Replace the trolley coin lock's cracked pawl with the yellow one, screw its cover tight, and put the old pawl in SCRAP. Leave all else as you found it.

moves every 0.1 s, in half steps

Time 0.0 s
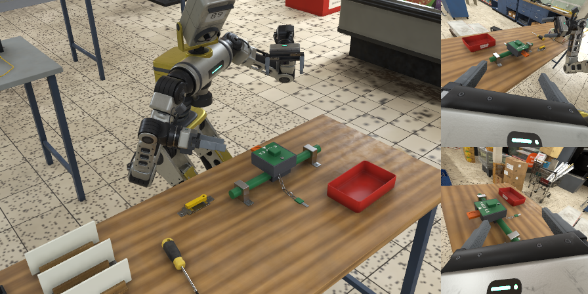C533 R496693543597523496506458409110e424741579 L550685647489533406401505513110e563726739

hold
R500496500 L500496500
R500486500e500486500 L500486500e500486500
R500474500e500472502 L500474500e498472500
R500462500e500460502 L500460500e500460500
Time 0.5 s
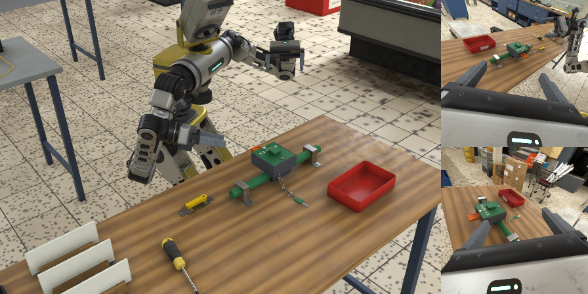C533 R496689543597523496506458409110e424738578 L550681647489533406401505513110e563723739

R500452500e500454496 L500452500e504452498
R500448500e500452492 L500448500e506450496
R500454500e500456496 L500454500e502456498
R500458500e500458500 L500458500e500460500
R500460500e500458502 L500460500e498460500
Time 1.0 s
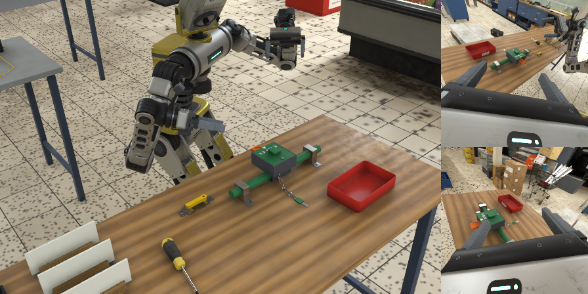C533 R496677543597524496506458409110e424726577 L550669647489533406401505513110e564710738

R500456500e500456500 L500456500e500456500
R500456500e500456500 L500456500e500456500
R500456500e500456500 L500456500e500456500
R500458500e500458500 L500458500e500458500
R500458500e500460500 L500458500e500458500
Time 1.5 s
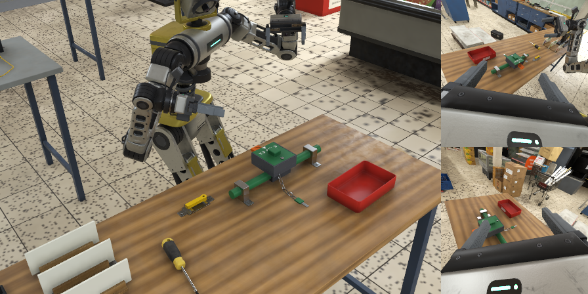C533 R496664543597524496506458409110e424714577 L550656647489533406401505513110e564698738

R500460500e500460500 L500460500e500460502
R500460500e500460502 L500460500e498460502
R500468500e500464508 L500468500e494466504
R500480500e502474510 L500478500e492476506
R500492500
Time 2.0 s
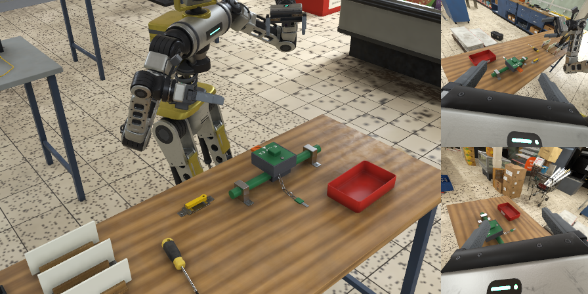C533 R496656543597523496506458409110e424705579 L550648647489533406401505513110e563689739

hold
hold
hold
hold
B500500499
B500500493
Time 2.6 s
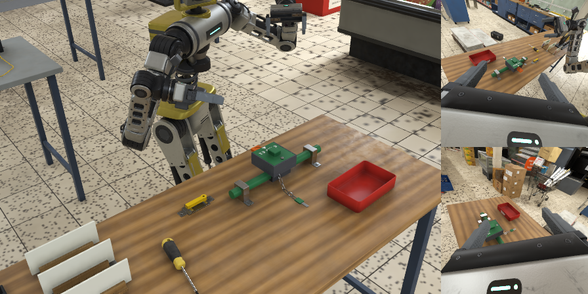C533 R496656542597523495506458409110e424704579 L550648646489533406401505514110e563689739

B500500482
B499500470
R498500500 B499500459
B499500449
R498500500 L498500498 B499500440
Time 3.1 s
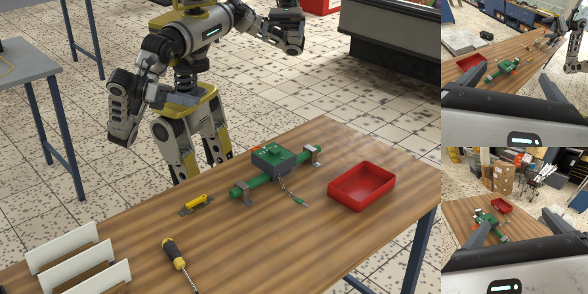C533 R475656540595523482493458410110e412704584 L544648635476533409404505528110e569689727

B499500432
B499500426
R498500500 B499500423
B499500422
B499500422
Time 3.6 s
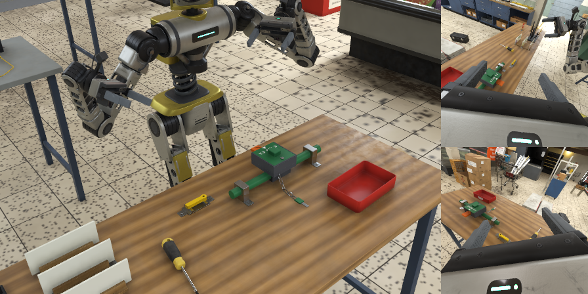C533 R435656542587523456468458415110e388704602 L528648614451533419415505553110e578689696

B498500424
B498500428
B499500434
B499500441
B499500450
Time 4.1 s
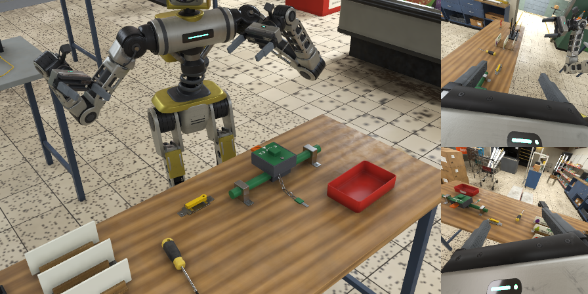C533 R404656553574523437449458425110e371705625 L511648602434533433430505571110e578689667

R502498500 B500500461
B500501472
R504500498 L504500500 B500500484
R504500498 B502500497
B511500514
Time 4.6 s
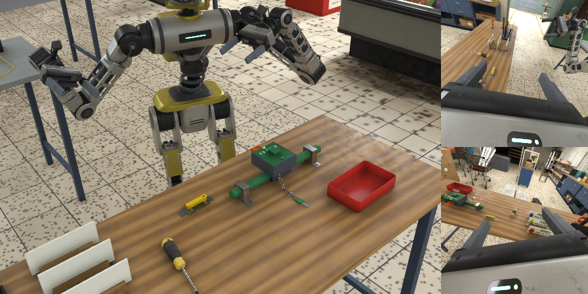C533 R394656558569523431443458429110e366704633 L505648598428533438436505577110e577689657

B525501532
B539502548
R506502494 L504502494 B548502559
R504500496 L504500498 B552503564
B551503563
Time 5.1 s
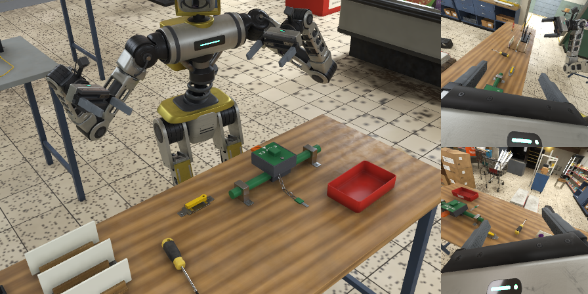C533 R430656526581524446458458419110e384704598 L530648587442533426422505563110e587689659

B545502555
B535501543
B521501526
hold
R494498506 L496498504
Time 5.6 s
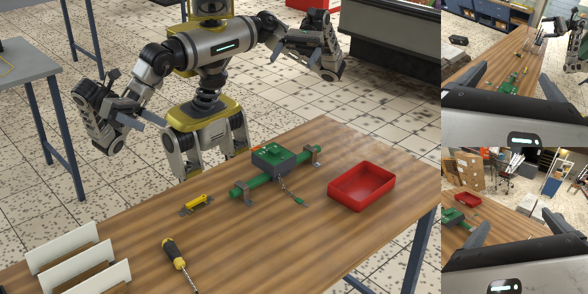C533 R453656510586524455468458415110e403704573 L546648582450533420416505554110e595689661

L494500502
hold
hold
hold
hold
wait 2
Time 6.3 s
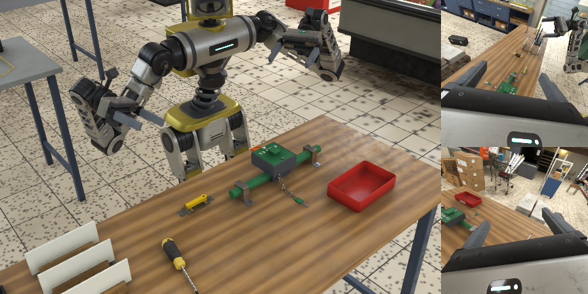C533 R452656512586523455467458415110e402704574 L545648583450533420416505554110e595689661

hold
R502506494502502500460 L502508496502498498460
R504516486506506502460 L506518488506496494460
R507530472512512504460 L513534478510492490460
R509542460516516506482 L519548472514488486485
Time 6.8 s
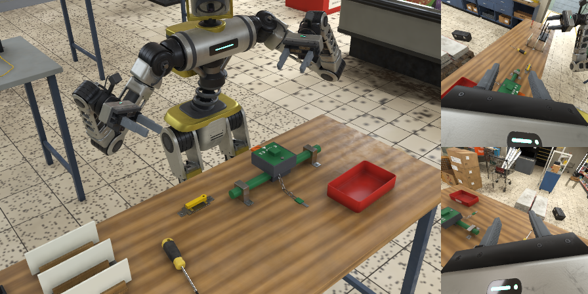C533 R453661507583528451463462415052e402704575 L546653580456540420414506551056e595688661

R511554452522522507500 L525560467518484480500
R513560446524524509500 L529564465523482479500
R511564448524526509500 L533566467525482479500
R509564450526526509500 L533564471523482479500
R509564456526526509500 L531556475520484480500
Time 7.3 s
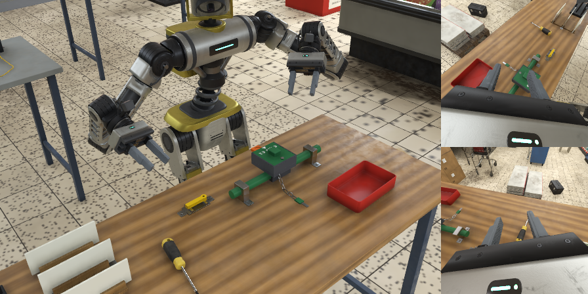C533 R456677494568546443446478419052e400702574 L555670571478562425409514539057e597685657

R507564458524524509500 L526544481516486482500
R507564462524524509500 L518532488512490488500
R507562466526526509500 L512518492506498488500
R505562470526526509500e509490476 L506508496499526468500
R505562472524526509500e513492474 L502502500491554444500
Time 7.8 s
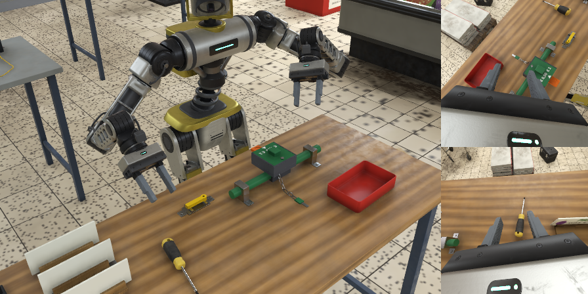C533 R458694484550565442430491429052e400699569 L558676568488570430417532546057e597682654

R505562476524526509500e513492474 L500500500488566434500
R505562478526524509500e517492472 L498500500488568432500
R507564478524524509500 L500500500488570430500
R508570480522522509500 L500500500488570430500
R510572480520520506500 L500500500488570432500
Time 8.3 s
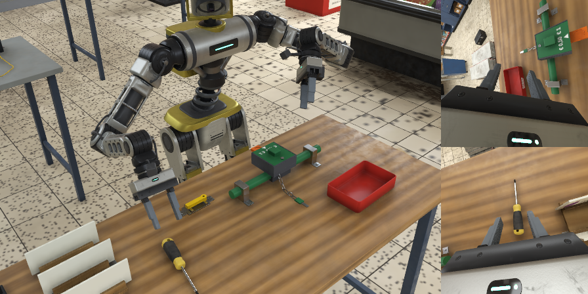C533 R460712478532580449416498445052e405698562 L558676568488570429493570571057e601675657

R510568480518516506500 L500498500488570432500
R508552484512512504500 L500500500488570430500
R504532490506508502500 L500500500488564434500
R502514496 L500500502491540460500
R500504500 L500500502496516486500
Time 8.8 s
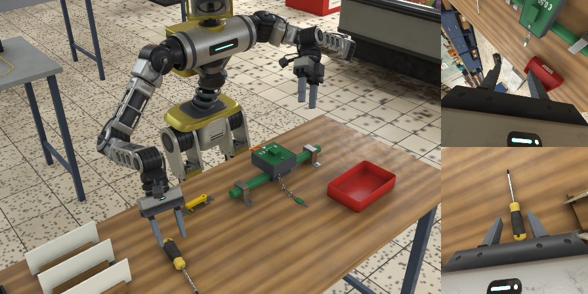C533 R461722475525585453412500452052e410699559 L558676568488569429559562551057e603670660

L500500500
hold
hold
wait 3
R502506496
R504516492
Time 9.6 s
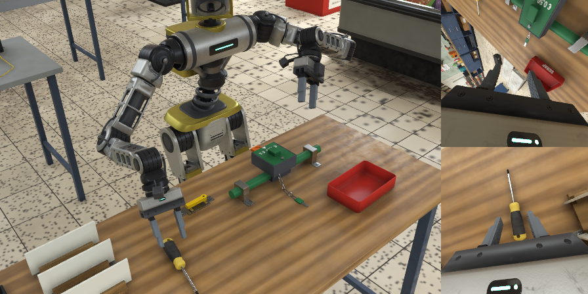C533 R461723475525585453412500452052e410699559 L558676568488569429560562551057e603670660

R508528486
R510538480
R513544476500502500500
R513544478e528512493
R510534482e524510495
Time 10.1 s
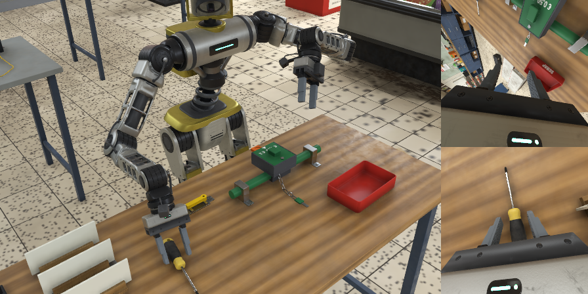C533 R464734470525585453412500453052e416701557 L558676568488570429560562551057e603670660

R506524486e518506496
R502514490
R502508496
hold
hold
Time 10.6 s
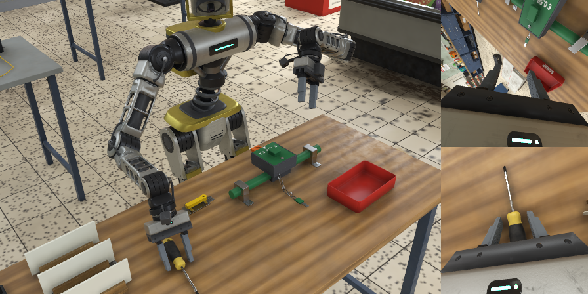C533 R465736468525585453412500453052e418702557 L558676568488569429560562551057e603670660

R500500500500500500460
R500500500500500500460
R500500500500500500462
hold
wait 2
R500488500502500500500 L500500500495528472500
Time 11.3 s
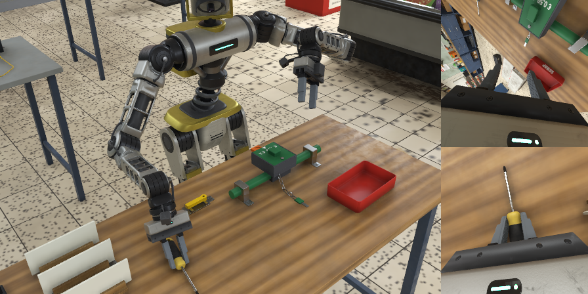C533 R465736468525585453412500453027e418702557 L558676568487570429562561549057e603670660

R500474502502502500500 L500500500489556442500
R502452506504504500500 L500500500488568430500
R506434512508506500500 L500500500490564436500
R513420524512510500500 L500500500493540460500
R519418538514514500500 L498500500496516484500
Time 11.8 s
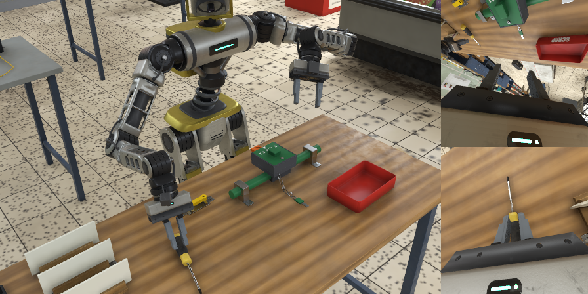C533 R467720472522588458409503459004e418698553 L558676568488570429597522505057e604666661

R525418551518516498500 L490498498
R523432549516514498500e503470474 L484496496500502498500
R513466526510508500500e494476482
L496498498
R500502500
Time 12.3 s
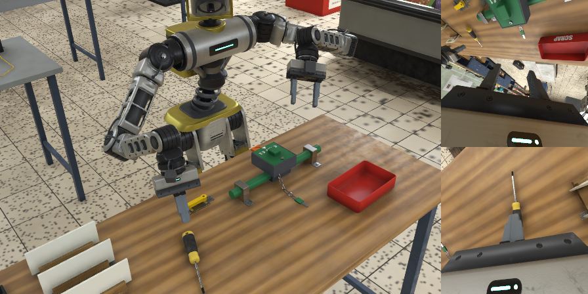C533 R471709480519591464406506467000e419693548 L556676568488570429598521504057e604666659

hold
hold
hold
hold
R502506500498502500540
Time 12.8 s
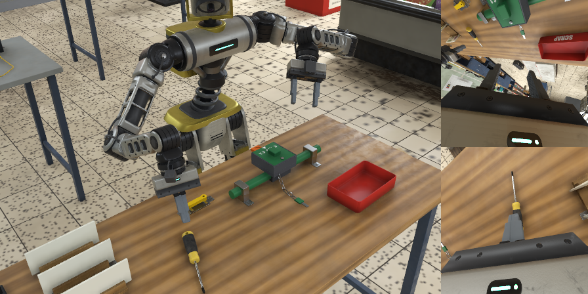C533 R471709480519591464406506467000e419693548 L556676568488570429598521504057e604666659

R502516502496502500540
R506528504490504502540
R508538504486506502500
R508544506484506502500
R506542504484506502500
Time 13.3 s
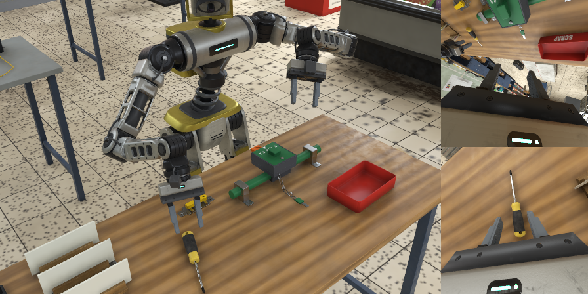C533 R472717481516588455405503470052e417697553 L556676568488570429598521504057e604666659

R506532504488506502500
R504522502494504502500
hold
hold
R500500500
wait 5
R500506496
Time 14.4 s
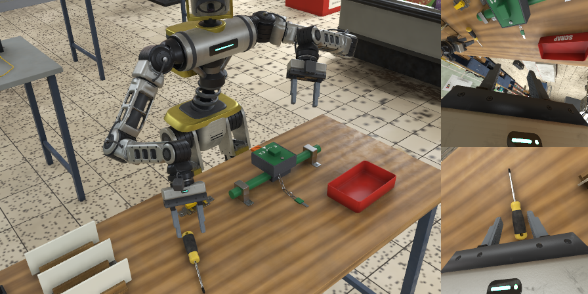C533 R473722481514585449404500473052e416700556 L556676568488570429598521504057e604666659

R500516492
R502530484
R503540478500502500500
R505544474
R505542474
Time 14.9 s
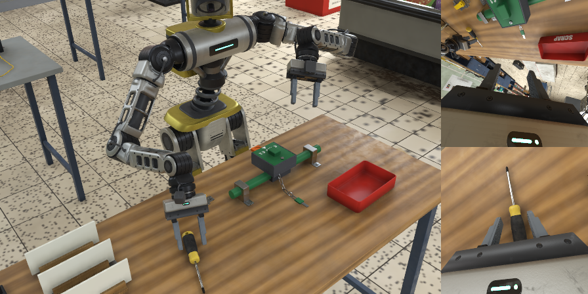C533 R473730476514585449403500474052e419701556 L556676568488570429598521504057e604666659

R505534478
R504526486
R502514492
R500506494
hold
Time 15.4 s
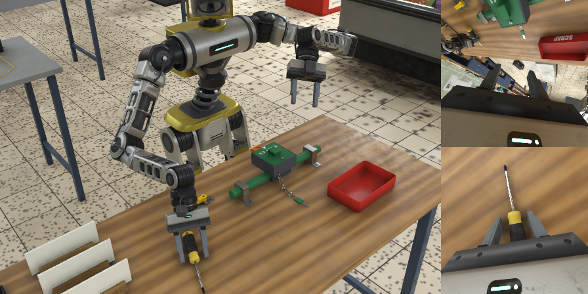C533 R474736473514585449403500474052e421702555 L556676568488570429598521504057e604666659

hold
R500500500498500500460
R500500500500500500460
R500500500500500500462
hold
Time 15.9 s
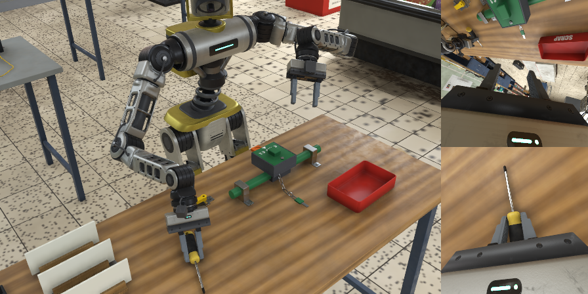C533 R474736473514585449403500474027e421702555 L556676568488570429598521504057e604666659

hold
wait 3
R500488502
R500474502502502500500
R502452504504504498500e490476480
R504432512508504498500 L498500500
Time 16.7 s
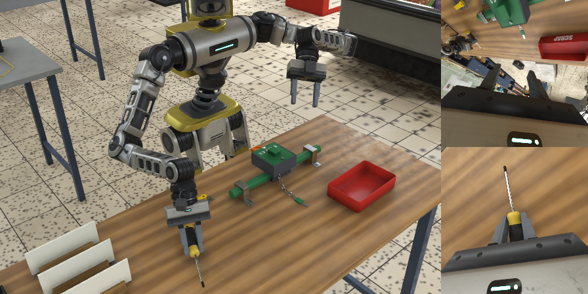C533 R475729473513586450403501476027e420700553 L556676568488570429598521504057e604666659

R509418526512506498500 L490498498500502498500
R515412538516510498500 L478494493500504496500
R519412550520512496500e509462466 L458490485498506494500
R523416559522514497500e499446462 L438486479498510492500
R524426565524516497500e497440462 L423482472498512488500
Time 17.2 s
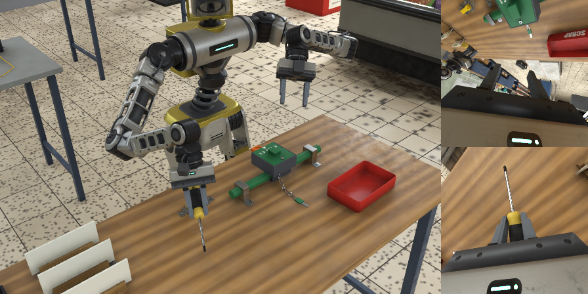C533 R478708484511592462401506485027e421690545 L548674565487570430599517499057e602664649

R526434571526516497500e501442466 L413480470498512486500
R526446575528518497500e505448470 L409480468496514486500
R528454577530520495500e509452474 L409478470496514486500
R530458581532520495500e511456478 L409478470496514486500
R530458581532520495500e510458480 L409478468496514486500
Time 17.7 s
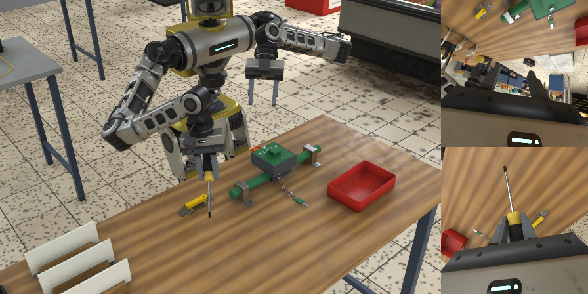C533 R486693506510599487401511506027e423676538 L521668555488570429599502485057e590656625

R532460581532520495500e512460482 L409480468496514488500
R532462579532520495500e512462484 L411480470498514488500
R530464573530518495500e510468488 L419480474498514488500
R527468563524516495500e510472490 L431484476496512490500
R521476547518510496500e504482494 L452488483498508492500
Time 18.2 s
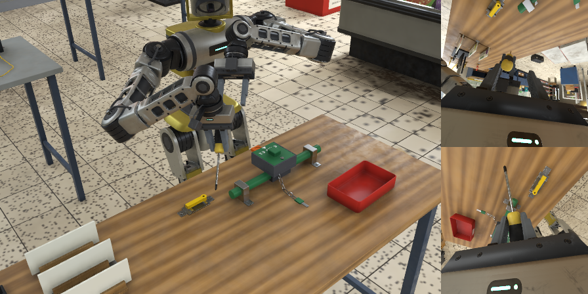C533 R493683525514599509404511524027e426667534 L500663547488570429596491474057e573648609

R511486528512506498500e502486496 L470492489
R506492512 L486496496498502498500
R502498504
hold
hold
hold
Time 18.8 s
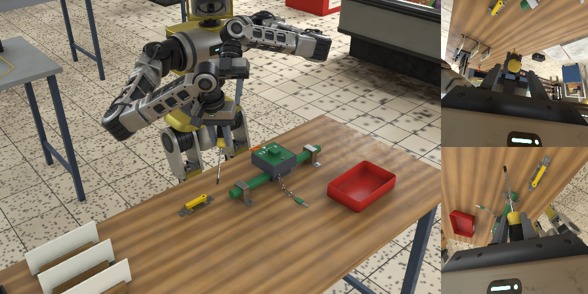C533 R494682528514598513404510526027e426665533 L497662547488570429596489473057e569646607

hold
hold
L500506494
L498514486
L493528472
L491538462
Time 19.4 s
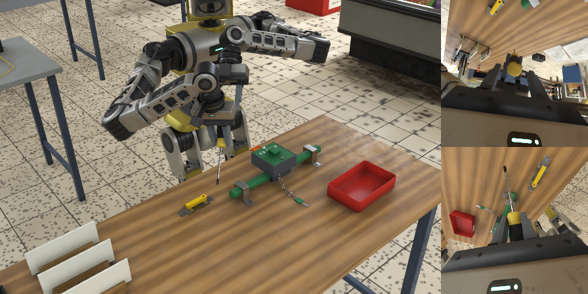C533 R494682528514598513404510526027e426665533 L497667542488570429596489473057e568648607

L491544456
L491544456
L493538462
L495528472
L498518484
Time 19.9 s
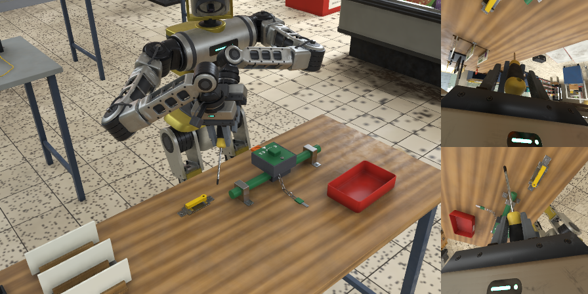C533 R494682527514598513404510526027e426665533 L495676532488570429596489473057e564652605

L500508490500498502500
L500504496
L498500500500500500500
hold
L500500500500500500460
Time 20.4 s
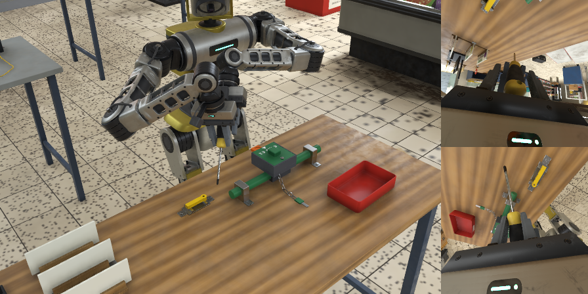C533 R494682527514598513404510526027e426665533 L495677532488570429596490473057e564653604

L500500500500500500460
L500500500500500500460
L498500502500500500490
L498500500500500500490
L500500500500500500490
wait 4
R502500500500502500525
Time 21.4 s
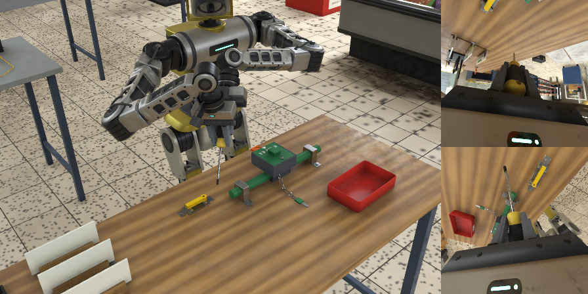C533 R494682528514598513404510526027e426665533 L495677532488570429596489474033e564653604

hold
hold
hold
R498494498
R496484498e498486498
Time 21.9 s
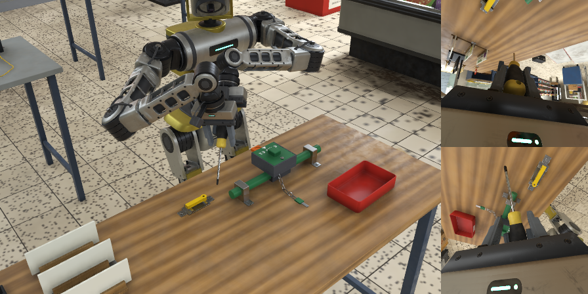C533 R494682527514598513404510527052e426665533 L495677532488570429596490474033e564653604

R496470496500498500500e496474496 L504498502502500500500
R494460496498496500500e496468496 L510498506506498500500
R494462496492490500500e498468496 L524498513512496500500
R498476496488484502500e494472498 L542496519518494500500
R502496498484480502500e492478500 L555494527526490499500
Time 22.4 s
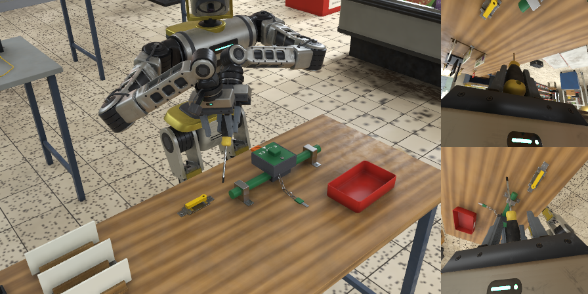C533 R493674526513599509403511520052e426657532 L500677534490575435597492475033e566652605

R508512500480476502500e486480502 L565492534532488499500e522488509
R508522502478472501500e488484502 L569492538536488499500
R508524502476472501500e486486504 L571492538536488499500
R510526502476472501500e492492502 L571490538536488499500
R510526504478472501500 L569490538536486499500
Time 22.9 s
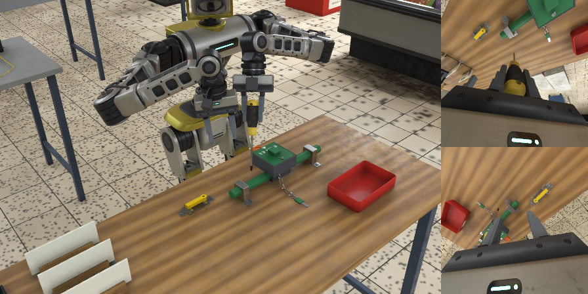C533 R495679527512599491401511493052e423653533 L518674544496592461599498485033e572648609

R508526502478472501500 L569496538536488497500e518478512
R510522502478472499500e494506502 L571494536536488497500e524456519
R510524504478472501500 L565502538534488499500e522454521
R510526502478472501500 L559506533530488499500e518466518
R510522502478474501500 L545504525524490499500e512476514
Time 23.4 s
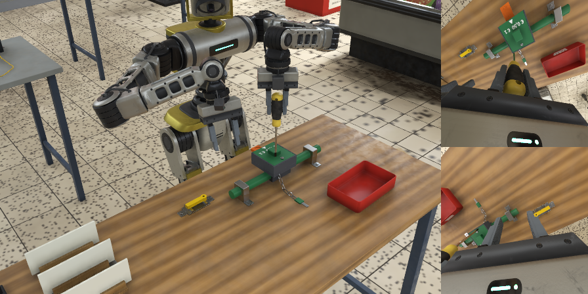C533 R498685527515596476406507468052e422656533 L534674553499599490600500495033e578640614

R508520502480476502500 L530504517516494500500e508480510
R506516502484480502500 L516504508508498500500
R504510502490488500500
R502506500496494500500
hold
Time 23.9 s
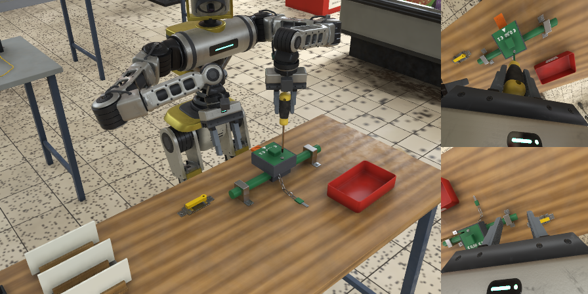C533 R500689528519592466413500451052e420657534 L540675556500600500600500498033e579637615

hold
hold
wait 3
L500504500502500500500
L500508502e498490500
L500514502506500500500e496488500
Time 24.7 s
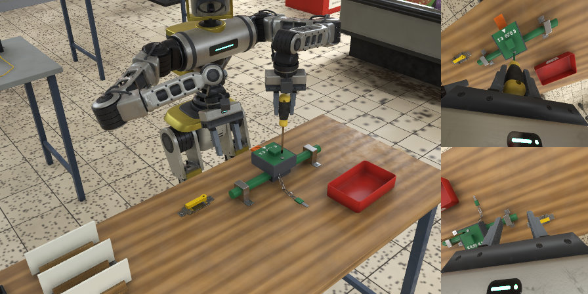C533 R500689528519592466413500451052e420657534 L540676557500600501600500498033e578637615

L500516502506500500500e494494496
L498516500506500500500
L498514500
L500512502
L500510502
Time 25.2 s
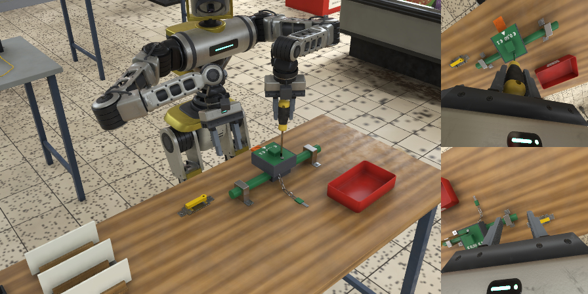C533 R500689528519592466413500451052e420657534 L539680557500600505600500498033e578637614

L502506500
L500504500
hold
hold
L500504498500454500500
L500504498500408500500
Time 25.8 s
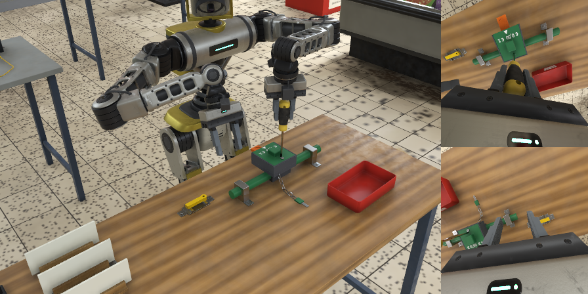C533 R500689528519592466413500451052e420657534 L540681557499600505598500520033e578637614

L500504498500388500500
L498504498498386500500
L498504498498386500500
L498504498498386500500
L498504496498386502500
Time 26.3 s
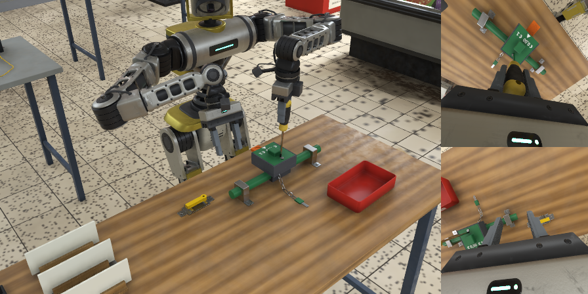C533 R500689528519592466413500451052e420657534 L539681557496600503533499595033e579636616

L498504496496386502500e508488508
L498504494496388500500
L498504494496386500500
L500504494496386500500
L502504494496386498500
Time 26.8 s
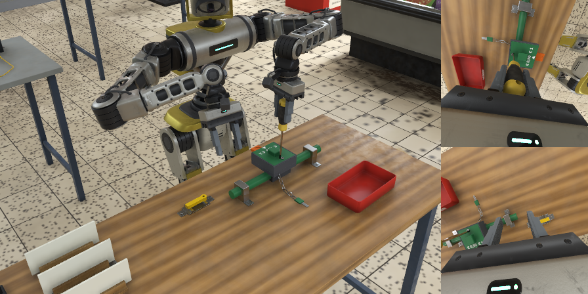C533 R500689528519592466413500451052e420657534 L539681557496600499444499583033e580632618

L504504494496386498500e500478508
L504504496496386498500
L506504496498386496500
L506504498498386496500
L506504498500386494500
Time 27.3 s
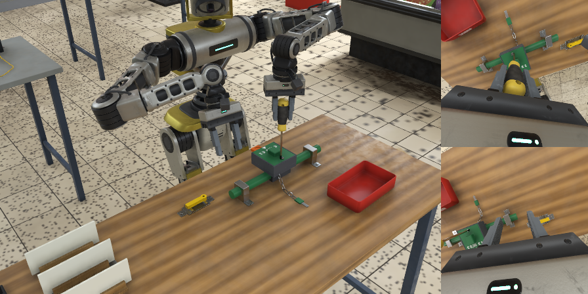C533 R499689528519592466413500451052e420657534 L539681556499600495401498484033e579627619

L508504500500386494500
L508504500502386494500
L508504504502386494500
L506504504504386496500e478474495
L506504506506386496500
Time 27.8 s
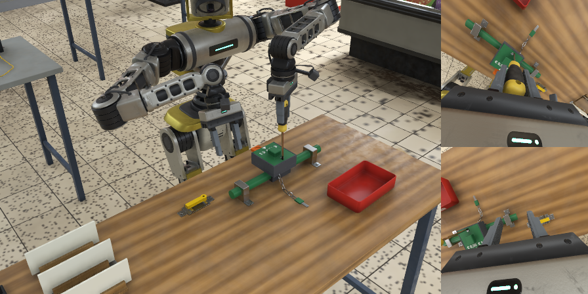C533 R500689528519592466413500451052e420657534 L539681556503600496464497407033e576622619

L506504506506386496500
L504504508506394496500
L502504508506432498500
L502504508508474498500
hold
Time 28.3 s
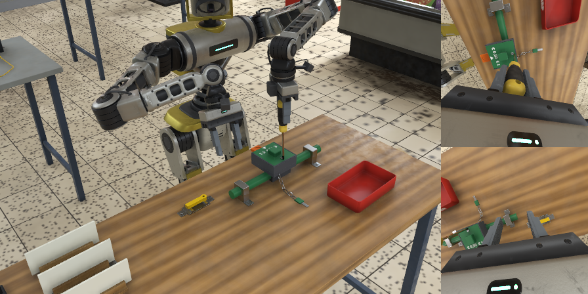C533 R500689528519592466413500451052e420657534 L540681556504600499524498403033e573618619

hold
L500498508506508498500
L500492508506522498500
L502492506508558498500
L500496504506594500500
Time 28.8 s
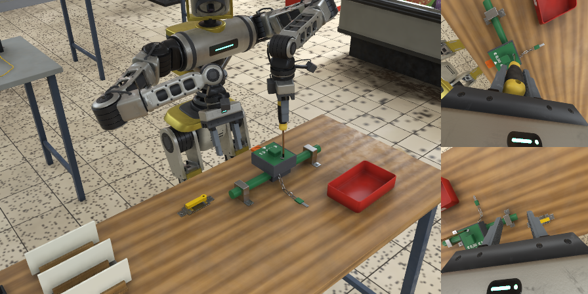C533 R500689528519592466413500451052e421657534 L540680557505600500494501400033e573619619

L500500500502612500500
L500500498500616500500
L500500498500618500500
L498500498500618500500
L498500500500616500500
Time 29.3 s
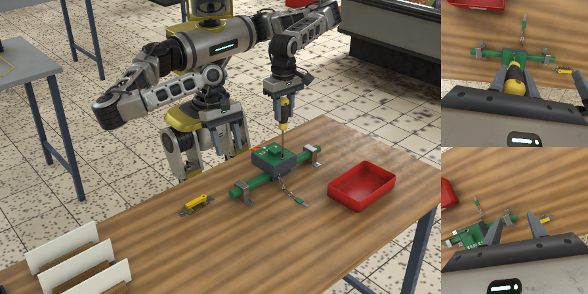C533 R500689528519592466413500451052e420657534 L540680556503600496409501458033e577624619

L498500500498616502500
L498500500500616502500
L498500500500618500500
L498500500500618500500e504512498
L500500500500616500500
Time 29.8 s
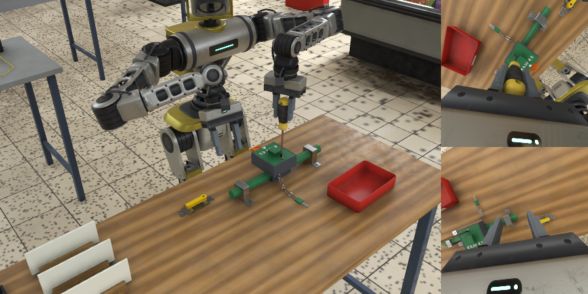C533 R500689528519592466413500451052e420657534 L539680556497600496420500560033e580630619

L500500502500616500500
L500500502500616500500
L500500500500618500500
L498500500500618500500
L500500502500616500500
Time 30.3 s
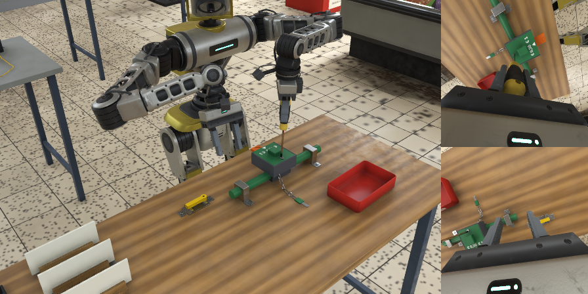C533 R500689528519592466413500451052e420657534 L539680556495600500515500599033e580634617

L500500502500616500500
L500500502500618500500
L500500502500618500500
L502502500500616500500
L502504500500608500500
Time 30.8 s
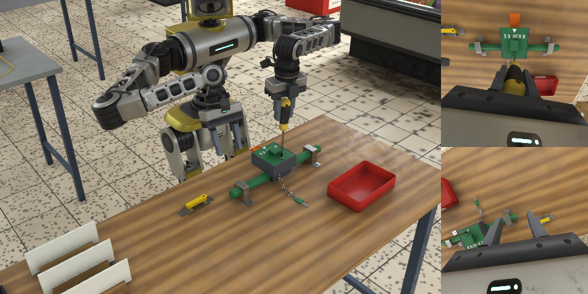C533 R500689528519592466413500451052e420657534 L539680557497600504590501544033e578637615

L500506500500570498500
L500510500500518498500
L502512500500456500500
L502512500500408500500e508492508
L500512498500384500500e508492508
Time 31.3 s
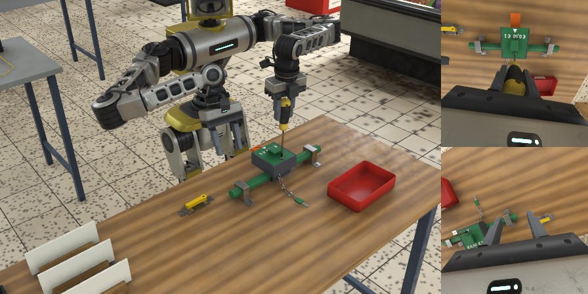C533 R500689528519592466413500451052e420657534 L539680557497600504589501546033e578636615

L500512498502378500500
L498512498500378500500
L498512498500380500500
L498512498500380502500
L500512498498378502500
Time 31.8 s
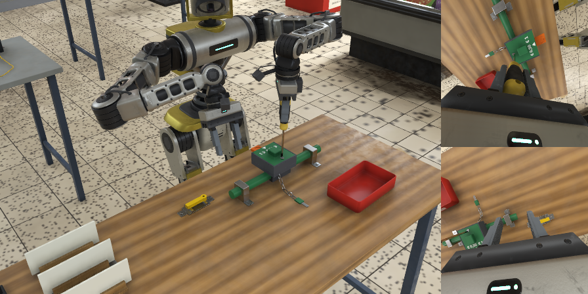C533 R500689528519592466413500451052e420657534 L539680557496600500489500599033e580634617

L500512498498378502500
L498512496498378502500
L498512496498378502500e502486506
L500512496498380502500e500480506
L500512496498380502500
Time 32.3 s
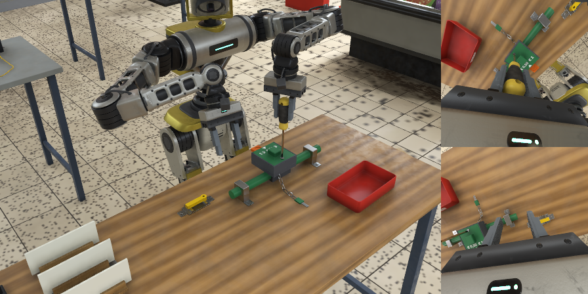C533 R500689528519592466413500451052e420657534 L540680556499600496407501536033e580629618

L500510498498378502500
L500508500498378500500
L500508500498380500500
L500508498500378500500
L500508498500378502500
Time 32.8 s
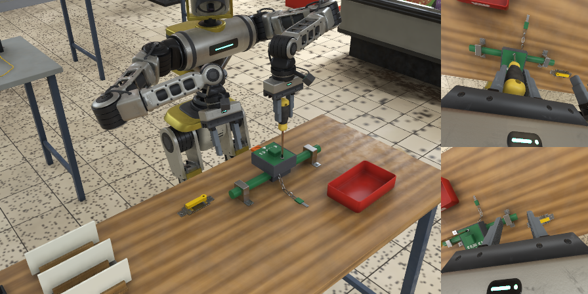C533 R500689528519592466413500451052e420657534 L540680556504600497426501433033e577625618

L502506500498380500500
L500506502498380500500
L500506500498378500500
L500506500500386500500e484480500
L502506500500426500500
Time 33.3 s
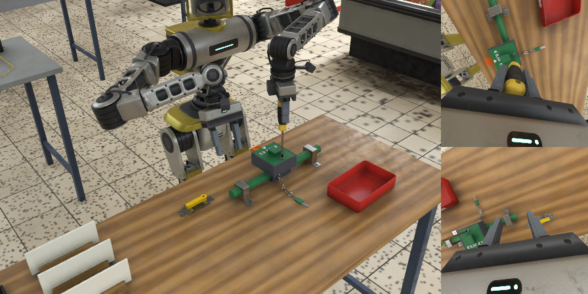C533 R499689528519592466413500451052e420657534 L540680557504600502519501402033e574620618

hold
hold
hold
L500498500500506498500
L500494500500520498500
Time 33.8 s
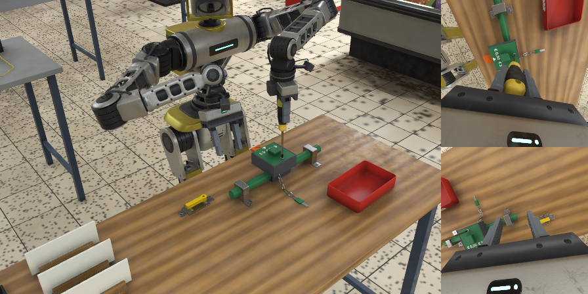C533 R500689528519592466413500451052e420657534 L540680557504600502522501402033e573619618

L502492498500558500500
L502496498500594500500
L500500500500612500500
L498500500500616500500
L500500498500616500500
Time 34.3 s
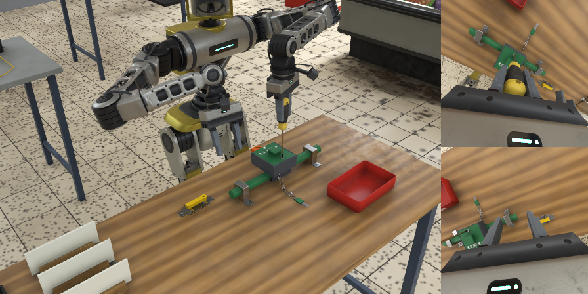C533 R500689528519592466413500451052e420657534 L540679556504600497436501423033e576623618

L500500498500616500500
L498500500500616500500
L498498500500618500500
L498500500500618500500
L498500500500616500500
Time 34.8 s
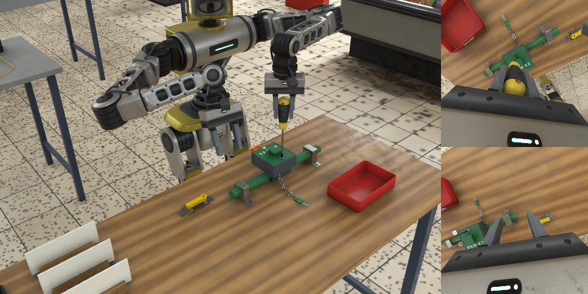C533 R500689528519592466413500451052e420657534 L539679556500600495402501521033e580628619

L500500500500616500500
L500500500500618500500
L498500500500618500500
L498500502500616500500
L500500502500616500500
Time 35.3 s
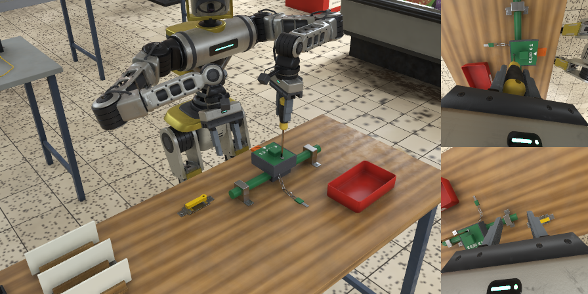C533 R500689528519592466413500451052e420657534 L539679556496600497462501592033e581634618

L500500502502618500500e494506494
L500500502502618500500
L500498502500616500500
L500500500500616500500
L500500500500618500500
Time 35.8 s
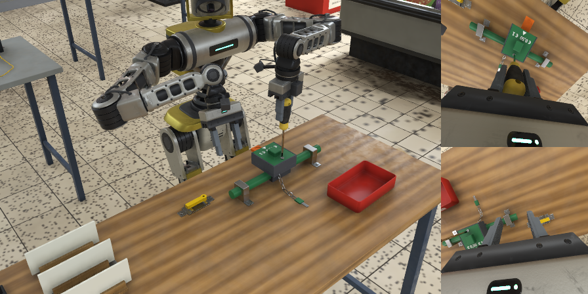C533 R500689528519592466413500451052e420657534 L539679557496600503563500578033e579636616

L500502500500618500500
L502502500500608500500
L500506502500568500500
L500508500500518500500
L500508502500456500500
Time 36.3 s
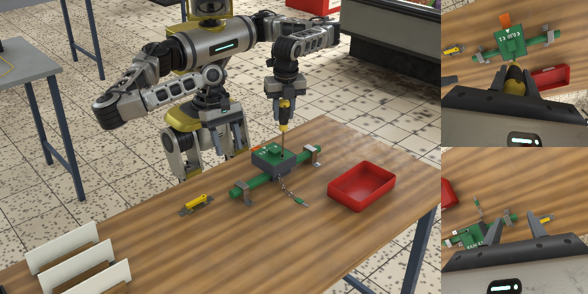C533 R500689528519592466413500451052e420657534 L539680557499600504598500520033e578638614

L500506502502408500500
L500504500502384500500
L498504500502380500500
L498504500502380500500
L500504500502380502500e508486510
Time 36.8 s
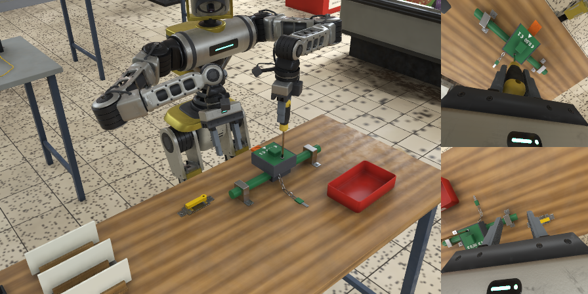C533 R500689528519592466413500451052e420657534 L539680556496600501532501595033e579637616

L500504500500378502500
L498504500500378502500
L498504500502380500500
L498504500500380502500
L500504500500380502500
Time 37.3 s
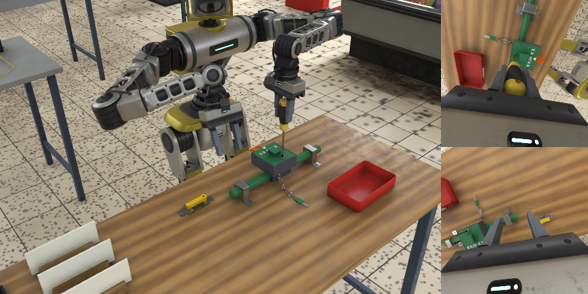C533 R500689528519592466413500451052e420657534 L540680556498600496431501572033e580632618

L500504500500378502500
L500504498500378502500
L500504500500380500500
L500504500500380500500
L500504500498378500500
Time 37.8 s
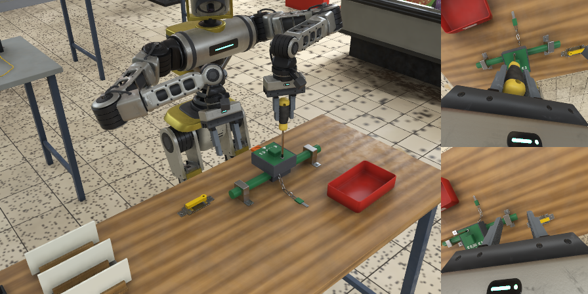C533 R500689528519592466413500451052e420657534 L540680556502600496404501471033e579628618

L500504500498378500500e488476500
L500504500500380500500
L500504500500380500500
L500504500498378500500
L500504500498378500500
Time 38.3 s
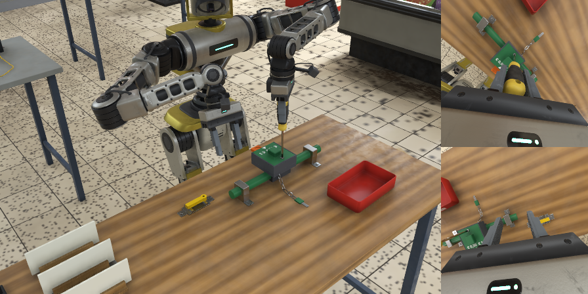C533 R500689528519592466413500451052e420657534 L540680557505600500482500402033e576623618

L502504500500388500500
L502504500500428500500
hold
L500504500500492498500
hold
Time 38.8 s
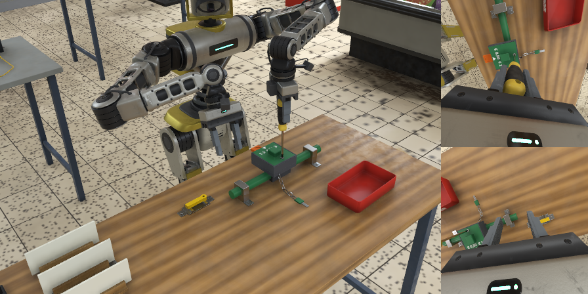C533 R500689528519592466413500451052e420657534 L540680557505600502525500403033e574621618

hold
L502498500500508500500
L502494500500522500500
L502492500500558500500
L500494498500594498500
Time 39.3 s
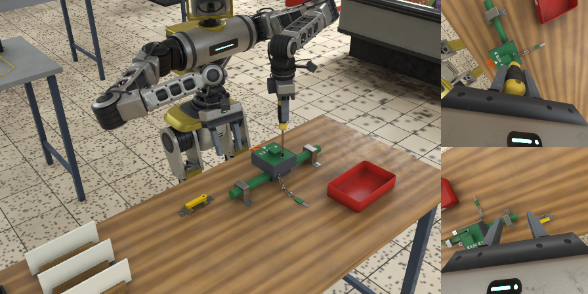C533 R500689528519592466413500451052e420657534 L540679557505600500494501400033e575621618

L500498498500612500500
L498500498500616500500
L500500500500618500500
L498500500500618500500
L498500498500616502500
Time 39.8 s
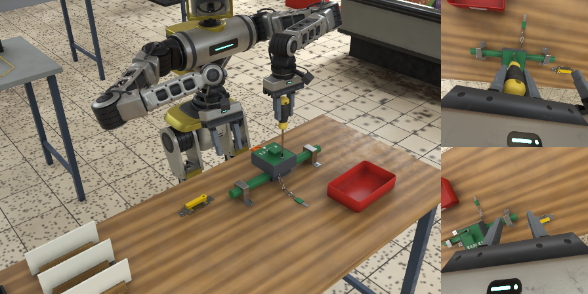C533 R500689528519592466413500451052e420657534 L540679556503600496409501458033e578626618

L498500498500616500500
L500500500500616500500e508512502
L498498502500616500500
L498500500500618500500
L498500500500618500500
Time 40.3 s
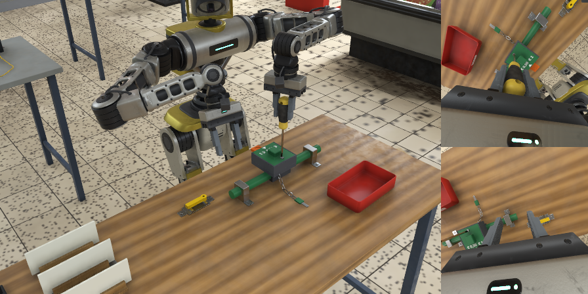C533 R500689528519592466413500451052e420657534 L539679556497600496420501560033e580631618

L500500500500616500500
L500500502500616500500
L500500502500618500500
L498500502500618500500
L500500502500616500500
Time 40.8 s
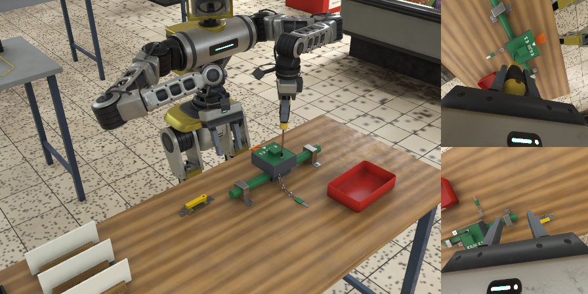C533 R500689528519592466413500451052e420657534 L539679557495600500515501599033e580635617

L500500502500616500500
L500500502500618500500
L500498500500618500500
L502500500500616500500
L502504500500608498500
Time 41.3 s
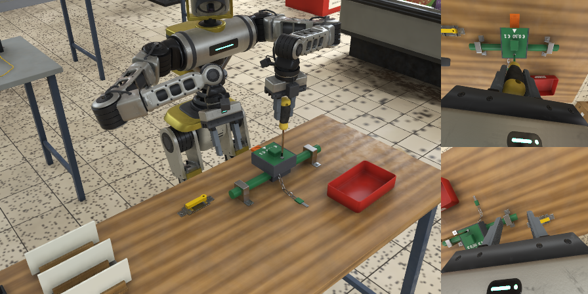C533 R500689528519592466413500451052e420657534 L540679557498600505594501535033e578638615

L500506500500570498500
L500508500500518500500
L500506502500456500500
L500504502502408500500
L500504500502384500500e506488508
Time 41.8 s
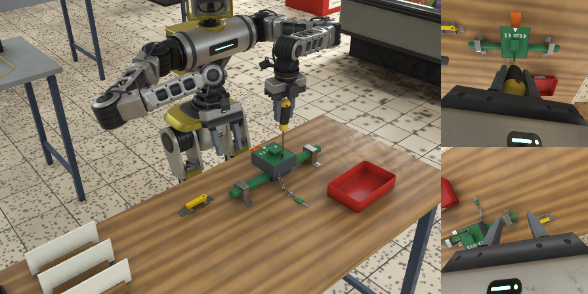C533 R500689528519592466413500451052e420657534 L539680557497600503583501555033e579638615

L500504500502380500500
L498504500502380500500
L498504500502380500500
L500504500502378502500
L500504500500378502500
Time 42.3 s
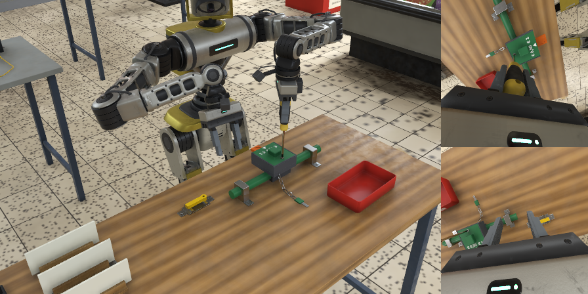C533 R500689528519592466413500451052e420657534 L540680556496600499488501599033e580635617

L498504500500380502500
L498504500500380502500
L500504500500380502500
L500504500500380502500
L500504498500380502500
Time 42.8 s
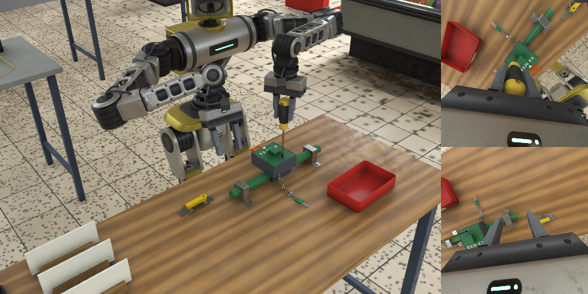C533 R500689528519592466413500451052e420657534 L540680556499600495407501536033e581632618

L500504498500380502500
L500504500500378502500e492478502
L500504500500378500500
L500504500500380500500
L500504500500380500500
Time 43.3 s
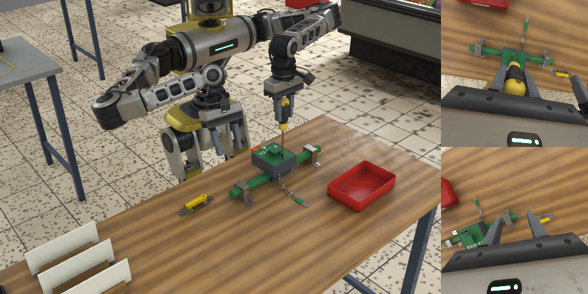C533 R500689528519592466413500451052e420657534 L540680556504600497425501433033e578626618

L500504500498378500500
L500504500498378500500
L500504500500380500500
L500504500500388500500
L500504500500428500500
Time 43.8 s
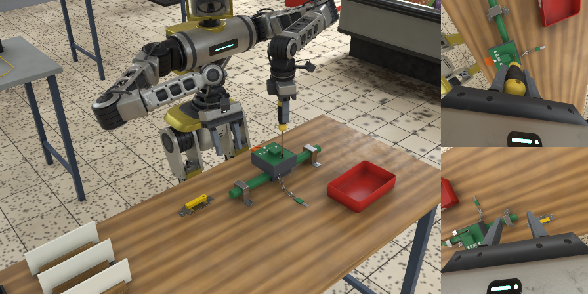C533 R500689528519592466413500451052e420657534 L540680557505600501519501402033e575622618

L500504500500472500500
hold
hold
L502498500500506500500
L502492500500520500500
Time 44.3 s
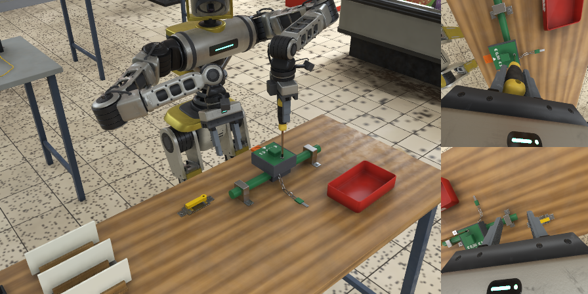C533 R500689528519592466413500451052e420657534 L540680557504600502520501402033e574622618

L500492500500558500500
L500496498500596498500
L500500498500612500500
L500500498500616500500
L500500498500616500500
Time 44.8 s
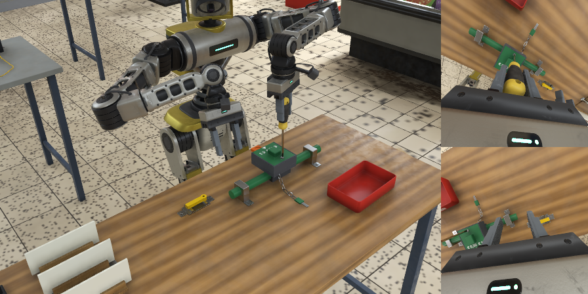C533 R500689528519592466413500451052e420657534 L540679556504600497436501424033e577625618

L498498500500616500500
L498500500500616500500
L498500500500618500500
L498500500500618500500e508512502
L498500500500616500500
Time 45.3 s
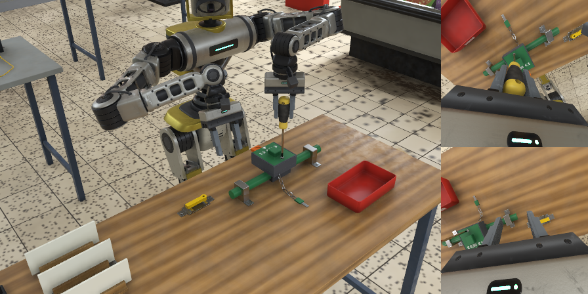C533 R500689528519592466413500451052e420657534 L540679556500600495402501521033e580629619

L498500500500616502500
L500500500500618500500
L500500500500618500500
L498500502500616500500
L498498502500616500500
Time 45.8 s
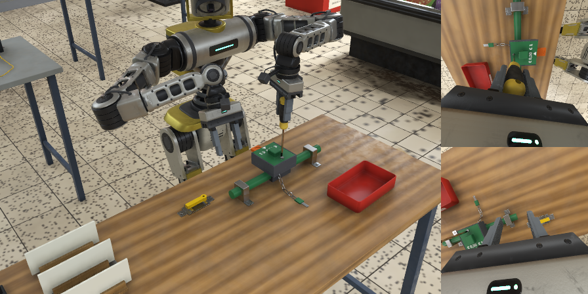C533 R500689528519592466413500451052e420657534 L539679556495600498472501596033e581634618

L500500502500618500500
L500500502500618500500
L500500502500616498500
L500500500500616498500
L500500500500618500500
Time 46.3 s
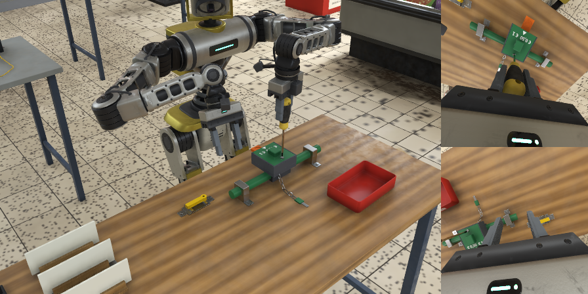C533 R500689528519592466413500451052e420657534 L539679557496600503563500578033e579637615

L502502500502618500500
L502502502500608500500
L500504500500568500500
L500508500500518500500
L500508500500456500500
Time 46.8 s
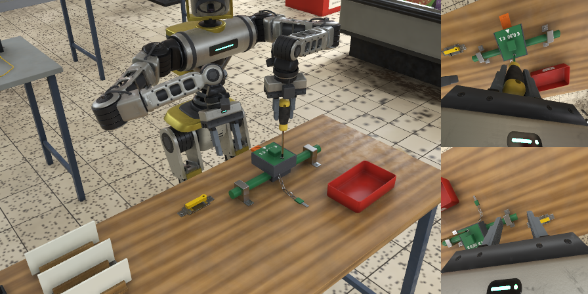C533 R500689528519592466413500451052e420657534 L539680557499600504598500520033e578639614

L500504502502408500500
L500504500502384500500e508488510
L498504500502380500500
L498504500502380500500
L498504500500380500500
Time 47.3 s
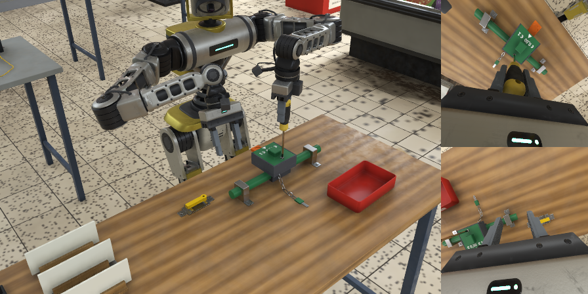C533 R500689528519592466413500451052e420657534 L539680556496600501532500595033e579636616

L500504500500380502500
L500504500500380502500
L500504500502378502500
L500504500502378502500
L500504500500380502500
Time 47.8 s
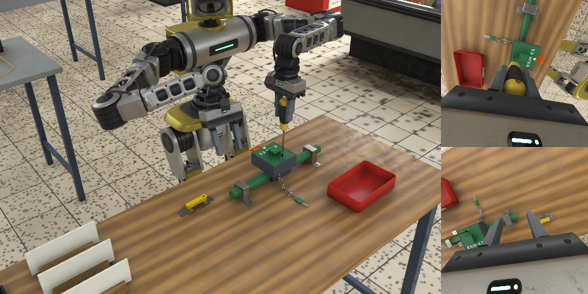C533 R500689528519592466413500451052e420657534 L540680556497600497438501579033e581633618

L498504500500380500500
L500504500500380500500
L500504500500380502500
L500504500500380502500
L500504500500380500500
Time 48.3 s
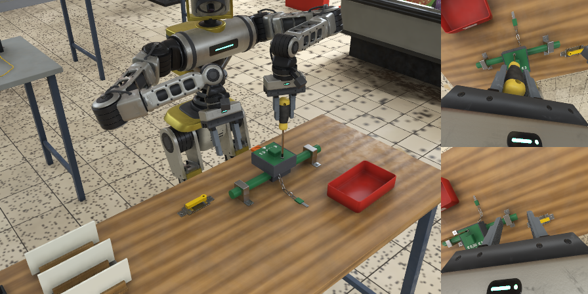C533 R500689528519592466413500451052e420657534 L540680556502600496404501471033e579629618

L500504500500380500500
L500504500500380500500
L500504500500378500500e486478498
L500504500500378500500
L500504500500380500500
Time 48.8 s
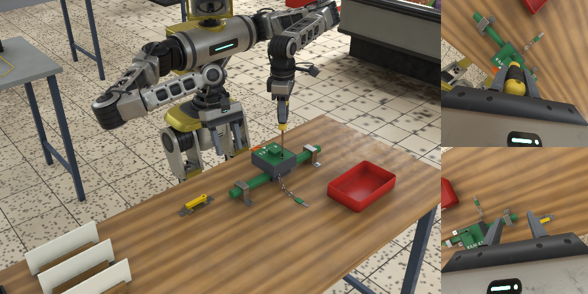C533 R500689528519592466413500451052e420657534 L540680556505600500482501402033e576624618

L500504502500388500500
L500504500500428500500
L500504500500472500500
hold
hold
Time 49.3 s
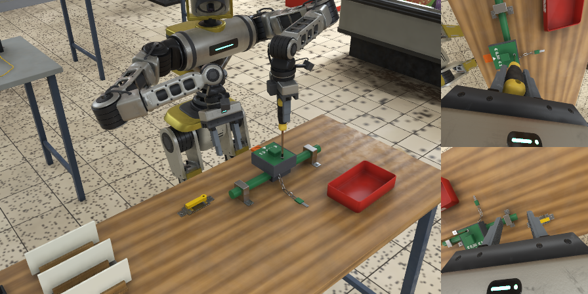C533 R500689528519592466413500451052e420657534 L540680557504600502524501403033e575622617

L500498500500508500500
L500492500500522500500
L500492500500558500500
L500496498500594500500
L500500498500612500500
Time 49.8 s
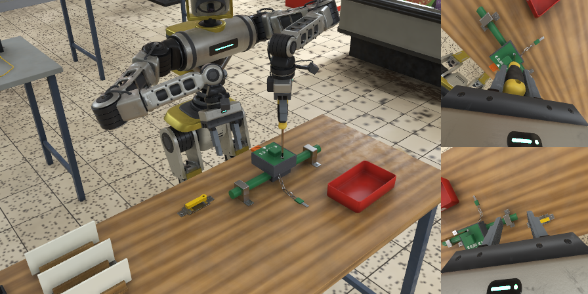C533 R500689528519592466413500451052e420657534 L540679556505600499474501404033e576624618

L500500498500616500500
L500500500500618500500
L500500500500618500500
L498498498500616500500
L498500498500616500500
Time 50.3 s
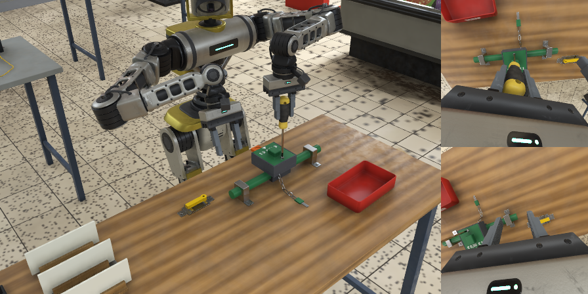C533 R500689528519592466413500451052e420657534 L540679556502600496403501478033e579628618

L498500500500616500500
L498500500500616500500
L498500500500618500500
L498500502500618502500
L500500502500616502500
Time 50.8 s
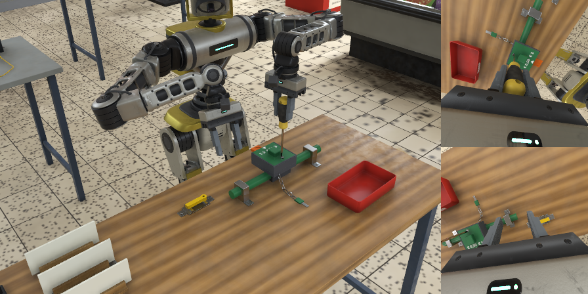C533 R500689528519592466413500451052e420657534 L539679556496600496434500575033e581633618

L500500502500616500500
L500498500500618500500
L500498502500618500500
L500500502500616500500
L500500502500616498500
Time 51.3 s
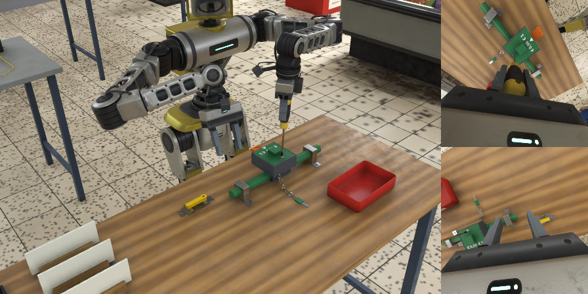C533 R500689528519592466413500451052e420657534 L539679557495600501535500594033e580637616

L500500500500618500500
L500500500500618500500
L500502502500616500500
L500504502500608500500
L502506500500570500500
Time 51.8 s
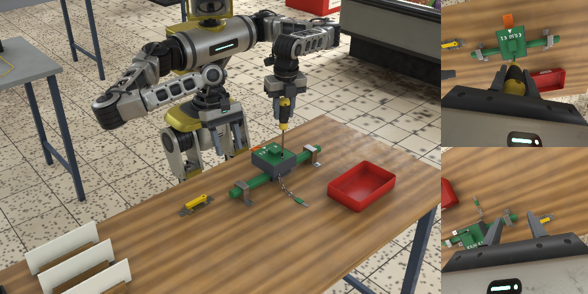C533 R500689528519592466413500451052e420657534 L539679557499600505598500519033e578639614

L502508500500518500500
L500506500500456500500
L498504500502408500500e504492506
L498504500502384500500
L500504500502380500500
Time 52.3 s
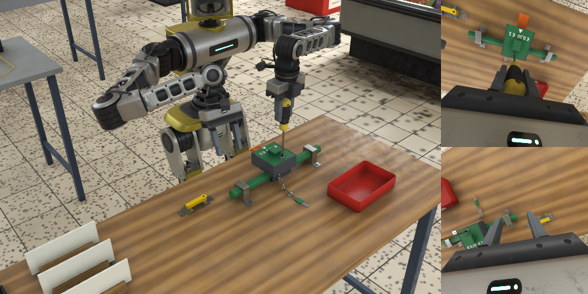C533 R500689528519592466413500451052e420657534 L539680556497600503569500572033e579638615

L500504500502380500500
L500504500502380500500
L498504500500378500500
L500504500500378502500
L500504500500380502500
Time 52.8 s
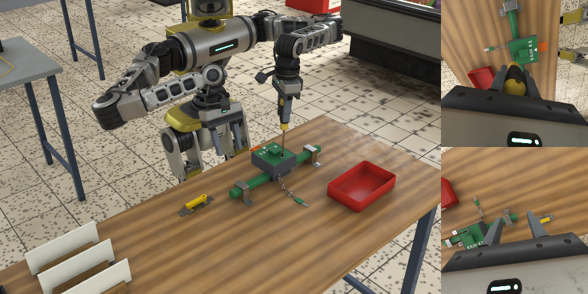C533 R500689528519592466413500451052e420657534 L539680556496600498478501597033e581636617

L500504500500380502500
L498504500500380500500
L500504498500380502500
L500504498500380502500
L500504500500380502500e494482500
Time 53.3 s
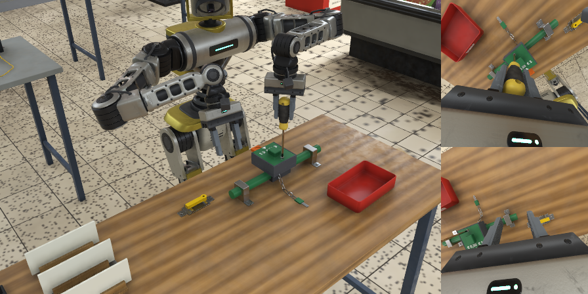C533 R500689528519592466413500451052e420657534 L540680556500600495403501525033e580632618

L500504500500380500500
L500504500500378500500
L500504500500378500500
L500504500500380500500
L500504500500380500500
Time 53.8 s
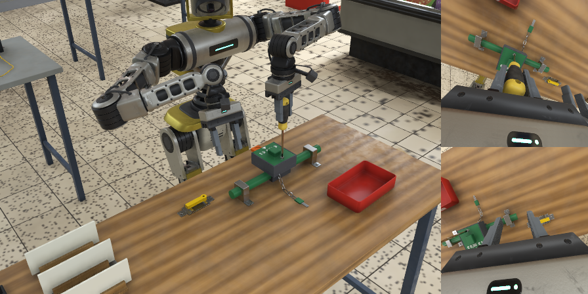C533 R500689528519592466413500451052e420657534 L540680556505600498442501419033e578628618

L500504500498380500500
L500504502498380500500e488480500
L500504500500386500500
L500504500500426500500
hold
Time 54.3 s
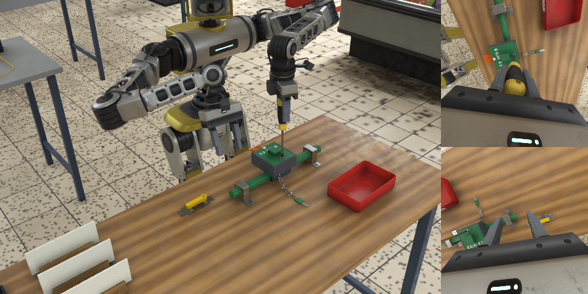C533 R499689528519592466413500451052e420657534 L540680557505600502522501403033e575623617

hold
L502504500500498500500
hold
L502504500500500500500
L502498500500508500500
L500494500500522500500
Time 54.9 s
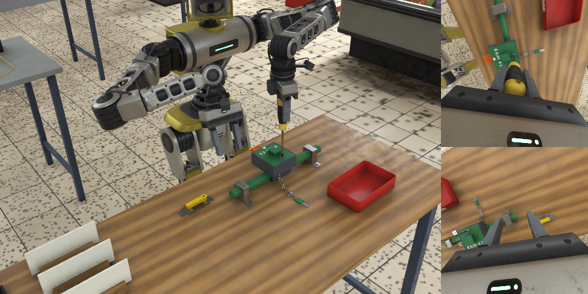C533 R500689528519592466413500451052e420657534 L540679557504600501520500402033e575623617

L500492498500558498500
L500496498500594498500
L500498498500612500500
L500500498500616502500
L498500500500616500500
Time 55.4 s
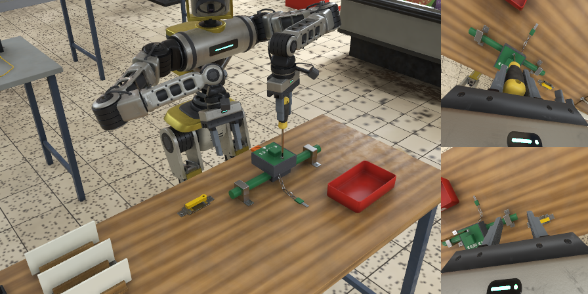C533 R500689528519592466413500451052e421657534 L540679556504600497436500423033e577626618

L498500500500616500500
L500500500500618500500
L500500500500618500500
L498498500500616500500
L498500500500616500500
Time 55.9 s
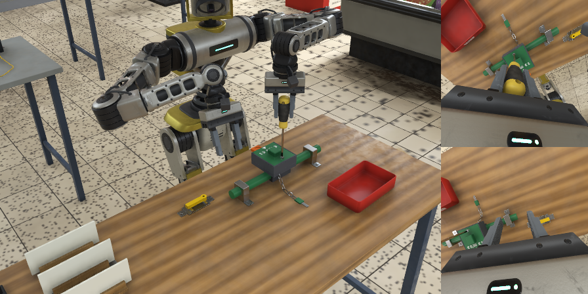C533 R500689528519592466413500451052e420657534 L540678556499600495402500520033e580631618

L498500500500618500500
L500500500500618500500
L498498500500616500500
L498500500500616500500
L500500502500616500500
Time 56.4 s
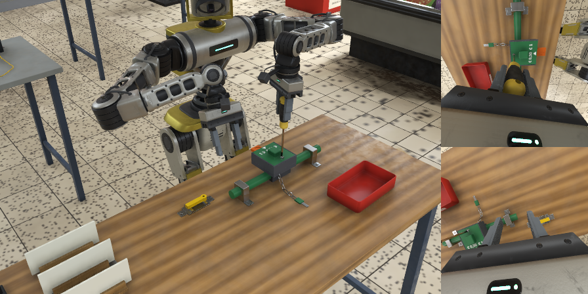C533 R500689528519592466413500451052e420657534 L539679556495600498472500596033e581636617

L500500502500618500500
L500500502500618500500
L498500502500618500500
L500500502500616500500
L502500500500616500500
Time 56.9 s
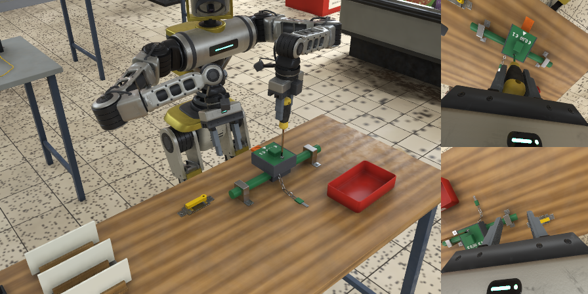C533 R500689528519592466413500451052e420657534 L539679557496600503571501570033e579638615

L502500500500616500500e492488496
L500502500500610500500e492478498
L500504500500570498500
L500508500500518500500
L500506502500456500500
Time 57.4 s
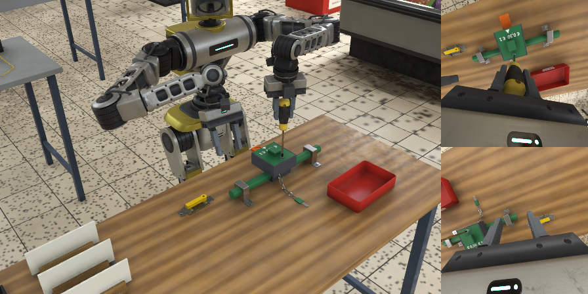C533 R500689528519592466413500451052e420657534 L539680557499600505598500520033e578636614

L500506502500408500500
L500504500502384500500
L500504500502380500500
L500504500502380500500e508490510
L500504500500380500500
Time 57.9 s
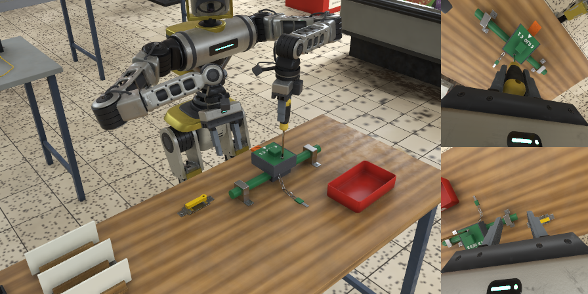C533 R500689528519592466413500451052e420657534 L539680556496600501532501595033e579634616

L500504500502380500500
L500504500502380500500
L500504500500380500500
L500504500500380502500e502482508
L500504500500380502500
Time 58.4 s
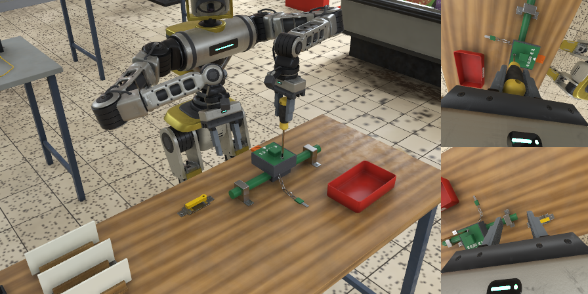C533 R500689528519592466413500451052e420657534 L540679556497600496430501572033e580630619

L500504500500380502500
L500504498502380502500
L500504498500380500500
L500504500500380500500
L500504500500380500500
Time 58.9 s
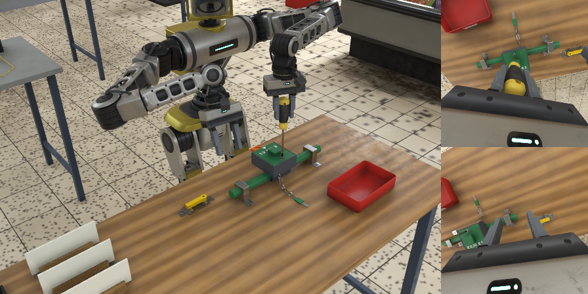C533 R500689528519592466413500451052e420657534 L540679556502600496404501471033e578625619

L500504500500380500500
L500504500500380500500
L500504500498380500500
L500504500500380500500
L500504500500380500500
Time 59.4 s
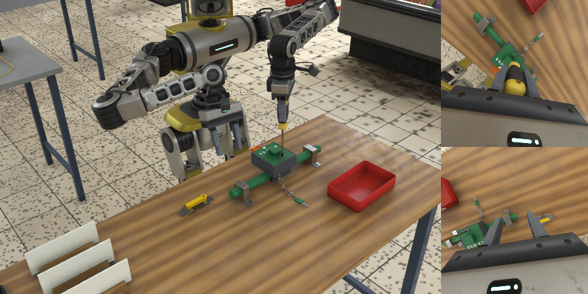C533 R500689528519592466413500451052e420657534 L540679556505600500482501402033e575621618

L500504502500388500500
L500504502498428500500
L500504500
hold
hold
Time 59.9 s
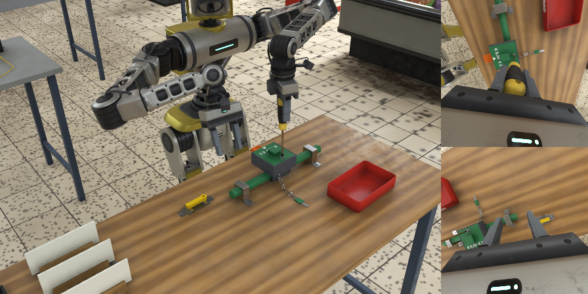C533 R500689528519592466413500451052e420657534 L540679557505600501524500403033e573619618

L500498498500506500500
L500492498500522500500
L500492498500560500500
L500496500500596500500
L500500500500612500500
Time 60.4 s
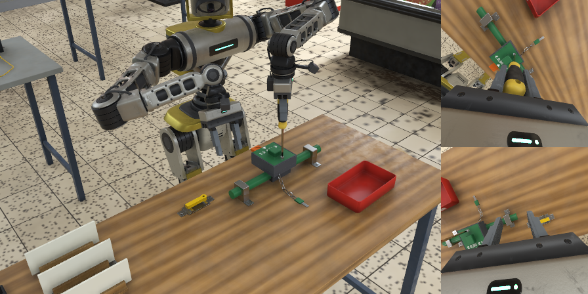C533 R500689528519592466413500451052e420657534 L540678556505600499473501404033e574620618

L500500498500616500500
L500500498500616500500
L498500500500616500500
L498500500500616500500
L498498498500616500500
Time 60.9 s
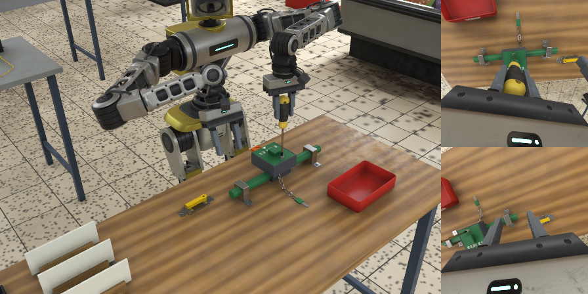C533 R500689528519592466413500451052e420657534 L540678556502600496406500467033e578626619

L498500500500618500500
L500500500500618500500
L500500500500616500500
L498500500500616500500
L498500502500616500500
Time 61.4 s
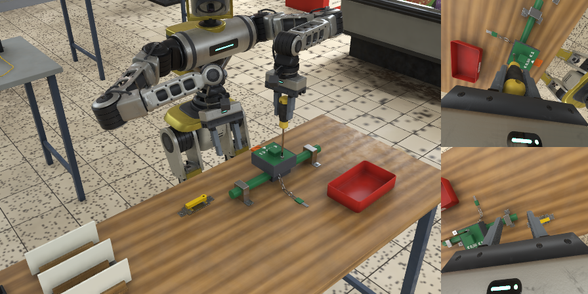C533 R500689528519592466413500451052e420657534 L539678556497600497434501575033e580631618

L498500502500618500500
L500500502500618500500
L500500500500616500500e494508492
L500500502500616500500
L500498502500618500500
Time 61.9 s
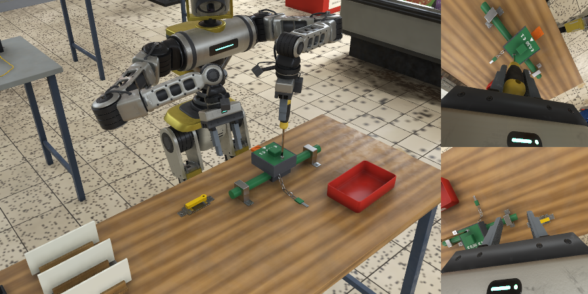C533 R500689528519592466413500451052e420657534 L539678557495600501535501594033e580635617

L500498502500618500500
L500500500502616500500
L502502500502616500500
L502504500500610500500
L500506502498570500500
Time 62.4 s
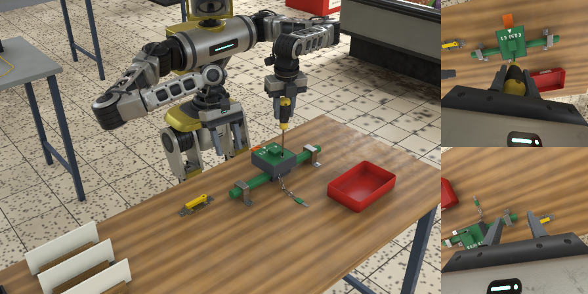C533 R500689528519592466413500451052e420657534 L540679557499600505598500519033e578637614

L500508502500518500500
L500506500500456500500
L500504500502408500500
L498504500502384500500
L498504500502380500500e506488508
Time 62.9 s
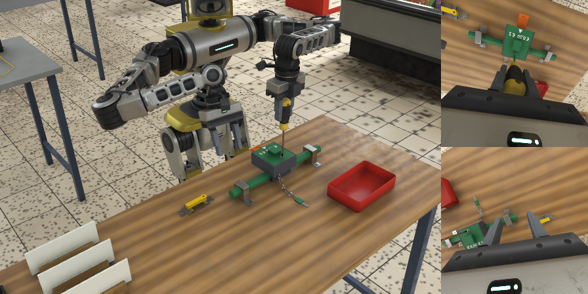C533 R500689528519592466413500451052e420657534 L539679556497600503569500572033e579637615

L498504500500380500500
L500504500500378500500
L500504500502378502500
L500504500502378502500
L500504500500380500500
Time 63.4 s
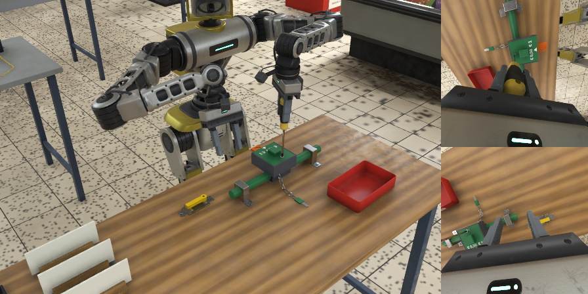C533 R500689528519592466413500451052e420657534 L539679556496600498467501594033e580634617

L500504500500380500500
L500504500500380502500
L500504498500378502500
L500504498500378502500
L500504500500380502500e492476502
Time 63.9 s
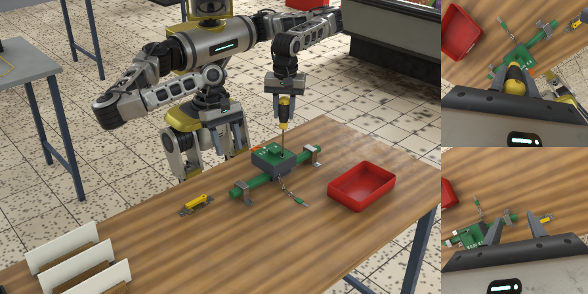C533 R500689528519592466413500451052e420657534 L540679556500600495403501525033e580630619

L500504500500380502500
L500504500500380500500
L500504500500378500500
L500504500500378500500
L500504500500378500500
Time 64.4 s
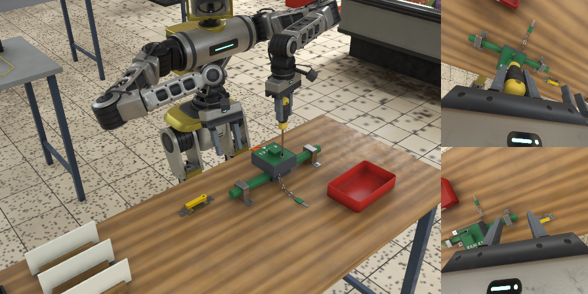C533 R500689528519592466413500451052e420657534 L540679556504600498442501419033e577624618

L500504500500380500500
L500504502500380500500
L500504502500386500500
L500504500500428500500
L500504500500472500500
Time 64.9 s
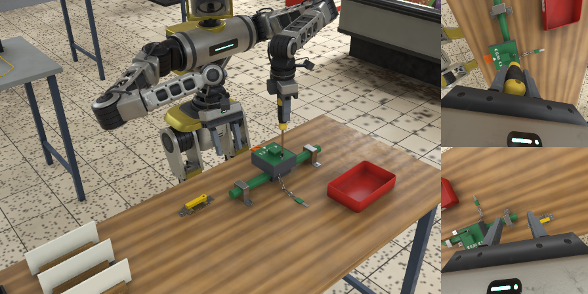C533 R500689528519592466413500451052e420657534 L540679557505600502523501403033e574620618

hold
hold
L500498500500506500500
L500492500500520500500
L500492498500558500500
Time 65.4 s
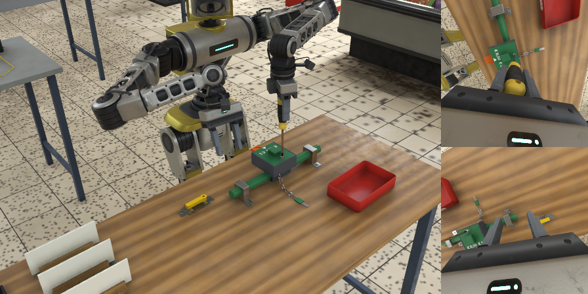C533 R500689528519592466413500451052e420657534 L540678556505600501512500401033e574620618

L500496498500596500500
L500500500500612500500
L500500500500616500500
L500498498500616500500
L498500498500616500500
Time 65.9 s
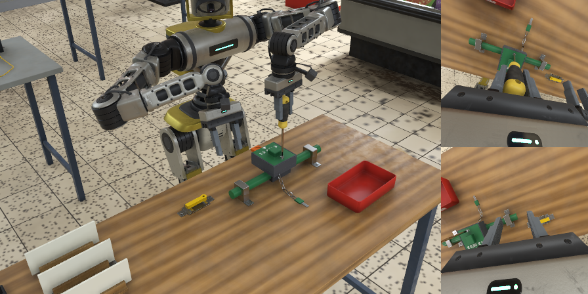C533 R500689528519592466413500451052e420657534 L540678556503600496421500439033e577625618

L498500500500618500500e512512504
L500500500500618500500
L500498500500616500500
L498500500500616500500
L498500500500616500500
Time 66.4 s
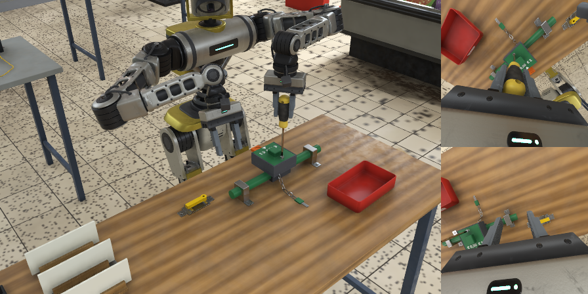C533 R500689528519592466413500451052e420657534 L539678556498600495409501541033e580629619

L498500500500618500500
L500500500500618500500
L500500502500616500500
L500500502500616500500
L498500502500618500500
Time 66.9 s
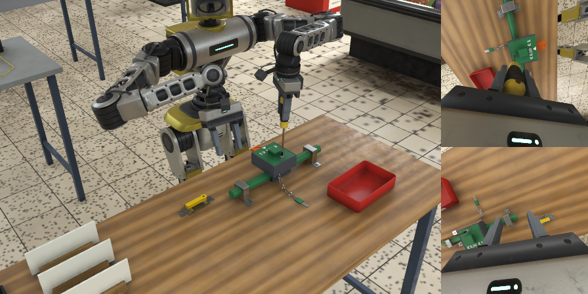C533 R500689528519592466413500451052e420657534 L539678556495600499493501600033e580634617

L498500502500618500500
L500500502500616500500
L500500500500616500500
L502500500500618500500
L502500500500618498500
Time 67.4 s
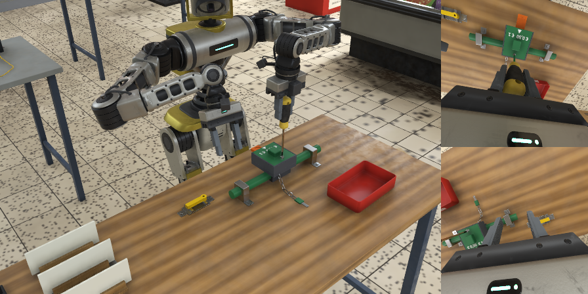C533 R500689528519592466413500451052e420657534 L540678557497600504585501553033e579637615

L500502502500608498500
L500506500500568500500
L500508500500518500500
L500506500500456500500
L500504500502408500500e506492508
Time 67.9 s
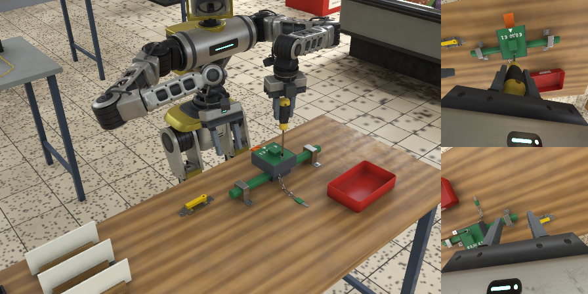C533 R500689528519592466413500451052e420657534 L539679557498600504593500537033e578638614

L500504500502386500500
L500504500502380500500
L498504500500378500500
L498504500500378500500
L500504500500380500500
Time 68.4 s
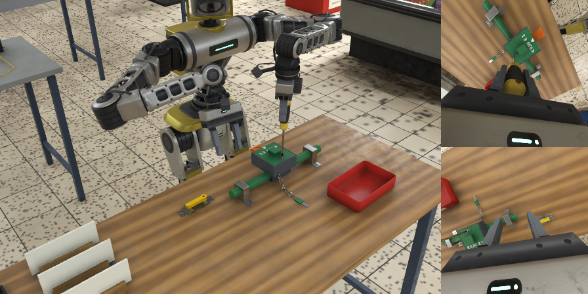C533 R500689528519592466413500451052e420657534 L539679556496600500510501599033e580635616

L500504500500380502500
L500504500500380502500
L500504498500380502500
L500504498502380500500
L500504500502380500500
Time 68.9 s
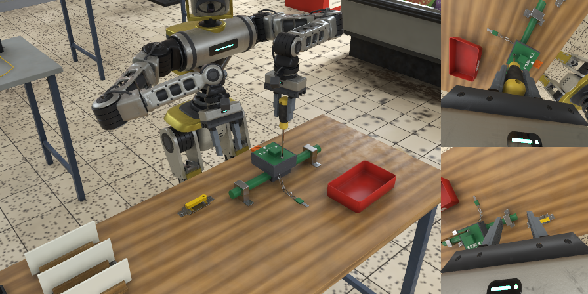C533 R500689528519592466413500451052e420657534 L539679556498600496417501555033e580632618

L500504500500380500500e496478504
L502504500498380500500
L502504500500380500500
L500504500500380502500
L500504500500380500500
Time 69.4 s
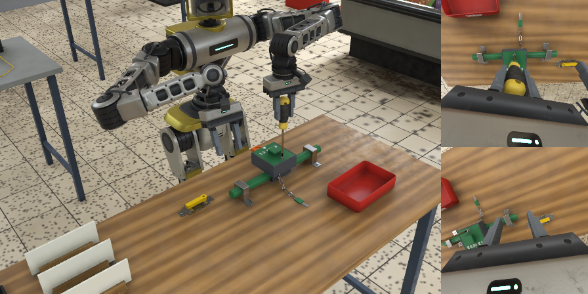C533 R500689528519592466413500451052e420657534 L540679556503600496413501451033e579627618

L500504502500380500500
L500504502500380500500
L502504500500380500500
L500504500500380500500e484478500
L500504502500388500500
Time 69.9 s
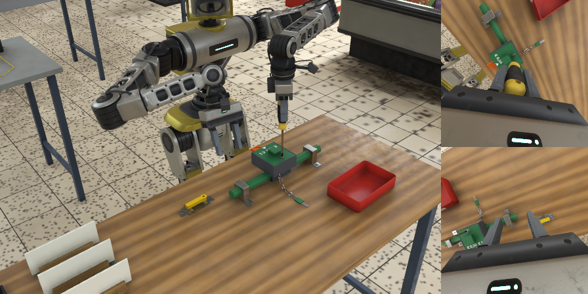C533 R500689528519592466413500451052e420657534 L540679556505600501503501400033e575622618

L500504500500428500500
L500504500500472500500
hold
hold
R508502506498498498500 L500494500
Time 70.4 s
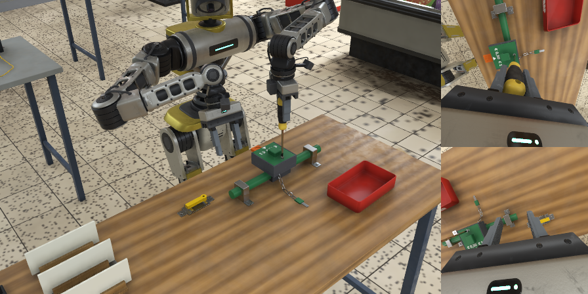C533 R500689528519592466413500451052e420657534 L540679557505600502524500403033e574621618

R516506516 L502486500
R531512531496496498500 L504482502
R545518543494494498500 L508482508
R557522555494492496500 L522480521
R563524562492490496500 L539478537
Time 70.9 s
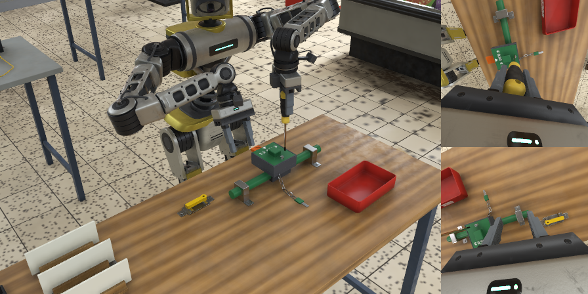C533 R511694539524590463416500446052e431660531 L543674560505600502524500403033e576619620

R566524566492490496500 L557480555
R566524566492490494500 L568482568
R566524564494490494500e588516506 L574484574
R564524564494492496500e588510508 L574488574
R559522557496494496500e580494510 L568490568
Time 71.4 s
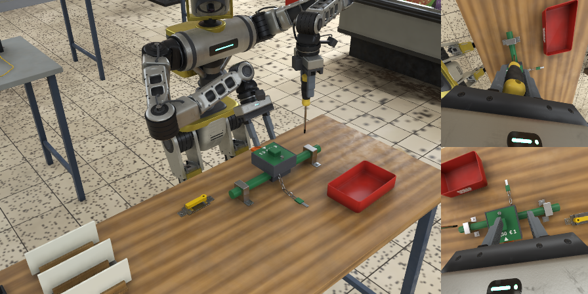C533 R526699554530586460420500440052e455665532 L560670576504600501524500403033e590617640

R549520551496494498500e570488512 L561490557
R535512535498496498500 L541492539
R522508521498498498500 L523496525
R508504508 L510498510
hold
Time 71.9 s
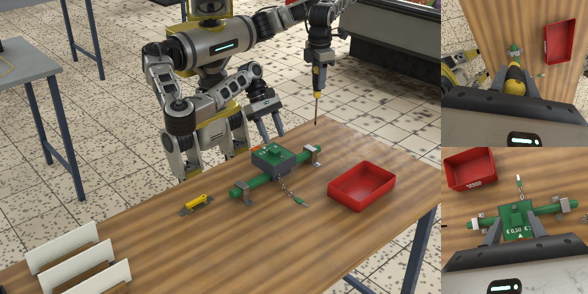C533 R535703563533585458422500438052e466664535 L570669586505600502524500403033e596618651

L500500500
R500500500 L500500500
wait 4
R500508500
R500518500
R500532498
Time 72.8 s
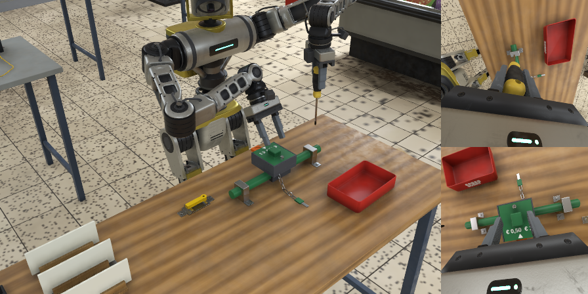C533 R535705563533585458422500438052e466665535 L570669586505600502524500403033e596618651

R500540498
R500540500
R500536500
R500524500
R498512500
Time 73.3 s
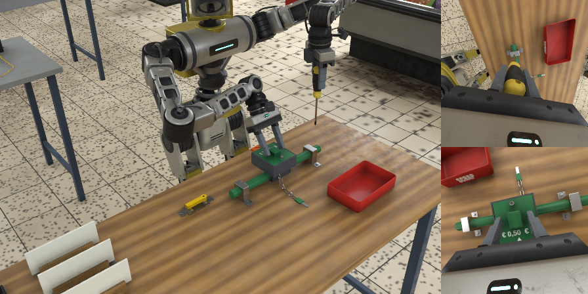C533 R535714563533585458422500438052e465670535 L570669586505600502524501403033e596618651

hold
hold
R500500500500500500460
R500500500500500500460
R500500500500500500466
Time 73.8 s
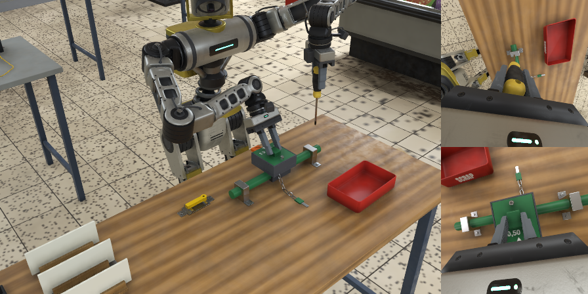C533 R535714563533585458422500438027e465670535 L570669586505600502524501403033e596618651

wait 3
R500494500
R500488500
R498478498
R492472492
R477474475
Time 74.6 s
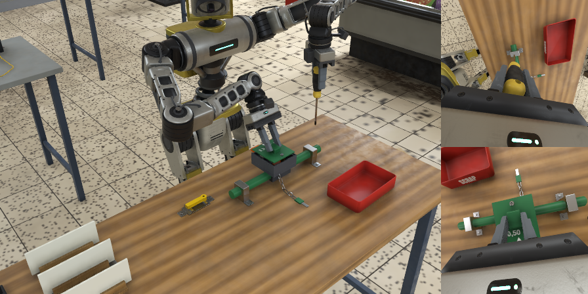C533 R534710562533585459422500438027e464668535 L570669586505600502524501403033e596618651

R459480459
R441490443
R432498430e388478485
R428508426
R430514430
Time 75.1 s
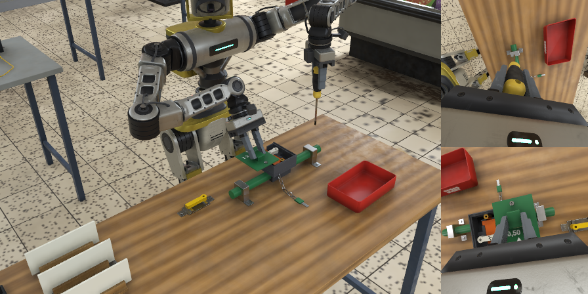C533 R519708546533585459422500438027e439664531 L570669586504600502524501403033e596618651

R441526443
R455532457
R473532473
R486526486
hold
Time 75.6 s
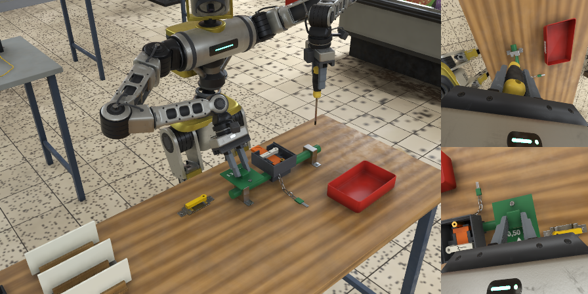C533 R509715536533585459422500437027e423664534 L570669586505600502524500403033e596618651

hold
R500500500
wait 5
R500502500
R500506500
R500514500
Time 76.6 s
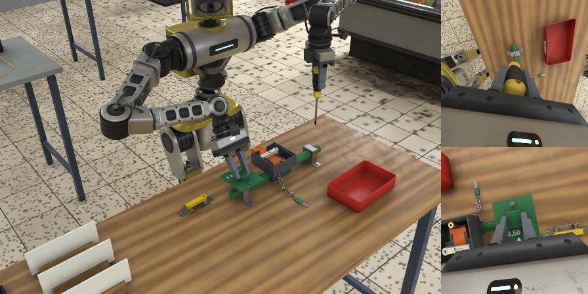C533 R508717536533585458422500438027e422665534 L570669586505600502524501403033e596618651

R500518502
R500520502
R500518500
R500514500
R500510500500500500525
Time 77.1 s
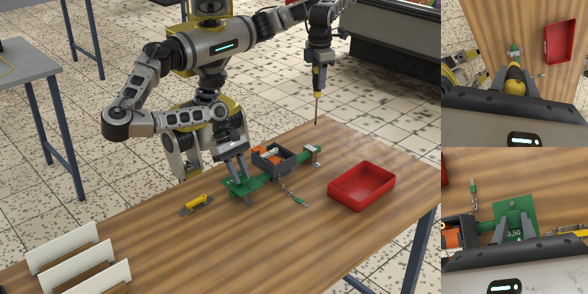C533 R508722536533585458422500438028e423667535 L570669586505600502524501403033e596618651

hold
hold
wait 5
R500492500
R500480502500498500484
R504466504500492500500
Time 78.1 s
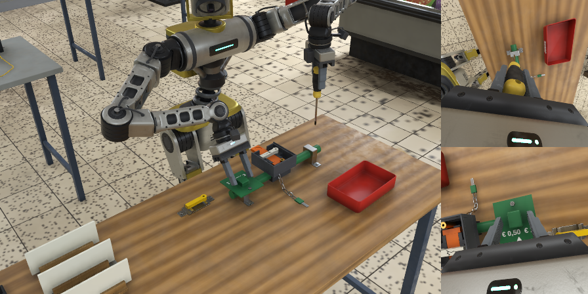C533 R508720536533585459422500437044e423666535 L570669586505600502524501403033e596618651

R508458508500486500500e496474496
R512456512500478500500
R514458516500470500500
R518466520500466500500
R519476522500464502500
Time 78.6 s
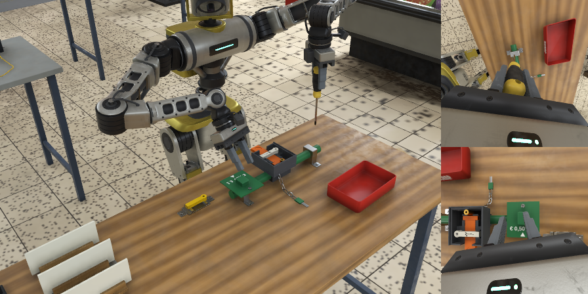C533 R512709540542585467438500422036e421660534 L569669586505600502524500403033e596618651

R519488524500464502500
R521494525500464500500
R521496527500462500500
R521498527500462500500
R521498527500464502500
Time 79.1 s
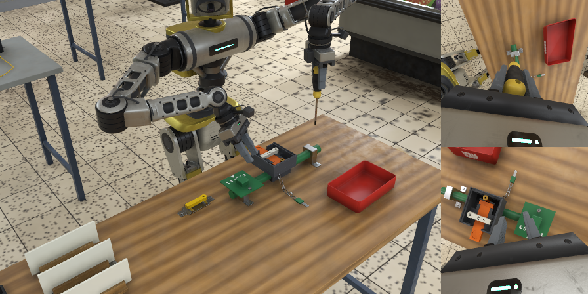C533 R517707546549585481465499406036e421659534 L570669586505600502524501403033e596618651

R519498528500464502500
R519498528500462500500e514490496
R519498526500462500500
R519498526502464500500
R517498528502464502500
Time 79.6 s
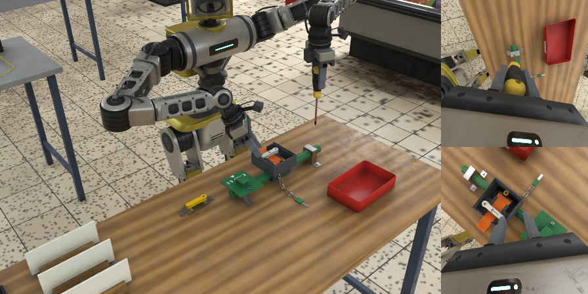C533 R522707554551586500502499400036e425658533 L570669586505600502524500403033e596618651

R517498528500462502500
R517498526500462500500
R517498526500464500500
R517498526500464500500
R517498526500462500500
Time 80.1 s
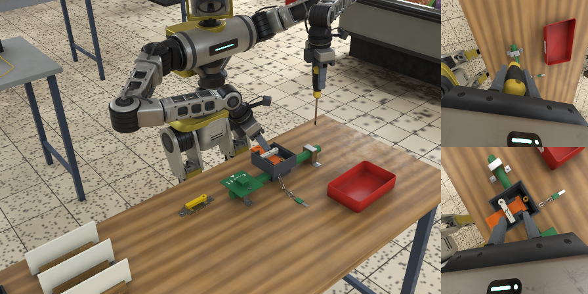C533 R527706562548586518536499407036e432658531 L570669586505600502524500403033e596618651

R515498526500462502500
R513500524500466502500
R512500520500472500500
R508500514500480500500
R506498508500488500500
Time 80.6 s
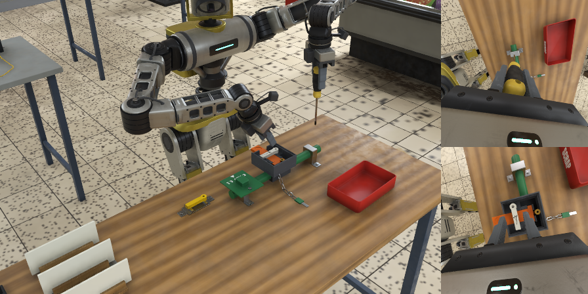C533 R530706567540587530561500420036e439659530 L570669586505600502524501403033e596618651

hold
hold
hold
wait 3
R500506502500500500489
R500514502
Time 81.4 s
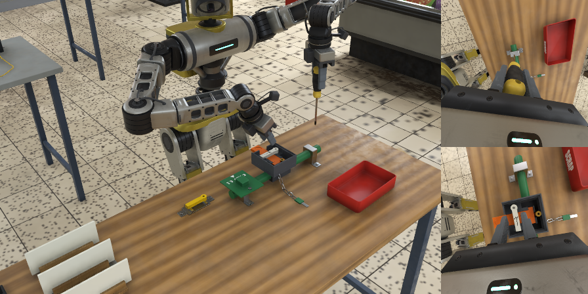C533 R531707568539587531562500422025e440659530 L570669586505600502524500403033e596618651

R500528500
R500536500e502510502
R498540500e500510502
R498538500
R500532500
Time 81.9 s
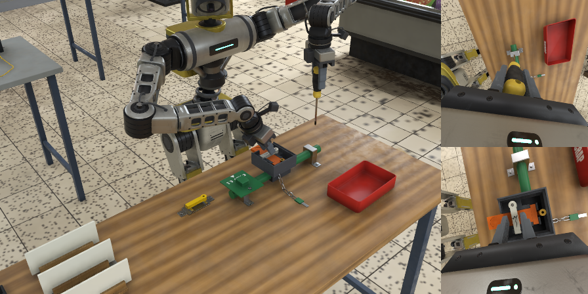C533 R530716568539587531562500422025e440663531 L570669586505600502524500403033e596618651

R500522500
R500514500
R500508500
hold
hold
R500500500500500500475
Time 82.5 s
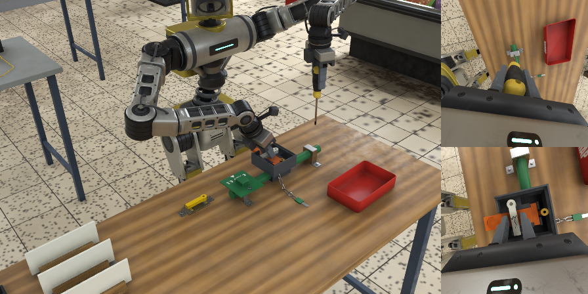C533 R531719568539587531562500422025e440664531 L570669586505600502524501403033e596618651

hold
hold
hold
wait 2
R500496500
R500490500
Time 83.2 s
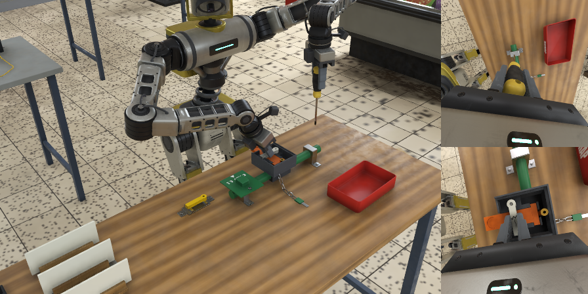C533 R531718568539586531562500422013e440664531 L570669586505600502524501403033e596618651

R504478498500502500500
R512468494500506500500
R534460487500514498500
R555460479500522498500
R573468472500528498500
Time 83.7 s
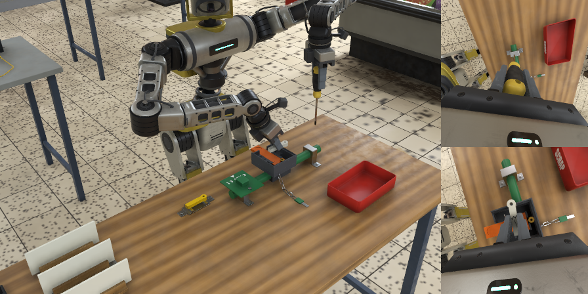C533 R537711565542586527554500416013e444661531 L570669586505600502524501403033e596618651

R589476466500534496500
R599486462500538494500
R603494460500538494500
R605500459500538494500e584496518
R605500459500540496500e585494524
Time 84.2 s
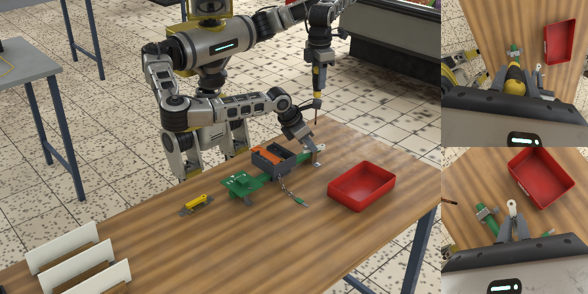C533 R563707556552584512524499403013e464660533 L570669586505600502524500403033e596618651

R603500458500540496500e585496530
R601500458500538494500e585498536
R597508460500536494500
R591518462500534496500
R577530468500526498500
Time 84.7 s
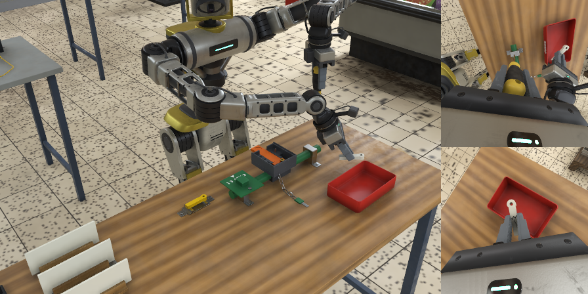C533 R592710545556583493488500401013e487660544 L570669586505600502524501403033e596618651

R559538475498520498500
R536536485498512498500
R520530490498506498500
hold
R502506498
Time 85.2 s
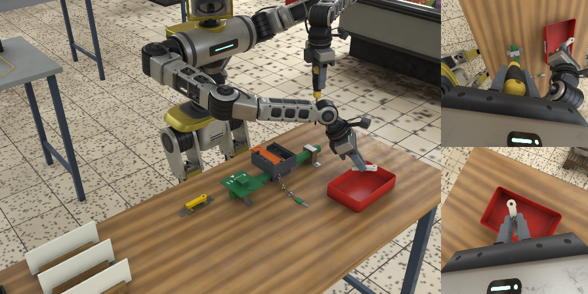C533 R599716542556582488480500402013e497664553 L570669586505600502524500403033e596618651

hold
hold
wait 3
R500508500
R500520500
R500536500
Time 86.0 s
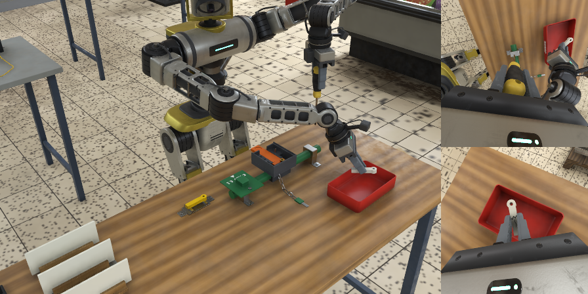C533 R599719542556582488480500402013e497665554 L570669586505600502524501403033e596618651

R500550500
R502558502
R500558500
R500548500
R500534500
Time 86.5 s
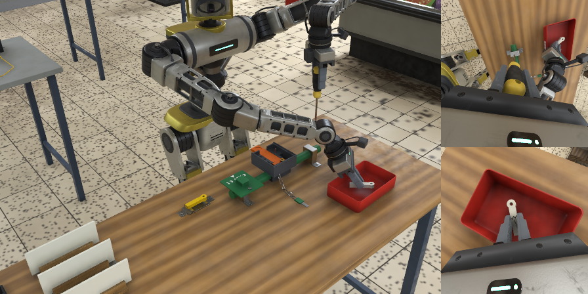C533 R599733542556582488480500402013e499672559 L570669586505600502524501403033e596618651

R500520500
R500510500500500500517
hold
hold
hold
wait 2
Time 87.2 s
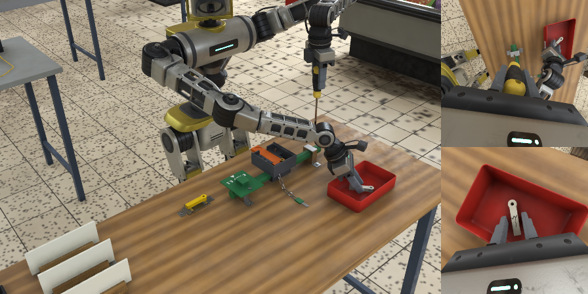C533 R599735542556582488480500402030e499673560 L570669586505600502524501403033e596618651

R500488500
R498476500
R496456500
R490436498500498500510
R476420497500494500500
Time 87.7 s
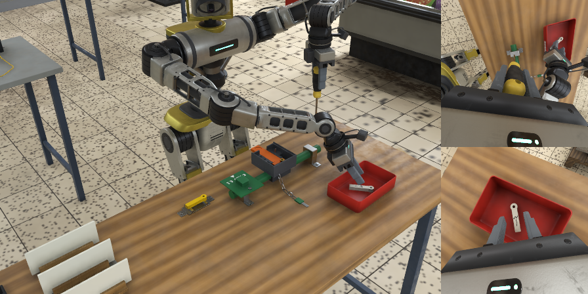C533 R598724541557582489481500402040e497669555 L570669586505600502524500403033e596618651

R458418495500490502500
R440424495500484502500
R426434494500480502500
R412452492500480502500
R402470492502478504500
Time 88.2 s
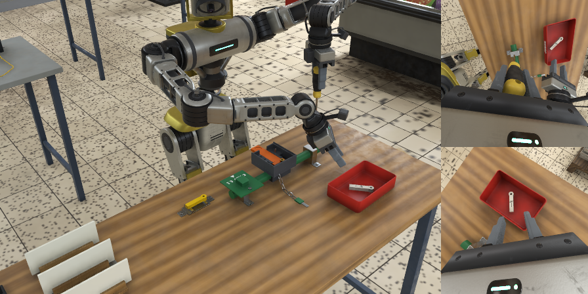C533 R579707540556583497496499400040e478660539 L570669586504600502524500403033e596618651

R394486489502478504500
R390496489500478502500
R388502489500476502500
R390502489500476504500
R390502489500476504500
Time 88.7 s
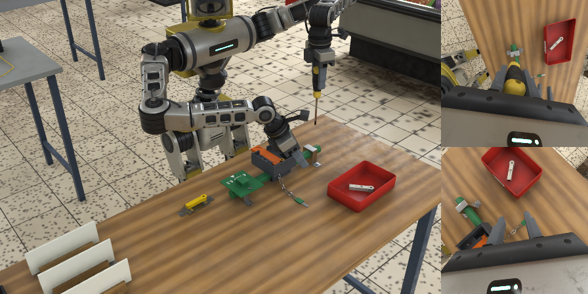C533 R550706537554584508517498401040e451660531 L570669586504600502524501403033e596618651

R388504489502476504500
R386504489502476502500
R388502489500478502500
R388502489500478504500
R388502489500476504500e407484526
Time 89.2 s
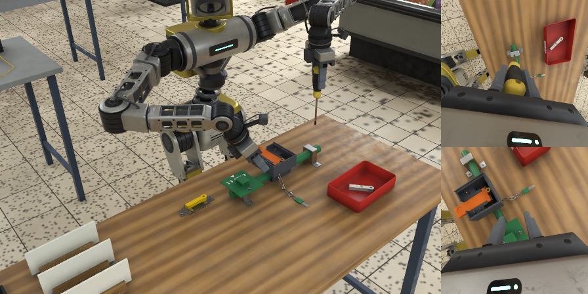C533 R520706533549585518537499407040e424659533 L570669586504600502524501403033e596618651

R388502489500476502500
R388502489500478502500
R388502489500478504500
R390506489502478504500
R398520490502480502500
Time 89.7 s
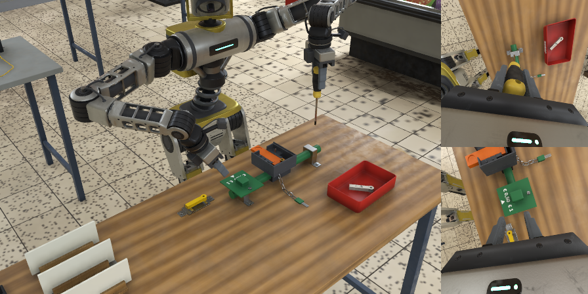C533 R493707531543586527553499415040e402656543 L570669586505600502524501403033e596618651

R408536490500482502500
R424548490500486502500
R440552493500490502500
R460544495
R476528497
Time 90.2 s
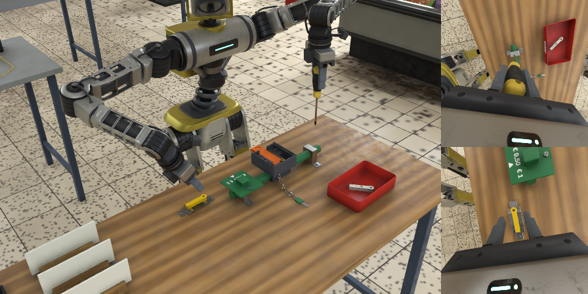C533 R474719528539586532562500422040e394655549 L570669586505600502524501403033e596618651

R490514500
hold
hold
hold
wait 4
R500506500500498500488
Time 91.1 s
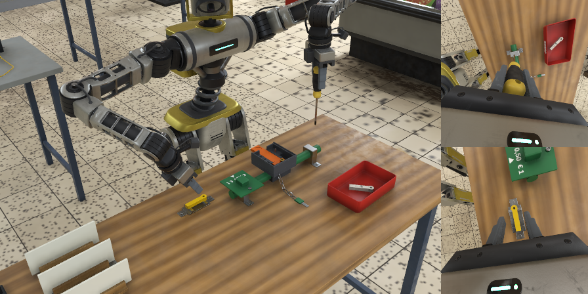C533 R473720528539586531562500422039e393655550 L570669586505600502524500403033e596618651

R500514500
R500528500500500500500
R498538500
R498544502500502500500
R498542502
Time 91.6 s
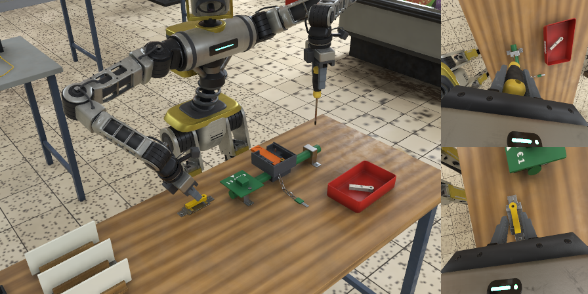C533 R473729529539586531562500422028e394657549 L570669586505600502524500403033e596618651

R500534500
R500526500
R500516500
R500508500
hold
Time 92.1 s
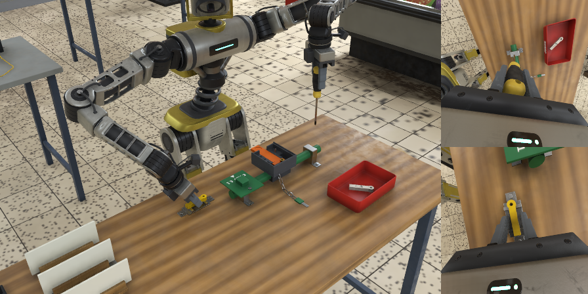C533 R473734529539586531562500422028e396658548 L570669586505600502524500403033e596618651

hold
R498500500500500500472
hold
R500500500
hold
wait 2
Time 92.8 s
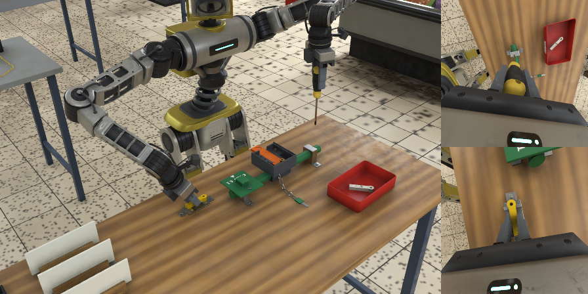C533 R473734529539586531562500422013e396658548 L570669586505600502524501403033e596618651

R500492500
R500482500
R506464502
R512446508
R522426515
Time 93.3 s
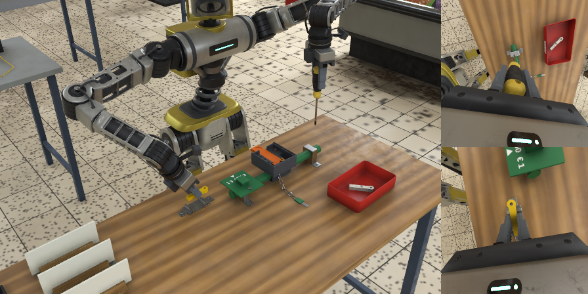C533 R475724530539587531562500422013e394657549 L570669586505600502524501403033e596618651

R530416521
R543424531
R559442539
R573464548e535504471
R583482554e549506463
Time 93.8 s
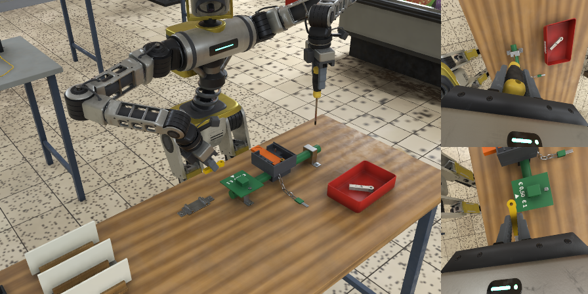C533 R489709540539587531562500422013e398656546 L570669586505600502524501403033e596618651

R589494560e559508459
R591500562e567514460
R591500560
R591500560
R591504560
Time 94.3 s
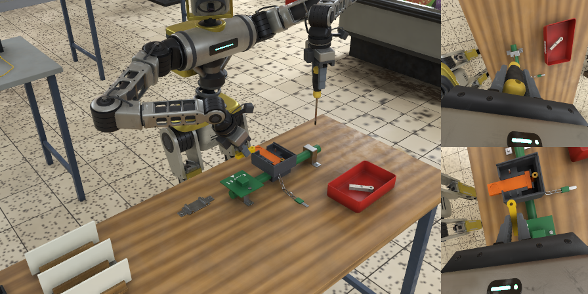C533 R514709556539587531562500422013e418659535 L570669586505600502524501403033e596618651

R587508558
R575516550
R561524541e570512490
R541524529
R524518515
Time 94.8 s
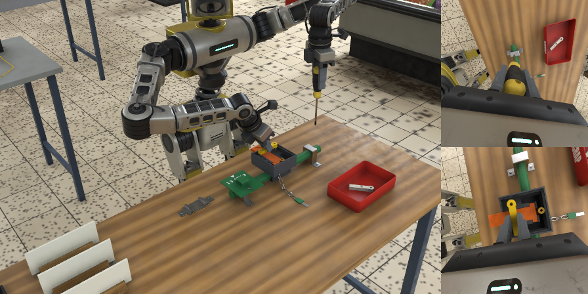C533 R529713567539587531562500422013e438663531 L570669586505600502524501403033e596618651

R508510506
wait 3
R500500500
hold
hold
R500502500
R500506500
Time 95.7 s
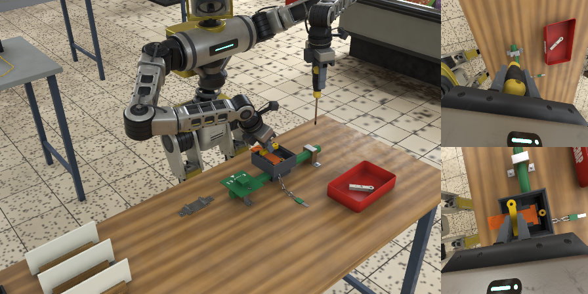C533 R531715568539586531562500422013e440664531 L570669586505600502524500403033e596618651

R500508500
R500510500
R500510500
R500510500
R500510500
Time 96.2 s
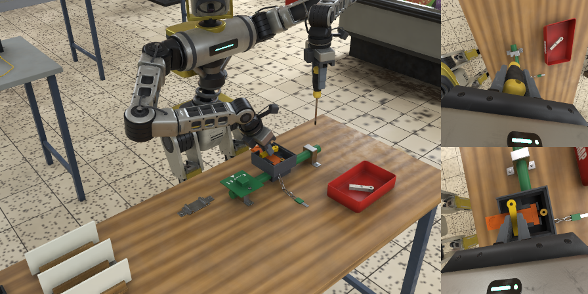C533 R531717568539586531562500422013e440665531 L570669586505600502524501403033e596618651

R500510500
R500510500
R500508500
hold
hold
R500502500500500500512
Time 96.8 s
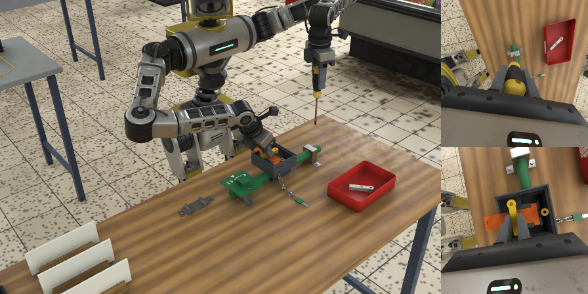C533 R531719568539586531562500422013e440666532 L570669586505600502524500403033e596618651

hold
hold
hold
R500498500
R500492500
R500478498500502500500
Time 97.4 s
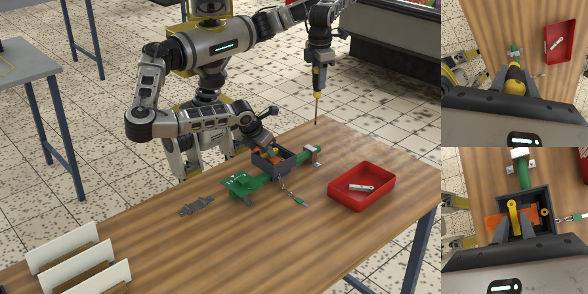C533 R531718568539586531562500422025e440666532 L570669586505600502524501403033e596618651

R498466498500504500500
R496460494500510500527
R494460488500520500500
R492468484500528500500
R488478480500534500500
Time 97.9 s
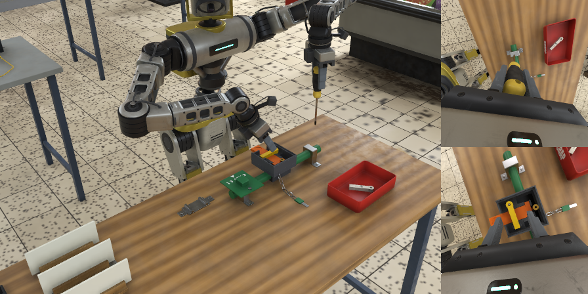C533 R529709565544586524548500412052e436662531 L570669586505600502524500403033e596618651

R485488476500538500500
R485492474500538498500
R485496474500538498500
R483500474500538500500
R483500472500538500500
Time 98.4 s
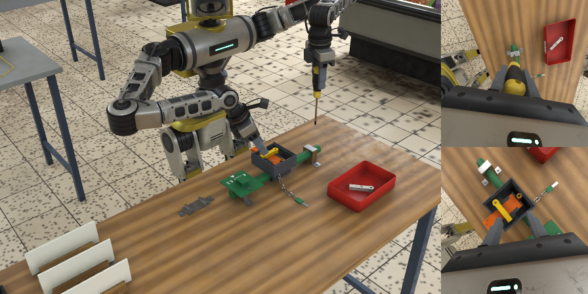C533 R525707559550586509518500402052e429661532 L570669586505600502524501403033e596618651

R483500472500538498500
R481500472500540498500e484494506
R481500474500540500500
R481500474498538500500
R481502474500538500500
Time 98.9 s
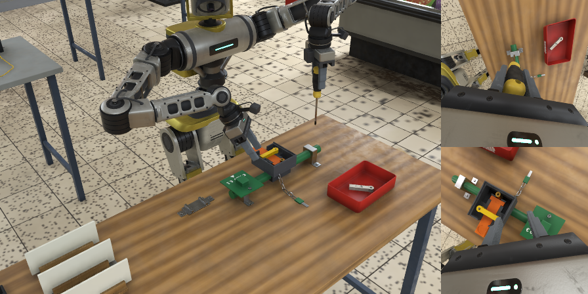C533 R520707550550586488478499402052e424660533 L570669586505600502524500403033e596618651

R481500472500538498500
R481500472500538498500
R479500473500538500500
R479500473500540500500
R479500471500540500500
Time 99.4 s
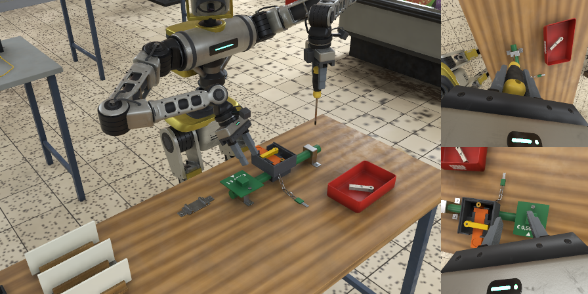C533 R514707543544585471445500417052e423661534 L570669586505600502524501403033e596618651

R479502471500538500500
R479506473498536500500
R479512475498532500500e504504500
R482514482500526500500e498498498
R486514486500518500500e496502500
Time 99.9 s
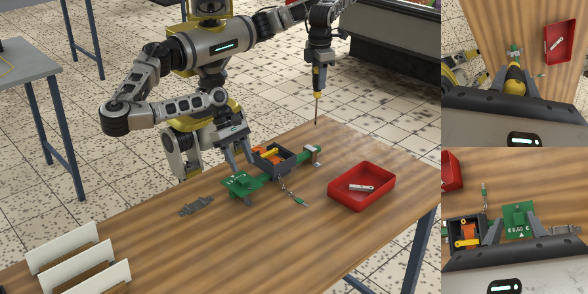C533 R509709537534585459423500436052e423662534 L570669586505600502524501403033e596618651

R492510490
R496506496500502500500
R500500500
hold
R500500500500500500500
R500500500
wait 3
R500508500
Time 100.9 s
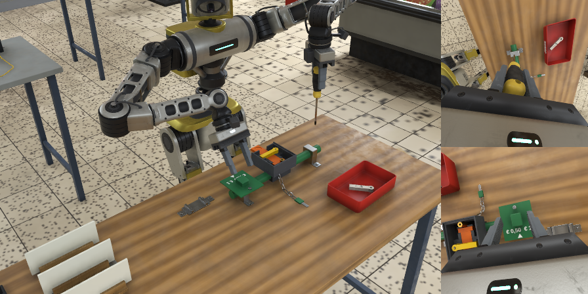C533 R508711536533585458422500438052e423663534 L570669586505600502524501403033e596618651

R500518500
R500530500
R500540500
R500540500
R500534500
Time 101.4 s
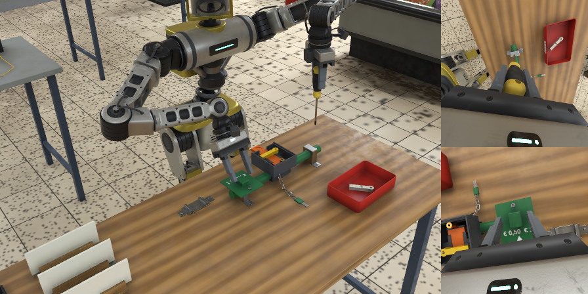C533 R508719536533585459422500438052e423666535 L570669586505600502524501403033e596618651

R500522500
R500512500
hold
hold
R500500502500500500460
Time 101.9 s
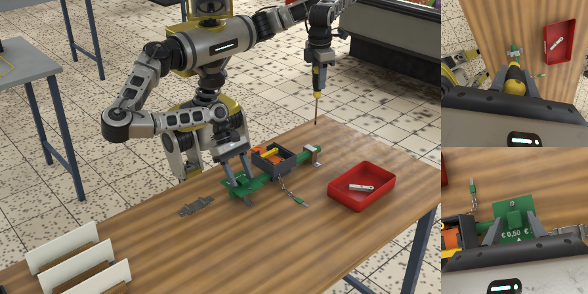C533 R509722536533585458422500438052e423668535 L570669586505600502524500403033e596618651

R500500502500500500460
R500500500500500500460
R500500500500500500490
R500500500500500500490
R500500500500500500490
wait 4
R500494500
R500484500
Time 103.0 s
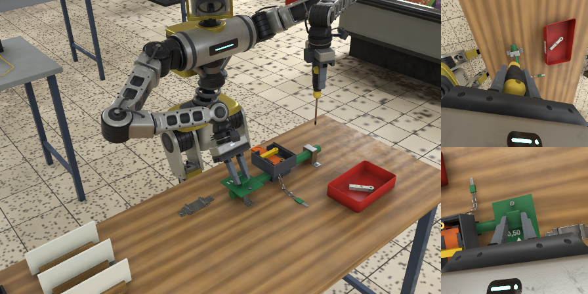C533 R509722536533585459422500438027e423668535 L570669586505600502524501403033e596618651

R504466504
R510452510
R521446523e536480487
R535446535
R551460549
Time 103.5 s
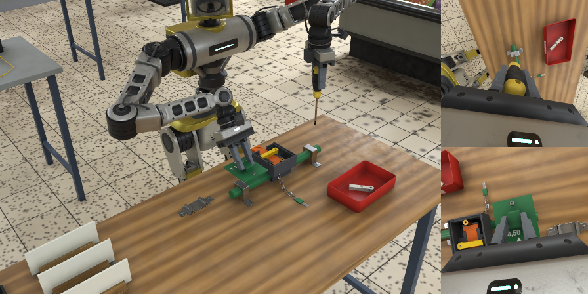C533 R513710540533585458422500438027e430664532 L569669586505600502524501403033e596618651

R561478559
R566492568
R568500570e610512505
R563508562e602508514
R551514551
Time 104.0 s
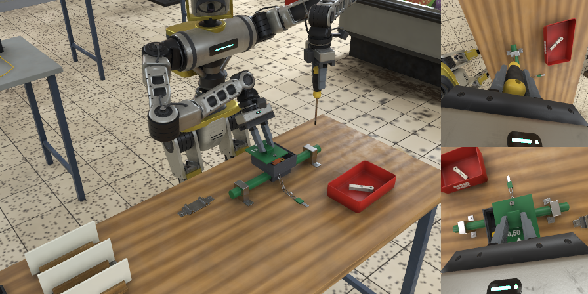C533 R530707558533585458422500438027e458667533 L570669586505600502524501403033e596618651

R533516535
R520512520
R508506508
hold
hold
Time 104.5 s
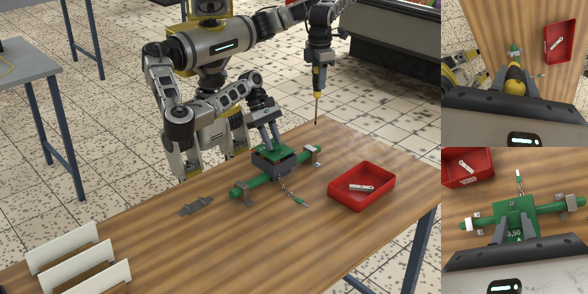C533 R535710563533585458422500438027e465669535 L570669586505600502524500403033e596618651

R500500500
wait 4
R500502500
R500506500
R498510500
R498514500
R500514502
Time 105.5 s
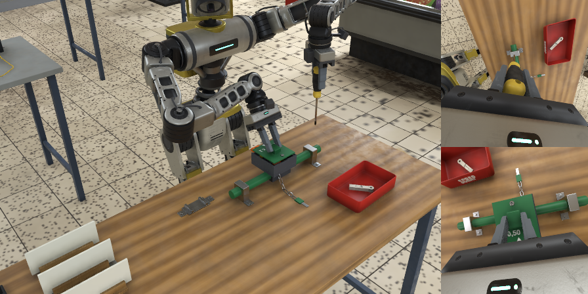C533 R535712563533585458422500438027e465670536 L570669586505600502524501403033e596618651

R500514500
R500510500
R500506500
R500502500
hold
hold
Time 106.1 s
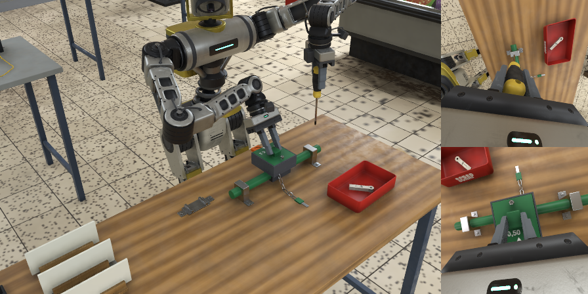C533 R535714563533585458422500438027e465671536 L570669586505600502524500403033e596618651

R500502500500500500525
hold
hold
hold
R498496500 L496500496
R498488498 L488500490
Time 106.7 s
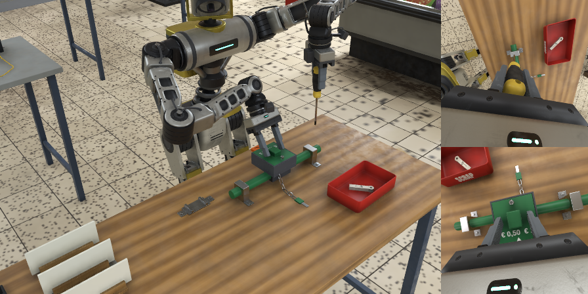C533 R535714563533585458422500438052e464671536 L569669586505600502524500403033e596618651

R490476490502500500500 L475502475
R479466477502502502500 L461504461500502500500
R461460461504506504500 L445504447500504500500
R443460445506508504500 L436506436
R432458432508510504500 L430508432498504500500
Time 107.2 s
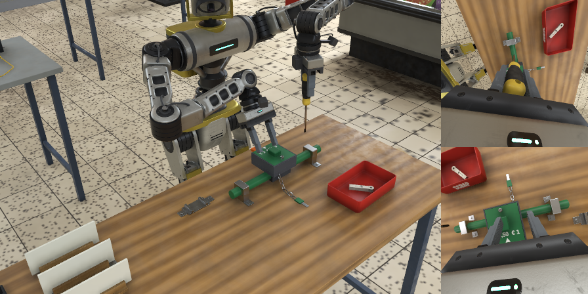C533 R529707557530586460420500440052e454666532 L560670576505600502523501403033e589617637

R426458428508510504500 L430510432498504500500
R426458428508510506500 L434510436
R426456428508510506500 L441512445500502500500
R432458430506510506500e410464508 L455514457500504500500
R437462438506508504500 L471512471
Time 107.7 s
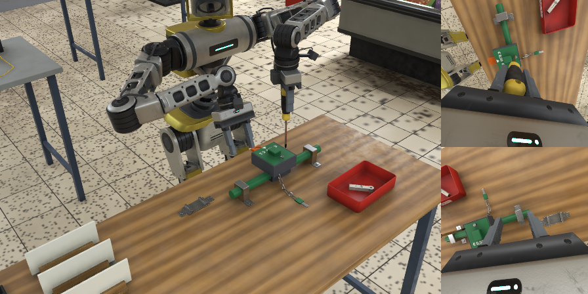C533 R507694535522591464415500448052e428657532 L542673559505600502520501402033e575619620

R453470453504506504500 L486508486
R469480469502504502500
R482490484502502502500 L500500500
hold
hold
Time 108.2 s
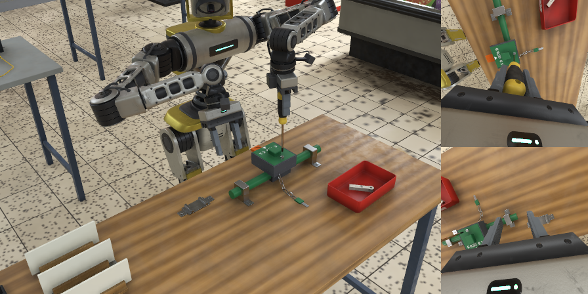C533 R499689528520592466413500451052e420654534 L540674557505600501519500402033e573620618

hold
hold
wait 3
L500504500
L502510498
L502516498
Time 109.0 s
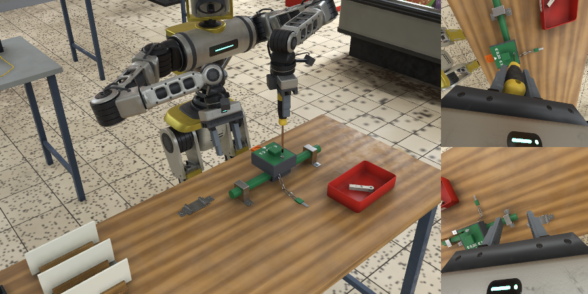C533 R500689528519592466413500451052e420654534 L540676556505600501519500402033e574620618

L500518500
L500516500
L500514500
L500510500
L500506500
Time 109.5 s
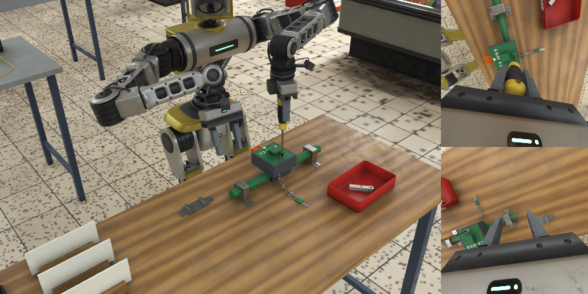C533 R500689528519592466413500451052e420654534 L540679556505600501519500402033e574622618

hold
hold
L500504500500544500500
L500506500500588500500e510508502
L500506498500606500500
L500506498500608500500
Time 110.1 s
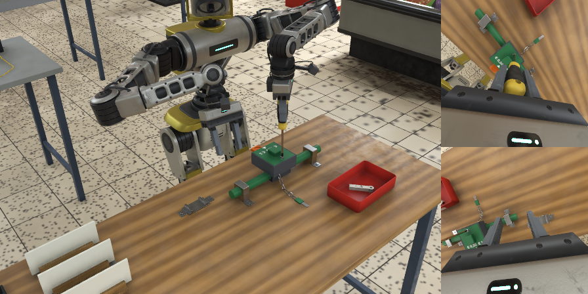C533 R500689528519592466413500451052e420654534 L540679556505600499470500405033e576623618

L500506498500610500500
R500500498 L500506498500610500500
L500506498500610500500
L500506498500610500500
L498506500500610500500
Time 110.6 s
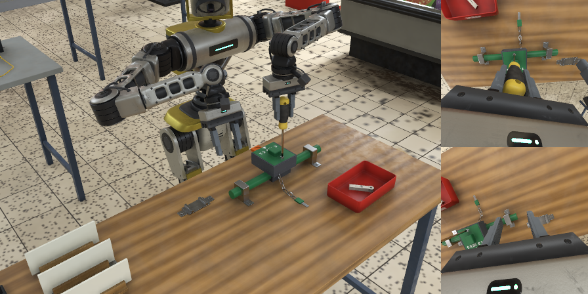C533 R499689528519592466413500451052e420654534 L540679556503600496407501464033e579628618

L498506500500608500500
L498506500502608500500
L500506500502610502500
L500506500500610502500
L500506500500610502500
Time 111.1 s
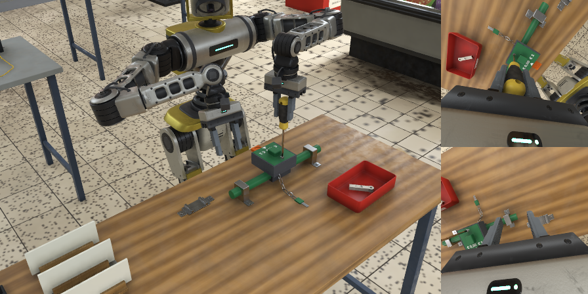C533 R500689528519592466413500451052e420654534 L539679556498600496425501566033e580632618

L498506500500610500500
L498506500500610500500
L498506502500610500500
L500506502500608502500
L500506500502608500500
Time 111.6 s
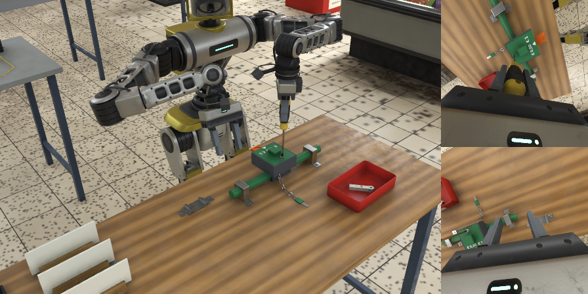C533 R500689528519592466413500451052e420654534 L539679557496600500515501599033e580636617

L500506500502610500500
L500506502500610500500e496504496
L500506502500610500500
L500506500502610500500
L500506500502602500500
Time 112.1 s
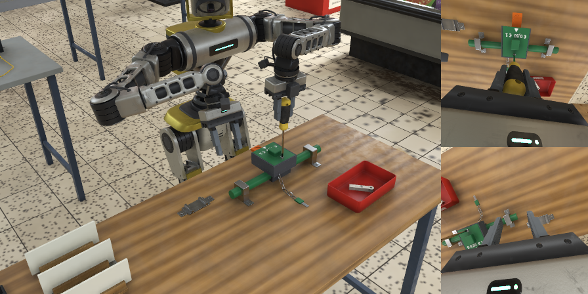C533 R500689528519592466413500451052e420654534 L539679557498600504591500541033e578637615

L500506500502566500500
hold
hold
hold
L500498500500494502500
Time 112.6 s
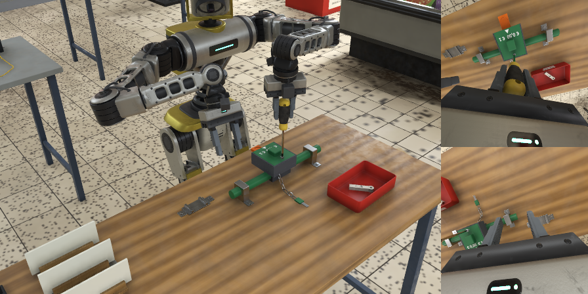C533 R500689528519592466413500451052e420654534 L539679557500600504599500514033e578638614

L500492500500478502500
L500492500500442500500
L500496500500406500500
L498498500500388500500
L498498500500384500500
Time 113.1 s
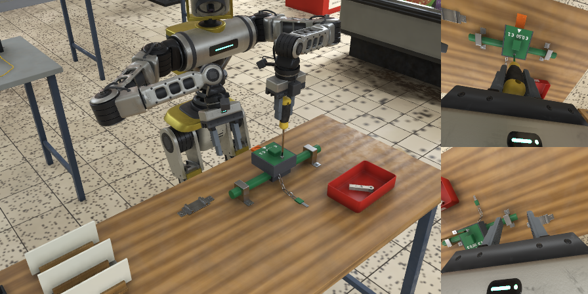C533 R500689528519592466413500451052e420654534 L539678557497600503573500569033e579637615

L500500500500382500500
L500500498500382500500
L500500498500384500500
L500500498500384500500e504482508
L500500500500384500500
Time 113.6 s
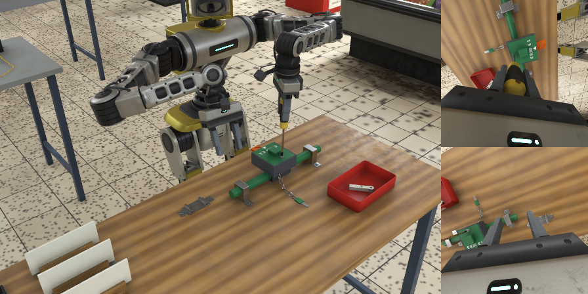C533 R500689528519592466413500451052e420654534 L539679556496600499474500597033e580634617

L500498500500384500500
L502500498500382500500
L502498498500382500500
L502500500500384500500
L500500500500384498500
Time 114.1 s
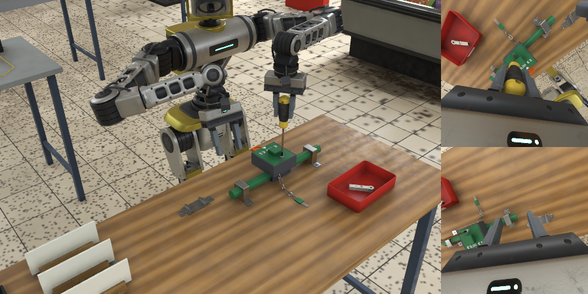C533 R500689528519592466413500451052e420654534 L540678556499600495403500523033e580629619

L500500500500382498500
L500498500500382500500
L502498502500384500500
L502500502500384500500e486476500
L500500500500382500500
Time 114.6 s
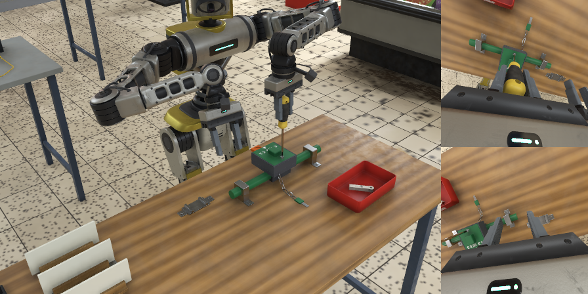C533 R500689528519592466413500451052e420654534 L540678556504600498434501425033e577624618

L500500502500382500500
L500500502500384500500
L500502502500392500500
L500506500500430500500
L500508500500482500500
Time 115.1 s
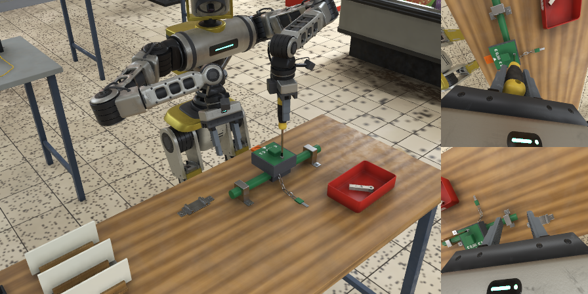C533 R500689528519592466413500451052e420654534 L540679556504600502522501402033e574621618

L500506500500544500500
L500504500500594500500
L500504498500616500500
L500504498500620502500
L500504498500620502500
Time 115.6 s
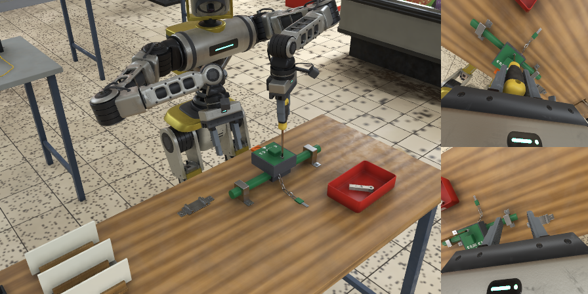C533 R500689528519592466413500451052e420654534 L540679556504600498449501414033e576624618

L498504500500622500500
L498504500500622500500
L498504500500622500500
L500504500500622502500
L500504500502620502500
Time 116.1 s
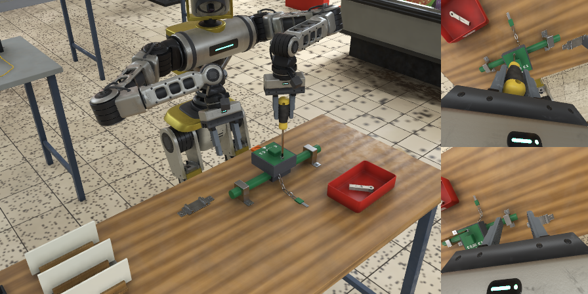C533 R500689528519592466413500451052e420654534 L540679556501600495400501506033e580629618

L498504500502620500500
L498504500500622500500e504514498
L498504502500622502500
L500504502500620502500
L500504500502622500500
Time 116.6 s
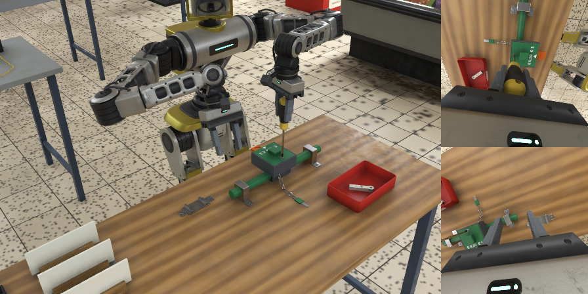C533 R500689528519592466413500451052e420654534 L539679556496600497459501591033e580633618

L500504500502622500500
L500504502500620500500
L500504502500620502500
L500504502500622502500
L500504502502622500500
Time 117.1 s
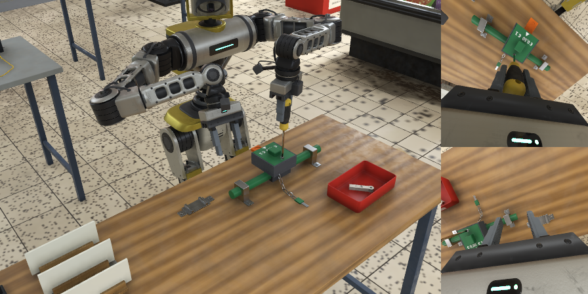C533 R500689528519592466413500451052e420654534 L539679556496600502554500584033e579637616

L500504502502622500500
L500504502500614502500
L500504502500572502500
L500504500502528500500
hold
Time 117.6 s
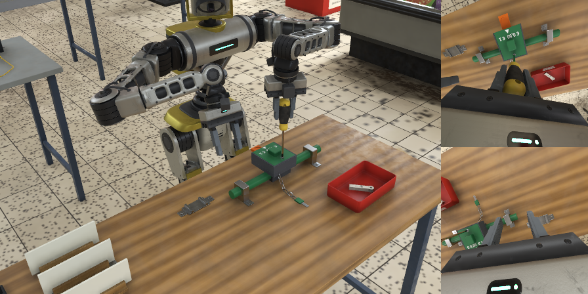C533 R500689528519592466413500451052e420654534 L540680557499600504599500514033e578638614

hold
L500498502500494502500
L500492502500480502500
L500492500500442500500
L498496500500406500500
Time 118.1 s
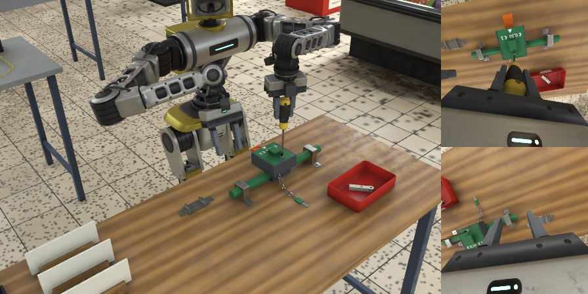C533 R500689528519592466413500451052e420654534 L539679557498600504594500534033e578637615

L500500498500388500500
L500500498500384500500e508488510
L500500500500382500500
L498498500500382500500
L500498498500384500500
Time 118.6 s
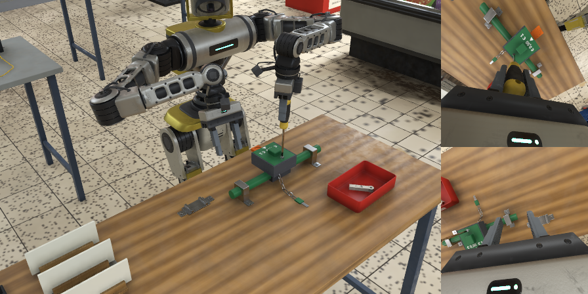C533 R500689528519592466413500451052e420654534 L539679557496600501527500596033e580635617

L500500498500384500500
L500500498498384500500
L502500500500382500500
L502498500500382500500e498478506
L502498500500384500500
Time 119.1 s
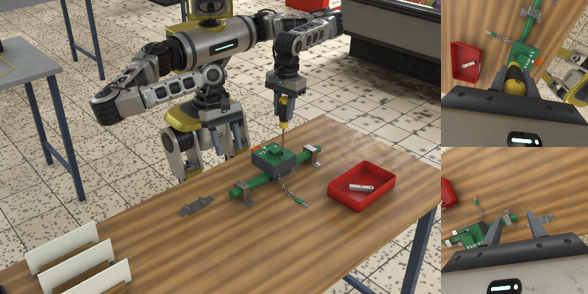C533 R500689528519592466413500451052e420654534 L540679556498600496421500561033e580631618

L500500500500384500500
L500500500500382500500
L500500498500382500500
L502498500500384500500
L502500502500384500500
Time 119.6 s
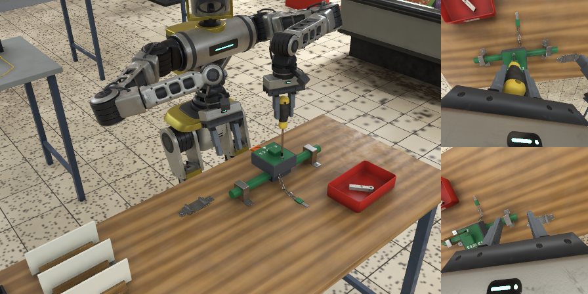C533 R500689528519592466413500451052e420654534 L540679556502600496409500459033e578626619

L502500502500382500500
L500500500500382500500e484476498
L500498500500384500500
L500500502500384500500
L500502502500390500500
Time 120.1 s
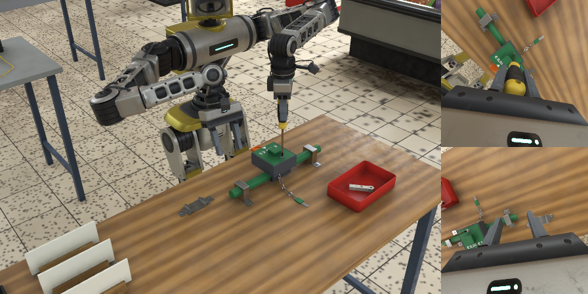C533 R500689528519592466413500451052e420654534 L540679556505600500482500402033e575621618

L500506500500430500500
L500508500500482500500
L500506500500546500500
L500504500500594500500
L500504498500616500500
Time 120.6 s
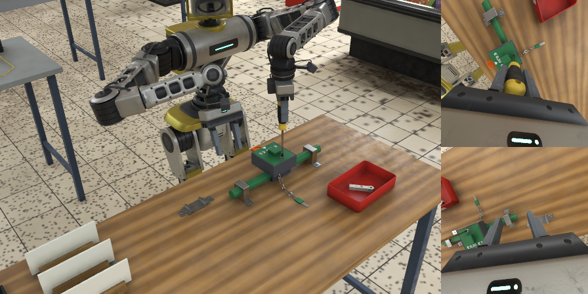C533 R500689528519592466413500451052e420654534 L540680556505600500490500401033e575622618

L500504498502620500500
L500504498502620500500
L500504500500622500500
L500504500500622502500
L500504500500622502500
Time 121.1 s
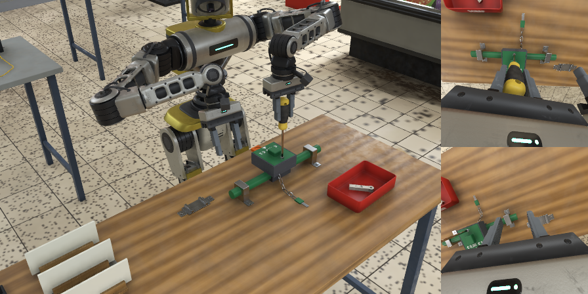C533 R500689528519592466413500451052e420654534 L540680556502600496407501463033e578627618

L498504500500620500500
L498504500500620500500
L498504500500622500500
L500504500500622502500
L500504500500622502500
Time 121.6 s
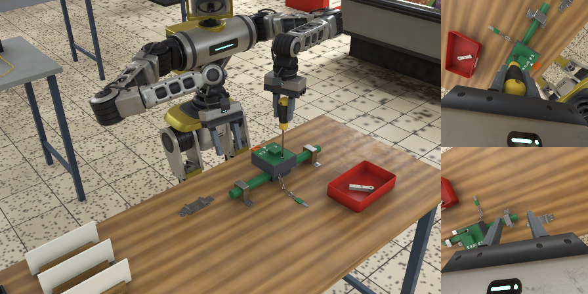C533 R500689528519592466413500451052e420654534 L539680556498600496425501566033e580632618

L500504500500622500500
L498504502500620500500
L500504502500620500500e496510494
L500504502502622502500
L500504502502622502500
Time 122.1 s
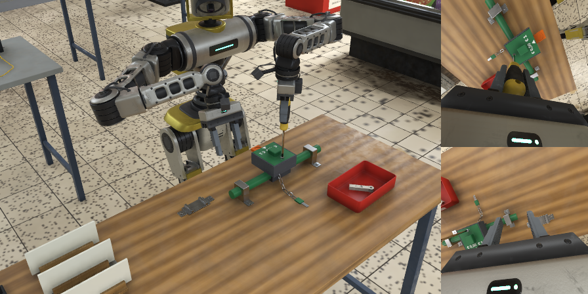C533 R499689528519592466413500451052e420654534 L539680556496600501524501597033e580635617

L500504502500622500500
L500504502500622500500
L500504500502620500500
L500504500502612500500
L500504500500574500500
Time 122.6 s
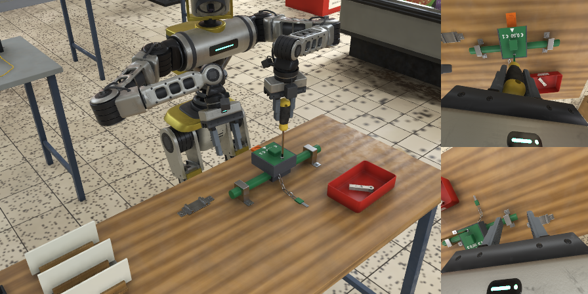C533 R500689528519592466413500451052e420654534 L539680557499600504594500535033e578638614

L502504502500530502500
hold
L500504500
L500504500502500500500
L500498500502494500500
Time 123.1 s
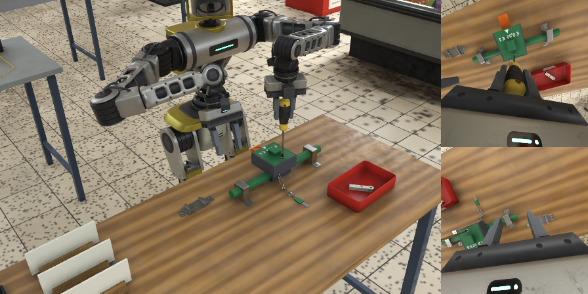C533 R500689528519592466413500451052e420654534 L540680557499600504599500514033e578638614

L500492500500480500500
L498492502500442500500
L498496500500404500500
L500500498500388500500
L500500498500384500500e508486510
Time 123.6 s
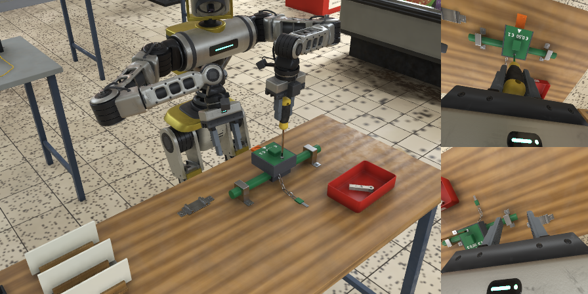C533 R500689528519592466413500451052e420654534 L539679557497600503573500569033e578637615

L500498500500384500500
L500498500498382500500
L500500498498382500500
L500500498500384500500
L500500500500384500500
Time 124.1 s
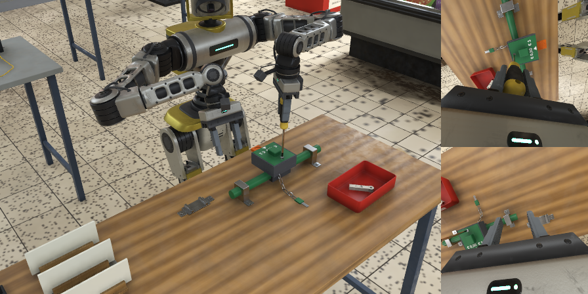C533 R500689528519592466413500451052e420654534 L539679556496600498484501599033e580633617

L500500498500382500500
L502498498500382500500
L502498500500384500500
L500500500500384500500
L502500500500384500500e492476502
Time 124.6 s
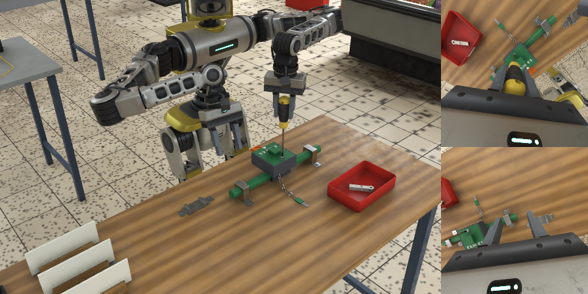C533 R500689528519592466413500451052e420654534 L540679556500600495403501523033e580629618

L500500500500382500500
L500498500500382500500
L500500502500384500500
L502498500500384500500
L502500502500382500500
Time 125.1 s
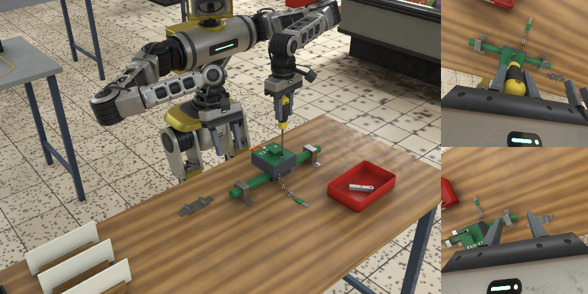C533 R500689528519592466413500451052e420654534 L540679556504600497434501425033e577624618

L502500502500382500500
L500502502500384500500
L500502500500392498500
L500504500500432498500
L498508500500482500500
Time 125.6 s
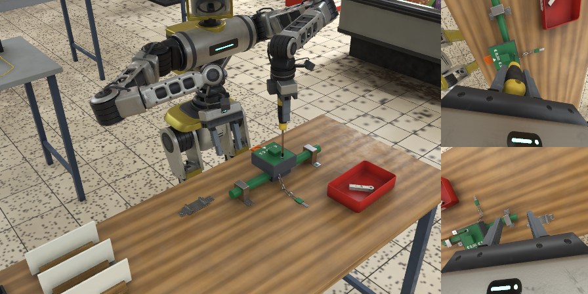C533 R499689528519592466413500451052e420654534 L540679556505600502521501402033e574620618

L500506500500544502500e504504502
L500504500500592500500
L500504500500616500500
L500504498500620500500
L500504498502620502500
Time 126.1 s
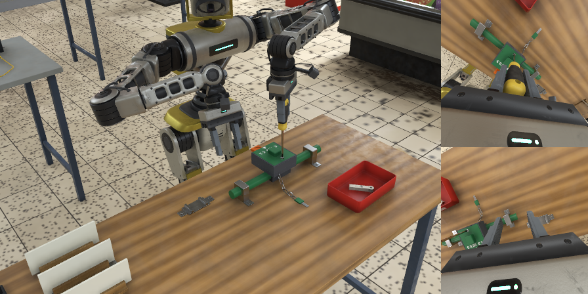C533 R499689528519592466413500451052e420654534 L540680556505600498459500409033e576623618

L500504498500622500500
L498504500500622500500
L498504500500622500500
L500504500500622502500
L500504500500620502500
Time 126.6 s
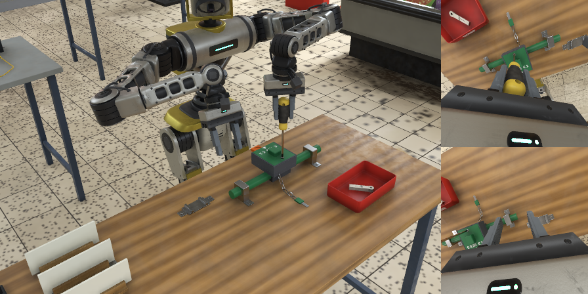C533 R500689528519592466413500451052e420654534 L540680556501600495400501506033e579629619

L498504500500620500500
L498504500500622500500
L498504500502622500500
L500504500502622502500
L500504502500622502500e500512496
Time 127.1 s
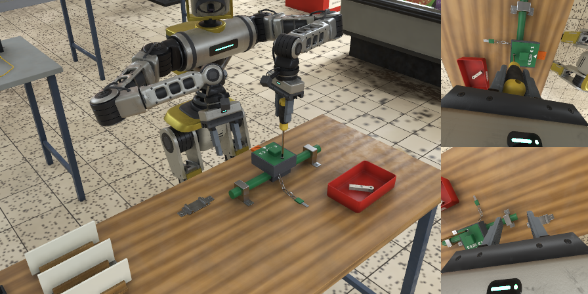C533 R500689528519592466413500451052e420654534 L539680556496600498460500592033e580634617

L500504502500620502500
L500504502500620500500
L500504502500622500500
L500504502500622500500
L500504502502622500500
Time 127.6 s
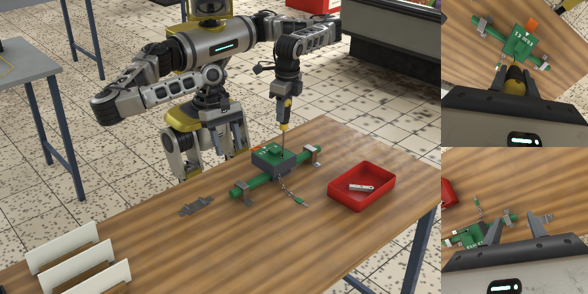C533 R500689528519592466413500451052e420654534 L539680557497600502563500578033e579636616

L500504500502622500500
L502504500502612500500
L502504502500572502500
L500504502500528502500
L500504500
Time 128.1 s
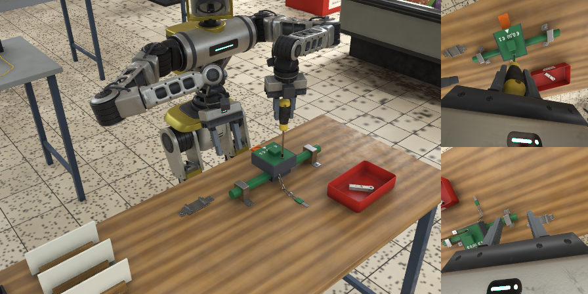C533 R500689528519592466413500451052e420654534 L540680557499600504599500515033e578638615

L498504500502502500500
hold
hold
L500498500500494502500
L500492500500480502500
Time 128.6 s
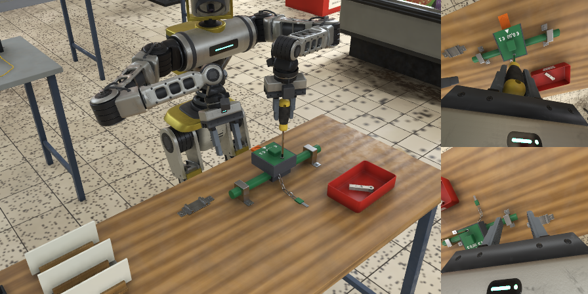C533 R500689528519592466413500451052e420654534 L540680557499600504599500516033e578638614

L500492500500442500500
L498496500500406500500
L498500500500388500500
L500500500500384500500e508484510
L500498498500382500500
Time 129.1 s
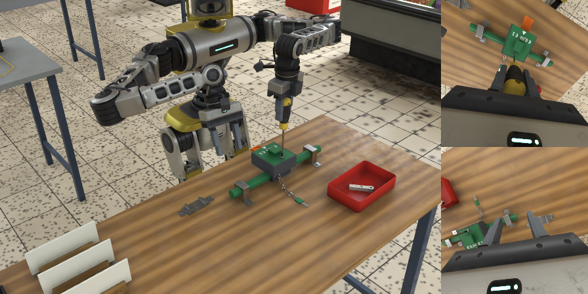C533 R500689528519592466413500451052e420654534 L539679557496600502557500582033e579635616

L500498498500382500500
L500500498500384500500
L500500498500384500500
L500500500500384500500
L500498500500382500500
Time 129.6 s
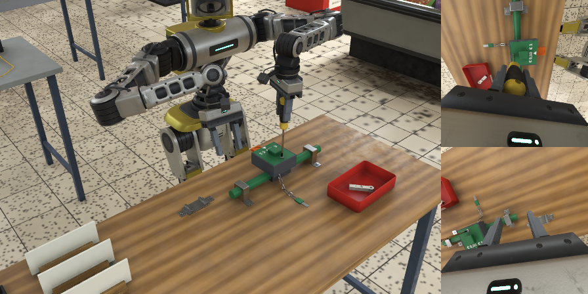C533 R500689528519592466413500451052e420654534 L539679556496600498454500589033e580632618

L502498500500382500500
L502500500500384500500
L502500500500384500500
L500500498500382500500
L500500500500382498500
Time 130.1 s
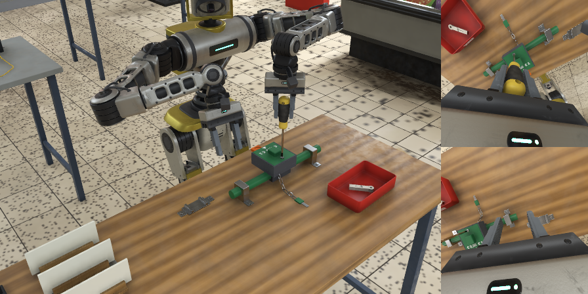C533 R500689528519592466413500451052e420654534 L540679556500600495400500501033e579628619

L502498500500384498500e486474500
L502498502500384500500
L502498500500382500500
L500500502500382500500
L500500502500384500500
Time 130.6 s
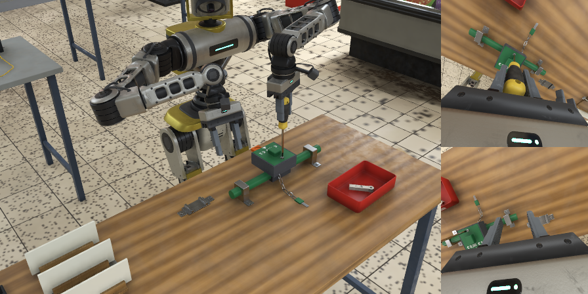C533 R500689528519592466413500451052e420654534 L540679556504600498452501412033e576622618

L500502502500384500500
L500502500500392500500
L500506500500430500500
L500508500500482500500
L500506500500544500500
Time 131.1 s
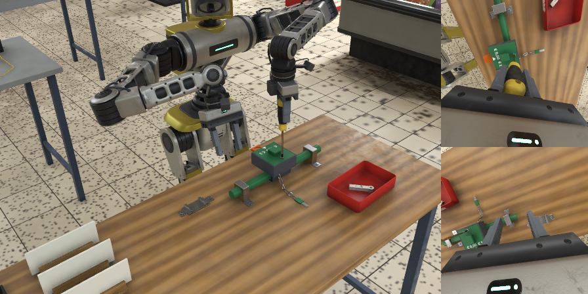C533 R500689528519592466413500451052e420654534 L540680556504600502521501402033e574620618

L500504500500594500500
L500504500500616500500
L500504500500620500500
L500504498500620500500
L500504498502622500500e512516502
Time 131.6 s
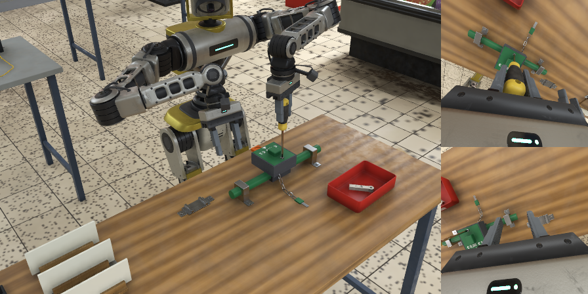C533 R500689528519592466413500451052e420654534 L540680556504600497432501427033e577624618

L500504498502622500500
L498504500500622500500
L498504500500622502500
L500504500500622502500
L498504500500620502500
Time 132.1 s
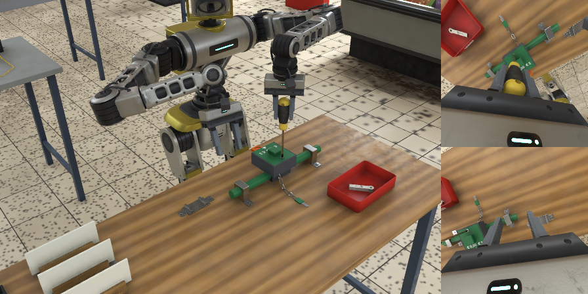C533 R500689528519592466413500451052e420654534 L540680556500600495404501528033e580629619

L498504500500620500500
L498504502500622500500
L500504502500622502500
L500504502502622502500
L500504500502622502500
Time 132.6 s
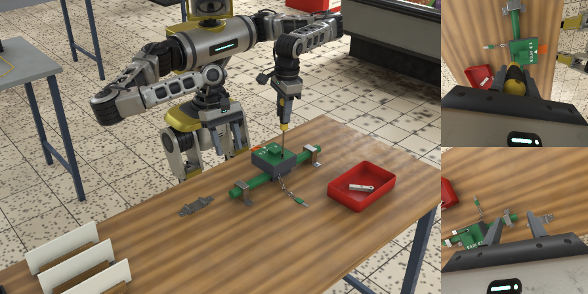C533 R500689528519592466413500451052e420654534 L539680556496600498480501598033e580634617

L500504502500622500500
L500504502500620500500
L500504502500620500500
L500504500502622500500
L502504500502622500500
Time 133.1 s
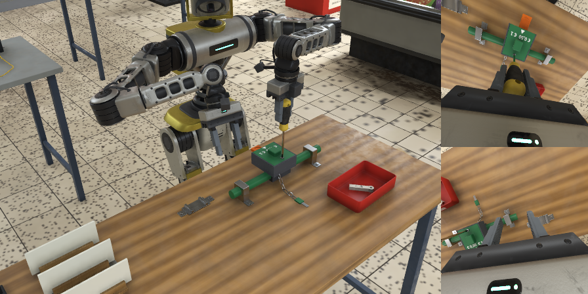C533 R500689528519592466413500451052e420654534 L539680557497600503578500563033e579637615

L502504502502614502500e496500498
L500504502500572502500
L500504502500528500500
hold
L500504500
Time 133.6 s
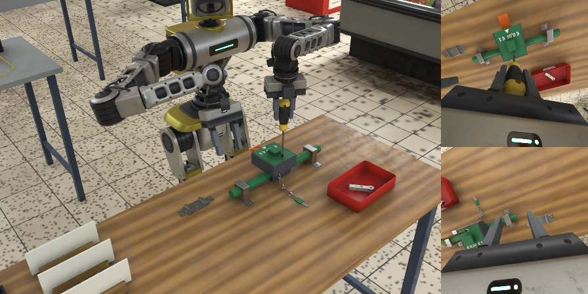C533 R500689528519592466413500451052e420654534 L540680557499600504599500514033e578637615

hold
L500498500502494500500
L500492500500480500500
L500492500500444500500
L500496500500406502500
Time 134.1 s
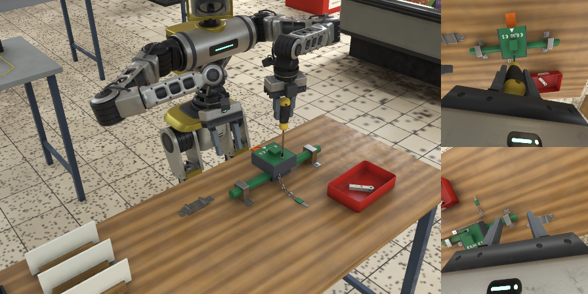C533 R500689528519592466413500451052e420654534 L539679557498600504591500542033e578636615

L498500500500386502500
L498500498500384500500
L500500500500384500500
L500498498500384500500
L500498498500382500500
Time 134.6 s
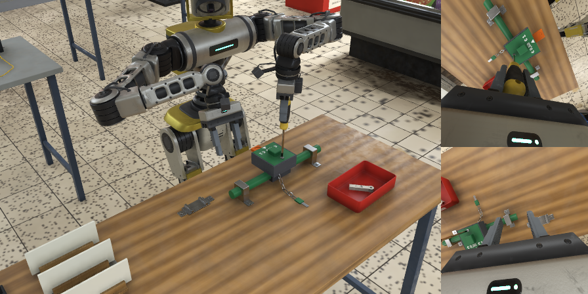C533 R500689528519592466413500451052e420654534 L539679556495600500506500600033e580634617

L500500498500382500500
L500500500500384500500
L502498500500384500500
L502500500500382500500
L500500498500382500500
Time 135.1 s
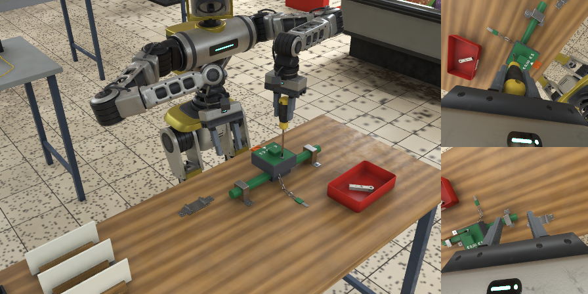C533 R500689528519592466413500451052e420654534 L539679556497600496421500561033e580631619

L500500500500384500500e492474502
L500498500500384500500
L502500500500382500500
L502500500500382500500
L502498500500384500500
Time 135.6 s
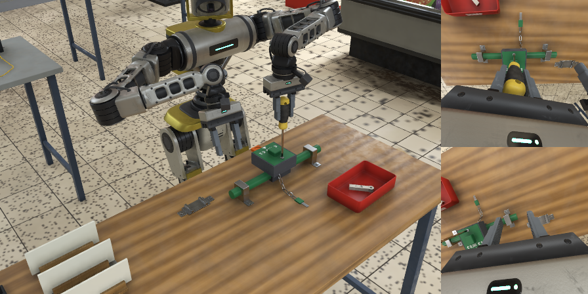C533 R500689528519592466413500451052e420654534 L540679556503600496414500450033e578625619

L500498502500384500500
L500500502500384500500
L500500502500382500500
L500502500500382500500
L500502500500392500500
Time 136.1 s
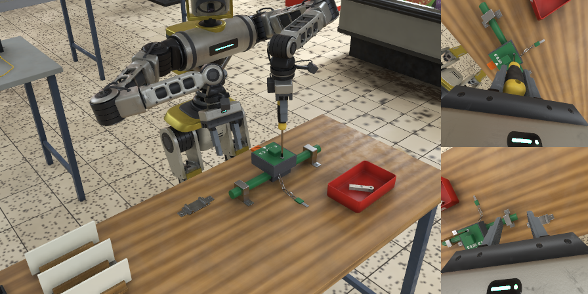C533 R500689528519592466413500451052e420654534 L540679556505600500503500400033e574620618

L500506500500432500500
L500508502500482500500
L500506500500544500500
L500504500500594500500e508510500
L500504498502616500500
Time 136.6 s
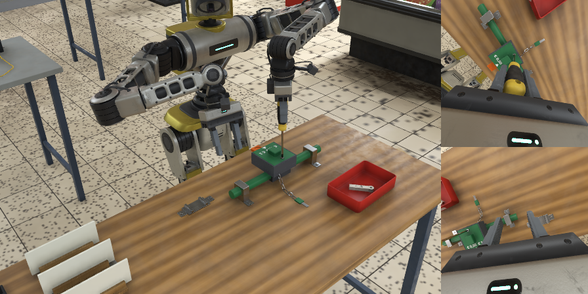C533 R500689528519592466413500451052e420654534 L540680556505600499479500402033e574621618

L500504498502620500500
L500504500500620502500
L500504500500622502500
L500504500500622500500
L498504498500622500500
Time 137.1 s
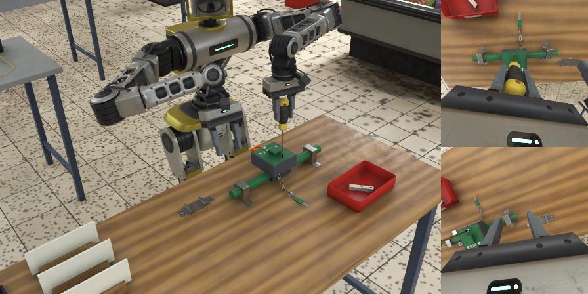C533 R500689528519592466413500451052e420654534 L540680556502600495404501473033e578626619

L498504500500622500500
L498504500500622500500
L500504500500620502500
L500504500502620502500
L500504500500622500500
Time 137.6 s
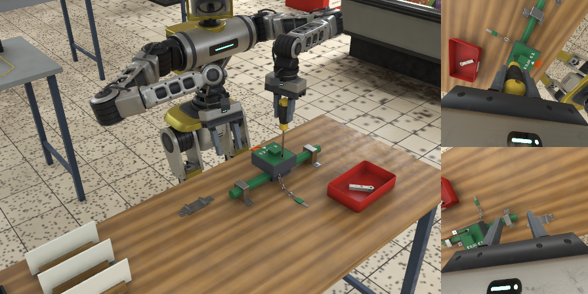C533 R500689528519592466413500451052e420654534 L539680556498600496424501565033e580631618

L498504502500622500500
L500504502500622500500e500512496
L500504500502622502500
L500504500502620502500
L500504502500620500500
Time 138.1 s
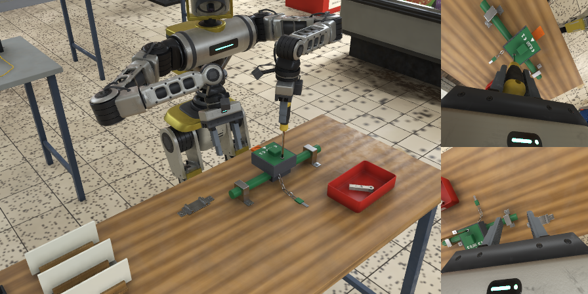C533 R500689528519592466413500451052e420654534 L539680556496600501534500594033e580635616

L500504502500622500500
L500504502500620500500
L502504502502620500500
L502504500502614502500
L500504500502572500500
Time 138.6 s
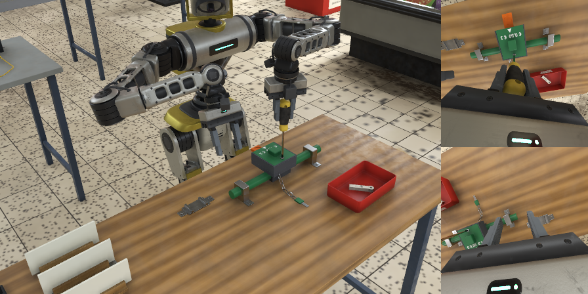C533 R500689528519592466413500451052e420654534 L540680557499600505598500518033e578637615

L500504500500528500500
hold
hold
L500498500500492500500
L500492500500480500500
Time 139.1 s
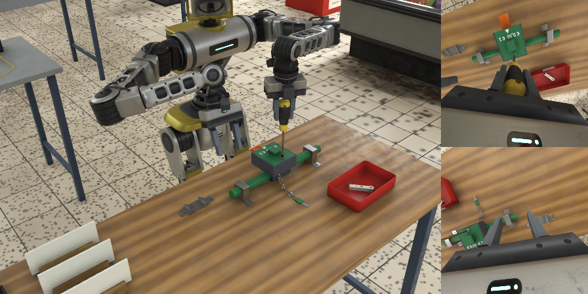C533 R500689528519592466413500451052e420654534 L540680557499600505599500515033e578637614

L500492500500446500500
L500496500500412500500
L500500500500396500500
L498498500500394502500e508488510
L498498498498394500500
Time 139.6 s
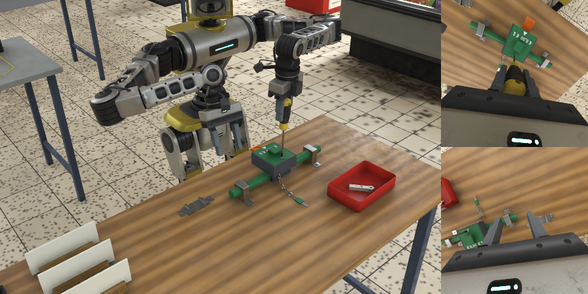C533 R500689528519592466413500451052e420654534 L539679557496600502554500584033e579636616

L500500498500394500500
L500500498500392500500
L500500498500392500500
L500500500500394500500
L500500500500394500500
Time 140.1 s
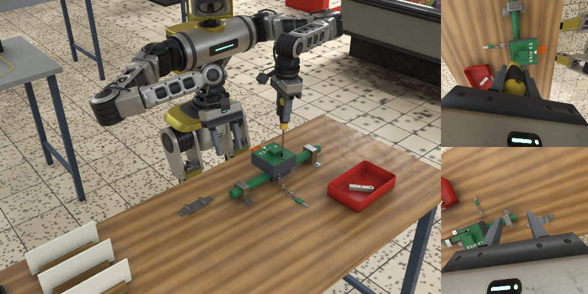C533 R500689528519592466413500451052e420654534 L539679556496600498468500595033e580633618

L502498500500392500500
L502498500500392500500
L500500500500392500500e496478504
L500500498500392500500
L502498498500394500500
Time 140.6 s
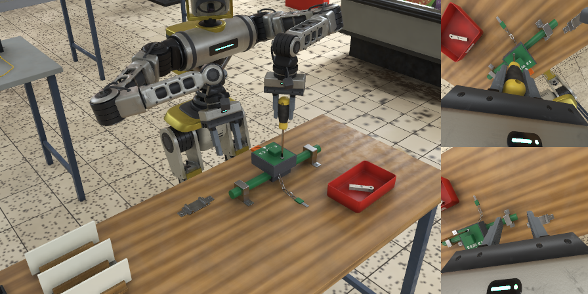C533 R500689528519592466413500451052e420654534 L540679556500600495401500515033e580628619

L502500500500394500500
L502500502500392500500
L500498502500392500500
L500498500500394498500
L500500500500394500500
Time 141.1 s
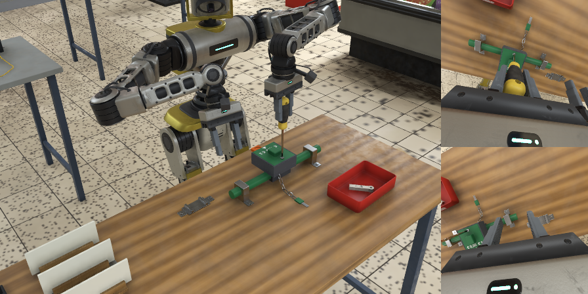C533 R500689528519592466413500451052e420654534 L540679556504600497432501426033e577624619

L502500500500394500500e484478500
L500500502500392500500
L498500502500392500500
L500502502500400500500
L502506500500438500500
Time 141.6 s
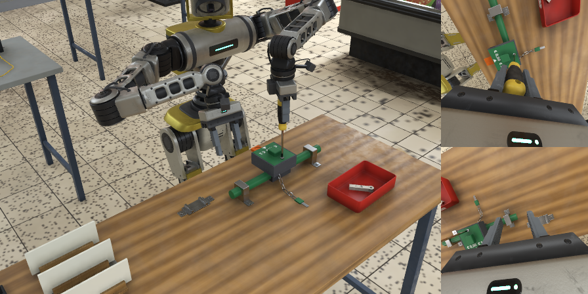C533 R500689528519592466413500451052e420654534 L540680557505600501519500402033e573619618

L500508500500484500500
L500506500500540500500
L500504500500586500500
L500504500500606500500
L500504498500610500500
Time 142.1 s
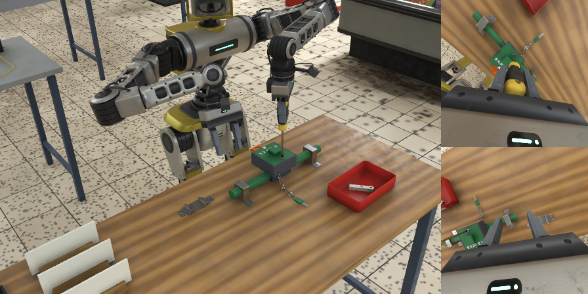C533 R500689528519592466413500451052e420654534 L540680556505600498464500407033e575621618

L500504498502612500500
L500504498502612500500
L500504500500612500500
L500504500500612500500
L500504500500610500500
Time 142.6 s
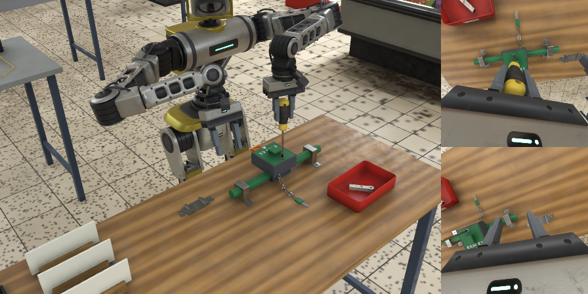C533 R500689528519592466413500451052e420654534 L540680556502600495402501481033e578626619

L500504500500610500500
L500504500500612500500
L498504500500612500500
L500504500502612500500e504514498
L500504500502612502500
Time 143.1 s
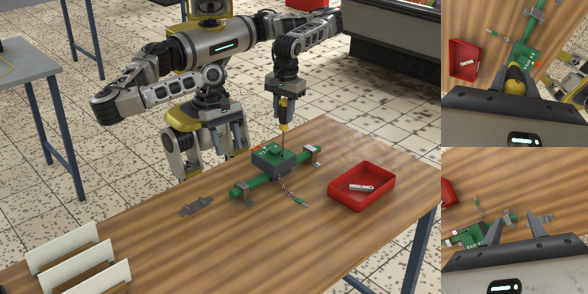C533 R500689528519592466413500451052e420654534 L539680556497600497432501573033e580631618

L500504502500610502500
L500504502500610500500
L500504502500612500500
L500504500500612500500
L500504502500612500500
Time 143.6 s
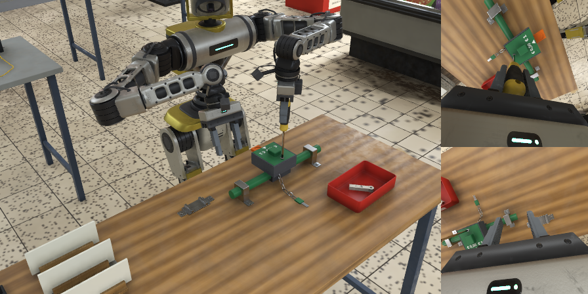C533 R499689528519592466413500451052e420654534 L539680556496600500514501599033e580635617

L500504502500606500500
L500504500500570500500
hold
hold
hold
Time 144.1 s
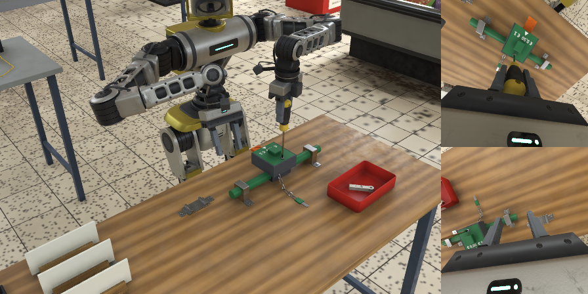C533 R500689528519592466413500451052e420654534 L539680557496600502558500582033e579636616

L500504500500542500500
L500504500500572500500
L500504500500556500500
L500504500500526500500
hold
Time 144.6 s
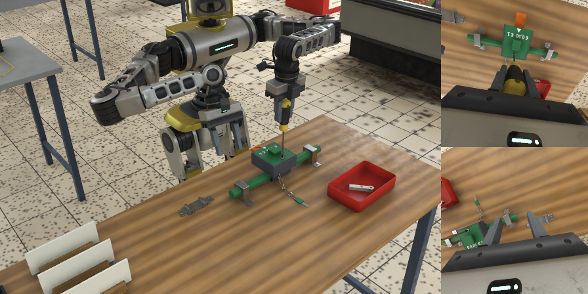C533 R500689528519592466413500451052e420654534 L539680557497600503581500559032e579637615

hold
L500504502500540502500
L500504502500568502500
L500504500500554500500
hold
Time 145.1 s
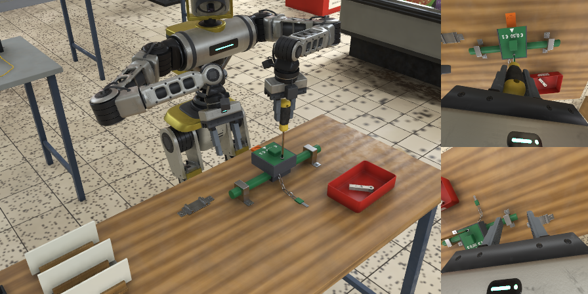C533 R500689528519592466413500451052e420654534 L540680557498600504594500534032e578637615

L498504500500512500500
hold
L500504500500508500500
L500504500500500500500
L498500500500492500500
L498492500500490500500
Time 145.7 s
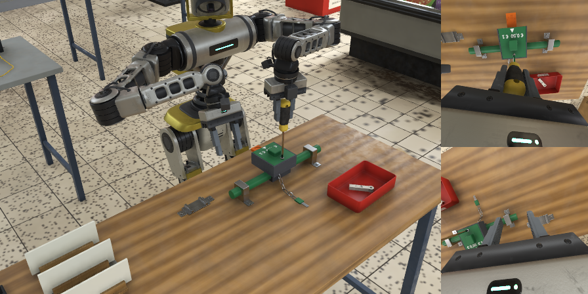C533 R500689528519592466413500451052e420654534 L539680557498600504593500537031e578637615

R500500500500502500500 L498484500
R498496500502504500500 L498482498498500502500
R496494498506506500500 L494484496496504500500
R492488496510512498500 L486486490492508498500
R488482494514518498500 L472484485486512498500
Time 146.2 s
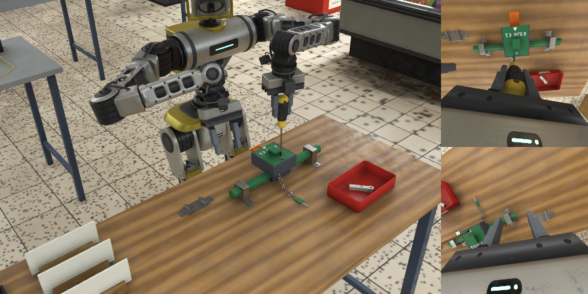C533 R498687527518594470410503457052e419654534 L537676555499600500594501534031e577635614

R484476494518524498500 L460488479478516497500
R484474492522526499500 L453492473474520495500
R482472492524528499500 L449496469472524495500
R482472492522528499500 L447498469472524495500
R484472494522528499500 L447502471472524495500
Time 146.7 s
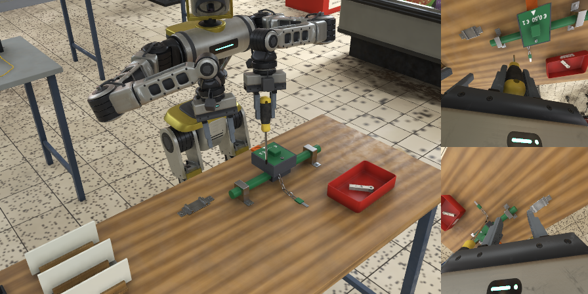C533 R494681525513598484403510479052e419651534 L525675548501598479599503516031e574634612

R484472492522528499500 L447506471472522495500
R484472492522528499500 L445506469472522495500
R484472492524528499500 L445504469472524495500
R484472494524528499500e498484502 L447504471472524495500
R486472494522528501500e496480502 L447504473472524495500
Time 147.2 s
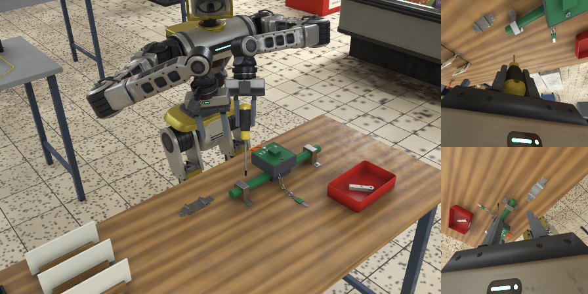C533 R490672523513599504401512511052e419649534 L510676539498588452600498492031e569635609

R492478498520524500500e496486502 L445504473470524495500
R500486504516520498500 L445504473472522497500e480500490
R510498510512516498500 L451504475476520497500e480502490
R518506514506510500500 L458500479478518497500
R520512514 L470500485484514498500
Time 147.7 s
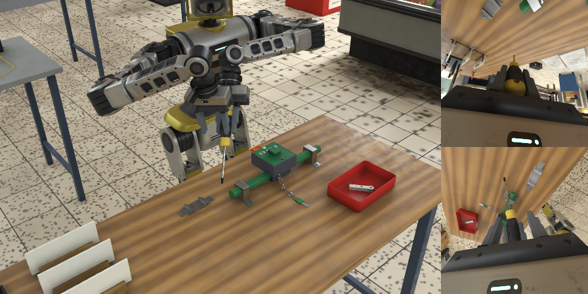C533 R491670525515598513404511527052e419647534 L497677533490576436597492476031e564636606

R516510510500500500500 L482502492490508498500
R508506506 L492500496
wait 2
L500500500
hold
R500506502
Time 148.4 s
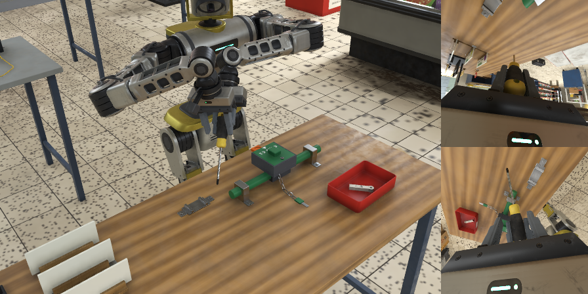C533 R493672526515598513404511527052e421647534 L495677532489573433596490473031e563636606

R502516502
R504528504502500500500
R504536506
R504536506
R504530504
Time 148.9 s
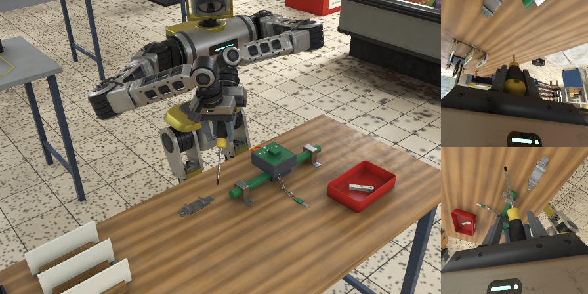C533 R494678527514598514404510527052e419650534 L495677532489573433596490473031e563636606

R504520502
R502512502
hold
hold
R500500500500500500460
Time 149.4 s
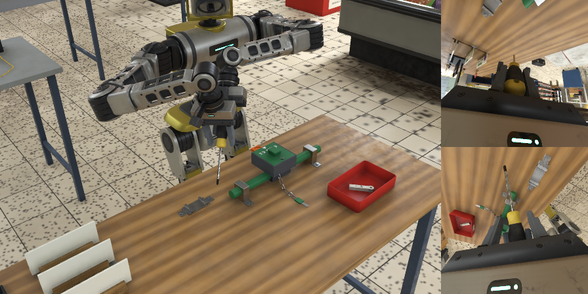C533 R494682528515598514404511527052e419651534 L495677532489573433596490473031e563636606

R500500500500500500460
R500500500500500500460
R500500500500500500490
R500500500500500500490
R500500500500500500490
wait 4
L500500500500500500529
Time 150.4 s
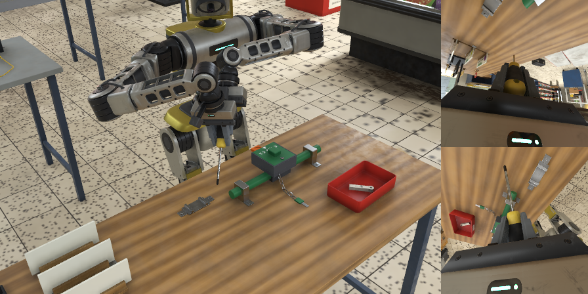C533 R494682528515598514404511527027e419651534 L495677532489573433596490473037e563636606

hold
hold
hold
L502496504
L502488512
L505472524
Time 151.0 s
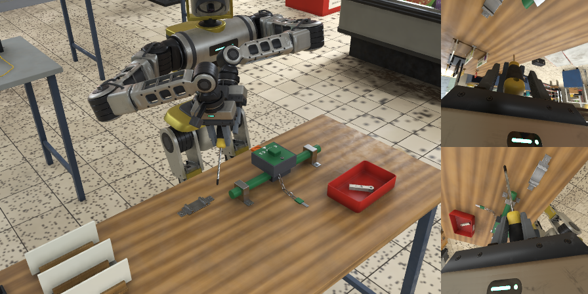C533 R494682528515598514404511527027e419651534 L495677532489573433596490473060e564636606

L507456540
R498500496498500500500 L515444556
R494504488496498500500 L522436565
R487512474490492500500 L534442569
R477522457484486500500 L548454569500500500500
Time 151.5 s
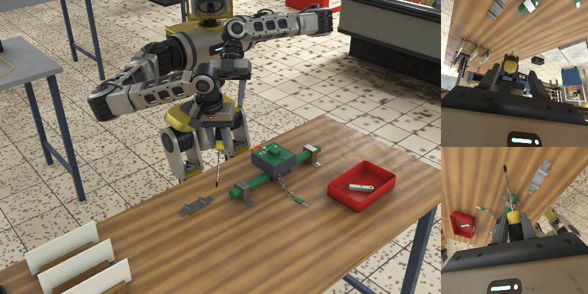C533 R493684525514598510404512524027e418651534 L500662548489573433596489473060e572627614

R469528443478480501500 L564468570
R466532431474476501500 L576478570
R462534425474476501500 L576484564
R462534423472476501500 L571486558
R462536423472474501500 L555490545
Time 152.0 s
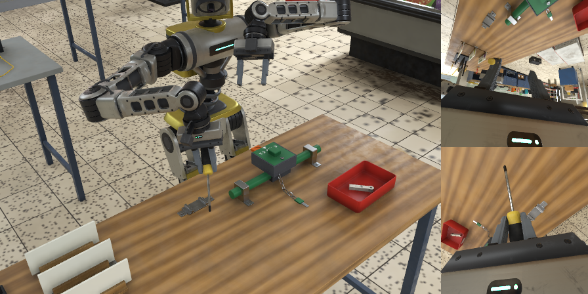C533 R484692507514599491401514500027e411653538 L518655565489573432596490473060e590626631

R462536425472474501500 L537494529
R462536425472476501500 L520498514
R462538425472476501500
R464548427474476501500 L500500502
R466558431476478501500
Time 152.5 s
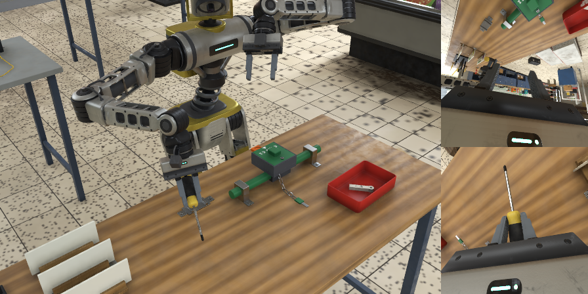C533 R474703486517594470404509474027e404656542 L523654570489573433596489473060e594627637

R468568433476480499500
R470576435478480499500
R471580443480482500500
R479578455482486500500
R487574470486488500500e508514496
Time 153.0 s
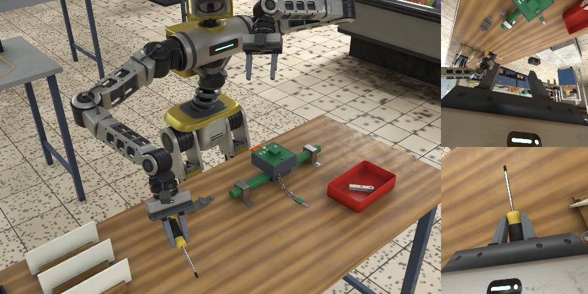C533 R466723470523587456410502457027e402660543 L523654570489573433596489473060e594627637

R494566484492492500500
R500550492494496500500
R500538500
R500524502
R500512500500500500500
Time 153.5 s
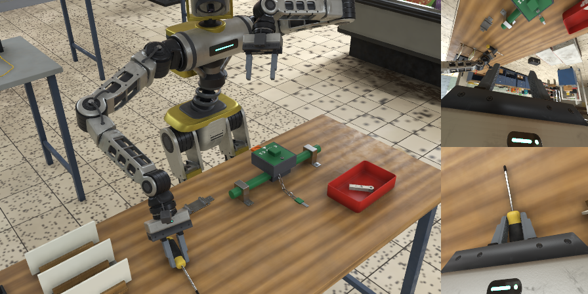C533 R465736468525585453412500453027e405664542 L523654570489573433596490473060e594627637

R500504500500500500526
hold
hold
R500502500
hold
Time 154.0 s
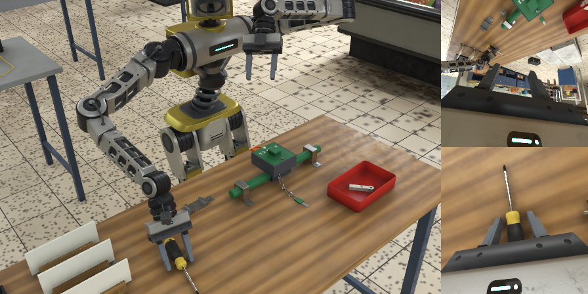C533 R465736468525585453412500453053e405664542 L523654570489573433596490473060e594627637

hold
hold
R500492504
R498484510
R496466518
R493450528
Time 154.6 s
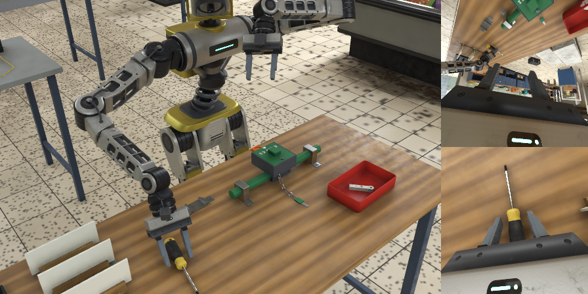C533 R465734470525585453412500453053e402662543 L523654570489573433596490473060e594627637

R491432532
R491424534
R491424532
R493432528
R496452520
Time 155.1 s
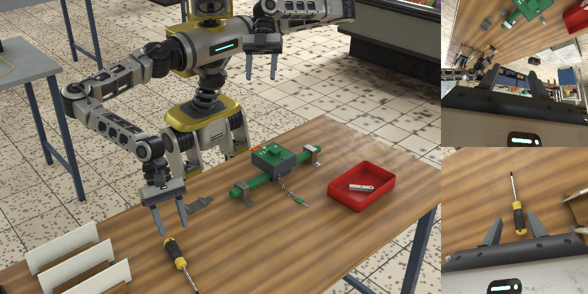C533 R462714479525585453412500453053e394655549 L523654570489573433596490473060e594627637

R498472512
R498488504
R500496502
hold
hold
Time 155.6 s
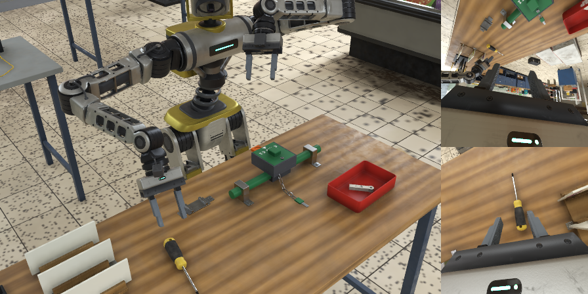C533 R462710480525585453412500453053e392654551 L523654570489573433596490473060e594627637

hold
hold
hold
hold
hold
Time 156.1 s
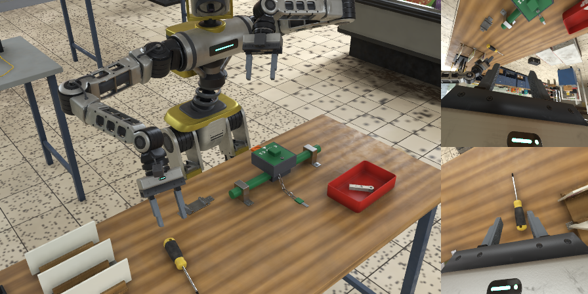C533 R462710480525585453412500453053e392654551 L523654570489573433596490473060e594627637

done
